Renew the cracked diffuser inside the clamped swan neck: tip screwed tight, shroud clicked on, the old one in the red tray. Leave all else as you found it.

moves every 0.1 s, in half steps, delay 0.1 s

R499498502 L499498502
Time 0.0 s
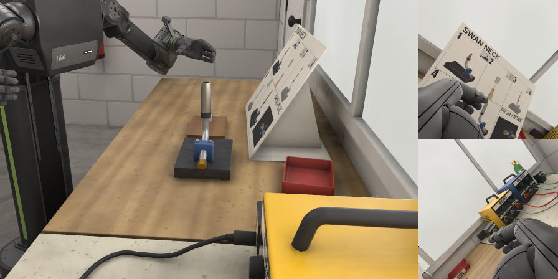C522 R410549447590515541541498409080t513490603i518589604m503590605r489590602l476588586e320585499 L496554560505511401400501495081t513510603i518411604m503411605r489410602l476412586e458583668

B501498501
B502491505
B505482510
B507472514
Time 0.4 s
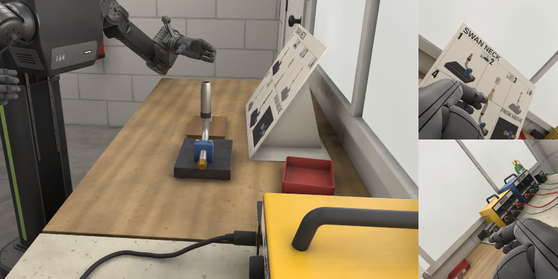C522 R411548447590515541542498409080t513490603i518589604m503590605r489590602l476588586e321585498 L496554559506511401400501494081t513510603i518411604m503411605r489410602l476412586e457583668

B510464518
B512455523
B515448527
B517442531
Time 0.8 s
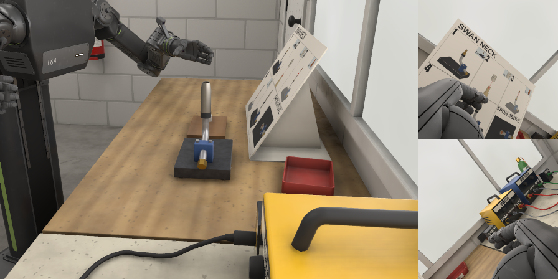C522 R415549432587515546547498412080t513490603i518589604m503590605r489590602l476588586e322585481 L494554550511511401401501489081t513510603i518411604m503411605r489410602l476412586e451583657

B518438533
B519434535
B520431536
B521429537
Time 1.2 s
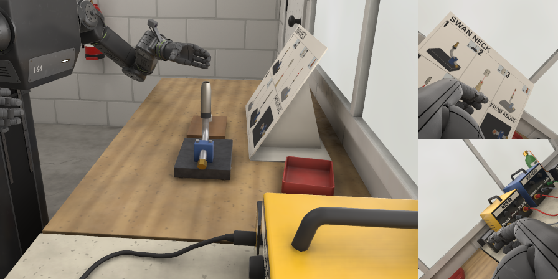C522 R425549410583515554555498417080t513490603i518589604m503590605r489590602l476588586e328585451 L492554535521511403402501479081t513510603i518411604m503411605r489410602l476412586e439583639

B521429537
L500500500 B520430537
B519433536
B518437534
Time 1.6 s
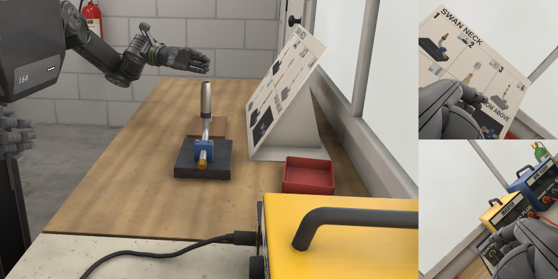C522 R439549386576515563564498423080t513490603i518589604m503590605r489590602l476588586e337585417 L492554517531511406405501469081t513510603i518411604m503411605r489410602l476412586e428583615

B517442531
B515447527
B513454523
B510462520
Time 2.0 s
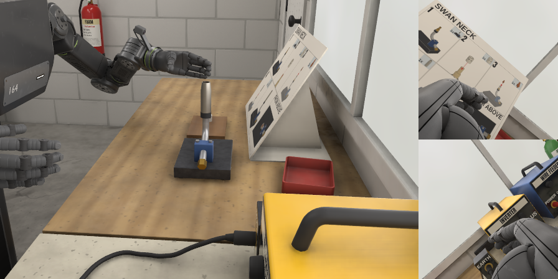C522 R453549367570515570571498429080t513490603i518589604m503590605r489590602l476588586e351585384 L494554502539511409408501460081t513510603i518411604m503411605r489410602l476412586e420583591

B508471516
B505480511
B503490505
hold
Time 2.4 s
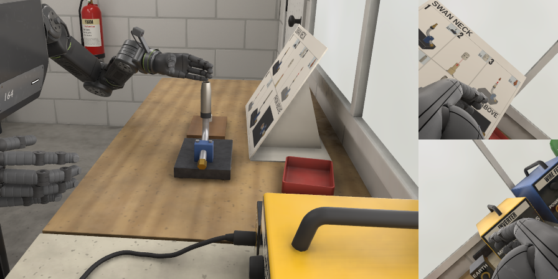C522 R458549361568514572573498432080t513490603i518589604m503590605r489590602l476588586e355585374 L494554497543511410410501457081t513510603i518411604m503411605r489410602l476412586e418583584

hold
hold
hold
hold
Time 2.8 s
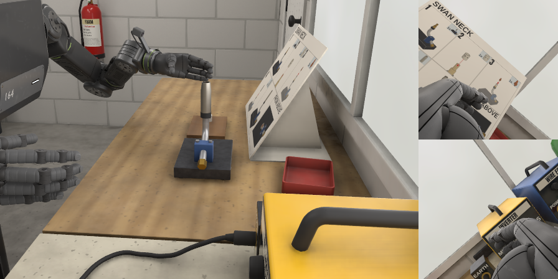C522 R458549361568515572573498432080t513490603i518589604m503590605r489590602l476588586e355585375 L494554498543511410410501457081t513510603i518411604m503411605r489410602l476412586e418583584

hold
Ri501500500r500491501l500498501
Rm501500500r500464495l502480506
Ri502500500m502500500r502447472l505455497
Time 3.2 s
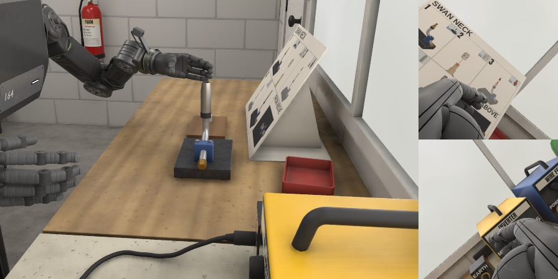C522 R458549361568515572573498432080t513490603i518589604m504590605r489575603l477581589e355585375 L494554498542511410410501457081t513510603i518411604m503411605r489410602l476412586e418583584

Rr502458456l506449473
Rr502482464l503469461
Rl501491472
Rl500501487
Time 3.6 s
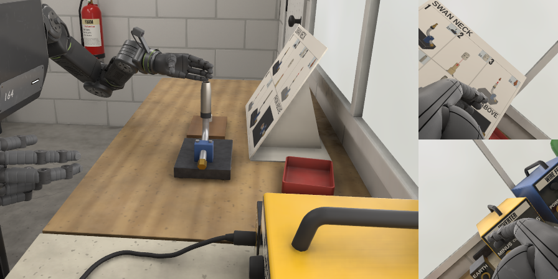C522 R458549361568515572573498432080t513489603i520589604m505590605r491533560l482532555e355585375 L494554497542511410410501457081t513510603i518411604m503411605r489410602l476412586e418583584

Rr500500496l501501495
hold
Rr500500498 Li501500500r500509501l500502501
Lm501500500r500536496l502520506
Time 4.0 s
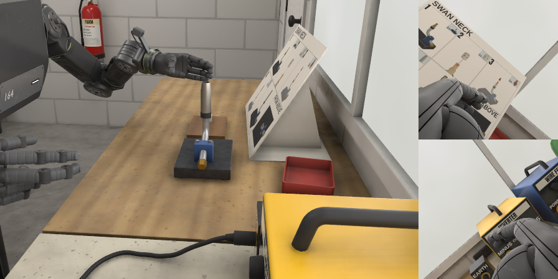C522 R458549361568515572573498432080t513489603i520589604m505590605r491533556l482533550e355585375 L494554497542511410410501457081t513510603i518411604m503411605r489410602l476412586e418583584

Li502500500m502500500r502553473l505545497
Lr502543457l506551473
Lr502519463l503531461
Ll502509469
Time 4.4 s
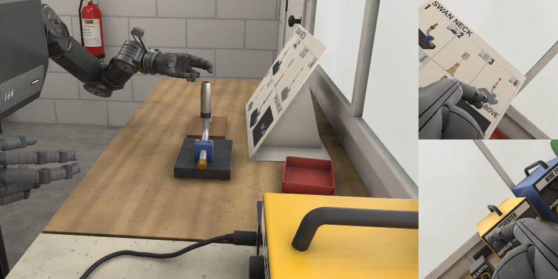C522 R458549361568515572573498432080t513489603i520589604m505590605r492533556l482533550e355585375 L494554497543511410410501457081t513510603i520411604m505411605r491467568l482466572e418583584

Ll500500489
Ri500499500 Li500501500r500499496l500499496
R502498510t500506501i500491501m500494500 L504494499513506501500t500494501i500509501m500506500
R507500521498496500500t500511501i500487501m500488500 L514488497533514502500t500489501i500514501m500512500
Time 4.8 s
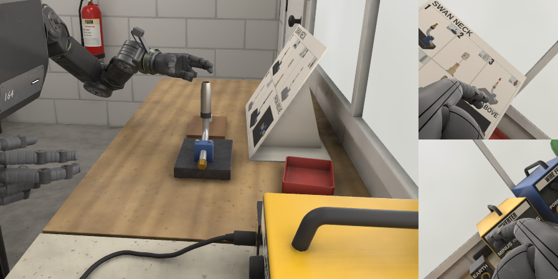C522 R458549361568515572573498432080t513490603i520588605m505589605r492533556l482533550e355585375 L494554497542511410410501457081t513510603i520412605m505411605r491467557l482467551e418583584

R520502544495492503500t500508501i500494500m500488500 L528480495561524503500t500488501i500513500m500512500
R533504572491488506500t500505500i500496500m500495500 L536476495580534504500t500488500i500511500m500512500
R546506598487486507500i500499500 L542472493592538505500t500490500i500505500m500510500l501500500
R554506614486482508500t500517500i500491500m500493499r500501498l500500499 L543468491597540506500t500495500i500504500m500505500
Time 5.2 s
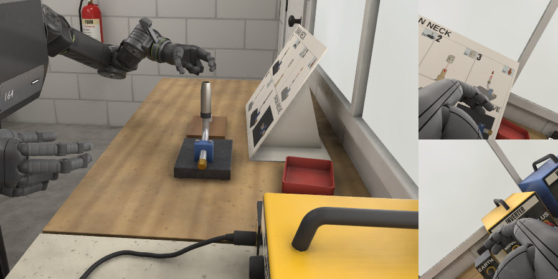C522 R462550369564518574576498435065t513500605i520577605m505578605r492533556l482533550e356584373 L499553496530541414405511472055t513495605i520429605m505426605r491466556l482467550e428570588

R556506622484480508500t500503500i500499500m500498500r500500499l500499500 L542466487599542506500t500498500i500501500m500501500
R559506625484480510500t500514499i500493500m500492499r500500499l500500499 L539468484599544506500t501487499i500507500m500505499r500500498l500500499e606400440
R558508628484480510500t500494500i500503500m500502501r500500501l500500501 L538470480599544506500t500498500i500501500m500502500r500500499e598378433
R560508629484480510500t500494500 L538472480599544506500t500490499i500504499m500506499e587354430
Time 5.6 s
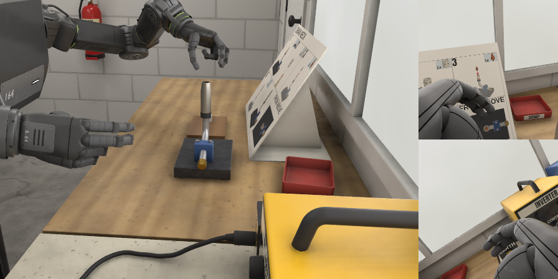C522 R471551389555528579582496443048t513511605i520571605m505572605r492533555l482533549e361580367 L506550495511582443401515502041t513486604i520434605m505432605r491466555l482467550e445553583

R558508630484480510500m500504500e593430435 L537472482592540505500t499505500i500497500m500499500r500500501e570352426
R560506629484480510500e610422439 L533474485583534503500l500500501e548364423
R558508628484480510500e624424452 L524480490562524500500e530396441
R559508623484480508500e640460480 L514488497537514499500
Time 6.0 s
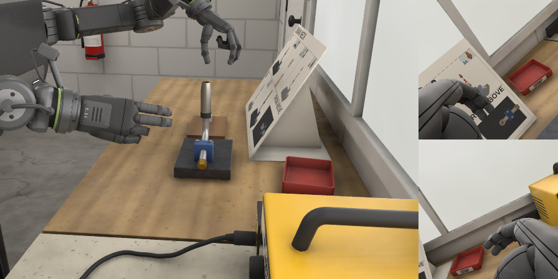C522 R481553410544538582589497454059t513503605i520575605m505576605r492534556l482533551e376570357 L512547493500599489404503529044t512489604i520432605m505432605r492466555l482467550e458530571

R559508623484480508500
R559506625484480508500 L499496502
R558506628484480510500
R555506624484480508500
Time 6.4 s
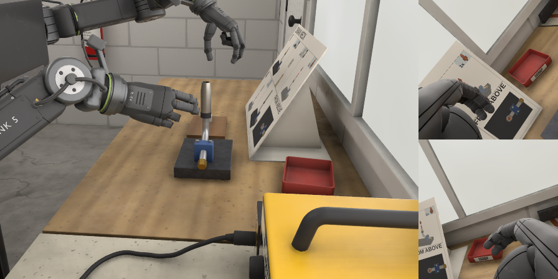C522 R491555430533546582593498464060t513503605i520575605m505576605r492534556l482533551e399568357 L513546493500600501406500533046t512490604i520431605m505432605r492466556l482467550e460522567

R545504604487484507500
R533502578489488505500
R519500549
R508498525496496501500
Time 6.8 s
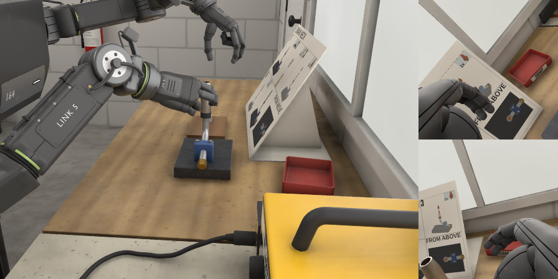C522 R498556446523554581596500472060t513503605i520575605m505576605r492534556l482533551e420573368 L513546493500600500406500533046t512490604i520431605m505432605r492466556l482467550e460522567

R502498510
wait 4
L496498501
R496498501
hold
hold
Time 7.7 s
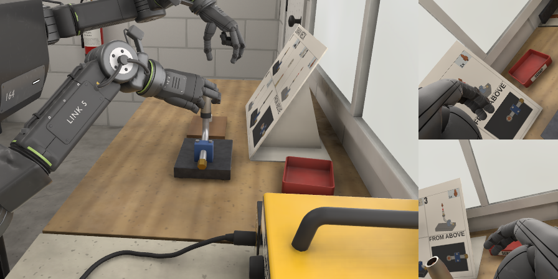C522 R499556448522554581596500474060t513503605i520575605m505576605r492534556l482533551e423573371 L513546493500600500406500533046t512490604i520431605m505432605r492466556l482467550e460522567

R498498500
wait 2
R503506518t500503500i500497500m500497500
R507512535t500504500i500495500m500495500
R513522557t500504500i500495500m500495500
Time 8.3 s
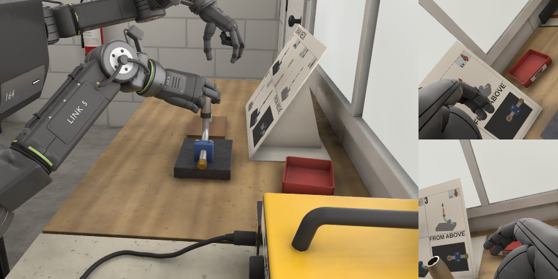C522 R499557449522554581596500473057t513504605i520574605m505574605r492534556l482533551e424574371 L513546493500600500406500533046t512490604i520431605m505432605r492466556l482467550e460522567

R516526568t500504500i500495500m500495500
R516526570t500504500i500495500m500495500
R515522566t500504500i500495500m500495500
R510516555t500504500i500495500m500495500
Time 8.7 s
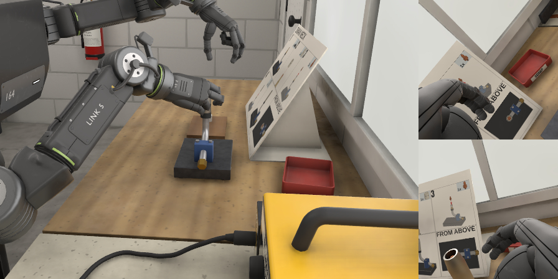C522 R502561459522554581596500474045t513509605i520567605m505568605r492534556l482533551e429578379 L513546493500600500406500533046t512490604i520431605m505432605r492466556l482467550e460522567

R507510544t500504500i500495500m500495500
R505504526t500504500i500495500m500495500
Rt500504500i500495500m500495500
Rt500504500i500495500m500495500
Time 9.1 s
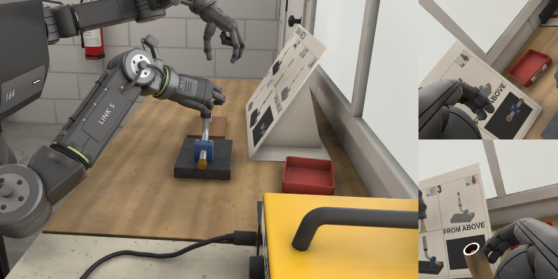C522 R503563466522554581596500474035t513514605i520561605m505561605r492534556l482533551e432580385 L513546493500600500406500533046t512490604i520431605m505432605r492466556l482467550e460522567

Rt500505500i500495500m500495500
Rt500505500i500495500m500495500
Rt500505500i500495500m500495500
Rt500505500i500495500m500495500
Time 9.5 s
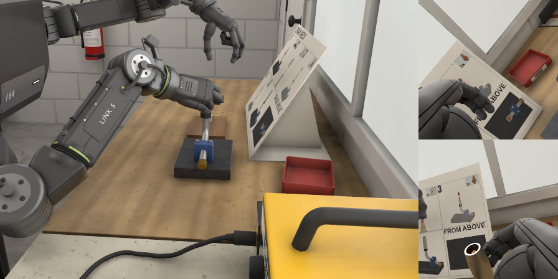C522 R503563466522554581596500474023t513519605i520555605m505555605r492534556l482533551e433580386 L513546493500600500406500533046t512490604i520431605m505432605r492466556l482467550e460522567

Rt500505500i500499500m500501500
Rt500502500i500498500m500499500
Rt501519494i498490496m500491496r500500498l500500498 L496498501
Rt504535484i497480492m499481491
Rt506544473i496475488m499477487r500500497l501500498
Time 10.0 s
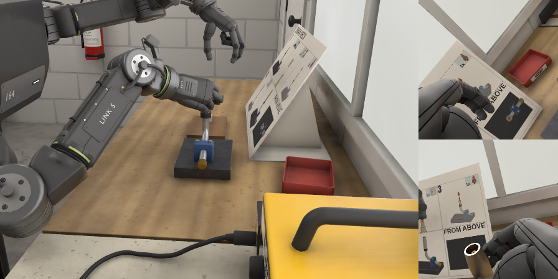C522 R503563466522554581596500474017t513524605i520553605m505553605r492534555l482533549e433580386 L513546493500600500406500533046t512490604i520431605m505432605r492466556l482467550e459522567

Rt506542473l501500498
R498498499t506543473i495475488m500476487r500500498
R498494499r500500498l500500498
R498488499r500500498l500500498
R498484499
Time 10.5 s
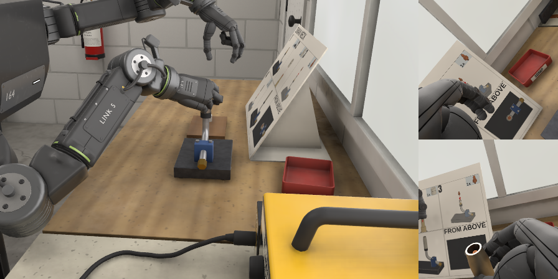C522 R503563467522555581596500474015t513525604i521551605m505553605r492534552l482533547e433580386 L513546493500600500406500533046t512490604i520431605m505432605r492466556l482467550e459522567

R498480499r500500498l500501498
R495476497
R495474497
R498486499t509543472r500501498l500501498
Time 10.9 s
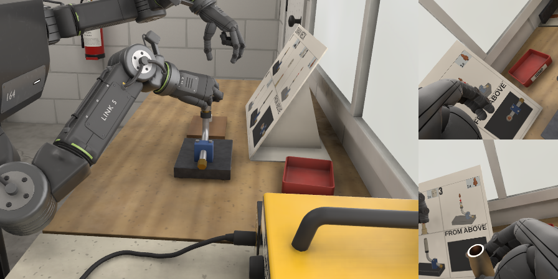C522 R503560467522554581596500473014t511524604i521550605m505553605r492533550l482534545e434579386 L513546493500600500406500533046t512490604i520431605m505432605r492466556l482467550e459522567

hold
hold
hold
Rt508541476i495477489m499478488r500501499
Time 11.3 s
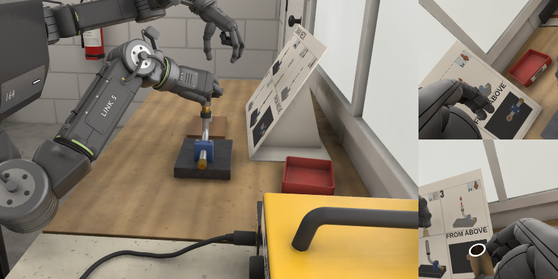C522 R503559466522554581596500474014t512525604i521551606m505553605r492534548l482535543e435578386 L513546493500600500406500533046t512490604i520431605m505432605r492466556l482467550e459522567

R498500500500498500500t507534482i496481491m499482490
Rt505527488i497485493m499486493
R498498500500500500500t503521492i499488495m497489495r499501499
R496494499t503519494i501490497m497491497
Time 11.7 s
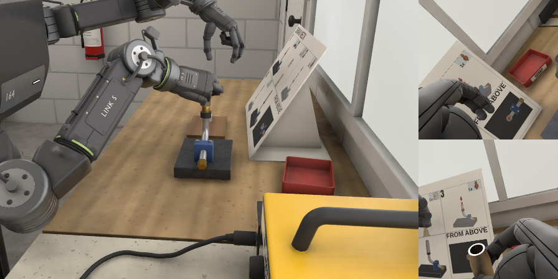C522 R504559466522554581597500474015t513524604i518551605m508552605r492535547l482535543e435578386 L513546493500600500406500533046t512490604i520431605m505432605r492466556l482467550e459522567

R496488499t502516495i499491497m500492497
R496478499t502515496i499492497m500493497r500501500
R496466501t502514497m500493498e516478498
R496452501t502513497i499493498m499494498e524460490
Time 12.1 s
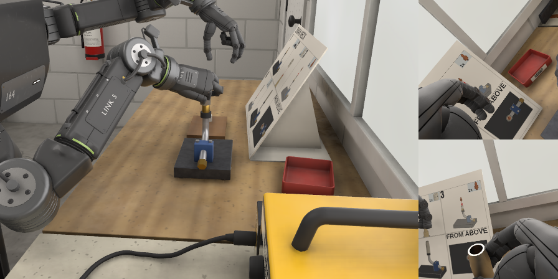C522 R503558466522554581596500474016t513523604i520551605m506552605r491536546l482535543e435578386 L513546493500600500406500533046t512490604i520431605m505432605r492466556l482467550e459522567

R498440500t502513497i499494498e530442482
R498430499t503512497e532424473
R500426492500502500500i499494498e529412470
R502438475498506500500t502511497m500495498e514416459
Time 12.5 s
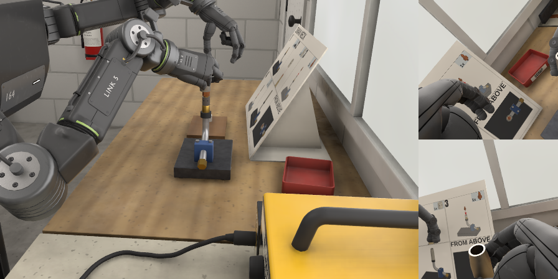C522 R503548466522554581596500474017t514522605i520551605m505552605r491536547l482535543e441566382 L513546493500600500406500533046t512490604i520431605m505432605r492466556l482467550e459522567

R505460457496510501500t500511497e495426450
R508498436495514503500e476450446
R511534423495518503500e457480445
R511568416495520503500i499495498m500496498e443510449
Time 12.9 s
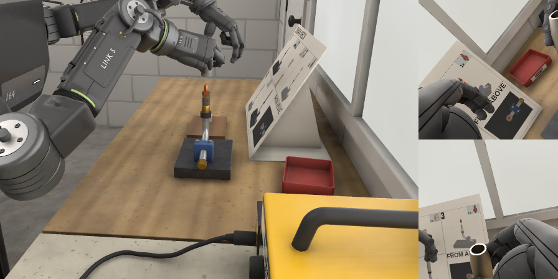C522 R505542461526556579595500469017t514522605i520551605m505552605r491536547l482535543e440557376 L513546493500600500406500533046t512490604i520431605m505432605r492466556l482467550e459522567

R511590416492520502500e439526454
R511604421492518502500e438542467
R510610425492518502500
R507612432495516503500
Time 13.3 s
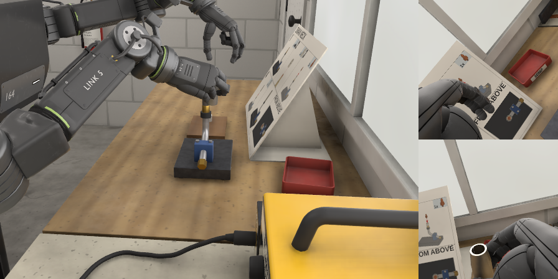C522 R508557446534559573591500458017t513522605i519551605m505552605r491536547l482535543e428562367 L513546493500600500406500533046t512490604i520431605m505432605r492466556l482467550e459522567

R507616440495516503500
R506614451495514503500
R505610462496510501500
R501596473496508501500
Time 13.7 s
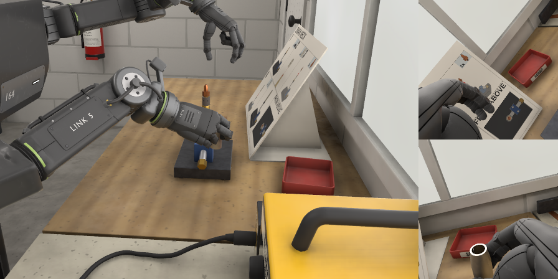C522 R509576436539562568587501450017t513522605i519551605m505552605r491536547l482535543e419569365 L513546493500600500406500533046t512490604i520431605m505432605r492466556l482467550e459522567

R499580482
R498556492e486516503
R499536496
R498516500
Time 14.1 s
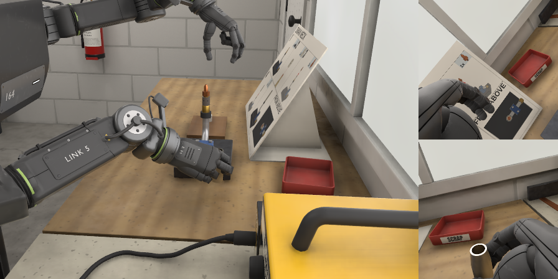C522 R510588433540563567586500448017t513522605i519551605m505552605r491536547l482535543e416572365 L513546493500600500406500533046t512490604i520431605m505432605r492466556l482467550e460522567

R498506500
hold
hold
hold
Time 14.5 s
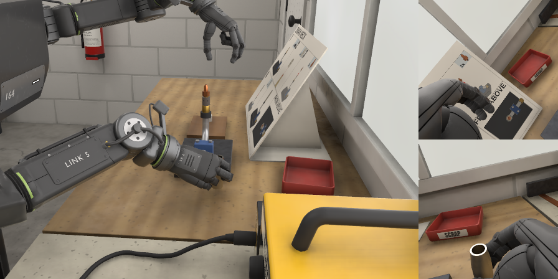C522 R510591433540563567585500448017t513522605i519551605m505552605r491536547l482535543e416572365 L513546493500600500406500533046t512490604i520431605m505432605r492466556l482467550e460522567

R498504500495500497500
R498510500493500496500
R498516500488500495500
R500516500488500495500
hold
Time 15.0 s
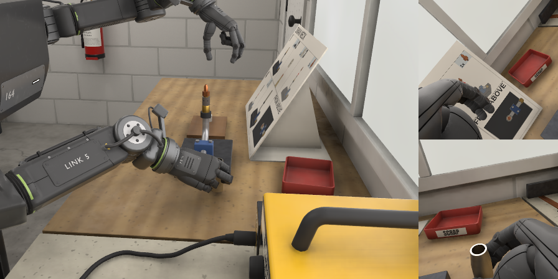C522 R510593432541565564585496448017t513522605i519551605m505552605r491536547l482535543e416573366 L513546493500600500406500533046t512490604i520431605m505432605r492466556l482467550e459522567

R498504500t499511497i500495499m500496499
hold
hold
hold
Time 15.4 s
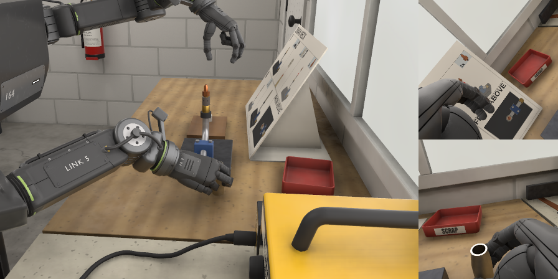C522 R510594432542566562585494448017t512523604i520552606m506553606r491536547l482535543e416574366 L513546493500600500406500533046t512490604i520431605m505432605r492466556l482467550e460522567

Rt501508498i499496499 L497500497500504500500
Rt500503500i500499500m500499500 L495500489500512500500e500492498
Rt500499500i500501500m500501500 L490502478500522500500e499486496
Rt500499500i500501500m500501500 L486504469500532500500e499480494
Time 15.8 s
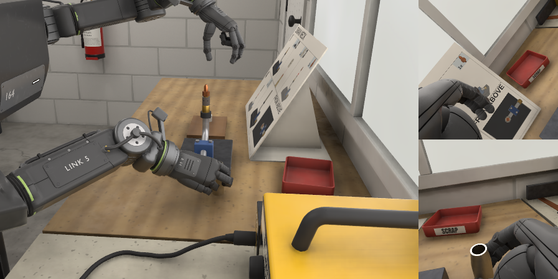C522 R510594432542566562585494448018t512522605i520552606m506553606r491536547l482535543e416574366 L512546492500600500407500536046t512490604i520431605m505432605r492466556l482467550e460522567

Rt500498500i500502500m500502500 L481504459498540500500e500480492
Rt500498500i500502500m500502500 L480506456498544500500e505488486
Rt500495500i500507500m500506500r500499501l500500501 L480506454498546500500
Rt500490500i500512500m500511500 L479508452500548500500
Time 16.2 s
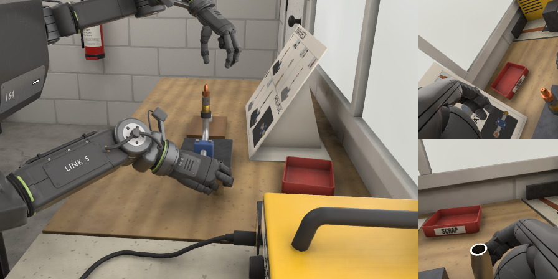C522 R510594432542566562585494448025t512519605i520556606m506557606r491536547l482535543e416574366 L509547484500600500419500559046t512490604i520431605m505432605r492466556l482467550e460519565

R497498497t500486500i500516500m500515500r500498505l501498504 L479508452500548500500
R492494492t500486499i500515499m500515499r500499503l500499503 L479508452498550500500
R484488479t500492499r500499506l501499505 L479506452498548500500
R476480471 L479508452498548500500
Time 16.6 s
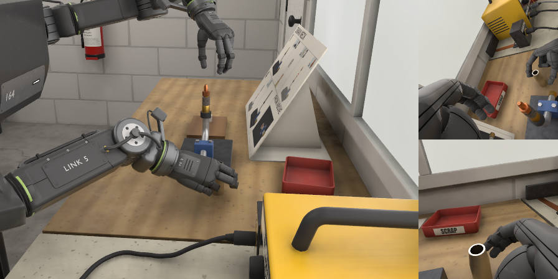C522 R509593431542566562585494448057t512504604i520574605m506574605r492534552l482533547e415573365 L507549476500600500438500579046t512490604i520431605m505432605r492466556l482467550e462521561

R472472464r500500504l501499503 L480506454500546500500
R471464466500498500500l500500501 L480506456500542500500
R473446476502496500500r500500501l500500501 L485504465500534500500
R475428492504492501500 L490504476498524500500
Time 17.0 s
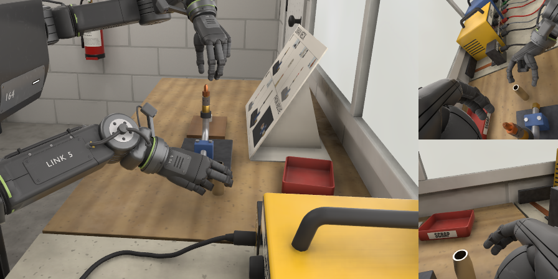C522 R505589426542566562585494448060t512503604i520575605m506576605r492534555l482533550e411570361 L504550469500600501457499590046t512490604i520431605m505432605r492466556l482467550e465523557

R479406514508488500500e505452480 L493502489498514500500
R480394534510482499500e517454487
R479394553512476499500e525460494 L498498500
R477402564516472500500
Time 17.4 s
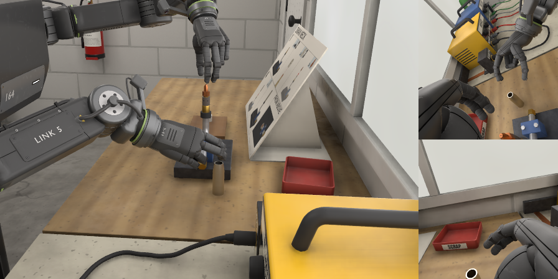C522 R502574428538563568589496454060t512503604i520575605m506576605r492534555l482533550e410562357 L503550467500600500465500594046t512490604i520431605m505432605r492466556l482467550e466525554

R476426566516470500500
R477454562516472500500
R482484550512478499500
R487502536508484500500
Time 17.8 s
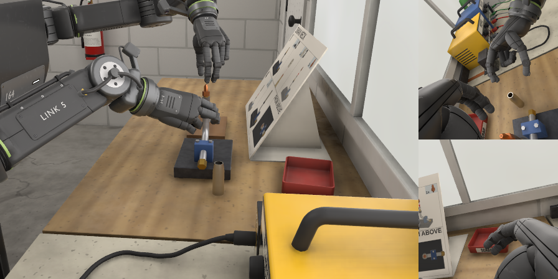C522 R498563439526557578595500469060t512503604i520575605m506576605r492534555l482533550e414559358 L503550467500600500465500594046t512490604i520431605m505432605r492466556l482467550e466525554

R491508521
hold
hold
hold
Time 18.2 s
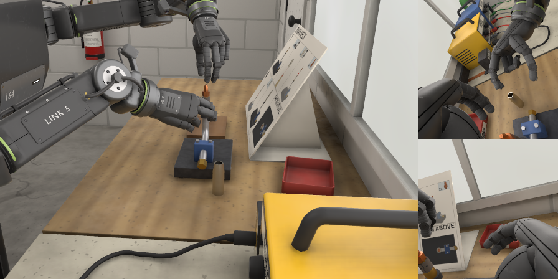C522 R497564442522555581596500474060t512503604i520575605m506576605r492534555l482533550e415560359 L503550467500600500465500594046t512490604i520431605m505432605r492466556l482467550e466525554

hold
L499516502500488500500t501494500i500505500m500504500
L499532502500478500500
L499542504500468500500i500505500m500504500e495502514
L499538504500464498500t500496500i500505500m500504500
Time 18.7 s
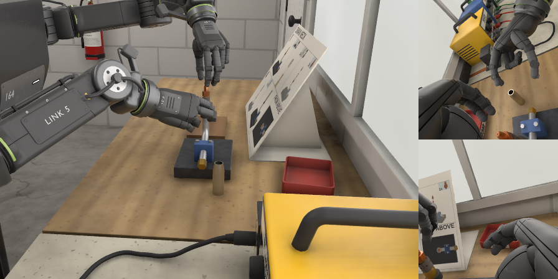C522 R497564442522555581596500474060t512503604i520575605m506576605r492534555l482533550e415560359 L503553467500600500458500591037t513485604i520436605m505435605r492466556l482467550e466525555

L499528502500462498500t500496500i500505500m500504500
L499520502500464498500i500505500m500504500
L498510500500476500500t500496500i500505500m500504500
Lt500496500i500505500m500504500
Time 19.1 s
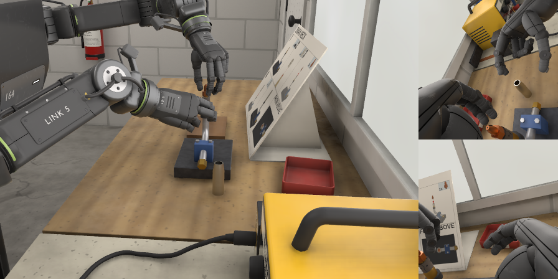C522 R497564442522555581596500474060t512503604i520575605m506576605r492534555l482533550e415560359 L504558467500600500439500579027t513481604i520443605m505441605r492466556l482467550e465524556

L498500500500496500500t500496500i500505500m500504500
Lt500496500i500505500m500504500
Lt500496500i500505500m500504500
Lt500496500i500506500m500504500
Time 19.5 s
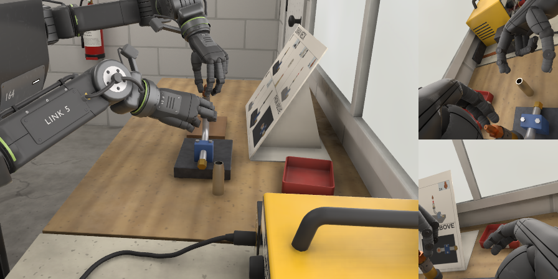C522 R497564442522555581596500474060t512503604i520575605m506576605r492534555l482533550e415560359 L504558467500600500438500578016t513476604i520449606m505446605r492466556l482467550e465524556

Lt500496500i500506500m500504500
L499500502500494500500t499496500i500506499m500504500
L497500503500470500500t499496500i500501499m500504500
L497500503500440500500t499500500m500504500
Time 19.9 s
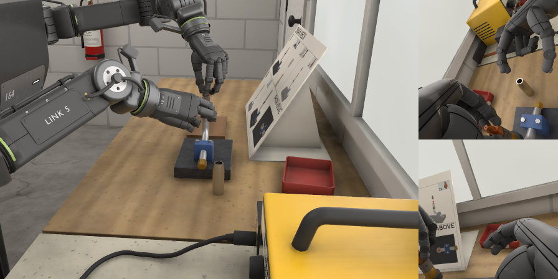C522 R497564442522555581596500474060t512503604i520575605m506576605r492534555l482533550e415560359 L504559467500600500436500577009t513473605i521453606m505450605r492466556l482467550e465524556

L496498501500418500500t500498499i499503499m501500500e500446469
L498498500500408500500t501492497i498507498m500504498r500500499l501500499e495416456
L499498502501406498500t502485495i498509497m499507496r500500497l501500498e489396441
L499498504501404498500t503482494i498509497m499510496e483392426
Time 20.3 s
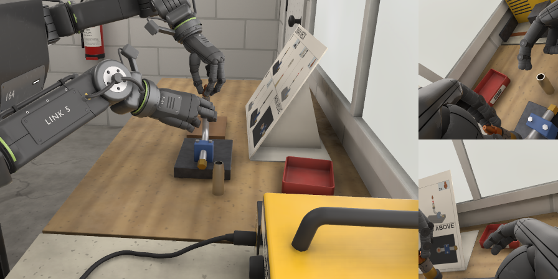C522 R497564442522555581596500474060t512503604i520575605m506576605r492534555l482533550e415560359 L503559467499600500407499537007t511471604i520454605m505450605r492466554l482467549e465513550

L499496504501404498500l500500498e479396410
L499496504500404498500t505486496i498507498m500508497r500500498l500500498e472402400
L500496506501404498500t507489497i498505498m500507497r500500498e466412391
L500496506501404498500t508487496m499509496r500500498l501500498e460424384
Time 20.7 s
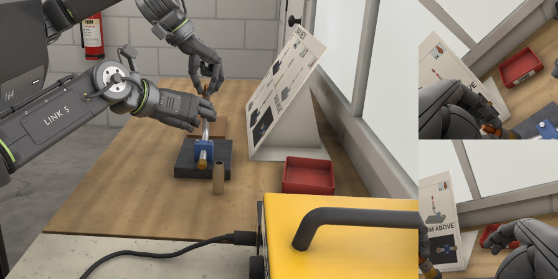C522 R497564442522555581596500474060t512503604i520575605m506576605r492534555l482533550e415560359 L503559466499600500400499491005t508470604i520457605m506449606r492467552l482467547e462500540

R499498504 L500496508502404500500t507486495i499504498m499511495r500500498e456438379
L498496509500408500500t503485494m499512494r500500498l500500498e458456385
L496496509500432498500r500500498e470476417
L496496509t504484494i499502499r500499498l500500498
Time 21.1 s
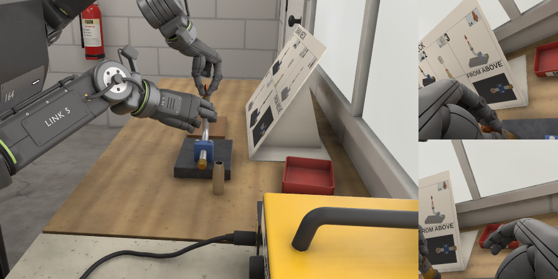C522 R497564442522555581596500474060t512503604i520575605m506576605r492534555l482533550e416560359 L504559466500600500421500439004t511470604i520458604m506448606r492467549l482467545e454488517

Ll500499498
hold
hold
Lt504487495i499502499m499508496r500499499
Lt501496499i500501500m500503499r500499500
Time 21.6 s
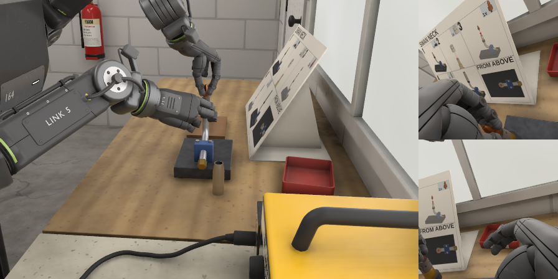C522 R497564442522555581596500474060t512503604i520575605m506576605r492534555l482533550e416560359 L504559466501600500425501434004t511470604i520458604m505449605r492466548l482466543e453488515

Lt500501500i500499500m500499500r500501500
Lt500501500i500499500m501498500r500501501
Lt500501500i500498500m500497500
Lt500501499i500498499m500497500
Lt500504500i500493500m500495500r500500501l500500501
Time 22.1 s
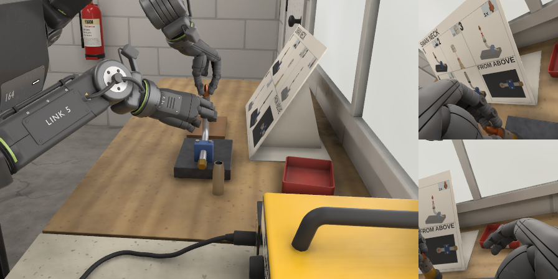C522 R497564442522555581596500474060t512503604i520575605m506576605r492534555l482533550e416560359 L504558467501600500425501434010t511474605i521455605m505447605r492466548l482466543e453488515

Lt501506500i499489500r500500503l500501503
Lt501504500i499488500m500498500r500501503
Lt501501500i499494501r500501503l501501504
L498500500500506502500i499499501r500499503
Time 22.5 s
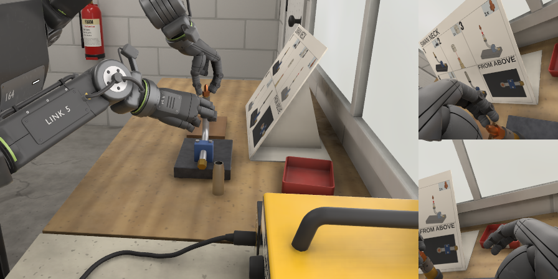C522 R497564442522555581596500474060t512503604i520575605m506576605r492534555l482533550e416560359 L504558467501600500425501434022t512479604i520444605m505443605r492466551l482467545e453488516

L499502502500540502500r500499503l500500503
L499506502500578502500t501500500r500499503e504490563
L497506503498608500500e513500600
L495502503498620500500l500500501
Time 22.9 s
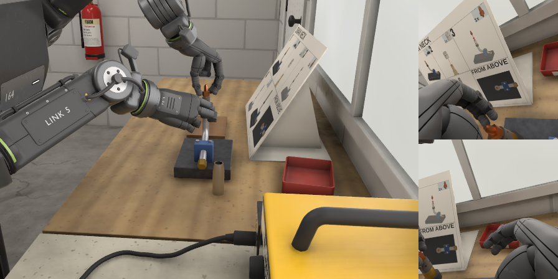C522 R497564442522555581596500474060t512503604i520575605m506576605r492534555l482533550e415560359 L504559467500600501415500448022t512478604i520443606m505443605r492466555l482467549e454487519

L497500503498624500500
L500498506498620500500
L505498521498588500500
L511498536
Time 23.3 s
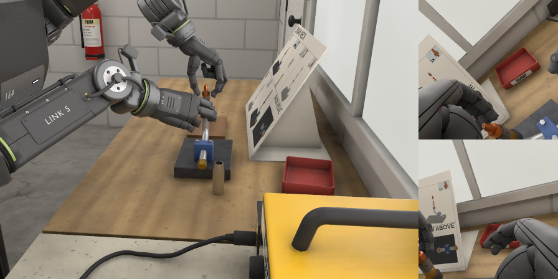C522 R497564442522555581596500474060t512503604i520575605m506576605r492534555l482533550e415560359 L504560467499600501401499513022t513478604i519443606m505443605r492466556l482467550e456490538

L521498526
L523498500
L511498462
R498500500502500500500 L491500440
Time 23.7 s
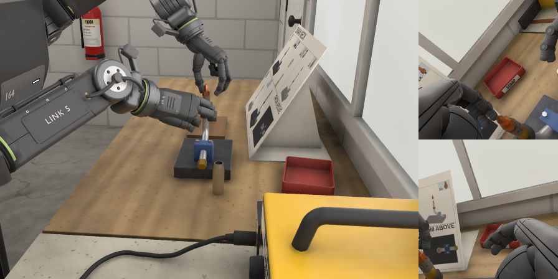C522 R497564442522555581596500474060t512503604i520575605m506576605r492534555l482533550e415560359 L506559471500600500406500533022t513478604i519443606m505443605r492466556l482467550e457493546

L469498442500500498500
L455498460
L449496486t514497501e488482495
L459498519
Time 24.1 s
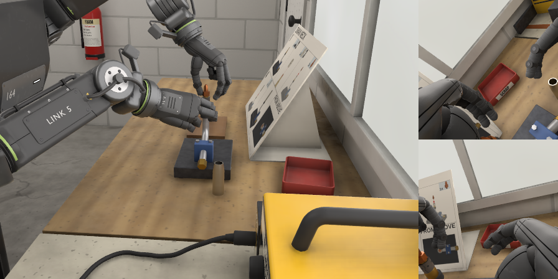C522 R497564443522554581596500474060t512503604i520575605m506576605r492534555l482533550e415560359 L504559463500600500406500533025t508481604i519443606m505443605r492466556l482467550e458493540

L482498552t501499500
L508500570
R499498504 L529500565t499500500
L542502551m498507498
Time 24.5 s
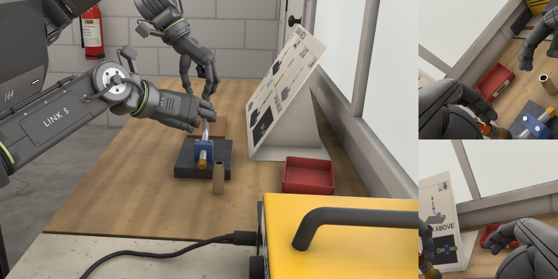C522 R496564441522554581596500474060t512503604i520575605m506576605r492534555l482533550e415560359 L500559466501600500406501534025t513478604i519443606m508437607r492466556l482467550e456491544

L545500521m499505498
L535498483i499503499m500501500e514508467
L511498448e514500443
L490498430
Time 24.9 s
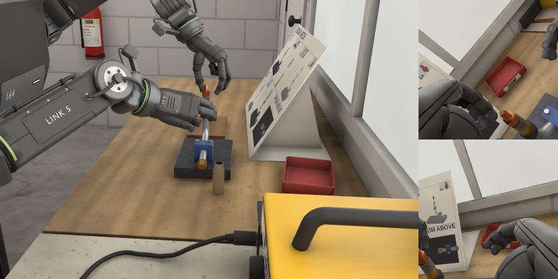C522 R497564443522554581596500474060t512503604i520575605m506576605r492534555l482533550e415560359 L507559472500600500406500533022t513478604i519443605m505444605r492466556l482467550e457494547

L469498442
L455498460
L449496486t515497501
L459498519i501500500
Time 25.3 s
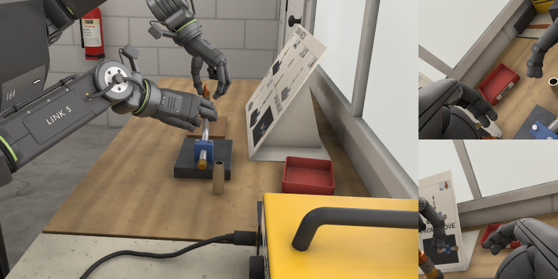C522 R497564443522554581596500474060t512503604i520575605m506576605r492534555l482533550e415560359 L504559463500600500406500533025t508481604i519444605m505443605r492466556l482467550e458493539

L484498552t501499500
L508500572e488502557
L529500565
L541500554t499500500m498507498
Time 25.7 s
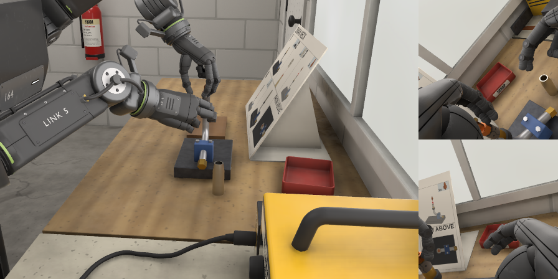C522 R496564441522554581596500473060t512503604i520575605m506576605r492534555l482533550e415560358 L500559466500600500406501534025t514478604i520444605m508437607r492466556l482467550e456491545

L534500537m499505499
L519498516i498503500m499501500
hold
Lm500499500
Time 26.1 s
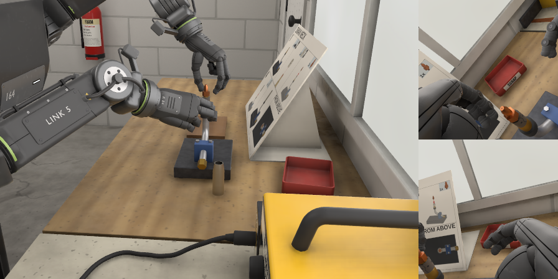C522 R497564443522554581596500474060t512503604i520575605m506576605r492534555l482533550e415560359 L506559474500600500406500533021t513478604i520443605m505444605r492466556l482467550e455493549

hold
hold
L490498478
R499498502 L484498455500506500500
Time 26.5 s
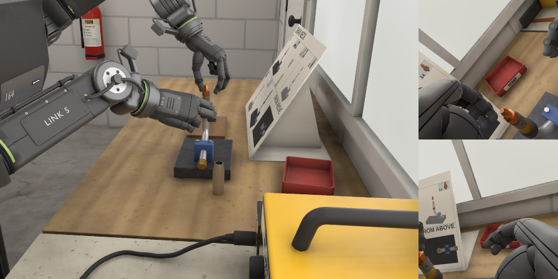C522 R497564442522554581596500474060t512503604i520575605m506576605r492534555l482533550e415560359 L506559473500600500406500533022t513478604i519444606m505443605r492466556l482467550e456493549

L484498455500532500500
L489496472500562500500e512526515
L494496493498584500500e513544544
L499496502498590500500
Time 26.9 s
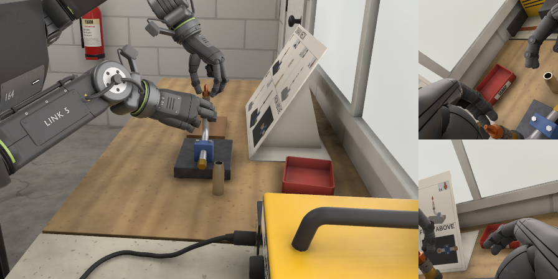C522 R497564442522554581596500474060t512503604i520575605m506576605r492534555l482533550e415560359 L504559467500600501414499551022t513478604i519444606m505443605r492466556l482467550e457496548

L499498504498568499500
hold
hold
hold
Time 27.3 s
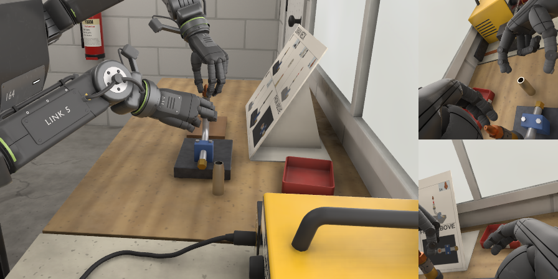C522 R497564442522554581596500474060t512503604i520575605m506576605r492534555l482533550e415560359 L504559467500600500437500577022t513478604i519444606m505443605r492466556l482467550e459501553

hold
hold
hold
Lt500498500i501503500m500503500
Lt500496500i501506500m500505500
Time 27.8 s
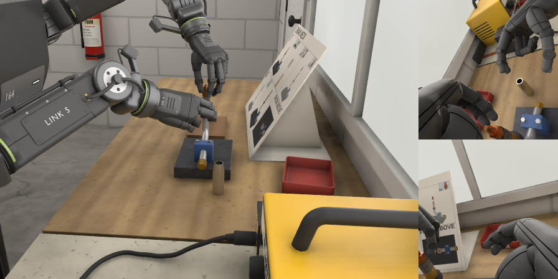C522 R497564442522554581596500474060t512503604i520575605m506576605r492534555l482533550e415560359 L504559467500600500438500578021t513477604i520444606m505444605r492466556l482467550e459502553

Lt500496500i500506500m500505500
Lt500496500i500506500m500505500
Lt500496500i500506500m500505500
Lt500501500i500506500m500505500
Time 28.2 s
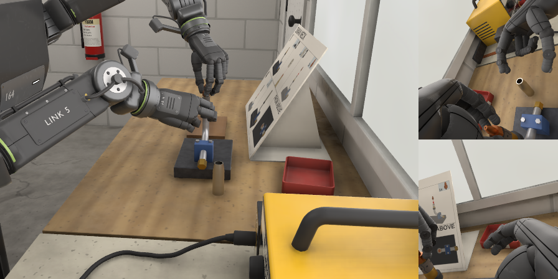C522 R497564442522554581596500474060t512503604i520575605m506576605r492534555l482533550e415560359 L504559467500600500438500578011t513474605i520451606m505450605r492466556l482467550e459502553

Li500507500
Lt500492498i499504498m500503498r500500499
Lt501484495i498507496m500506496r500500497l500500498
Lt502479493i497508495m499508495l501500498
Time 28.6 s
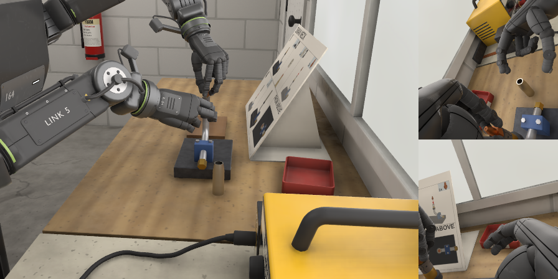C522 R497564442522554581596500474060t512503604i520575605m506576605r492534555l482533550e415560359 L504559467500600500438500578007t513474604i521455606m505452605r492466555l482467550e459502553

L499498502500496500500
L499498502500470500500i497510496m499509495r499500498l501499498
L499498502500440500500t501482493r499500498l500500498
L499498502500416500500m500509496r500500498l500500498e482440447
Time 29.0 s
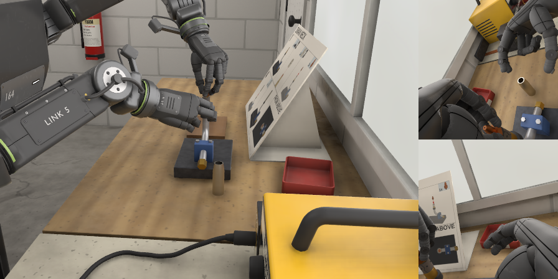C522 R497564442522554581596500474060t512503604i520575605m506576605r492534555l482533550e415560359 L504559467500600500432500573006t513472604i520455605m504452605r492466552l483466547e459501553

L500498502500406500500
L500496502500404498500t503486495i498507497r500500498l500500498
L500496502500402498500t505489496i499505498m501508496e487460419
L501496504500402498500t506488496m501509496r500500498l500499498
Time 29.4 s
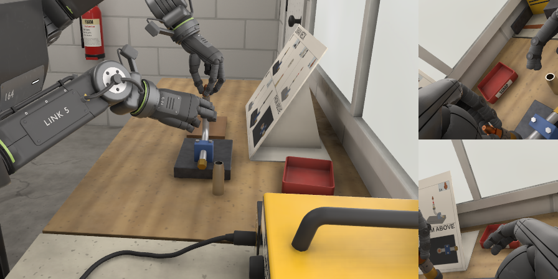C522 R497564442522554581596500474060t512503604i520575605m506576605r492534555l482533550e415560359 L503559467499600500405499530004t508471604i520456605m504452605r492466550l482467545e456492544

L499496504501402498500t508488496r500499498
L499496504501404498500t510486496
L497496505502404500500t511484494m498512494l500499499e495494408
L497496505500404500500t512482493i498504498m498513493r500499499e490496405
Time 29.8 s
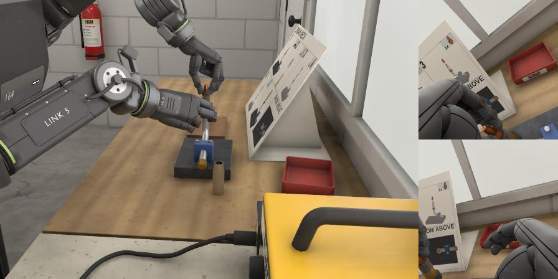C522 R497564442522554581596500474060t512503604i520575605m506576605r492534555l482533550e415560359 L504559467500600500405500470004t508471604i520457604m506451606r492465548l482465543e455488527

L497496503500408500500e486500406
L498496500500434498500t506482493i497509496m500510495
L498496499500464498500t503483493i497511495m500509495
hold
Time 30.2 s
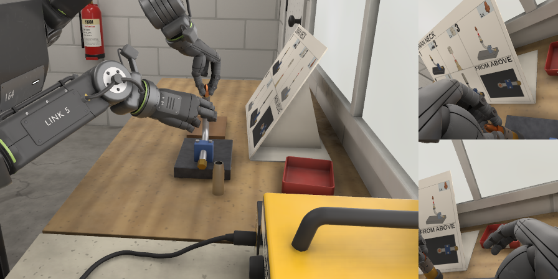C522 R497564442522554581596500474060t512503604i520575605m506576605r492534555l482533550e415560359 L503559467500600500424500435005t515471604i521454605m505453605r492464547l482465543e453488516

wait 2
Lt502487495i497507497m500507496
Lt501496499i499502499m500503499
Lt500501500i500499500m500499500
Lt500501500i500499500
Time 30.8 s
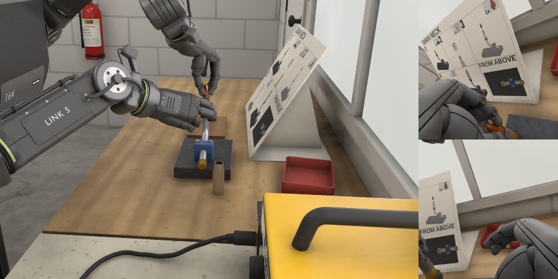C522 R497564442522554581596500474060t512503604i520575605m506576605r492534555l482533550e415560359 L503559467500600501427501432006t514471604i522454605m505452605r492464547l482465543e453488514

L500498500t500502500i500499500m500498500
Lt500502500i500498500m500498500
Lt500505500i500493499m500494499r500501501l500500501
Lt499506500i499491500m500492499r500502503
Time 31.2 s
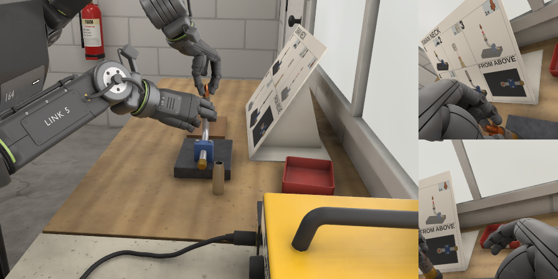C522 R497564442522554581596500474060t512503604i520575605m506576605r492534555l482533550e415560359 L504558467500600500426500432011t514474604i522452605m505449606r492464547l482465543e453488514

Lt499503500r500501505l501502504
Li498497500m500498500l501503504
L497500503500506500500r500500502l500501504
L499502502500540500500r500500502l500500503e501490527
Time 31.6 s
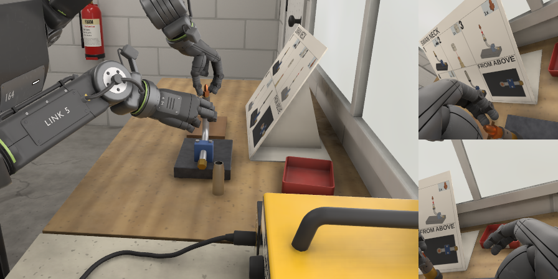C522 R497564442522554581596500474060t512503604i520575605m506576605r492534555l482533550e415560359 L504559467500600500426500433022t513478604i521444605m505442605r492466552l482467547e453488514

L499506502500578500500
L499504502500608502500r500500502
L497504503499622502500r500500502l500500501e532532630
L497500503499628502500
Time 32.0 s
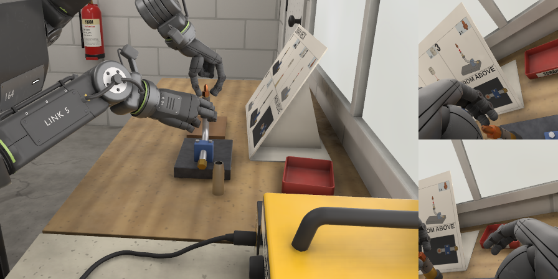C522 R497564442522554581596500474060t512503604i520575605m506576605r492534555l482533550e415560359 L504559467499600501403500477022t513478604i520444605m505443605r492466554l482467549e454487527

L500500506498622500500
L506498523498588499500r500500501
L511498536
L521498526498518499500
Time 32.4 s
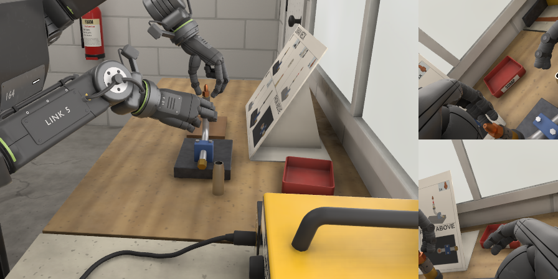C522 R497564442522554581596500474060t512503604i520575605m506576605r492534555l482533550e415560359 L504560468500600501404500529022t513478604i520444605m505443605r492466555l482467550e457493542

L525498500
L511498464
L491498440
L469498442
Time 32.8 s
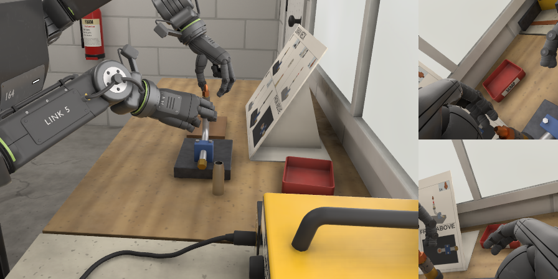C522 R497564442522554581596500474060t512503604i520575605m506576605r492534555l482533550e415560359 L508559468500600500406500533023t511479604i520444605m505443605r492466556l482467550e458496545

L454498458e497486466
L453498487t511493500
L462498522t504497500
L483498554t500499500
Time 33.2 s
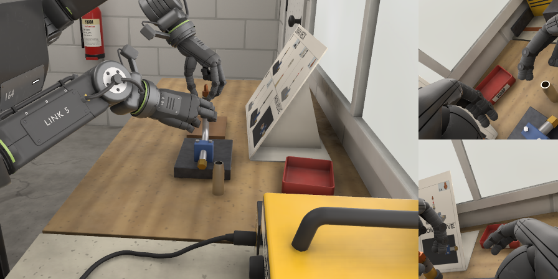C522 R497564442522554581596500474060t512503604i520575605m506576605r492534555l482533550e415560359 L501559462500600500406500533022t514478604i520444605m505443605r492466556l482467550e458493541

L506498573
L527500563
L541500545m499507499
L540500512m500503500
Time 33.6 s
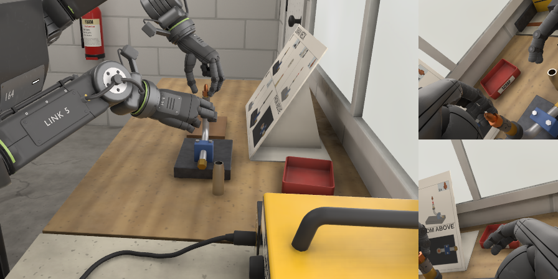C522 R497564442522554581596500474060t512503604i520575605m506576605r492534555l482533550e415560359 L502559471500600500406500534024t513478604i521440606m505442605r492466556l482467550e457494548

L534498481i499502500e512506466
L512500449
L491498432m500499500
L468498440
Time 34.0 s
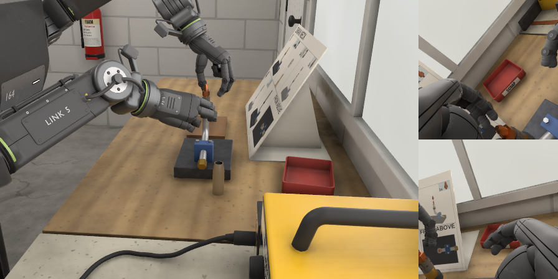C522 R497564442522554581596500474060t512503604i520575605m506576605r492534555l482533550e415560359 L508559468500600500406500533022t511479604i520444605m505444605r492466556l482467550e458495545

L454498458
L454498489t511493501
L462498522t504497500
L483498554t501499500e485492547
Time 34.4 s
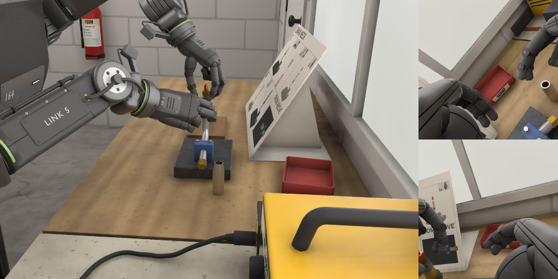C522 R497564442522554581596500474060t512503604i520575605m506576605r492534555l482533550e415560359 L501559462500600500406500533022t513478605i520444605m505443605r492466556l482467550e458494540

L506498571t499500500
L527498563
L537500546m499506498
L530500529m500503499
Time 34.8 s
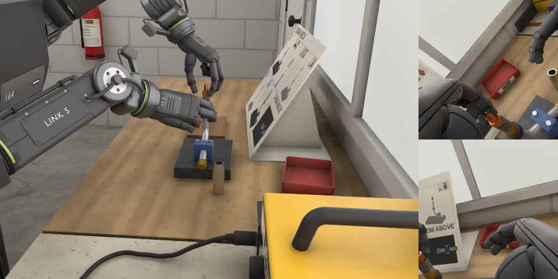C522 R497564442522554581596500474060t512503604i520575605m506576605r492534555l482533550e415560359 L502559471500600500406500534024t513478605i521440606m505442606r492466556l482467550e456493548

L518500512m500501500
hold
hold
hold
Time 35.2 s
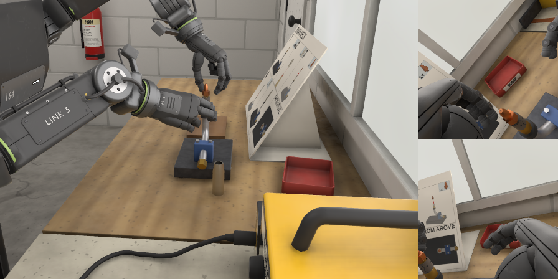C522 R497564442522554581596500474060t512503604i520575605m506576605r492534555l482533550e415560359 L506559473500600500406500533022t513478605i520443605m505444605r492466556l482467550e457495550

L499498502
hold
L500498500
L507498488
L513498472
L505500449
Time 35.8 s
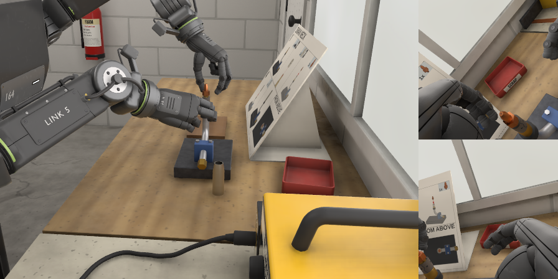C522 R497564442522554581596500474060t512503604i520575605m506576605r492534555l482533550e415560359 L507559471500600500406500533022t513478605i520443605m505444605r492466556l482467550e457495548

L489500435e511496439
L469498442
L455498460t506498500
L453498487t511493500
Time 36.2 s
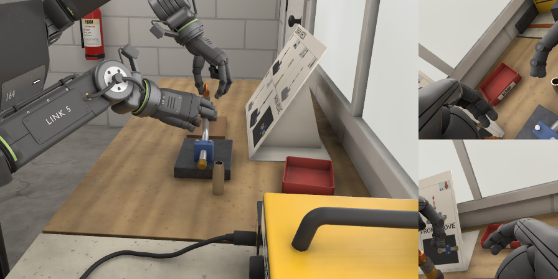C522 R497564443522554581596500474060t512503604i520575605m506576605r492534555l482533550e415560359 L505559464500600500406500533027t507483605i520443605m505444605r492466556l482467550e459495541

L462500520t504497500
L483498554t500499500
L506498573
L527498565e494508547
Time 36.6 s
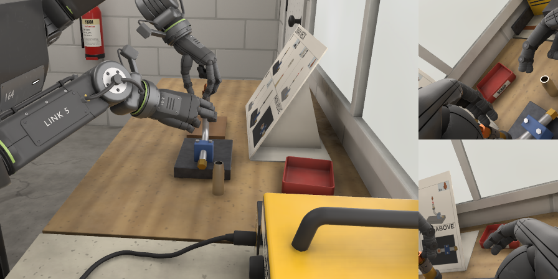C522 R497564442522554581596500474060t512503604i520575605m506576605r492534555l482533550e415560358 L500559466501600500406501534024t513478605i520443605m506439606r492466556l482467550e457493543

L539500546m499506498
L540498512
L534498479
L514498449
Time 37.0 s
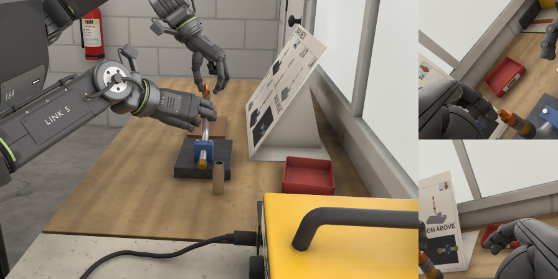C522 R497563442522554581596500474060t512503604i520575605m506576605r492534555l482533550e415560359 L506559472500600500406500533022t513478605i520443605m505444605r492466556l482467550e457494549

L491500434
L467500443
L453498461e495484466
L451498488t512494500
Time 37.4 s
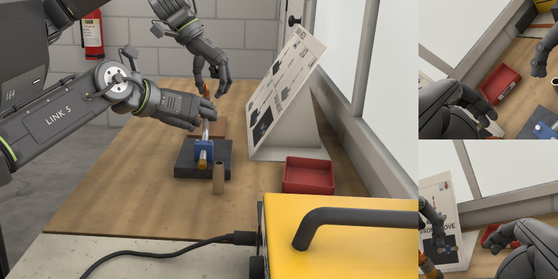C522 R497564443522554581596500474060t512503604i520575605m506576605r492534555l482533550e415560359 L505559464500600500406500533027t506483605i520443605m505444605r492466556l482467550e459495541

L462498520
L485498553t501499500
L508498570
L529500565m500501500
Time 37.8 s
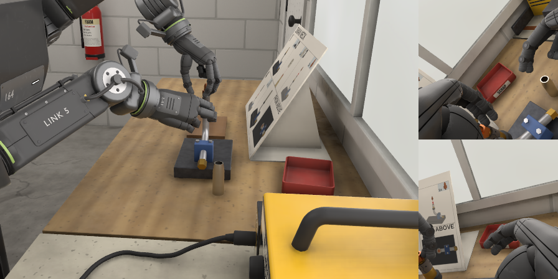C522 R497564442522554581596500474060t512503604i520575605m506576605r492534555l482533550e415560358 L500559466501600500406501534024t514478604i520443605m506439606r492466556l482467550e457492543

L539500546m499506499
L540500512t499500500
L532498479
L514498449e515500445
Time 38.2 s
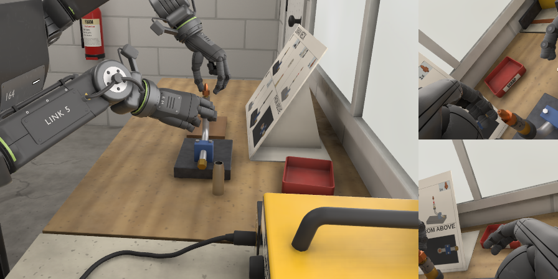C522 R497563442522554581596500474060t512503604i520575605m506576605r492534555l482533550e415560359 L506559472500600500406500533022t513478605i520443605m505444605r492466556l482467550e457495549

L491498434
L469498442
L453498461t506498500
L451498488t512494500
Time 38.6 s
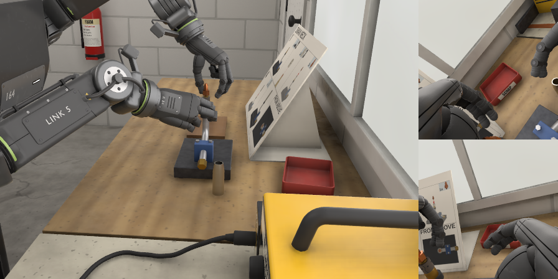C522 R497564443522554581596500474060t512503604i520575605m506576605r492534555l482533550e415560359 L505559464500600500406500533027t506483605i520443605m505444605r492466556l482467550e458494541

L462498520t505496500
L485498553t501499500
L506498571t499500500e488502557
L527500565m500501500e493508545
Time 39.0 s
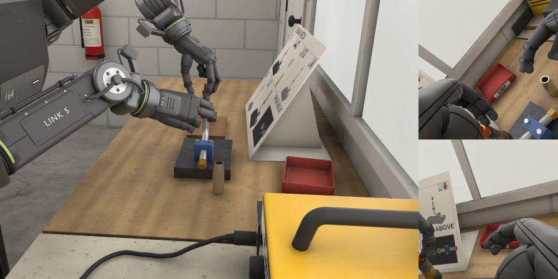C522 R497564442522554581596500474060t512503604i520575605m506576605r492534555l482533550e415560359 L501559467501600500406501534024t514477605i520443605m506438607r492466556l482467550e457493546

L539500546
L540500512m500502499
L534498479
L514498449
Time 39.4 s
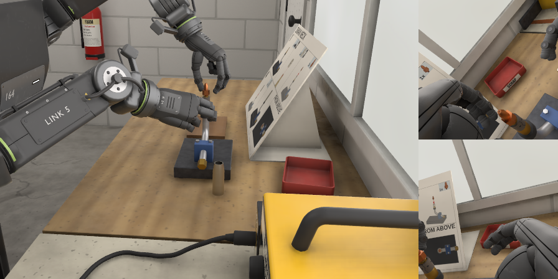C522 R497563442522554581596500474060t512503604i520575605m506576605r492534555l482533550e415560359 L506559472500600500406500533022t513478605i520443605m505444605r492466556l482467550e456494549

L491498434
L469498442
L452498459e497486466
L451498488t511494500e490482494
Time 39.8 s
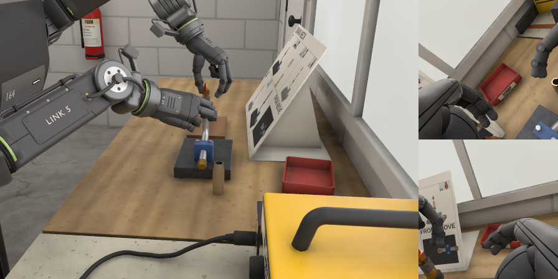C522 R497564443522554581596500474060t512503604i520575605m506576605r492534555l482533550e415560359 L505559464500600500406500533027t507483605i520443605m505444605r492466556l482467550e459495541

L462500520e487486522
L485498553t501499500e487494547
L506498573t499500500
L529498565
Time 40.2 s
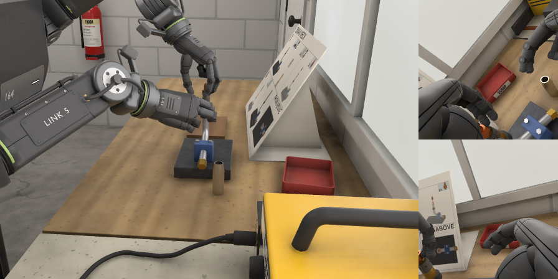C522 R497564442522554581596500474060t512503604i520575605m506576605r492534555l482533550e415560358 L500558466501600500406501534024t514478604i520443605m506439606r492466556l482467550e457492543

L539500546
L540500512
L534498479
L514498449
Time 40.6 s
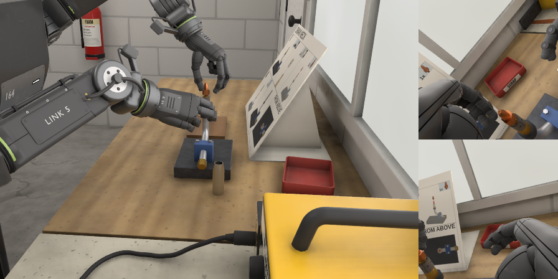C522 R497564442522554581596500474060t512503604i520575605m506576605r492534555l482533550e415560359 L507559472500600500406500533022t513478604i520443605m505444605r492466556l482467550e457495548

L491498434e511496437
L467498443
L452498459
L451498488t511494500
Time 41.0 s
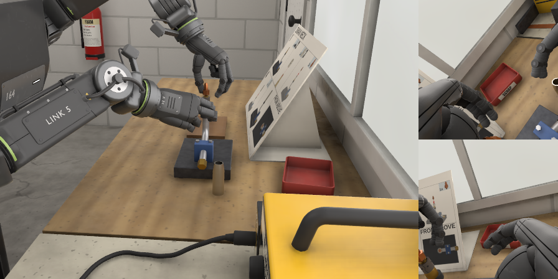C522 R497564443522554581596500474060t512503604i520575605m506576605r492534555l482533550e415560359 L505558464500600500406500533027t507483605i520443605m505444605r492466556l482467550e458494541

L462498520
L485498553t501499500
L506498573t499500500
L529500565e494510547
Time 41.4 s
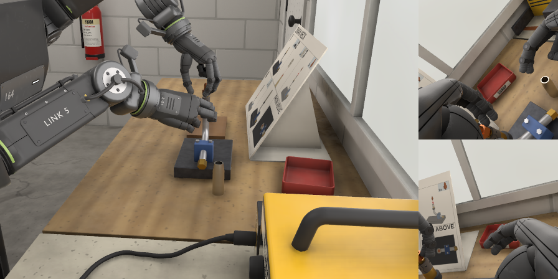C522 R497564442522554581596500474060t512503604i520575605m506576605r492534555l482533550e415560359 L500558466501600500406501534024t514478604i520443605m506439606r492466556l482467550e457492543

L539500546
L540500512
L534498479
L514500449
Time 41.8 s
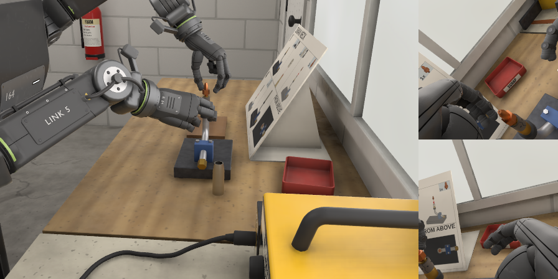C522 R497563442522554581596500474060t512503604i520575605m506576605r492534555l482533550e415560359 L506558472500600500406500533022t513478604i520443605m505443605r492466556l482467550e456494549

L491498434
L469498442e503490450
L457498462
L470498497t511493500
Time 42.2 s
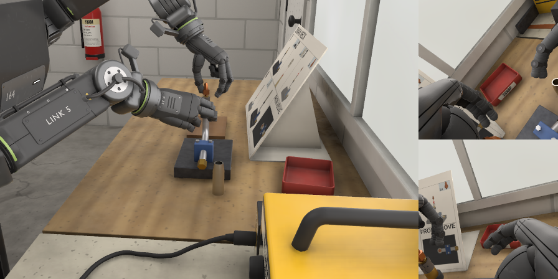C522 R497564443522554581596500474060t512503604i520575605m506576605r492534555l482533550e415560359 L505558464500600500406500533027t507483604i520443605m505444605r492466556l482467550e458494541

L494498533500506500500t504496500
L507498542500532500500t500499500
L506500530500564502500e506536564
L502500514500590502500e514552561
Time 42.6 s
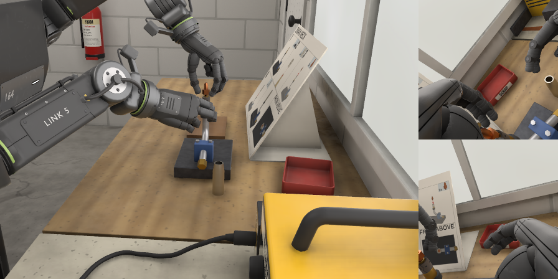C522 R497564442522554581596500474060t512503604i520575605m506576605r492534555l482533550e415560359 L503558466500600500409500541021t513477604i520443605m505444605r492466556l482467550e457494544

L499500504498600500500e518566555
L498498500498604500500
L498498500498600500500
L499498502498572500500
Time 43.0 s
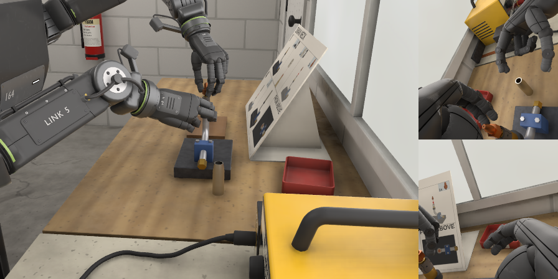C522 R497564442522554581596500474060t512503604i520575605m506576605r492534555l482533550e415560359 L504558467500600501444499583022t513478604i520443605m505444605r492466556l482467550e460503553

L499498502496540501500
hold
hold
hold
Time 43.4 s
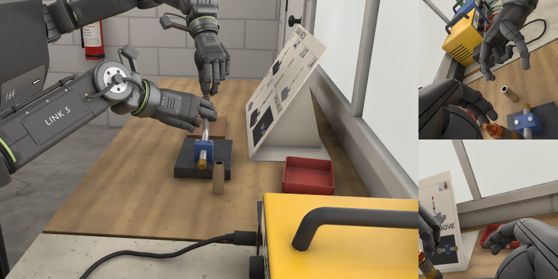C522 R497564442522554581596500474060t512503604i520575605m506576605r492534555l482533550e415560359 L504558467500600500466500594022t513478604i520443605m505444605r492466556l482467550e462511555

hold
Lt500496500i500505500m500504500
hold
Lt500496500i500505500m500504500
Lt500496500i500505500m500504500
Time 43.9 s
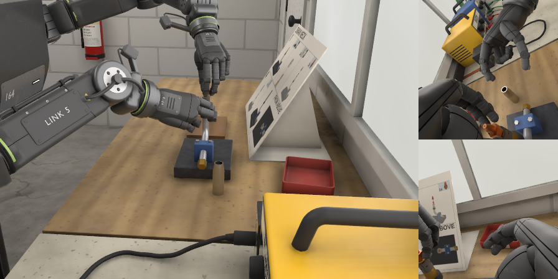C522 R497564442522554581596500474060t512503604i520575605m506576605r492534555l482533550e415560359 L504558467500600500466500594015t513474604i520448605m505447605r492466556l482467550e462511555

Lt500496500i500505500m500504500
Lt500501500i500505500m500504500
Li500501500m500505501
Li500500499m500505500
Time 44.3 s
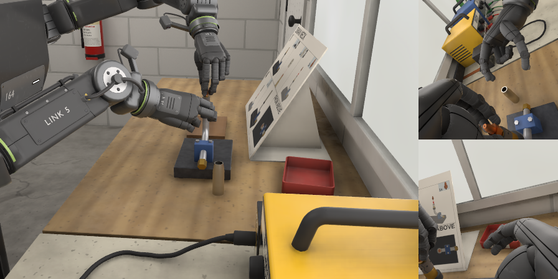C522 R497564442522554581596500474060t512503604i520575605m506576605r492534555l482533550e415560359 L504558467500600500466500594010t512474605i520451606m505451605r492466556l482467550e462511555

Lt500494499i499504499m500501499
Lt501489497i499507498m499502497r500500498l501500498
L497500503502480500500
L496502501502442500500m500503498r500500497e482444488
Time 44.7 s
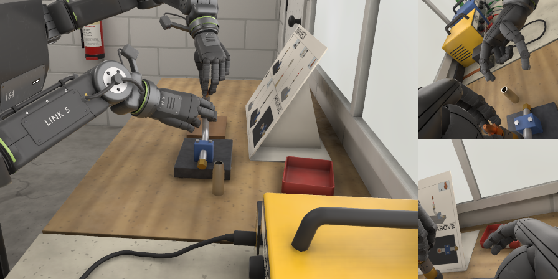C522 R497564442522554581596500474060t512503604i520575605m506576605r492534555l482533550e415560359 L504558467500600500466500594008t512472604i520452606m505452605r492466555l482467549e462511555

L496500501501406498500t501492498l500500498
L496500501500384498500t502491498i498507498m500503499r500500498
L498500500500376498500t503490497i498507497r500500498l500500498
L498500500500374498500t504489497i498508497m500505498r500500498l500500498e480428414
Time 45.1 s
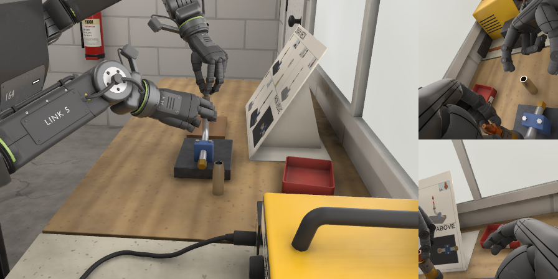C522 R497564442522554581596500474060t512503604i520575605m506576605r492534555l482533550e415560359 L504558467499600501425499566007t511472604i520452606m505452605r492466552l482467547e459500552

L498500500501374498500m500505498r500500498
L498498500501374496500r500500498l500499498e486456390
L498498500501374496500r500500498
L498500500501374498500e486480375
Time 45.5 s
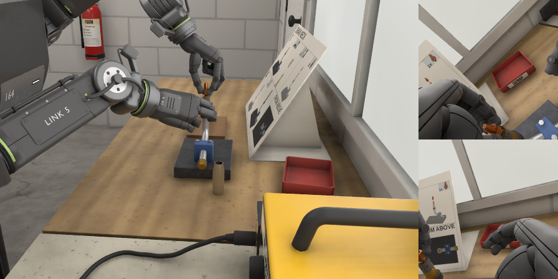C522 R497564442522554581596500474060t512503604i520575605m506576605r492534555l482533550e415560359 L504558467499600500400499502007t512472604i520452606m505453604r492466549l482466544e456490538

L496498501501396498500e481482387
L496494501502434500500t503488496m500503499r499499499l500499499
L496492501502468500500
L498494500
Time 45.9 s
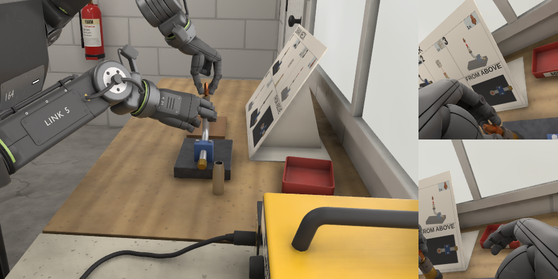C522 R497564442522554581596500474060t512503604i520575605m506576605r492534555l482533550e415560359 L504558467500600500413500450007t512472604i520452606m505453605r492466548l482465543e453486521

L498496500
L498498500500500500500t502492498m500501500r500499499
hold
Li498507497
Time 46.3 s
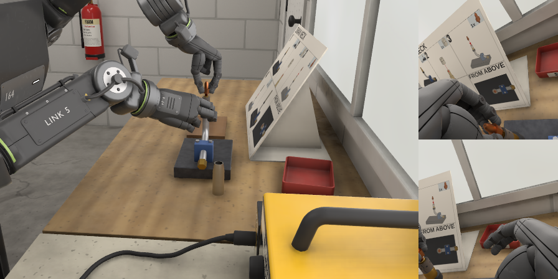C522 R497564442522554581596500474060t512503604i520575605m506576605r492534555l482533550e415560359 L504558467500600500415500448007t512472604i520452606m506452605r491465547l482465543e453486519

Lr500499500
hold
hold
hold
hold
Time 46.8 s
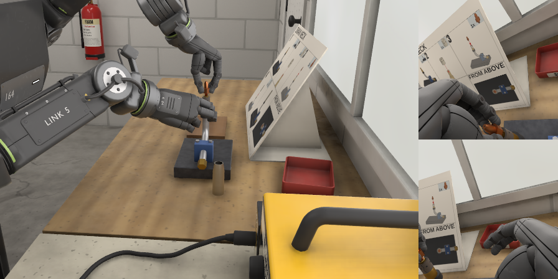C522 R497564442522554581596500474060t512503604i520575605m506576605r492534555l482533550e415560359 L504558467500600500415500448008t512472604i520452605m506453605r492464547l482465543e453486519

Rt500499501i499501501m499499500
Rt501496501i498504501m499490499
Rt500492500i495509500m499474486
Rt500489499i494511498m500464467
Rt500490499i495508498m500474463
Rm501489474
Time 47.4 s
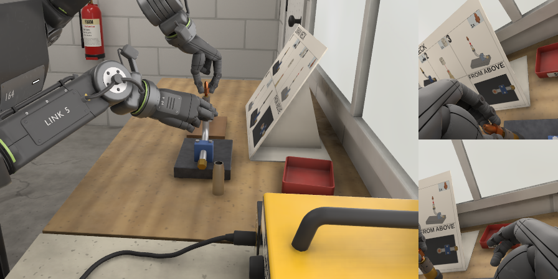C522 R497564442522554581596500474058t512495604i516585605m504548589r492534555l482533550e415560359 L504558467500600500415500448008t512472604i520452605m506453605r492464547l482465543e453486519

hold
Rm500499496
hold
Rm500500499
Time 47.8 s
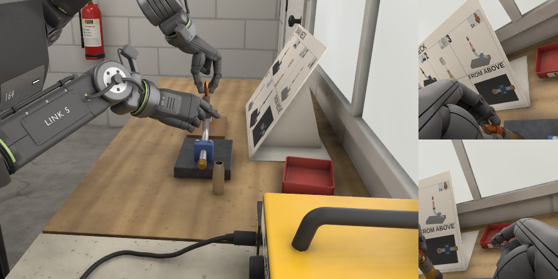C522 R497564442522554581596500474061t513489603i513589604m505536563r492534555l482533550e415560359 L504558467500600500415500448008t512472604i520452605m506453605r492464547l482465543e453486519

Rt500509501i499492501 L497498505
Rt500514501i499486501 L497492505
Rt500515501i500485501 L499486502
Rt500503501i500497501 L499482502
R499498504t500508500i500492500m500500499r500500499l500500499 L499480502
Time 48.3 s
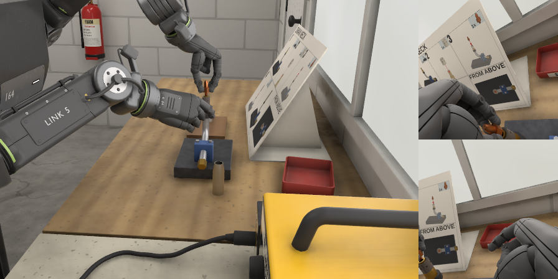C522 R497564442522554581596500474039t513504605i512574605m505537562r492534555l482533550e415560359 L504557467500600500415500448008t512472604i520452605m506452605r492464547l482465543e453486520

R502494514t500504500i500497500m500500501r500499500l500499500 L499476502
R505490526t500502499i500498499m500500501r500499500l501500500 L499472504500502500500
R508484537t500499500i500499500r500500501l501500500 L500466508500506500500e488486509
R510482547t500505500i500493500m500500498r500501499l500501499 L502462516500512500500e484478517
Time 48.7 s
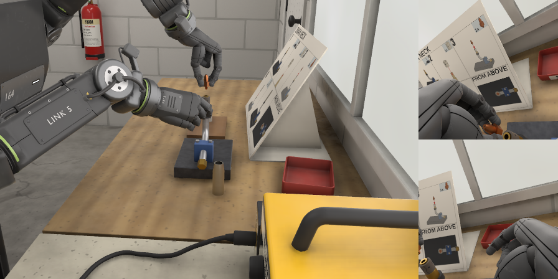C522 R497563443522554581596500474034t513507605i512571605m505537563r492533555l482532550e417561360 L504553467500600500414500448008t512472604i520452605m506452605r492464547l482465543e452485520

R511480551t500499500i500499500m500500499r500501500l499500500 L505466526500522500500e484478535
R511478551t500501500i500502500 L509474537500532500500e491484554
R510482545m500500501l500500501 L514486546500542500500e496494573
R508484537 L515492552500546500500t503491497i499508497
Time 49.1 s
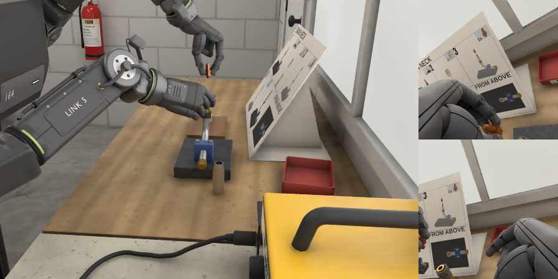C522 R499560451522554581596500474032t513508605i512569605m505537562r492534555l482533550e424563365 L505548470500600500410500457008t512472604i520452605m506453605r492464547l482465543e449481525

L515496552500548500500t503489497i499509497
L513496552498550500500t503488496i498509497m499502499
L513496552498550500500i497510497m499503499
R499498502 L513496552500550500500t503488496i497510496
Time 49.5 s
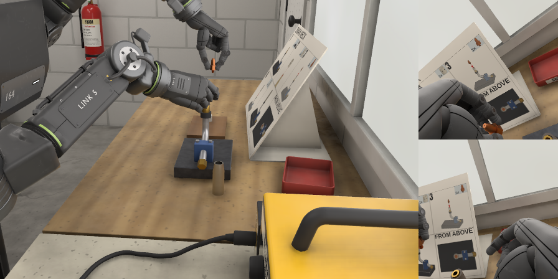C522 R500558455522554581596500474033t513508605i512570605m505537562r492534555l482533550e428564368 L508547478500600500401500483007t513472604i521452606m505452605r492464547l482465543e449482539

L516496554500548500500e496526582
L515496552500548500500m500502499e495528578
L515496550500546500500e494532572
L513498544500542500500e496534563
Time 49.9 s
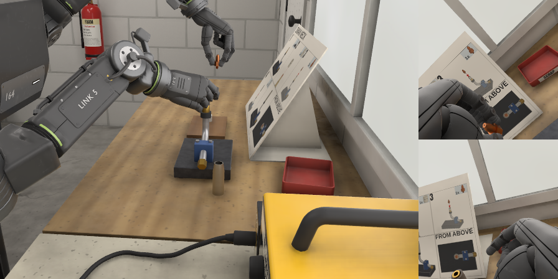C522 R500558455522554581596500474033t513508605i512570605m505537562r492534555l482533550e428564368 L510547487500600500401500511007t513472604i520452606m505453605r492464547l482465543e448486553

L509498535500532500500e498528548
L506498525498522500500e500520531
Le500512516
L500498506500506500500
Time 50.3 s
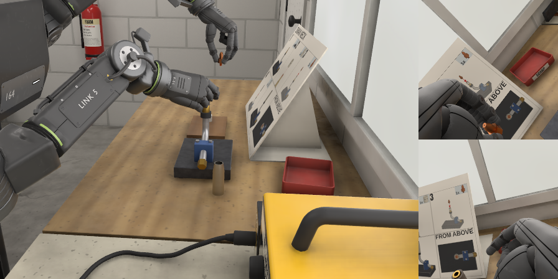C522 R501558456522554581596500474033t513508605i512570605m505537562r492534555l482533550e428564368 L512546493500600500405500531007t513472604i520452606m505453605r492464547l482465543e448490562

hold
hold
Lt502488496i498511496
hold
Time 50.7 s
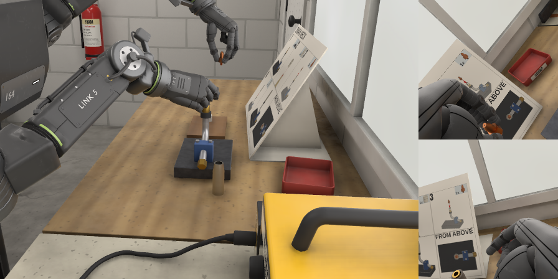C522 R500558455522554581596500474033t513508605i512570605m505537562r492534555l482533550e428564368 L513546494500600500406500534007t513472604i520452606m505453605r492464547l482465543e447491563

hold
hold
L498500499
hold
hold
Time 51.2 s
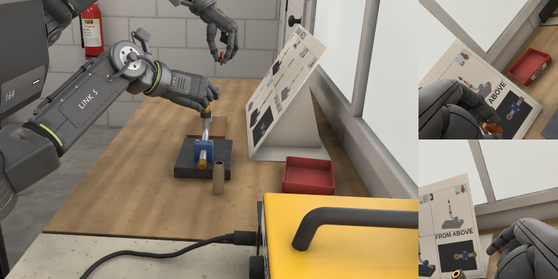C522 R500558455522554581596500474033t513508605i512570605m505537562r492534555l482533550e428564368 L513546494500600500406500533007t512471604i520452606m505453605r492464547l482465543e447491563

hold
R502506514t500501500i500499500
R505516528t500505500i500495500
R510524545
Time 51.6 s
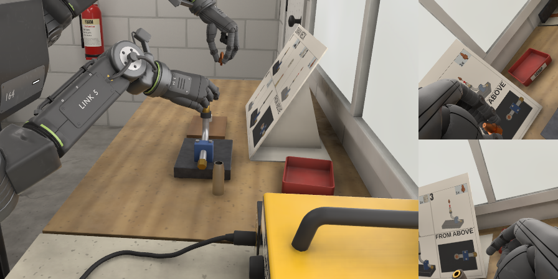C522 R501559456522554581596500474032t513509605i512570605m505537562r492534555l482533550e428564368 L513547493500600500406500533007t512471604i520452606m505453605r492464547l482465543e448491563

R512528553t500504500i500495500 L498498500
R511522549t500504500i500495500
R508514539t500504500i500494500
R504506524t500504500i500494500
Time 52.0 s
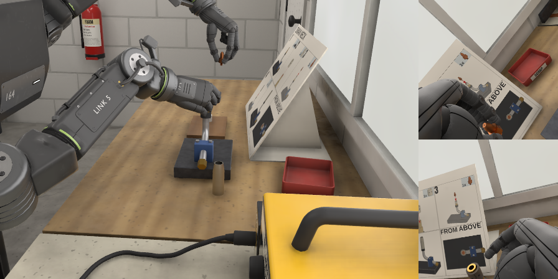C522 R503563465522554581596500474022t513515605i512562606m505537562r492534555l482533550e433569376 L513546494500600500406500533007t512471604i520452606m505453605r492464547l482465543e448491563

Rt500504500i500494500
Rt500505500i500494500
Rt500505500i500494500
Rt500505500i501494500
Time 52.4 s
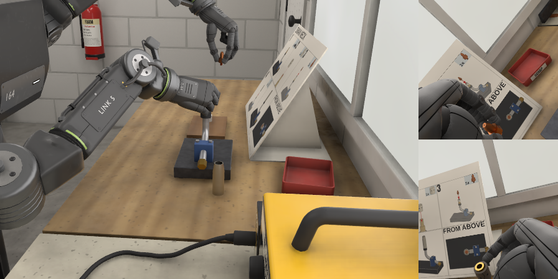C522 R503564466522554581596500474014t513519605i513556606m505537562r492534555l482533550e434569377 L513546493500600500406500533007t512471604i520452606m505453605r492464547l482465543e448491563

Rt500505500i501494500
Rt500505500i501494500
Rt499505500i500494500
Rt500503499i500496499
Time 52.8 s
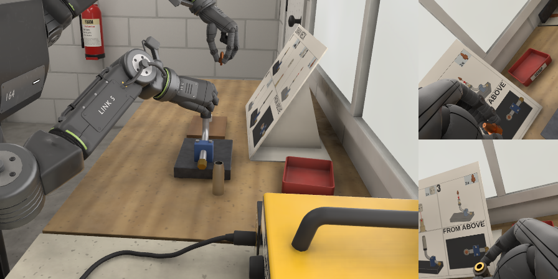C522 R503564466522554581596500474007t513524605i514550606m505537562r492534555l482533550e434569377 L513546493500600500406500533007t512471604i520452606m505453605r492464547l482465543e448491563

Rt501507498i501492497m500500498r500500499l501500499
Rt501510497i502490496m500500497r500500497l501500498 Lt501489496
hold
R496492501t501511497i502489496m500500497l501500498
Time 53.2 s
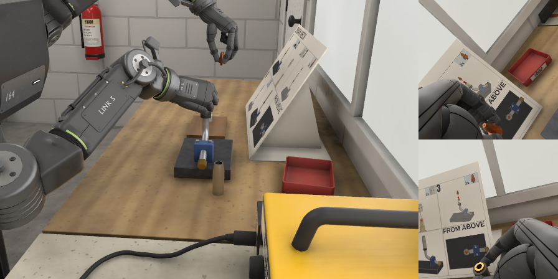C522 R503564466522554581596500474005t513525605i514549606m505537560r492534553l482533549e434569377 L513546493500600500406500533007t511472604i520452606m505453605r492464547l482465543e448491563

R496484501r500500498l500500498 Lt502492498i499508497m501501499
R498472500m500500497r500500498l500500498 Lt503492498
R498468500e512478499
R498466500m500500497r500500498l500500498
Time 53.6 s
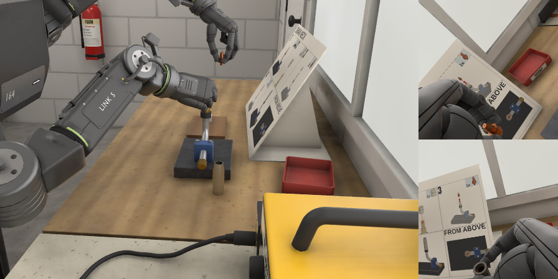C522 R503561466522554581596500474005t513525605i514549606m505537557r492534551l482533547e435569377 L513546493500600500406500533007t511472604i521453606m506452605r492464547l482465543e448491563

R498472500
hold
R498490499m500500498r500501498l500501498
hold
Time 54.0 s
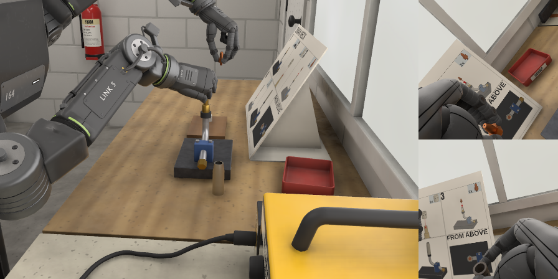C522 R503557466522554581596500474005t513525605i514549606m505537555r492534550l482533545e437565377 L513546493500600500406500533007t512472604i521453606m506452605r492464547l482465543e448491563

hold
hold
R510500498496502501500m500501499r500501499l500501499
R523500492493506504500 Lt504491498
R547504484487512507500
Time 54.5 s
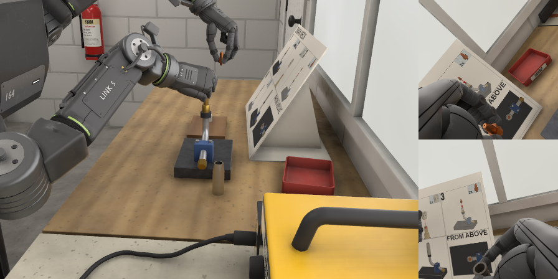C522 R504557466522554581596500473005t513525605i514549606m505537553r492535548l482534543e437565377 L513546493500600500406500533007t512472604i521453606m506452605r492464547l482465543e448491563

R568510476484518508500
R591520470478524512500
R603530465474528513500
R608540464472530513500e546476550
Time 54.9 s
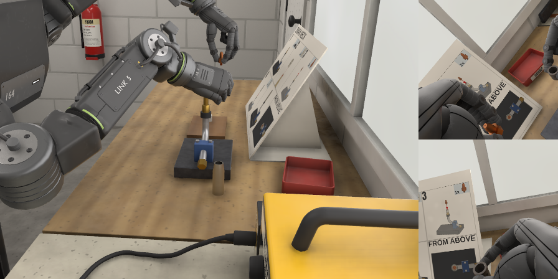C522 R514559463526562574594502466005t513525605i514549606m505538552r492536547l482535542e441562381 L513546493500600500406500533007t513472605i521453606m506452605r492464547l482465543e448491563

R608548464472530513500e545474553
R610552461472530513500
R610554461472530513500
R606560462474530513500
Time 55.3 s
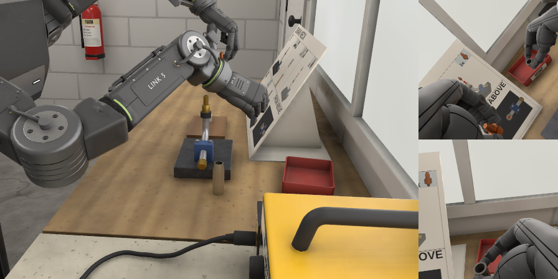C522 R532567456531574560587504451005t513525605i514549606m505538552r492536547l482535542e449558389 L513546494500600500406500533007t513472605i521453606m506452605r492464547l482465543e448491563

R603564465474528513500
R593566468476526512500t503510497
R582564473480522509500
R560552478483518506500
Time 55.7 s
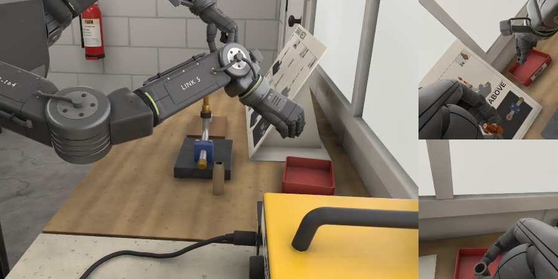C522 R550577450532584544578503438005t513525605i514549606m505538552r492536547l482535542e456555403 L513546494500600500406500533007t513472605i521453606m506452605r492464547l482465543e447491563

R540538486488512503500
R520520491492508502500
Rt500510498
hold
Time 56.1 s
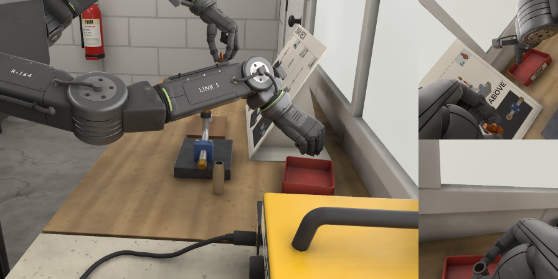C522 R559585447532588535573501432006t514525604i514549606m505538552r492536547l482535542e459552415 L513546494500600500406500533007t513472605i521453606m506452605r492464547l482465543e447491563

R498500499
hold
hold
R499510496
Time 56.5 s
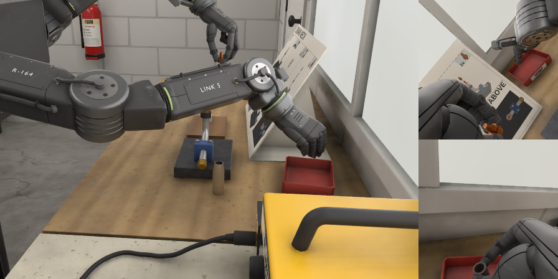C522 R559585447532588534573500431006t514525605i514549606m505538552r492536547l482535542e459552415 L513546494500600500406500533007t513472605i521453606m506452605r492464547l482465543e447491563

R500522494
R500538494
R499548496500500498500
R498546499
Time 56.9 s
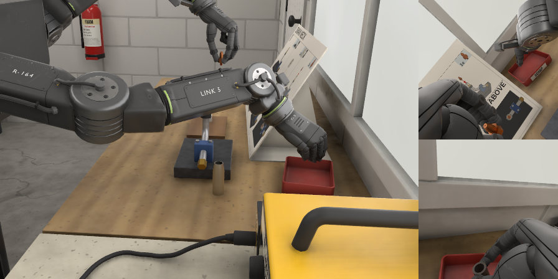C522 R560590446532588534573501431006t514525605i514549606m505538552r492536547l482535542e459554416 L513546494500600500406500533007t513472605i521453606m506452605r492464547l482465543e447491563

R496538499
R496524499
R496514499
R498506499
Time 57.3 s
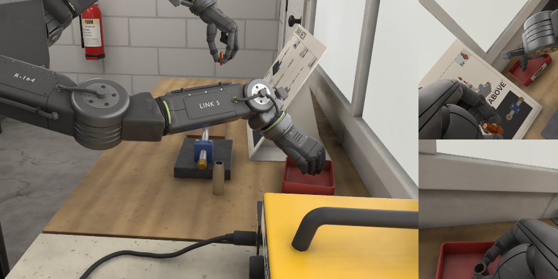C522 R560596446532588534573500431006t514525605i514549606m505538552r492536547l482535542e458556417 L513546494500600500406500533007t513472605i521453606m506452605r492464547l482465543e447491563

hold
R498500499
hold
hold
hold
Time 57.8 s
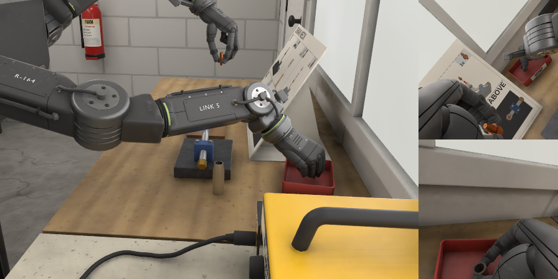C522 R560597446532588534573500431006t514525605i514549606m505538552r492536547l482535542e458557417 L513546494500600500406500533007t513472605i521453606m506452605r492464547l482465543e447491563

R496498499
hold
hold
R496498499
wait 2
Rt500508498i500492498
Rt500503499i500497499
Rt500499500i501500500
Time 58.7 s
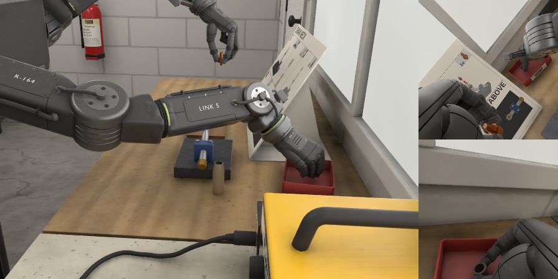C522 R560597446532588534573500431006t513525605i513549606m505538552r492536547l482535542e458557417 L513546494500600500406500533007t513472605i521453606m506452605r492464547l482465543e447491563

Rt500499500i501501500
Rt500498500i500502500
Rt500498500i499502500
Rt500495500i499507500m500500501r500499501l500500501
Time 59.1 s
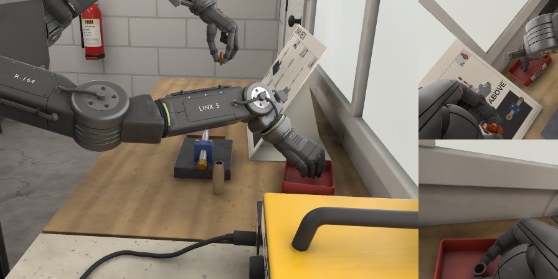C522 R560597446532588534573500431009t513523605i514551606m505538552r492536547l482535542e458557417 L513546494500600500406500533007t513472605i521453606m506452605r492464547l482465543e447491563

R496496499t500491499i499511499m500500502r500499504
R496490499t500487499i500515499m500499506r500499503l500499503
R496478499t500489500i500514500m500500505r500499506l501498505
R498460499t500494500i500509500m500500505e505478495
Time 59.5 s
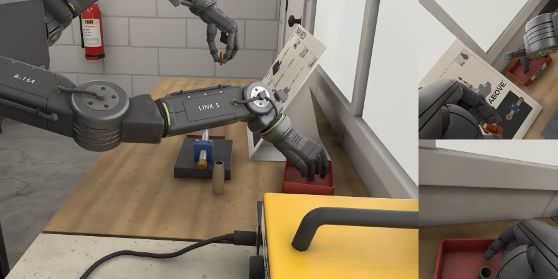C522 R559596446532588534573500431026t513512604i513565605m505537557r492535550l482534545e458557416 L513546494500600500406500533007t513472605i521453606m506452605r492464547l482465543e447491563

R496442499m500500504l500500503e508470490
R487430499502500500500m500499504r500500502l500500501
R473428499503500497500l500500501
R444434500509502494500l500499502
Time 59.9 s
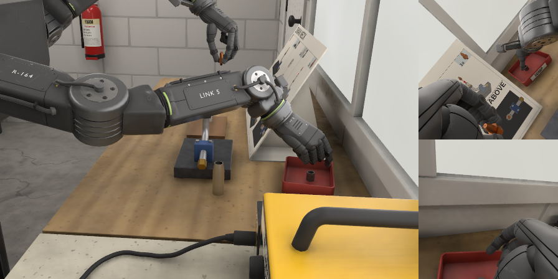C522 R559587446533588534572500431033t513508604i513571605m505537562r492534555l482533549e459553414 L513546494500600500406500533007t513472605i521453606m506452605r492464547l482465543e447491563

R413444500512502489500
R385454501517504485500
R368458499518504481500e446528386
R357460500520504480500e444504386
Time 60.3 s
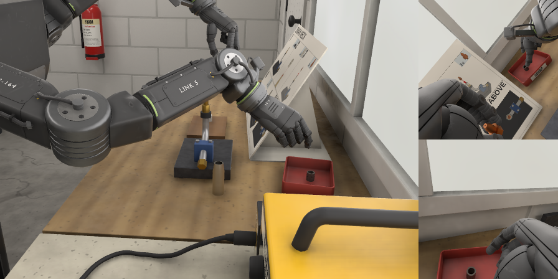C522 R546578446539583539571499430033t513508604i513571605m505536562r492534556l482532550e454556400 L513546494500600500406500533007t513472605i521453606m506452605r492464547l482465543e447491563

R354464501520504480500e444478388
R352468503520502482500e445470400
R354470509521502484500e455440413
R359478520515498488500e472396433
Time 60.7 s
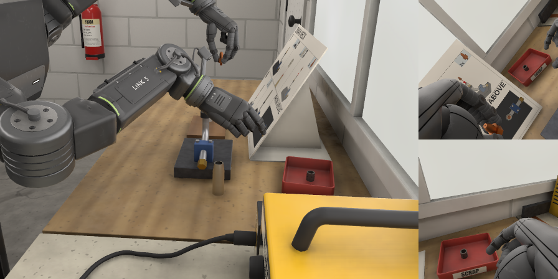C522 R523571446550573546569498428033t513508604i513571605m505536562r492534556l482532550e445555382 L513546493500600500406500533007t513472605i521453606m506452605r492464547l482465543e447491563

R364488533509496496500e494352460
R370504548499490504500e513326501
R378516563491486513500e528322544
R389524574486484516500e539342581
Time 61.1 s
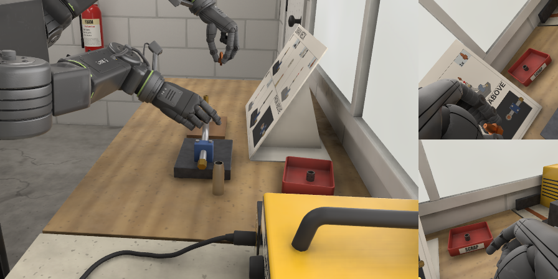C522 R501569453552568552571499430033t513508604i513571605m505536562r492534556l482532550e443536374 L513546493500600500406500533007t513472605i521453606m506452605r492464547l482465543e447491563

R404530583486482516500e543378604
R430532597490478511500e548432605
R456534610497474505500e549482601
R483536624504470499500e549518593
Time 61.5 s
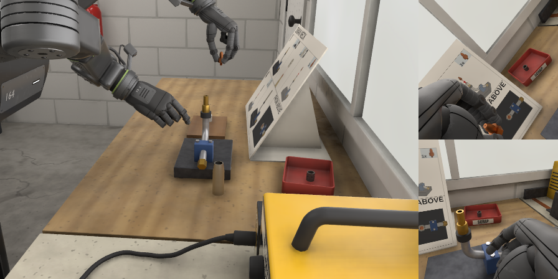C522 R486574467541575552578500438033t513508604i513571605m505536562r492534556l482532550e450515388 L513546494500600500406500533007t513472605i521453606m506452605r492464547l482465543e448491563

R503536631509468496500e544536590
R522534633511466493500e537542579
R535532629509462496500e529568565
R550530623507460496500e523590548
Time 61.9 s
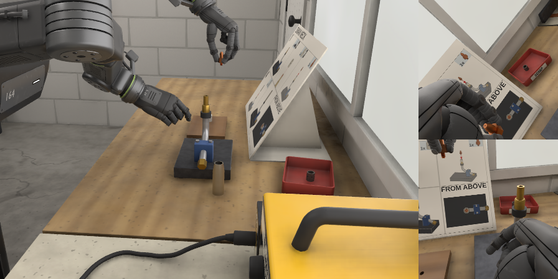C522 R487581491531572562589500455033t513508604i513571605m505536562r492534556l482532550e458521407 L513546494500600500406500533007t513472605i521453606m506452605r492464547l482465543e448491563

R563528618504460499500e518606537
R570526610501460498500e511610534
R569524600501462498500e507592544
R557520578501470498500e503564543
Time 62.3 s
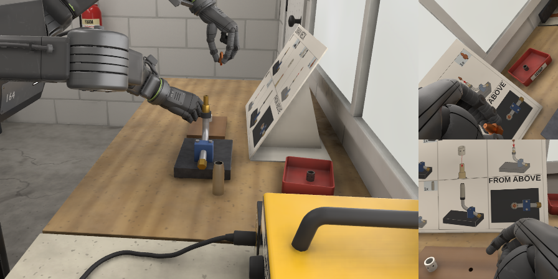C522 R497586510517571568597501476033t513508604i513571605m505536562r492534556l482532550e461537414 L513546494500600500406500533007t513472605i521453606m506452605r492464547l482465543e447491563

R541514554501478498500e503532534
R522506529
hold
hold
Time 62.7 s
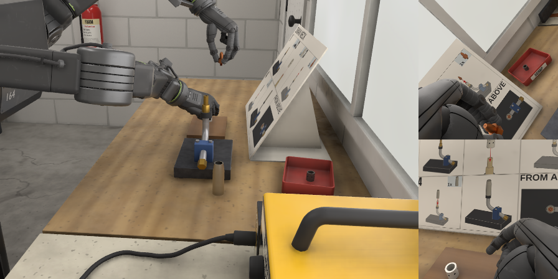C522 R502588518510571570599500485033t513508604i513571605m505536562r492534556l482532550e461540418 L513547494500600500406500533007t513472605i521453606m506452605r492464547l482465543e447491563

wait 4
R500500498
hold
hold
R500498498
hold
hold
R502508514t500505500i500495500
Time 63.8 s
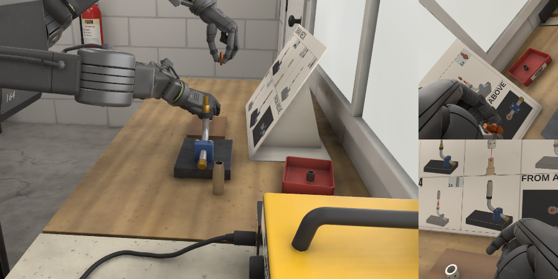C522 R503588518511571570599500485033t513508604i513571605m505536562r492534556l482532550e461541418 L513546494500600500406500533007t513472605i521453606m506452605r492464547l482465543e447491563

R506520531
R511532551t500505500i500495500
R513536559t500504500i500495500
R510530555t499504500i499495500e492538558
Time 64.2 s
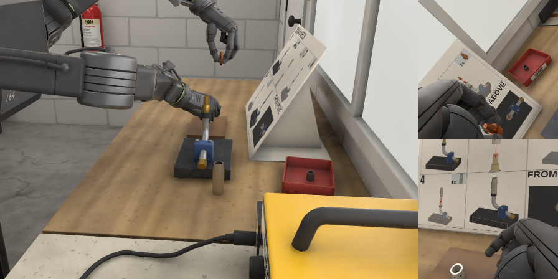C522 R504591523510571570599500485025t513513604i513566605m505536562r492534556l482532550e461545425 L513546494500600500406500533007t513472605i521453606m506452605r492464547l482465543e447491563

R508520546t499504500i499495500e490538548
Rt500504500i500495500
R499504513t500504500i500495500
Rt500504500i500495500
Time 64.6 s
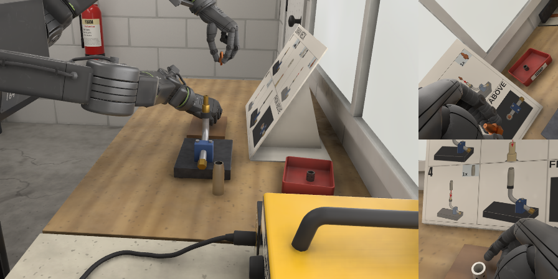C522 R506595530510571570599500485017t513518605i513559605m505536562r492534556l482532550e460549431 L513546494500600500406500533007t513472605i521453606m506452605r492464547l482465543e448490563

Rt500504500i500495500
Rt500504500i500494500
Rt500505500i501494500
Rt500505500i501494500
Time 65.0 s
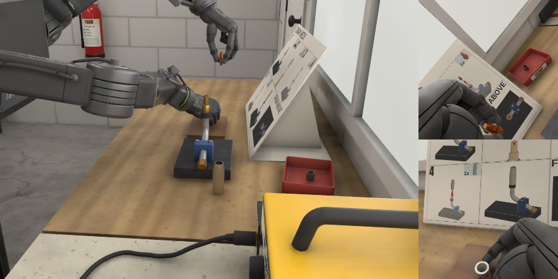C522 R506595531511571570599500485011t513522605i513554606m505536562r492534556l482532550e460550432 L513546494500600500406500533007t513472605i521453606m506452605r492464547l482465543e448490563

Rt500504500i501494500
Rt500502499i500497499
Rt500507498i501493497m500500498r500500499l501501499
Rt501510497i502491496m500500497r500500497l501500498
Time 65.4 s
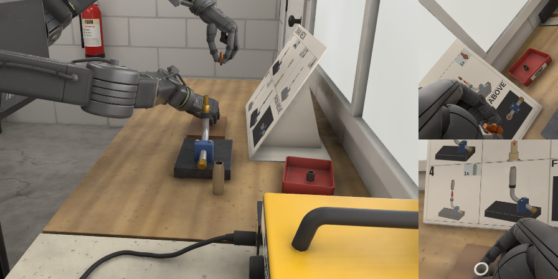C522 R506595531511571570599500485006t513524605i513550606m505536562r492534556l482532550e460550432 L513546494500600500406500533007t513472605i521453606m506452605r492464547l482465543e448490563

R500496498i501492497l501500498
R500492498t501510497i501492497m500500497l501500498
R500486498r500500498l500500498e499506496
R498478499t501509498m500500497r499500498l500500498e499508494
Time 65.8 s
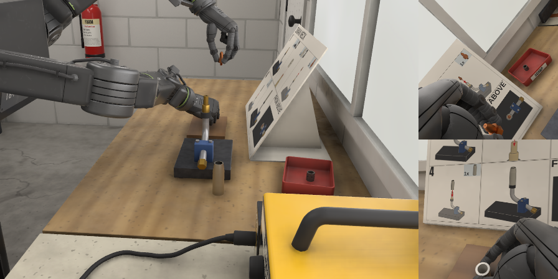C522 R506595531511571570599500485005t513525604i513549605m505537559r492534553l483533548e460549432 L513546494500600500406500533007t513472605i521453606m506452605r492464547l482465543e448490563

R497474497e500504494
R497472497m500500497r500500498l500500498e500504494
R498476499e499506496
hold
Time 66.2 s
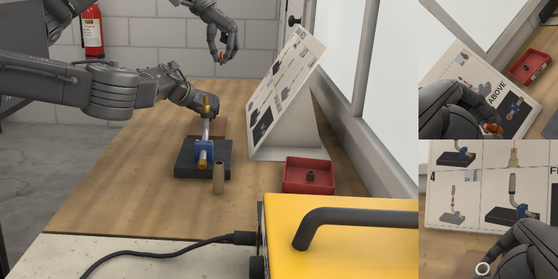C522 R506591530511571570599500485005t513525604i513549605m505537556r492534551l482533546e460550431 L513547494500600500406500533007t513472605i521453606m506452605r492464547l482465543e447491563

Rm500500498r500501498l500501498
R498496499
hold
hold
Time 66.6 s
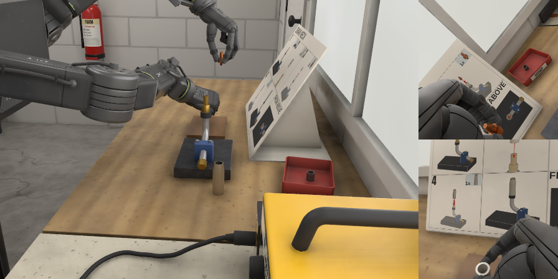C522 R506590531511571570599500485005t513525604i513549605m506537553r492534548l482534543e460551430 L513546494500600500406500533007t513472605i521453606m506452605r492464547l482465543e447491563

Rm500501499r499501499l500501499
R497498497
R493492487500502500500e499508488
R485482475500506500500e500506475
R473466451500510500500
R461450428500514500500
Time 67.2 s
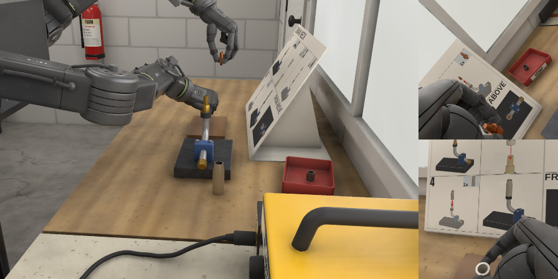C522 R505588528512571570599500483005t513525604i513549605m506538552r491535547l482535543e460551429 L513547494500600500406500533007t513472605i521453606m506452605r492464547l482465543e447491563

R450438410500518500500
R447430398500520500500e498472412
R449428391500518500500e494464404
R456426385500514500500e490440399
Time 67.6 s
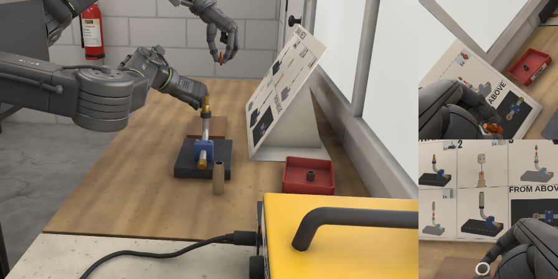C522 R498578514519571568596500474005t513525604i513549605m506538552r491535547l482535543e460549417 L513546494500600500406500533007t513472605i521453606m506452605r492464547l482465543e447491563

R467428380e482416391
R475428378e472414383
R482430375e456430377
R484430374500498502500e441446377
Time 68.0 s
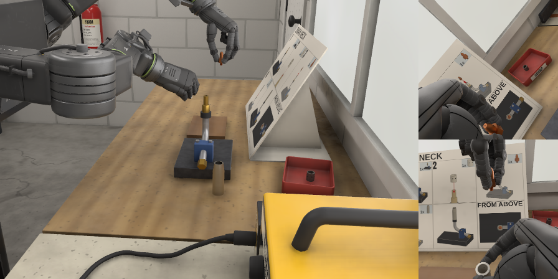C522 R492566492523570567595499469005t513525604i513549605m506538552r491535547l482535543e456536395 L513546494500600500406500533007t513472605i521453606m506452605r492464547l482465543e447491563

R489432377e432454379
R494438380500496502500
R509454390499496502500
R524470403499496502500e434498422
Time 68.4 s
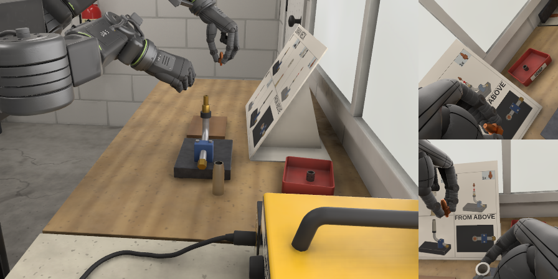C522 R491557475521570568595500470005t513525604i513549605m506538552r491535547l482535543e448530380 L513547493500600500406500533007t513472605i521453606m506452605r492464547l482465543e448491563

R541492419499496504500
R551504435499496504500
R546510453
R535510468
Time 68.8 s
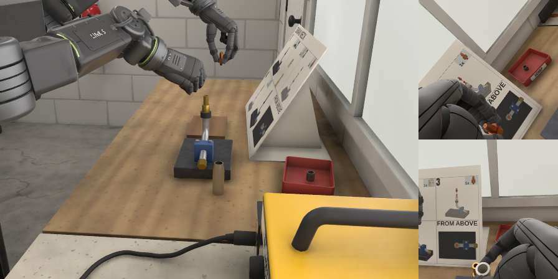C522 R498555462518571568596502473005t513525604i513549605m506538552r491535547l482535543e438530369 L513546493500600500406500533007t513472605i521453606m506452605r492464547l482465543e447491563

R518506483
R508502492500500500500
hold
hold
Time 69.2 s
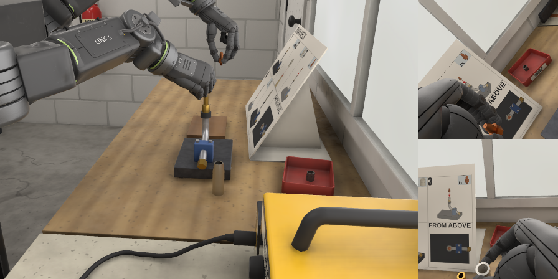C522 R502556459517571568596502473005t513525604i513549605m506538552r491535547l482535543e437531368 L513546493500600500406500533007t513472605i521453606m506452605r492464547l482465543e447491563

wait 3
R497498503
hold
R497498503t502510497i501492498r500501499
hold
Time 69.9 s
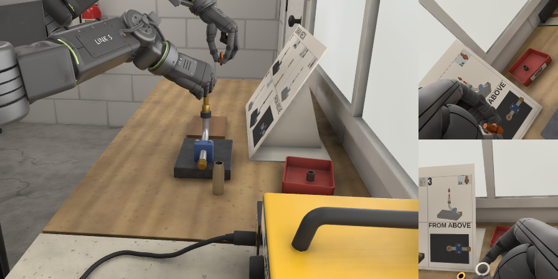C522 R502556459517571568596502473005t513525604i513549605m506538552r491536547l482535543e437531368 L513546493500600500406500533007t513472605i521453606m506452605r492464547l482465543e447491563

hold
hold
R499500511500500498500
R501502520499500496500t500508498
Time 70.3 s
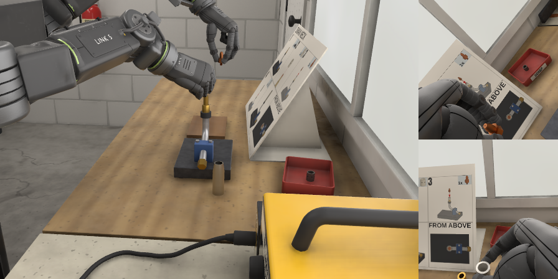C522 R502556459517571568596502473005t514526604i513550606m506538552r491536547l482535542e437531368 L513546493500600500406500533007t513472605i521453606m506452605r492464547l482465543e447491563

R502504532497500495500
R504504538496500493500
R504504538496500493500
R502504532498500492500
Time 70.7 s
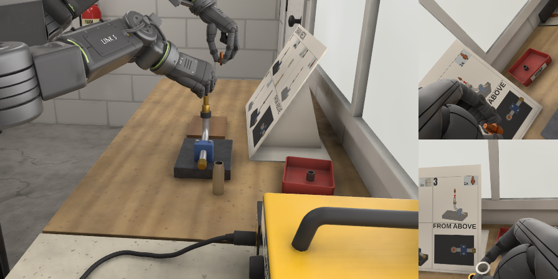C522 R503557464519572567596499473005t513526604i513550606m506538552r491536547l482535542e440532371 L513546493500600500406500533007t513472605i521453606m506452605r492464547l482465543e447491563

R501504520
R499508511499500496500
R499510502
R498510500
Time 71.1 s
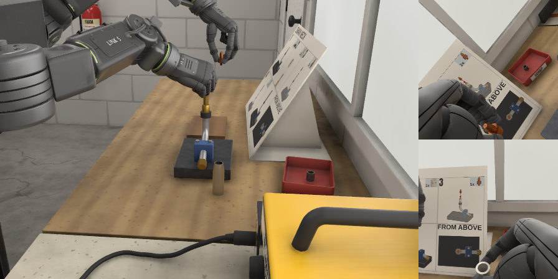C522 R503558467521572566596496473005t513526604i513550606m506538552r491536547l482535542e443533374 L513546493500600500406500533007t513472605i521453606m506452605r492464547l482465543e447491563

R498506500
hold
hold
R498496500
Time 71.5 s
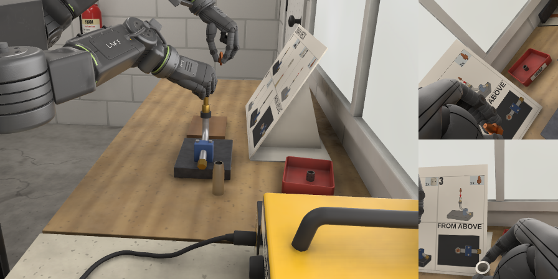C522 R503559467522572566596496473005t514526604i513550606m506538552r491536547l482535542e443534374 L513546494500600500406500533007t513472605i521453606m506452605r492464547l482465543e447491563

R498492500
R498490500
hold
hold
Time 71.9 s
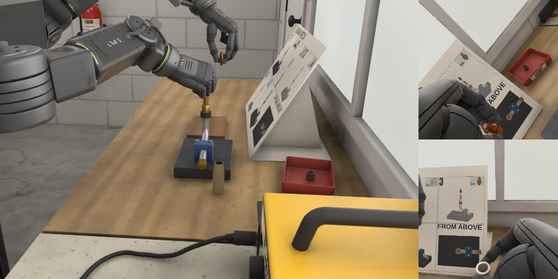C522 R503558467521572566596496473005t513526604i513550606m506538552r491536547l482535542e443533374 L513547493500600500406500533007t513472605i521453606m506452605r492464547l482465543e447491563

hold
hold
R500502500
hold
R500504500
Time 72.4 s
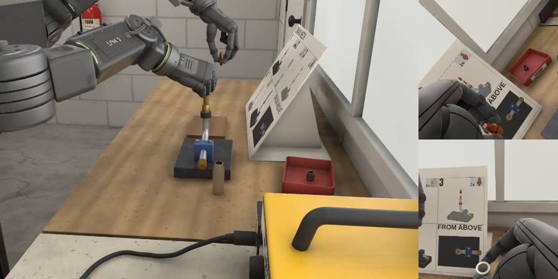C522 R503558467521572566596496473005t513526604i513550606m506538552r491536547l482535542e443533374 L513546493500600500406500533007t513472605i521453606m506452605r492464547l482465543e447491563

R500502498
R500500500t499508498i501490497
Re502496501
R497500503
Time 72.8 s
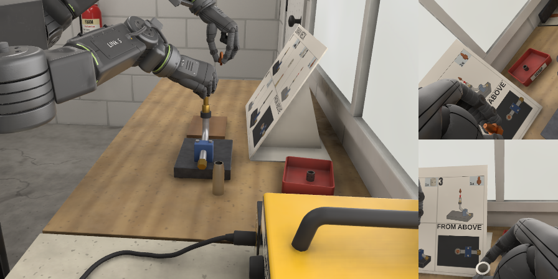C522 R504559467521572566596496473005t513526604i513549606m506538552r491536547l482535542e443534374 L513546493500600500406500533007t513472605i521453606m506452605r492464547l482465543e447491563

hold
R494502501
R496500499
hold
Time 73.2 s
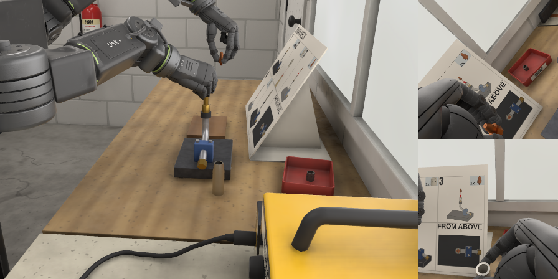C522 R503559467521572566596496473005t512526604i513549606m506538552r491536547l482535542e443533374 L513546494500600500406500533007t513472605i521453606m506452605r492464547l482465543e448490563

R497500497
Rt502509498i502491497
R500500498
hold
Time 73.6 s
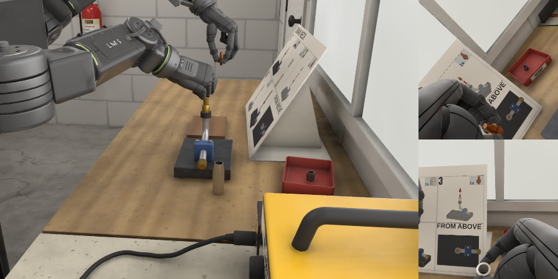C522 R503559467521572566596496473005t512526604i513549606m506538552r491536547l482535542e443533374 L513546493500600500406500533007t513472605i521453606m506452605r492464547l482465543e448490563

hold
hold
R497500503
hold
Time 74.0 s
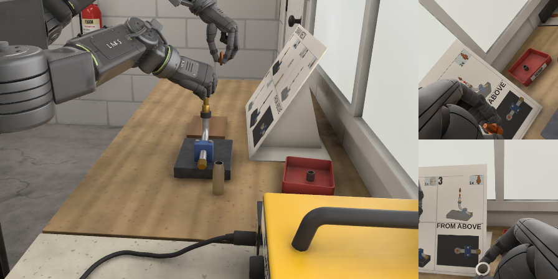C522 R503559467521572566596496473005t512526604i514549606m506538552r491536547l482535542e443533374 L513546493500600500406500533007t513472605i521453606m506452605r492464547l482465543e448490563

hold
R498500500
hold
hold
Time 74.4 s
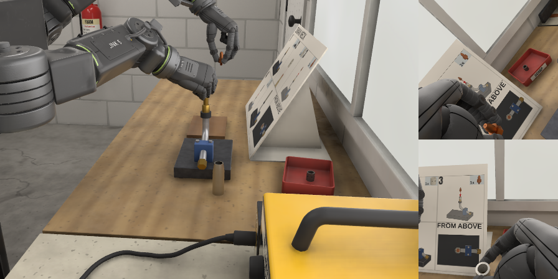C522 R503559467521572566596496473005t512526604i514549606m506538552r491536547l482535542e443534374 L513546493500600500406500533007t513472605i521453606m506452605r492464547l482465543e448490563

hold
R498508500
R498516500
R498522500
R498522500t503509498
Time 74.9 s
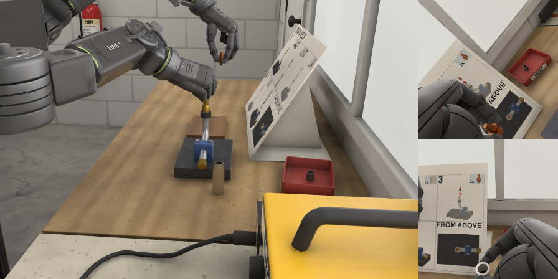C522 R503560467521572566596496473005t512526604i514549606m506538552r491536547l482535542e443534374 L513546493500600500406500533007t513472605i521453606m506452605r492464547l482465543e448490563

hold
hold
R496502501
hold
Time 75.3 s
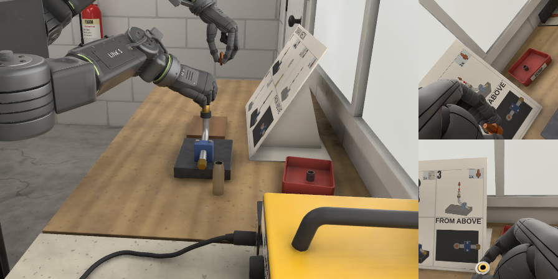C522 R504563467521572566596496473005t514526605i514549606m506538552r491536547l482535542e443536374 L513546493500600500406500533007t513472605i521453606m506452605r492464547l482465543e448490563

hold
hold
R498498500500498500500t500504499i500495499
Rt500499500i500499500
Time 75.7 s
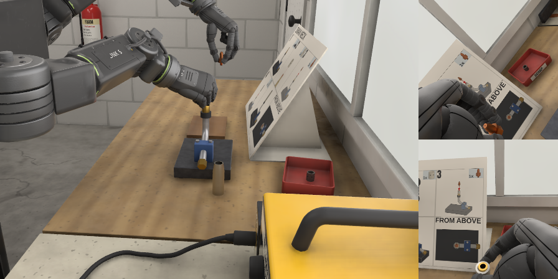C522 R503564467521572566596496473005t514526605i514550606m506538552r491536547l482535542e443536374 L513546493500600500406500533007t513472605i521453606m506452605r492464547l482465543e448490563

Ri500501500
Rt500498500i500501500
R498498500500502500500t500498500i500502500 L495498497500496500500
R498498499t500497500i500502500 L494500491500490500500
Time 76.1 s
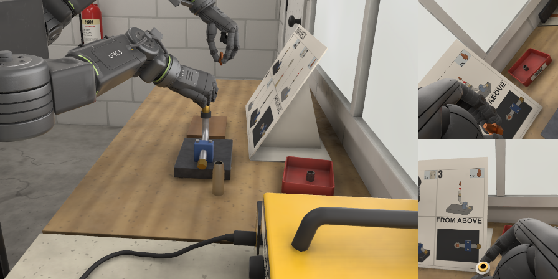C522 R503563467521572566596496474008t514524605i514552606m506538552r491536547l482535542e443536374 L513546493500600500406500533007t513472605i521453606m506452605r492464547l482465543e448490563

R493494489t500492500i500509499m500499504r500499503l500499502 L491500480500480500500
R490490476t499488500i499514499m500499505l500499504 L488500470500470498500
R486486460t499484500i499517500m500500506r500498506e474486470 L484498463500462498500
R483484449t499485500i499516500m500500505r500499503l501499505 L483498457500456498500
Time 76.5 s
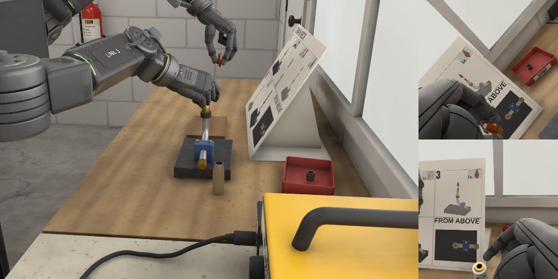C522 R503563465521572566596496473023t513514605i513563606m506537557r491535549l481534545e442536373 L512547490500600500402500522007t513472605i521453606m506452605r492464547l482465543e448488559

R479486441504500499500t500491500m500500504 L482500455500454500500t503489497i497508497
R478490438510498499500m500500503r500500502 L482500455500454500500t503488496i497509497m499502500
R479502427520498497500 L480500456500454500500t504487495i497510496e505474416
R480514421530498496500l500500501 L480500456502454500500
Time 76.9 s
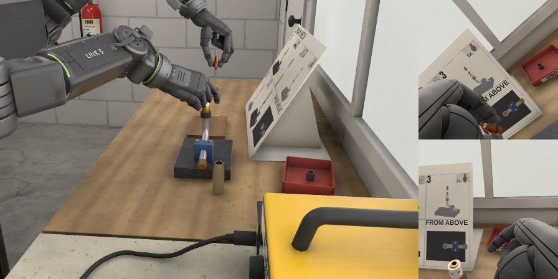C522 R500561456521570568596497473040t513503605i512576606m506537562r491534553l482533549e435535366 L509547483500600500400500497007t513472604i520452606m505452605r492464547l482465543e449484548

R478520423532500496500r500500502 L480500456501452498500t503488496m500503499
R481520433530500496500 L480502454502454500500
R487514458520500499500 L482502455500454498500
R493506479 L483502457500454500500
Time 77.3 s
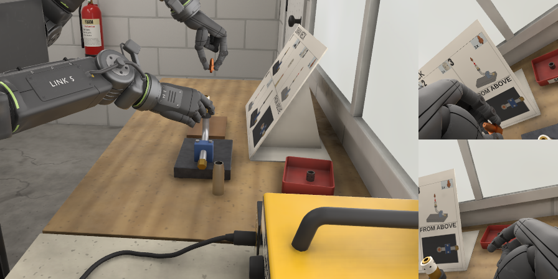C522 R497563444523557579596499473041t513503605i512576606m506537562r492534555l482533550e420539356 L506547475500600500405500470007t513472604i520452606m505453605r492464547l482465543e449481535

L484506461500458500500
L485510467500462500500
R499498502 L487518474500472498500e501512446
L492524484500482498500e503512462
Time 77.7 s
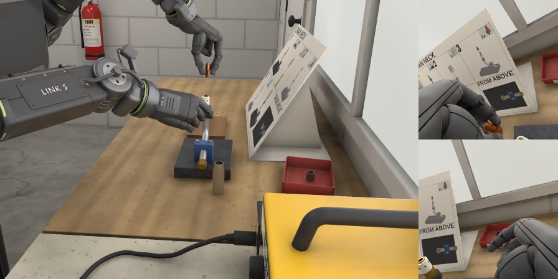C522 R496564442522554581596500473041t513503605i512576606m506537562r492534555l482533550e416540354 L504549468500600500415500447007t513472604i520452606m505453605r492464547l482465543e450482520

L494524493e504510476
L498518499500496500500
L499510502
hold
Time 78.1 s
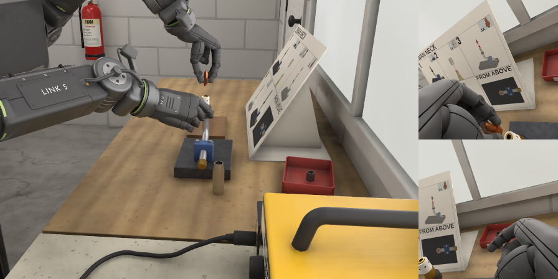C522 R497564442522554581596500473041t513503605i512576606m506537562r492534555l482533550e417540355 L503552467500600500417500444007t513472604i520452606m505453605r492464547l482465543e450483518

hold
hold
Lt501488496m500501499
hold
R499498504 L499498504
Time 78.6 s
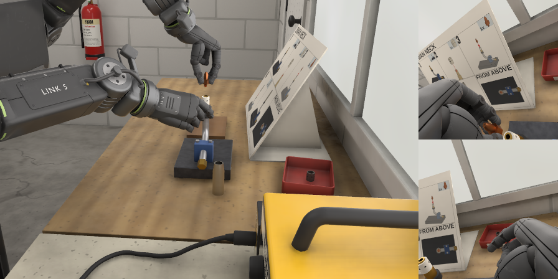C522 R497564442522554581596500473041t513503605i512576606m506537562r492534555l482533550e417540354 L503553467500600500418500443007t512472604i520452606m505453605r492464547l482465543e450483517

hold
hold
hold
hold
L497508503501500498500
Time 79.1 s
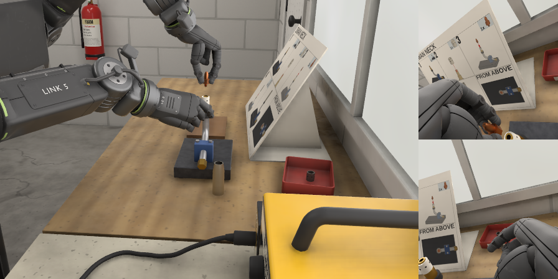C522 R497564442522554581596500473041t513503605i512576606m506537562r492534555l482533550e417540355 L503553467500600500418500443007t512471604i520452606m505452605r492464547l482465543e450483518

R499500502 L497516503504500493500
L496522501508500490500
L496524501508500490500e506512484
L496520499t504489497m500503499e513516493
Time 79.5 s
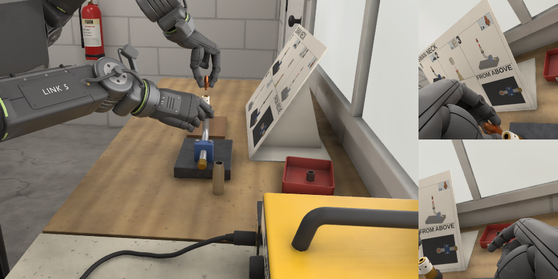C522 R497564442522554581596500473041t513503605i512576606m506537562r492534555l482533550e417540355 L503555467504600503418505443007t512471604i520452606m505452605r492464547l482465543e450484516

L496516501e516518500
R499498502 L499512502e513516503
L499510502
L499506502
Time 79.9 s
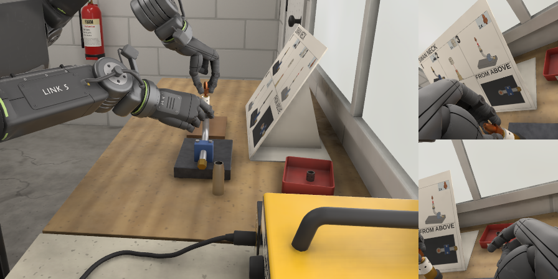C522 R497564442522554581596500473041t513503605i512576606m506537562r492534555l482533550e417540355 L503558467506600505418507444007t513472604i520452606m505453605r492464547l482465543e452486516

hold
hold
L499500502500534500500
L499500502500570500500
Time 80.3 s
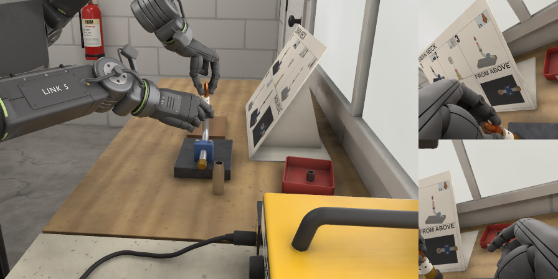C522 R497564442522554581596500473041t513503605i512576606m506537562r492534555l482533550e417540355 L503558467506600505418507444007t512472604i520452606m505453605r492464547l482465543e452486516

L497500503500598500500e515504606
L497500503498608500500e530534631
L497500505498610500500
L499500504498612500500
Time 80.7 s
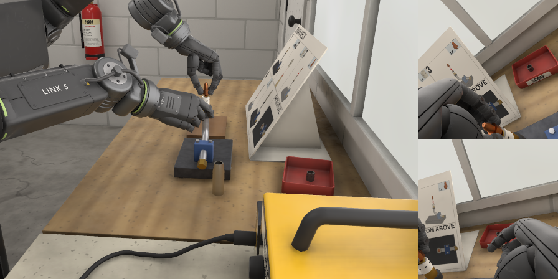C522 R497564442522555581596500473041t513503605i512576606m506537562r492534555l482533550e417540355 L503558467507600501400507500007t513472604i520452606m505453605r492464547l482465543e456489535

L499500504498612499500
L499502502498612500500
L499502502498610500500
L499500502498610500500
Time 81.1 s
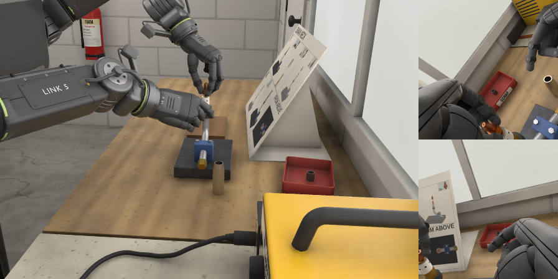C522 R497564442522554581596500473041t513503605i512576606m506537562r492534555l482533550e417540355 L503558467506600497415507553007t513471604i520452606m505453605r492464547l482465543e457495549

L499500502498610500500
L499500502496606501500
L499498502496578501500
L499494502e513540503
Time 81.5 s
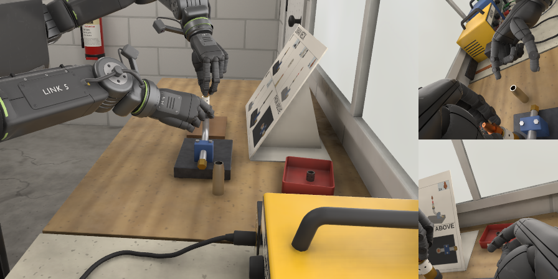C522 R497564442522555581596500473041t513503605i512576606m506537562r492534555l482533550e417540355 L504558467504600494460507592007t513471604i520452606m505453605r492464547l482465543e460508558

hold
Lt501489496m500502499
hold
hold
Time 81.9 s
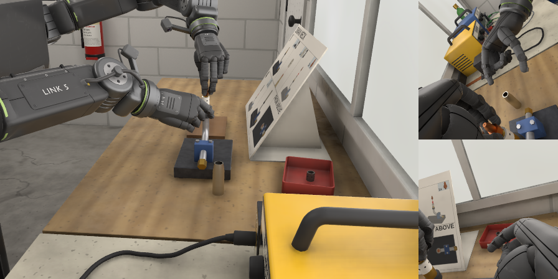C522 R497564442522554581596500473041t513503605i512576606m506537562r492534555l482533550e417540355 L504558467503600493472508596007t513471604i520451606m505453605r492464547l482465543e462513558

Lt501491498i498509497
Lt500497499i500503499m500501500
Lt500501500i500499500m500499500
Lt500501500i500499500m500499500
Lt500502500i499498500m500498500
Lt500502500i500498500m500498500
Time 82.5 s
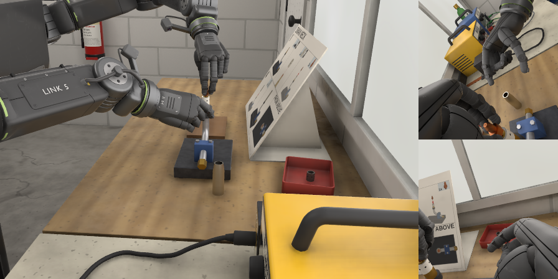C522 R497564442522554581596500473041t513503605i512576606m506537562r492534555l482533550e417540355 L504558467502600493472508596010t512473604i520450606m505451606r492464547l482465543e462512558

Lt500505500i500493499m500493499r500501501l500501501
Lr500500503
Li500496499m500495500r500501504l500502504
Li500499500r500501502l500501503
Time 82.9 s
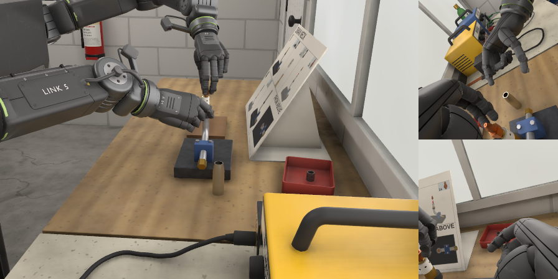C522 R497564442522554581596500473041t513503605i512576606m506537562r492534555l482533550e417540355 L504558468502600493472508596021t512478604i520443605m505445605r492464549l482466544e462512558

L498500500502494500500r500502503
L498502499509466504500r500501503l501500501
L497504497514432507500r500501503l501500501
L498502499512404507500l500500501e475400451
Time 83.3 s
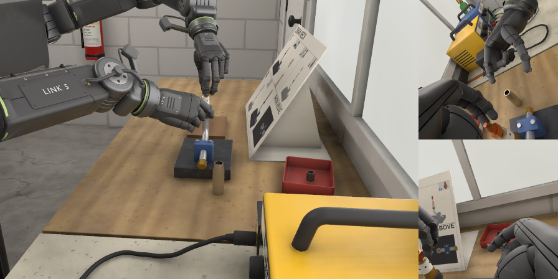C522 R497564442522555581596500473041t513503605i512576606m506537562r492534555l482533550e417540355 L504558467502600495463505593023t512478604i520443605m505443605r492466553l482467547e461511558

L498500499507392504500r500500502l500500501
L498496500502388500500l500500501
L500496506501394498500l500500501e473424426
L508496523501424496500l500500501
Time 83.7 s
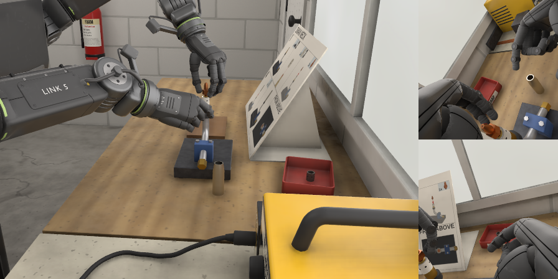C522 R497564442522554581596500473041t513503605i512576606m506537562r492534555l482533550e417540355 L503559467499600500418499557023t512478604i520443605m505443605r492467555l482467548e457496549

L510498539501458498500l500500501
L495500536
L476500519500496500500l501500501
L464498480
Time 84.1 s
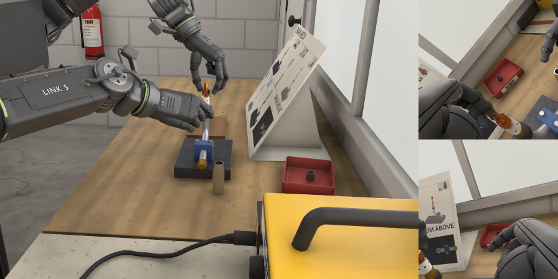C522 R497564442522555581596500473041t513503605i512576606m506537562r492534555l482533550e417540355 L503559472500600500406500534023t512478604i520443605m505443605r492466555l482467549e454489546

L466498449e503488454
L483498434
L501500440i500507499
L522500463
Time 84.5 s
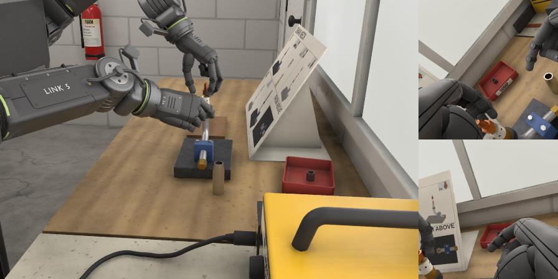C522 R497564443522555581596500473041t513503605i512576606m506537562r492534555l482533550e417540355 L501559465500600500406500533025t512478604i520442606m505440606r492466555l482467550e454488541

L538498496i500501500
L542500535
L534500561
L513500567e491502552
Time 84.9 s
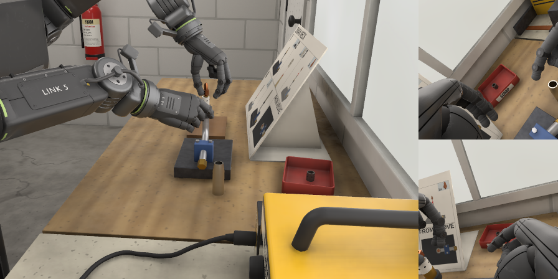C522 R497564442522554581596500473041t513503605i512576606m506537562r492534555l482533550e417540355 L506559464499600500406499534023t514479605i520444605m505443605r492466555l482467550e456490538

L491500562t494498500
L473500540t492493499
L457500509t498497500
L453498471t500499500
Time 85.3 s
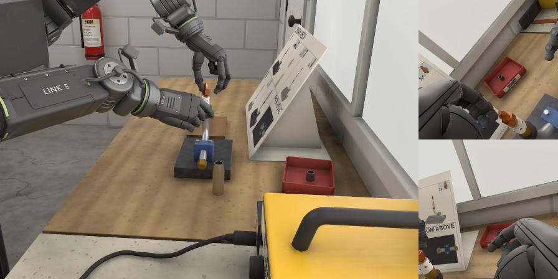C522 R497564443522555581596500473041t513503605i512576606m506537562r492534555l482533550e417540355 L504559473500600500406500534022t512478604i520444605m505443605r492466555l482467550e454489547

L460498442
L483498434
L500500438
L522500463i500503499e513510462
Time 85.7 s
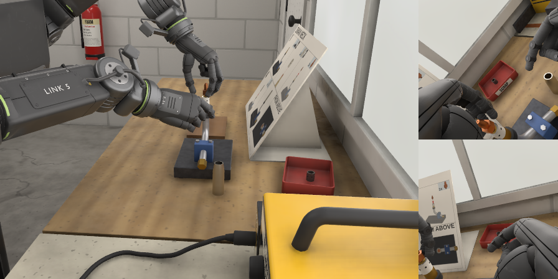C522 R497564443522555581596500473041t513503605i512576606m506537562r492534555l482533550e417540355 L501559465500600500406500533024t512477605i520442606m505440606r492466555l482467550e454488542

L538498494
L544498534
L534500561i500499500
L514500569
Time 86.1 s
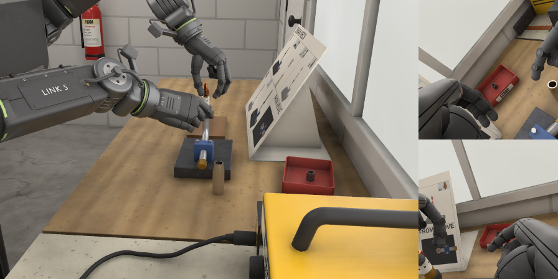C522 R497564442522554581596500473041t513503605i512576606m506537562r492534555l482533550e417540355 L507559465499600500406499534023t518479605i520444605m505443605r492466555l482467550e456491540

L491500562
L474500542t490495499
L459500509
L453498471e494482475
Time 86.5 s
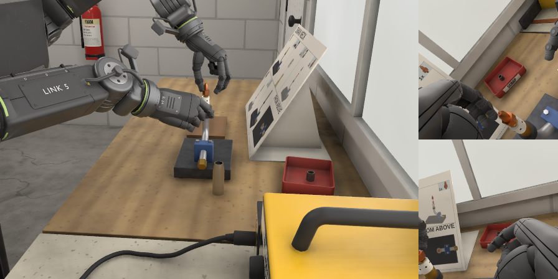C522 R497564443522555581596500473041t513503605i512576606m506537562r492534555l482533550e417540355 L505559473500600500406500534022t513478605i520443605m505443605r492466555l482467550e455491547

L460498442e501484448
L481498435
L501500440i501507499
L522500465t500501500i500503500
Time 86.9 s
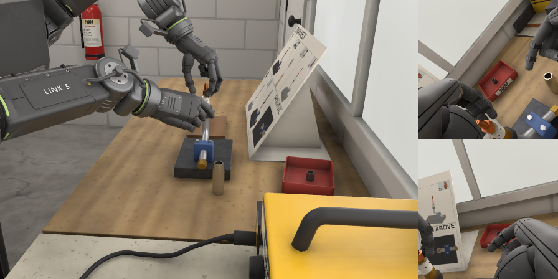C522 R497564442522555581596500473041t513503605i512576606m506537562r492534555l482533550e417540355 L500559465500600500406500533024t512477604i520442605m505440606r492466555l482467550e454488541

L538500496m500502499
L541500533
L536500559
L513498567e491502552
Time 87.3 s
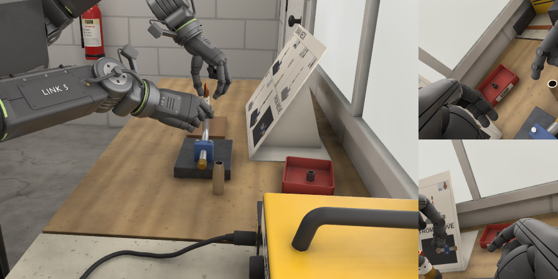C522 R497564442522554581596500473041t513503605i512576606m506537562r492534555l482533550e417540355 L506559465499600500406499534024t518480605i520444605m505443605r492466555l482467550e456491540

L491500562t494498500
L473500540t491493499
L457500509t498497500
L455498470
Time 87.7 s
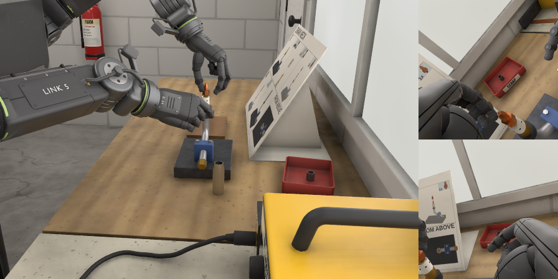C522 R497564443522555581596500473041t513503605i512576606m506537562r492534555l482533550e417540355 L505559473500600500406500534022t511478604i520444605m505443605r492466555l482467550e454490546

L461498444t501500500
L481498435
L501500440
L522500463e515510461
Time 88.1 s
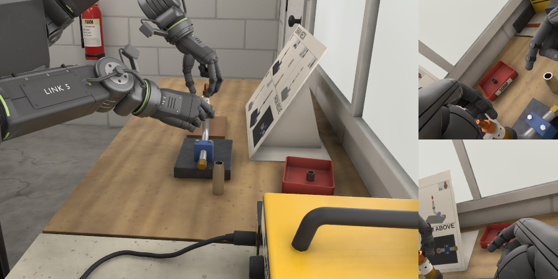C522 R497564443522555581596500473041t513503605i512576606m506537562r492534555l482533550e417540355 L501559465500600500406500533024t512478605i520443606m505440606r492466555l482467550e454489542

L538500494
L543500532
L534500561
L514498569
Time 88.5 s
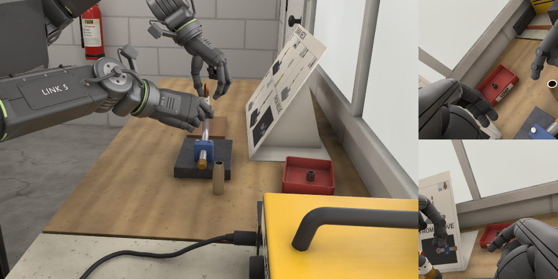C522 R497564442522554581596500473041t513503605i512576606m506537562r492534555l482533550e417540355 L506559464499600500406499534022t514478605i520444605m505443605r492466555l482467550e456490538

L492498564
L474500542t490495499
L459500509e486484508
L453500469e493482473
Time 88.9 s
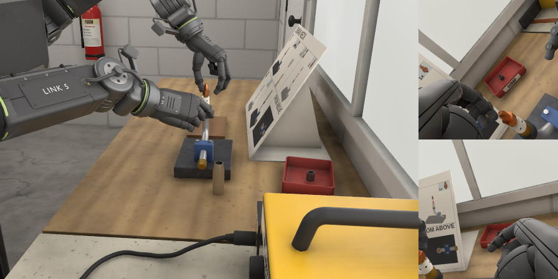C522 R497564443522555581596500473041t513503605i512576606m506537562r492534555l482533550e417540355 L505559473500600500406500533022t512478604i520444605m505443605r492466555l482467550e455491547

L460498442e501486448
L481498435
L501500440t501500500
L522500465
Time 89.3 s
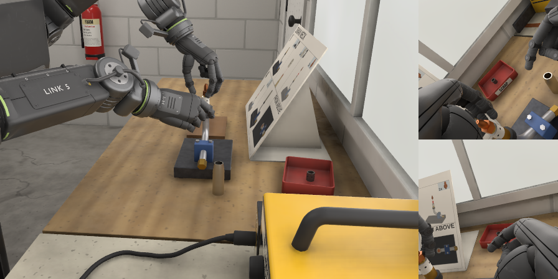C522 R497564442522555581596500473041t513503605i512576606m506537562r492534555l482533550e417540355 L501559465500600500406500533024t512478604i520443606m505440606r492466555l482467550e454488541

L538500494
L543498532
L534500559
L514498569e491502554
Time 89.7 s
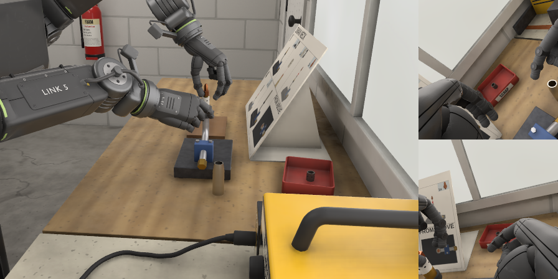C522 R497564442522554581596500473041t513503605i512576606m506537562r492534555l482533550e417540355 L506559464499600500406499534022t514478604i520444605m505443605r492466555l482467550e457491538

L494500564t494499500
L490500548t490496500
Lt495497500
Lt499499500
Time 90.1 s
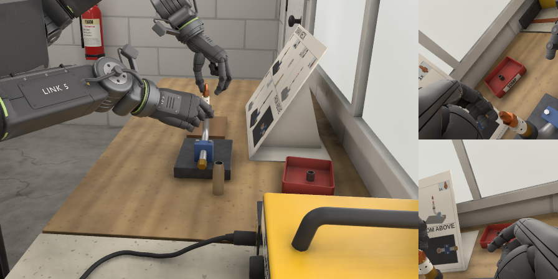C522 R497564443522555581596500473041t513503605i512576606m506537562r492534555l482533550e417540355 L506559473500600500406500534022t513478605i520444605m505443605r492466555l482467550e455491547

hold
hold
hold
L483498498
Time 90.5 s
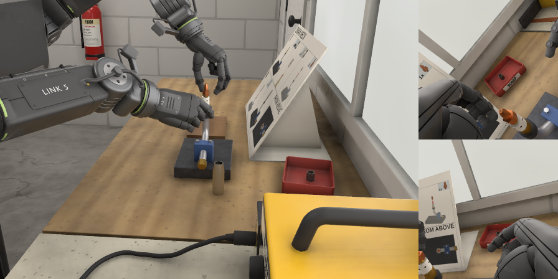C522 R497564442522554581596500473041t513503605i512576606m506537562r492534555l482533550e417540355 L506559473500600500406500534022t512478605i520444605m505443605r492466555l482467550e454491547

L466498488
L458498463
L463500444
L483500434e509496440
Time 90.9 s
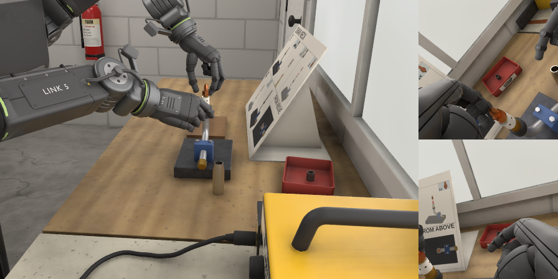C522 R497564442522555581596500473041t513503605i512576606m506537562r492534555l482533550e417540355 L502559471500600500406500533024t512478605i519440606m505443605r492466555l482467550e454489546

L501500440
L522498463
L538498494
L542500535
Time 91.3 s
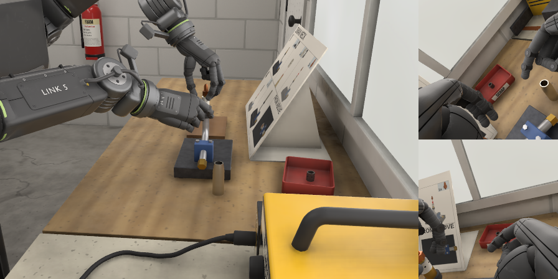C522 R496564442522554581596500473041t513503605i512576606m506537562r492534555l482533550e417540355 L502559461500600501406499533022t512478605i520444605m505443605r492466555l482467550e456489537

L534500561
L514498569
L491498562e486494549
L474500542
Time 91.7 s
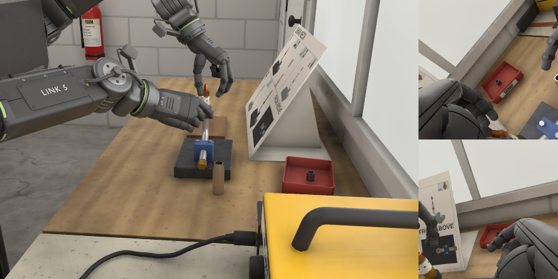C522 R496564442522554581596500473041t513503605i512576606m506537562r492534555l482533550e417540355 L507559470500600500406500533024t516480605i520444605m505443605r492466555l482467550e456491545

L459502510t496497499
L455500470t499499500
L460498442
L481498435
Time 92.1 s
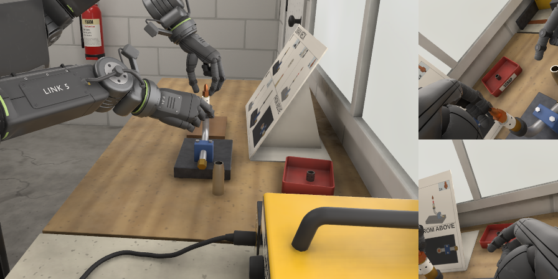C522 R497564443522555581596500473041t513503605i512576606m506537562r492534555l482533550e417540355 L502559471500600500406500533023t512478605i519440606m505443605r492466555l482467550e454489546

L501500440
L522500465e513510464
L538498496
L542500535
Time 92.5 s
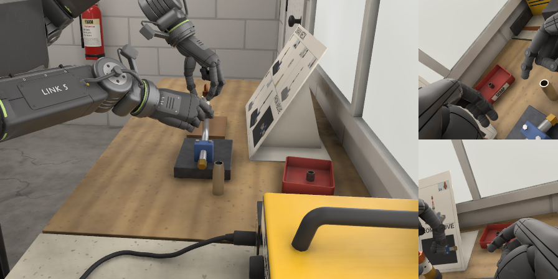C522 R497564442522554581596500473041t513503605i512576606m506537562r492534555l482533550e417540355 L503559462500600501406499534022t512478605i520444605m505443605r492466555l482467550e456490537

L534500559
L513500567
L491500562t494499499
L474500542
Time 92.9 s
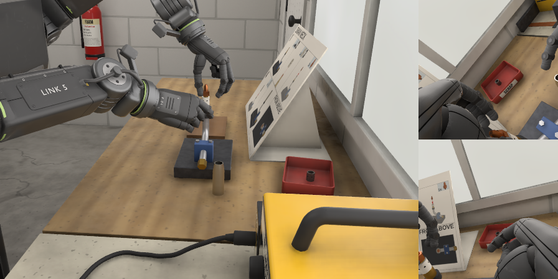C522 R496564442522554581596500473041t513503605i512576606m506537562r492534555l482533550e417540355 L507559469500600500406500534026t518482606i520444605m505443605r492466555l482467550e456492542

L459500510t496497499e486484508
L455498470t499499500
L460498442
L481498435t501500500
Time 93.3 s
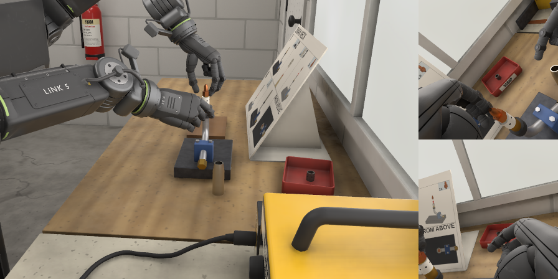C522 R497564443522555581596500473041t513503605i512576606m506537562r492534555l482533550e417540355 L501559469500600500406500533024t512477604i520438606m505443605r492466555l482467550e454489544

L501500440
L522500463
L538498494
L541498533e507512519
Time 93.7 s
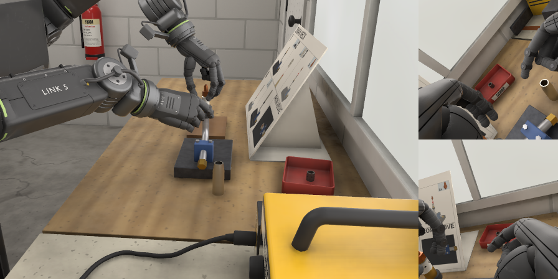C522 R497564442522554581596500473041t513503605i512576606m506537562r492534555l482533550e417540355 L502559461500600501406499534022t513478604i520444605m505443605r492466555l482467550e456490538

L534500561e498508542
L514498569
L496500563t494499500
L492500548t488496500
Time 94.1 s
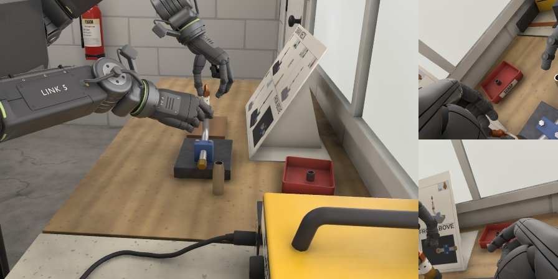C522 R496564442522554581596500473041t513503605i512576606m506537562r492534555l482533550e417540355 L507559469500600500406500534026t520482605i520444605m505443605r492466555l482467550e456491542

hold
Lt499499500
L494498500
hold
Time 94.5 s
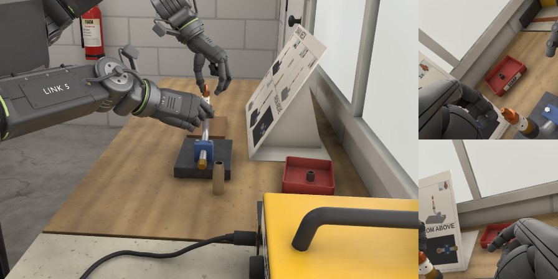C522 R497564442522555581596500473041t513503605i512576606m506537562r492534555l482533550e417540355 L506560473500600500406500534022t512478605i520444605m505443605r492466555l482467550e455491547

Lt501500500
L493498489
L485496467
L480494456500476500500
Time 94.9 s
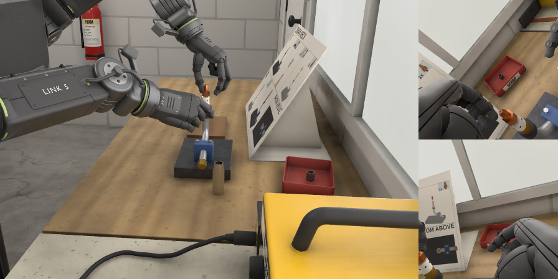C522 R497564442522555581596500473041t513503605i512576606m506537562r492534555l482533550e417540355 L505559472500600500406500534022t513478605i520444605m505443605r492466555l482467550e455491546

L485492465500434500500
L491494482500394498500e503486400
L497496497501370498500e497486383
L496498501501362498500e489490369
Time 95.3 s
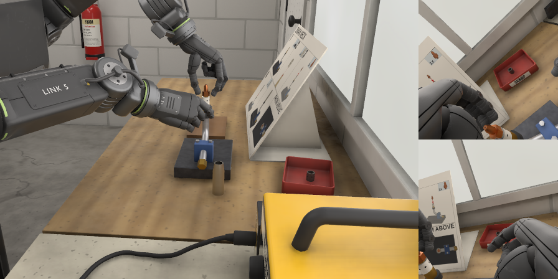C522 R497564442522554581596500473041t513503605i512576606m506537562r492534555l482533550e417540355 L504559467499600500400499497022t513478605i520444605m505443605r492466555l482467550e455489536

L497498503501360498500e480494359
L496498501501384498500e471496373
L496496501501426498500
hold
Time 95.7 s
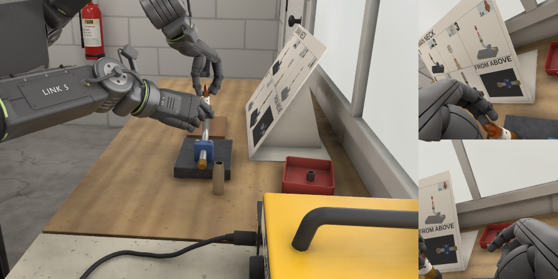C522 R497564442522554581596500473041t513503605i512576606m506537562r492534555l482533550e417540355 L504559467499600500427499431022t513478605i520444605m505443605r492466555l482467550e453487515

hold
hold
hold
Lt500497500i500503500m500502500
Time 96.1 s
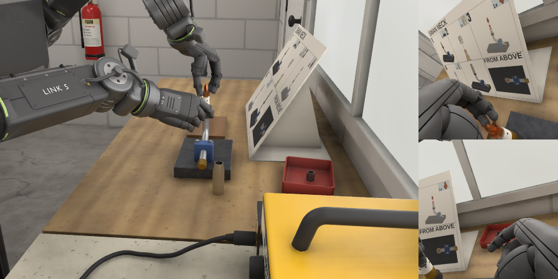C522 R497564442522555581596500473041t513503605i512576606m506537562r492534555l482533550e417540355 L503559467500600500433500425022t513478605i520444605m505443605r492466555l482467550e451487510

Lt500495500i500505500m500504500
Lt500494500i500505500
Lt500495500i500506500m500504501
Lt500495500i500506500m500504501
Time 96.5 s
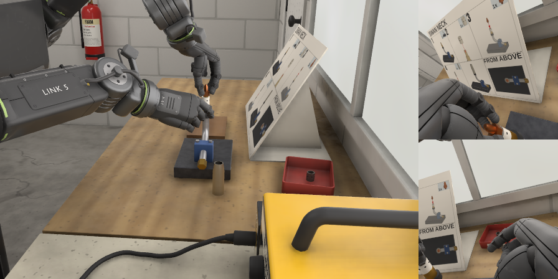C522 R497564442522554581596500473041t513503605i512576606m506537562r492534555l482533550e417540355 L503559467500600500433500425013t513473605i520449606m505447605r492466555l482467550e451487510

Lt500499500i500501500m500505500
Lm500506499
Lt500495499i499505499m500502499
Lt501489497i499508498m500504498r500500499l500500499
Lt501485495i498509497m500505497r500500497l500500498
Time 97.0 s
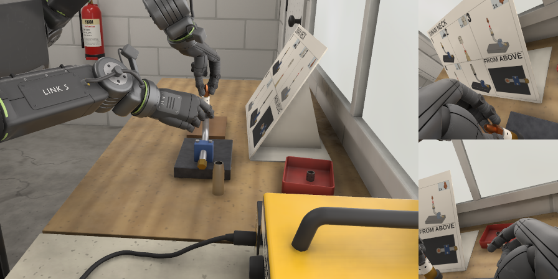C522 R497564442522554581596500473041t513503605i512576606m506537562r492534555l482533550e417540355 L504559467500600500433500425009t513472605i520451606m505451606r492466555l482467550e451487510

L499500502500504500500
L499500502500524500500i498508497l501500498e511504526
L501498504500550500500r500500498l501500498e518502553
L501498504500570500500r500500498
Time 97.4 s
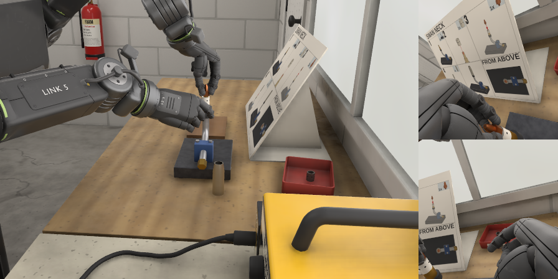C522 R497564442522554581596500473041t513503605i512576606m506537562r492534555l482533550e417540355 L503559467500600500426500433007t513470605i520451606m505451605r492467552l483467547e452487514

L501498504500578500500
L500498502500582500500t500485495i498509497m500505498r500500498l500500498
L500498502498582500500t499483494m500505498r500500498e515512583
L500498500498582500500t498482493i498510497r500500498l500500498e524530593
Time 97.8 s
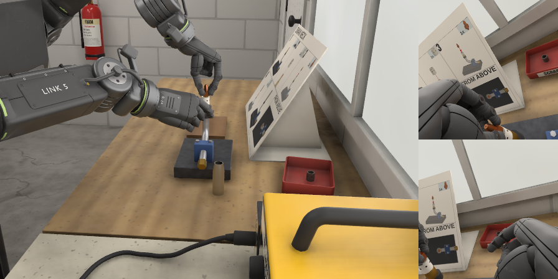C522 R497564442522554581596500473041t513503605i512576606m506537562r492534555l482533550e417540355 L504559467500600501406500466006t516471605i520452606m505453605r492467550l483467545e453486523

L500498500498582500500t496482493i498510496r500499498l500499499
L502498500500582500500t495483493l500499499
L500498500500582500500t493483493
L500498498500582500500
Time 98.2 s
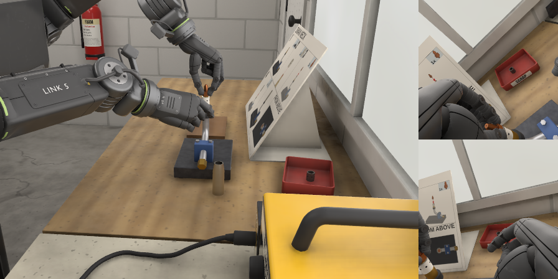C522 R497564443522555581596500473041t513503605i512576606m506537562r492534555l482533550e417540355 L504559468500600501401500517004t519470604i520451606m505455604r492466548l482466543e457492540

L500498498498584500500
L500498498498584500500t490484493i498511496m501501499r499499499l500499499e511542557
L500498498498584500500t488484493
L497498497498582500500
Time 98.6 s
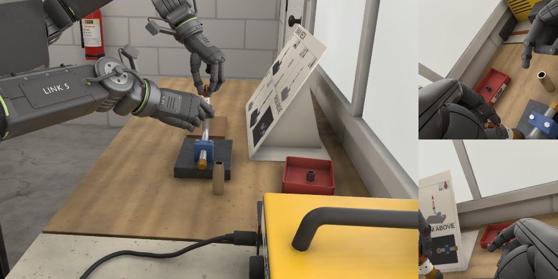C522 R497564443522555581596500473041t513503605i512576606m506537562r492534555l482533550e417540355 L504559468499600501416499555002t521468604i520450606m505456604r492465548l482465543e458496548

L497496497498578500500
L497496497498558499500i498513495m501497501r500499500
Lt492487495i498512496m500501499
hold
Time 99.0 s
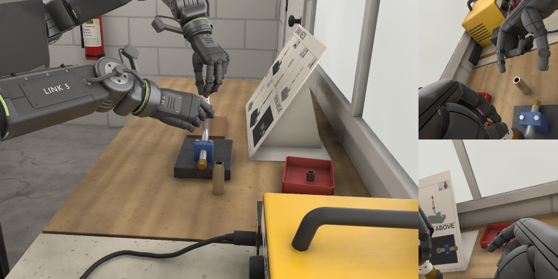C522 R497564443522555581596500473041t513503605i512576606m506537562r492534555l482533550e417540355 L504559468500600500445500583000t524465603i522451606m504458603r491464547l482465543e460506555

hold
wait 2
Lt492491497i497509497m500498500l500500501
Lt490504501i498499499m501489502r500500502l500500502
Lt490518502i499488500m501479503r500502507l501502505
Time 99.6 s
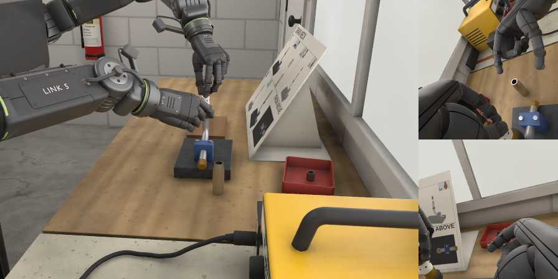C522 R497564442522555581596500473041t513503605i512576606m506537562r492534555l482533550e417540355 L504559468501600500446500584000t524465603i521451606m504459602r491464547l482465543e461506555

Lt489522502i500485499m501476503r500501505l501502506
Lt489520500i499486499m501483501
L498498500500500502500t496510500m500493500r500500502l500501502
L498486500t499503500i499498500m500499500l500500501
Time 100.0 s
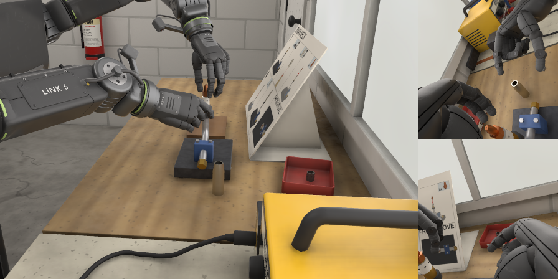C522 R497564442522554581596500473041t513503605i512576606m506537562r492534555l482533550e417540355 L504559467500600500446500584039t512487604i520435605m505434605r491466553l482467549e461506555

L496472501l500500501
L496462501t501499500r500500501
L497460503e493484498
L499470502
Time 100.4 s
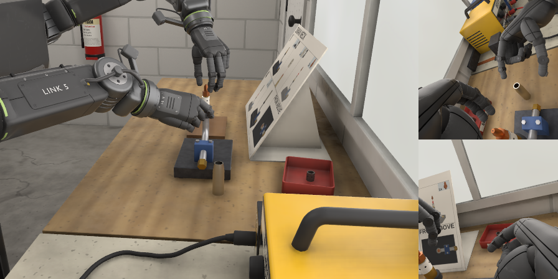C522 R497564442522554581596500473041t513503605i512576606m506537562r492534555l482533550e417540355 L504554467500600500446500584041t513488605i520435605m505434605r491466555l482467550e460505554

L499482502
hold
hold
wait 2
Rt499499500i501502500m499500504
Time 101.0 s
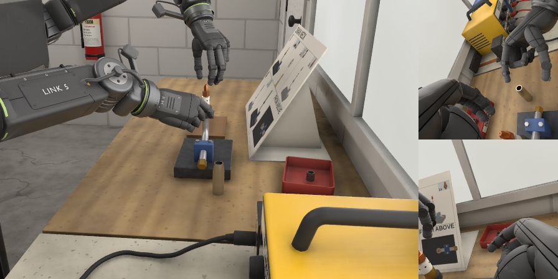C522 R497564442522554581596500473041t513503605i512576606m506537562r492534555l482533550e417540355 L504552467500600500446500584041t513488605i520435605m505434605r491466555l482467550e459503554

Rt499495500i503507500m499504519
Rt500490499i505511499m499519535
Rt500489498i506510498m499546536
Ri505506499m499546523
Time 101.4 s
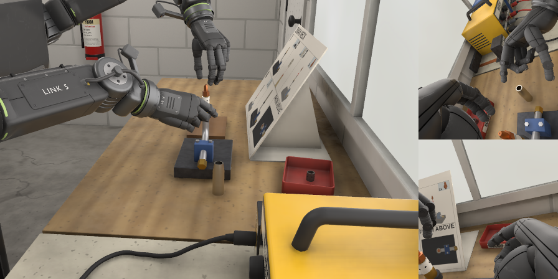C522 R497564442522554581596500473058t513496604i516585605m503547592r492534555l482533550e417540355 L504552467500600500446500584041t513488605i520435605m505434605r491466555l482467550e459503554

Rm502532506
Rt500498500i501501500m502514500
hold
hold
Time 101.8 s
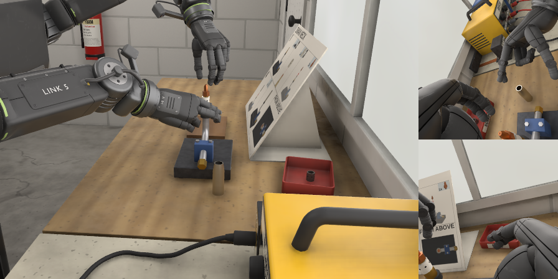C522 R497564442522554581596500473080t512489603i520589604m505589606r492534555l482533550e417540355 L504552467500600500446500584041t513488605i520435605m505434605r491466555l482467550e459503554

R498506492500502500500t500508502i500497501m500497500 L498490500
R499516482498506500500t500512501i500492501m500491499 L499482502
R502536460498512500500t500507501i500489501m500489500 L502470514500492500500
R504552443496518501500t500504500i500493500m500490500 L508462533500484500500
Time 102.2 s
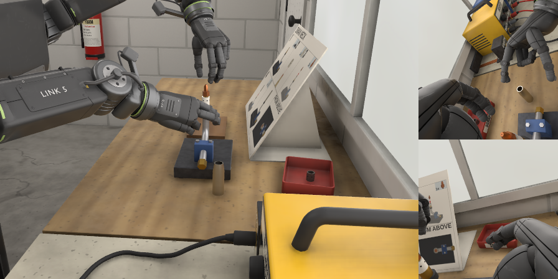C522 R497565440524555580596500472072t513499605i520583606m505583605r492534555l482533550e416540354 L504550467500600500446500584041t513488605i520435605m505434605r491466555l482467550e459503554

R508568426494524501500t500504500i500496500m500495500 L518462561500468500500
R507578416493528504500t500502500i499500500m500499500 L527468588500454498500e464474546
R507578416493528504500t500507500i500497500m500498500r500500499l500500499 L533476613500442498500e458474554
R507572422493526504500t500499500i500501500m500499500r500500501l501500500 L538480624500436500500e456478555
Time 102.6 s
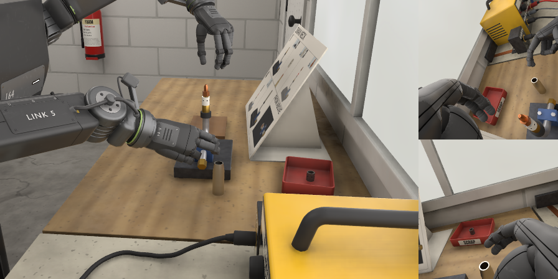C522 R499576428533557575591500459063t513502605i520578606m505577605r492534555l482533550e410543352 L507545477500600500432500573041t513488605i520435605m505434605r491466555l482467550e456500559

R505556439494522501500t500504500i500498500m500497500r500500499 L538482624500436500500e459484550
R504540458496516501500t500499500m500499500r500500501 L536486617502438500500
R502522477m500501500 L528490594502450500500
R501510489498504500500m500501500 L519492567502464500500
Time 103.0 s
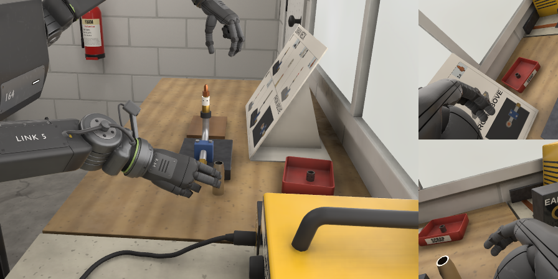C522 R500586418541559569586500449058t513504605i520576605m505575605r492534555l483533550e406546351 L514542497500600499411500545041t513488605i520435605m505434605r491466555l482467550e449497568

L510494539502480500500
R498500500
hold
hold
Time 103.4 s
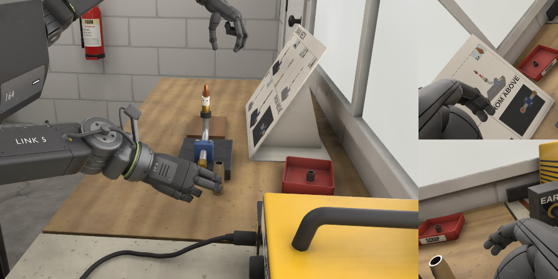C522 R500587417541560568586500448059t513503605i520576605m505576605r492534556l483533550e406546351 L516541503500600500406500533041t513488605i520435605m505434605r491466555l482467550e446496571

hold
hold
R498498500
hold
L498500499
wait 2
L498498500
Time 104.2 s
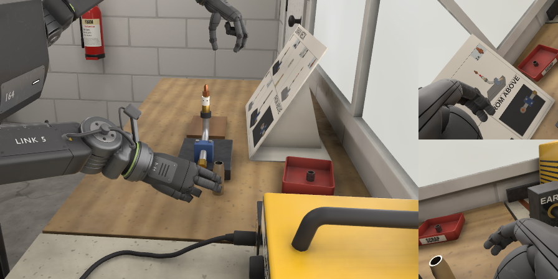C522 R500587417541560569586500448059t513503605i520576605m505576605r492534556l483533550e406546351 L516541503500600500406500534041t513488605i520435605m505434605r491466555l482467550e446496570

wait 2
R506506515t500503500i500496500m500495500e520502507
R516516529
R527526547t500503500i500496500m500495500
R533532556t500503500i500496500m500495500 L499500502
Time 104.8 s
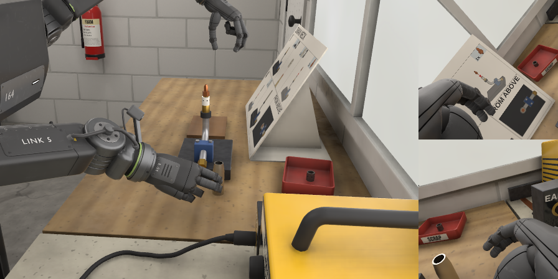C522 R502588420541560569586500448053t513506605i520572605m505571605r492534556l483533550e408547352 L516541503500600500406500534041t513488605i520435605m505434605r491466555l482467550e447496570

R531530558t500503500i500496500m500495500
R530526554t500503500i500495500m500495500
R524516545t500503500i500495500m500495500
R518510537t500503500i500495500m500495500
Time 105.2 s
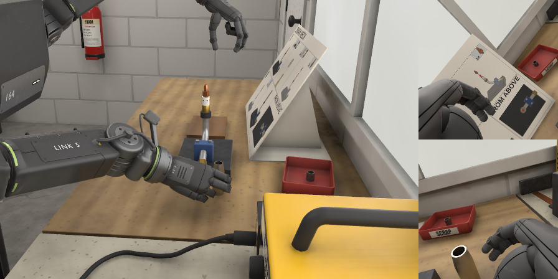C522 R508593429541560569586500448044t513509605i520567606m505565605r492534556l483533550e417552357 L516541503500600500406500534041t513488605i520435605m505434605r491466555l482467550e447496570

R510506522t500504500i500495500m500495500
Rt500504500i500495500m500495500
R501500504t500504500i500494500m500495500
Rt500505500i500494500m500495500
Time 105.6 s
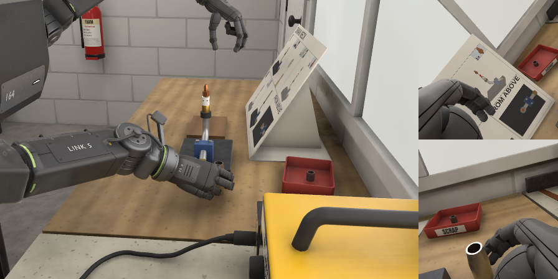C522 R510594432541560569586500448034t513513605i520560606m505559605r492534556l483533550e421555360 L516541503500600500406500534041t513488605i520435605m505434605r491466555l482467550e446496570

Rt500505500i500494500m500495500
Rt500506500i500494500m500495500
Rt500506500i500494500m500494500
Rt500506500i500494500m500494500
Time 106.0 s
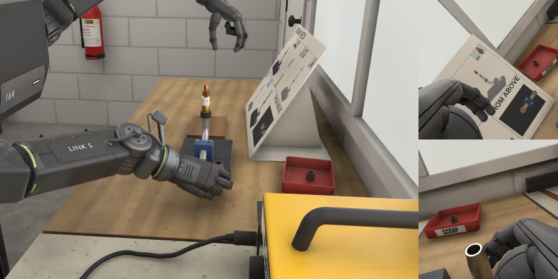C522 R510594432541560568586500448021t513519605i520553606m505553606r492534556l483533550e421555360 L516541503500600500406500534041t513488605i520435605m505434605r491466555l482467550e446496570

Rt500501500i500494500m500499500
Rt500507498i500498499m500497498r500500499
Rt501512497i499497498m500496497r500500497l500500498
R498498500t501513497i499497498m500495498
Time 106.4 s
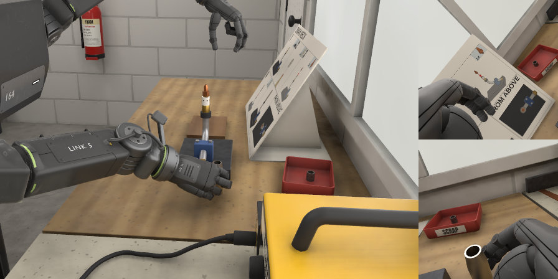C522 R510594432541560569586500448018t513520605i520550606m505551606r492534555l483533550e421555360 L516541503500600500406500534041t513488605i520435605m505434605r491466555l482467550e446496570

R498492500t501511497i499495498l500500498
R498484500r500500498l501500498
R498476500t501510498r500500498
R498470500
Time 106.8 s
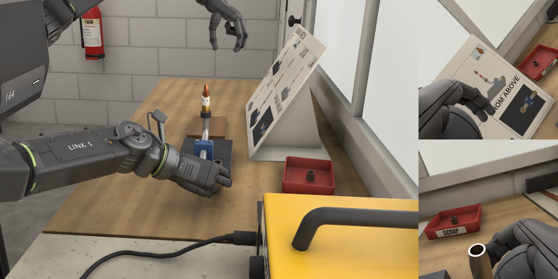C522 R510593432541560569586500448017t513521604i520551605m506552606r492534552l483533547e421555360 L516541503500600500406500534041t513488605i520435605m505434605r491466555l482467550e446496570

R498468500r500500498l500500498
R498472500e503482497
R498482500
Rr500500498l500501498
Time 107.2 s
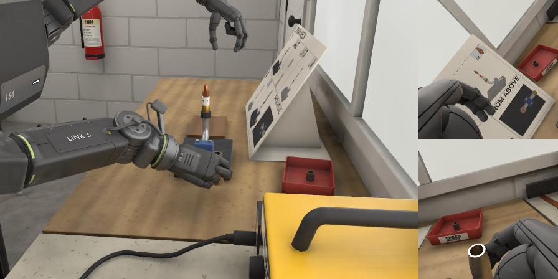C522 R510589432541560568585500448017t513521605i520550605m506552606r492533550l482533545e421552359 L516541503500600500406500534041t513488605i520435605m505434605r491466555l482467550e446496570

hold
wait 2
Ri499496499r500501499l500501499
hold
R498498499
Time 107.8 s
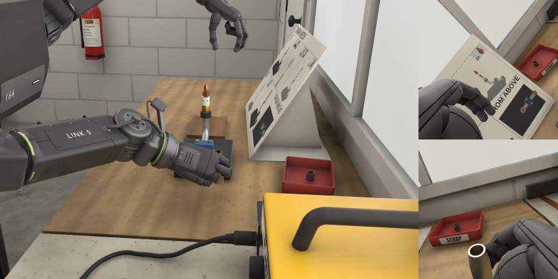C522 R510588432541560568586500448017t513521605i520550605m506552606r492534548l482534543e421551359 L516541503500600500406500534041t513488605i520435605m505434605r491466555l482467550e446496570

hold
Rm499494497r499501500
hold
hold
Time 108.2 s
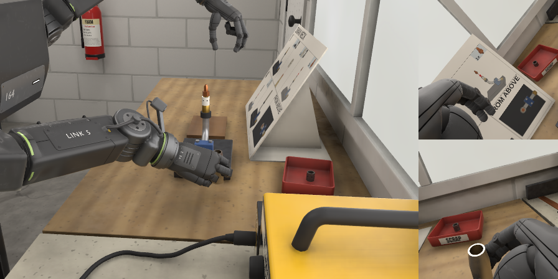C522 R510588432541560568586500448017t513521605i520551606m506552606r492535547l482535543e421551359 L516541503500600500406500534041t513488605i520435605m505434605r491466555l482467550e446496570

R495484505
R495468512498496500500m500495498r500501499
R490438523498492500500
R488414532496488501500
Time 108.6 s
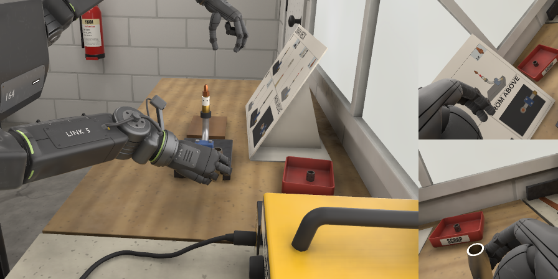C522 R509585433541560569586500449017t513521605i520551606m505551605r491536547l482535543e422549359 L516541503500600500406500534041t513488605i520435605m505434605r491466555l482467550e446496570

R482394544496484499500e519448501
R479382553494482500500e524442504
R474376560494478501500e530434511
R473376565494478501500
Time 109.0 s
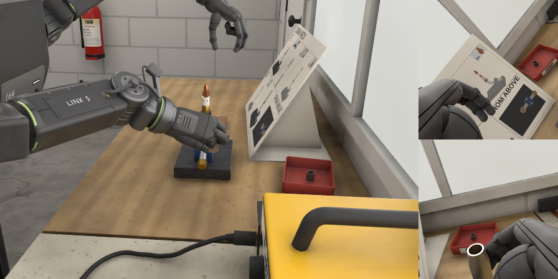C522 R507571439536562570589499455017t513521605i520551606m505551605r491536547l482535543e424543359 L516541503500600500406500534041t513488605i520435605m505434605r491466555l482467550e446496570

R471384565492476502500
R471398565494476501500
R475422556494480501500
R482446544496484501500
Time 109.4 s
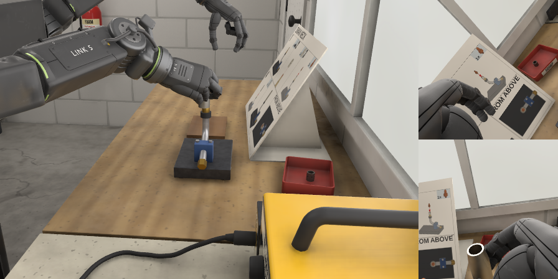C522 R502552449526565571594499467017t513521605i520551606m505551605r491536547l482535543e429533361 L516541503500600500406500534041t513488605i520435605m505434605r491466555l482467550e446496570

R488470526
hold
hold
hold
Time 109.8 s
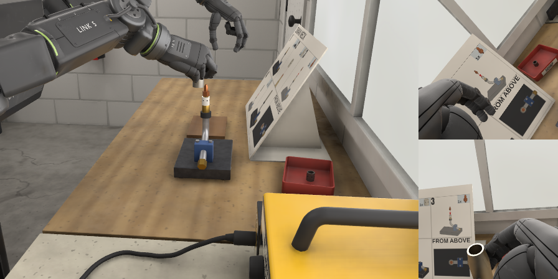C522 R500546455521567572596499473017t513521605i520551606m505551605r491536547l482535543e432530364 L516541503500600500406500534041t513488605i520435605m505434605r491466555l482467550e446496570

hold
R503500514
R507500529501500498500
R512502546503500497500t499510497e537500532
R516502556e543500538
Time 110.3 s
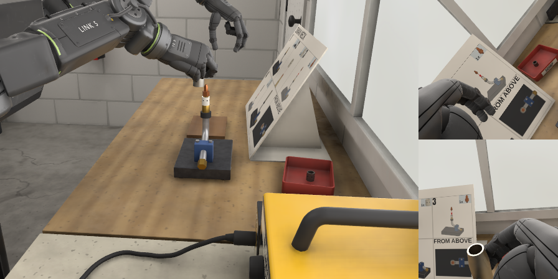C522 R501546456521566572596498474017t513521605i520551606m505551605r491536547l482535543e434530365 L516541503500600500406500534041t513488605i520435605m505434605r491466555l482467550e446496570

R514502554503500497500e541500539
R512502548503500497500
R506508531
R502518516
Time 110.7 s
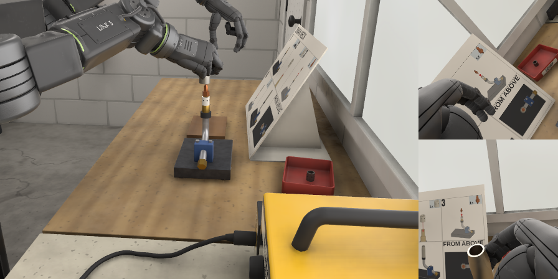C522 R503546465522565573596498474017t512521604i519550606m505552605r491536547l482535543e440530371 L516541503500600500406500534041t513488605i520435605m505434605r491466555l482467550e446496570

R499528504t501510498
R498536500
R498540499
R498542499
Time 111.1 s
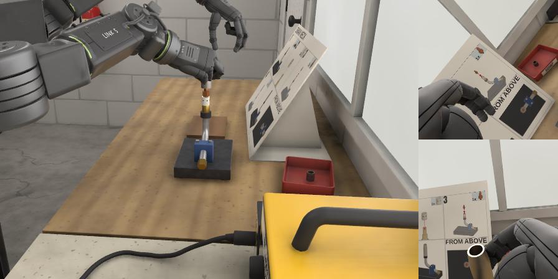C522 R504550467522564574596497473017t512521604i519550606m505551605r491536547l482535543e441533372 L516541503500600500406500534041t513488605i520435605m505434605r491466555l482467550e446496570

R498542499
R498540500
R498536500e500516502
R498530500
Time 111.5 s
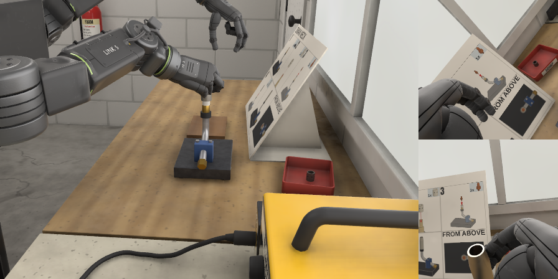C522 R504558467522564574596497474017t512521604i519550606m505551605r491536547l482535543e441538372 L516541503500600500406500534041t513488605i520435605m505434605r491466555l482467550e446496570

R496520501
hold
hold
Rt502510498i500495498
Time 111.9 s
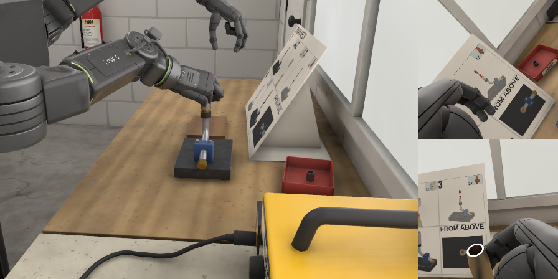C522 R504561467522564574596497474017t512521604i519550606m505551605r491536547l482535543e441539372 L516541503500600500406500534041t513488605i520435605m505434605r491466555l482467550e446496570

hold
hold
R498502500t503522494i498490497m499490496r500500501l500500501
R498504500t505536484i497483493m499483491
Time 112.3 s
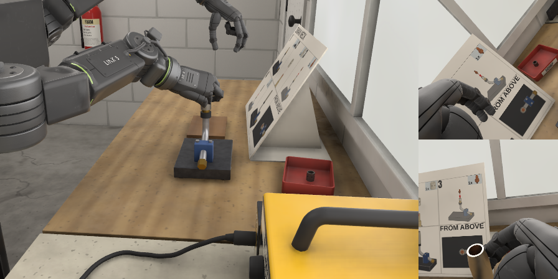C522 R504562467522564574596497473017t513521604i520550605m505551605r491536547l482535543e441539372 L516541503500600500406500534041t513488605i520435605m505434605r491466555l482467550e446496570

R498508500t507545473i495477488m499477486
R498510499
R498512500t506544473i493477488m499476486r500500499
R500514500
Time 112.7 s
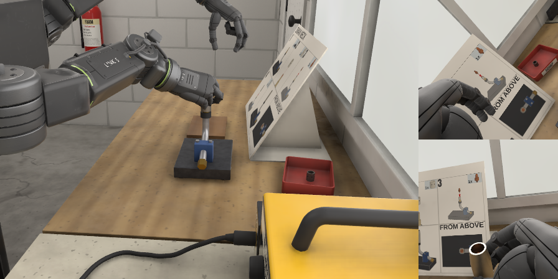C522 R504563467522564574596497474013t514524604i522549605m504551605r491536548l482535543e441540372 L516541503500600500406500534041t513488605i520435605m505434605r491466555l482467550e446496570

R500516500l500500499
R498520500
hold
hold
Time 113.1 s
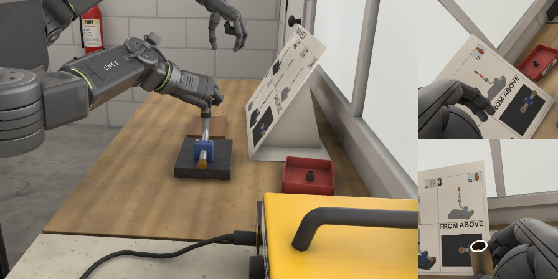C522 R504564467522564574596496474013t516524604i521549605m505551604r491536547l481535543e441541372 L515541503500600500406500534041t513488605i520435605m505434605r491466555l482467550e447496570

R500514498
hold
Rt501543474r500501500
hold
R500510498t499537480i495480490m499480490
R500504498t497531486i496484493m500484493
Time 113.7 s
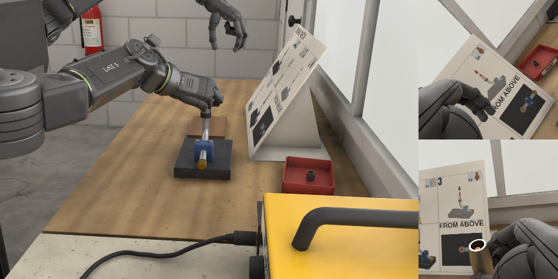C522 R504564467523564574596496474013t517524604i521549605m505551604r492536547l481535542e441541372 L515541503500600500406500534041t513488605i520435605m505434605r491466555l482467550e447496570

R498496499t495525490i497487494m500487495
R498490499t494522493i496489496m498489497
R498486500t493518494i495492497m496492498r500500499l500501500
R498486499t494513496i497495498m498494498
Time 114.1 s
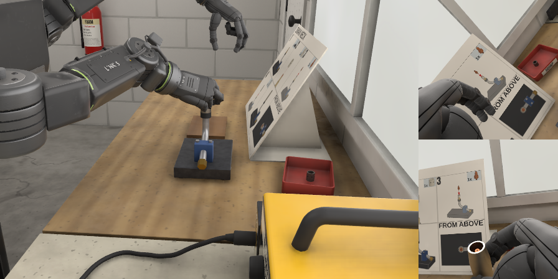C522 R504564467522564574596497473015t514522605i521549605m506551605r492536547l481535542e441541372 L516542503500600500406500534041t513488605i520435605m505434605r491466555l482467550e447496570

R498488499
R497488497t498513496m500492497l501500500
hold
R497490495
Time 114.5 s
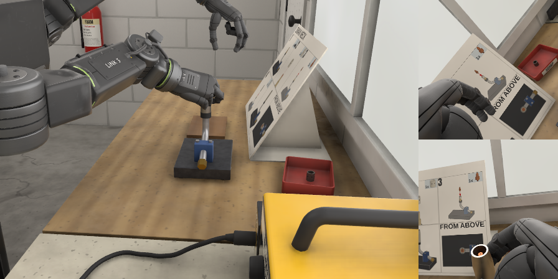C522 R504563468522564573596498473015t511522604i520548605m506552606r492536546l481536542e441540372 L516541503500600500406500534041t513488605i520435605m505434605r491466555l482467550e446496570

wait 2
Rt501507499i500498500m500496499
R497492495500498500500t501500500i500501500m500499500
Rt500499500m500501500
R497496495500500500500t500499499i500501499m500502499
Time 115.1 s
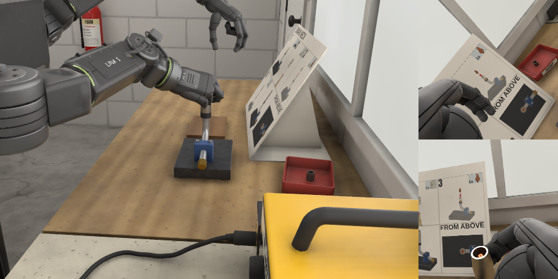C522 R504562467522564574596498474018t511520605i520550605m506552607r492536546l482536542e441540372 L516541503500600500406500534041t513488605i520435605m505434605r491466555l482467550e446496570

R497498497t500498500i500501500m500502499
Rt500498500i500502500m500502500
Rt501493500i500511500m500510500r500499503l500499503
R498498499t501489500i499518500m500514500l500499502
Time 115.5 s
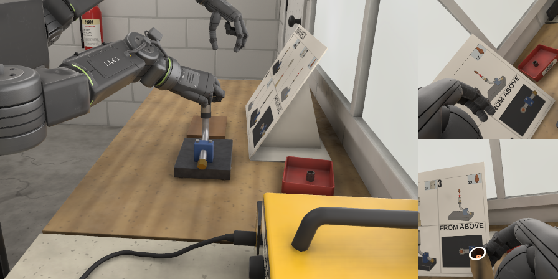C522 R504562467522564574596498474023t511518604i520553605m506555606r492536546l482536542e441540372 L516541503500600500406500534041t513488605i520435605m505434605r491466555l482467550e446496570

R496496491t501485500i500519500m499517499r500498506l500499503
R491492480t501488500i500514500m499513499r500499503l501498505
R485486456t501494500e466488465
R480480437t501499500r500500502l500500502e451482453
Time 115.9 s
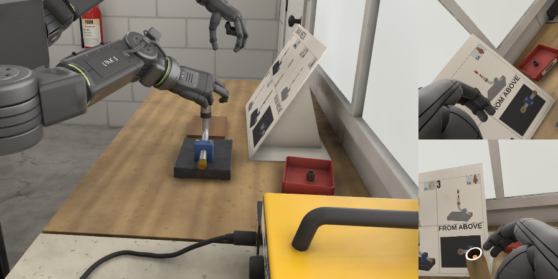C522 R503561465522564574596498474059t512503605i520574605m505574605r492534552l482533547e440539371 L516541503500600500406500534041t513488605i520435605m505434605r491466555l482467550e446496570

R475476418l500500502e433474441
R471474410t500501500
R471474410r500500502
R472474416
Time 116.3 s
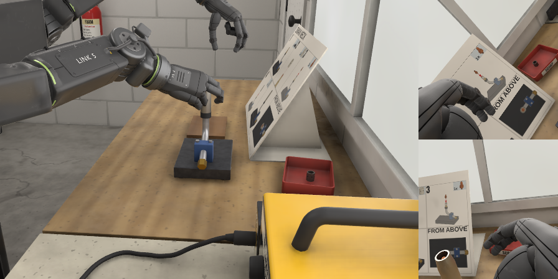C522 R500558452522564574596497473060t513503605i520575605m505576605r492534554l482533550e430536362 L516541503500600500406500534041t513488605i520435605m505434605r491466555l482467550e446496570

R477478434
R484484453
R491490473
R495496489
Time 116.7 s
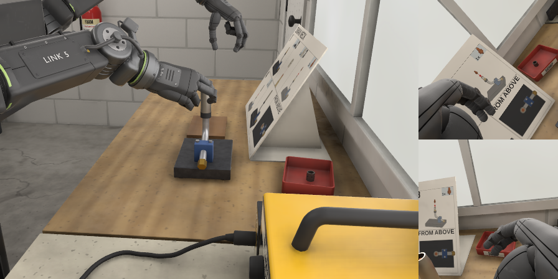C522 R496554441522564574596497473060t513503605i520575605m505576605r492534555l482533550e419534355 L516541503500600500406500534041t513488605i520435605m505434605r491466555l482467550e446496570

hold
hold
hold
hold
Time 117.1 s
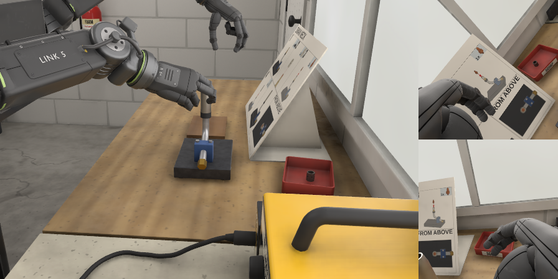C522 R496554440522564574596498474060t513503605i520575605m505576605r492534555l482533550e418534355 L516541503500600500406500534041t513488605i520435605m505434605r491466555l482467550e446496570

hold
hold
hold
hold
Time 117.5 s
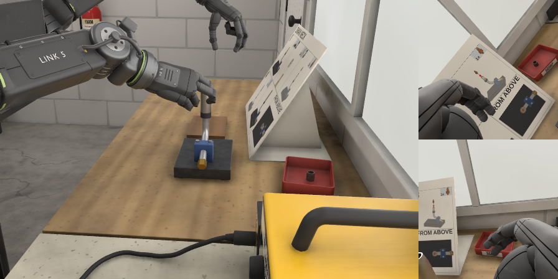C522 R496554440522564574596498474060t513503605i520575605m505576605r492534555l482533550e418534355 L516541503500600500406500534041t513488605i520435605m505434605r491466555l482467550e446496570

done
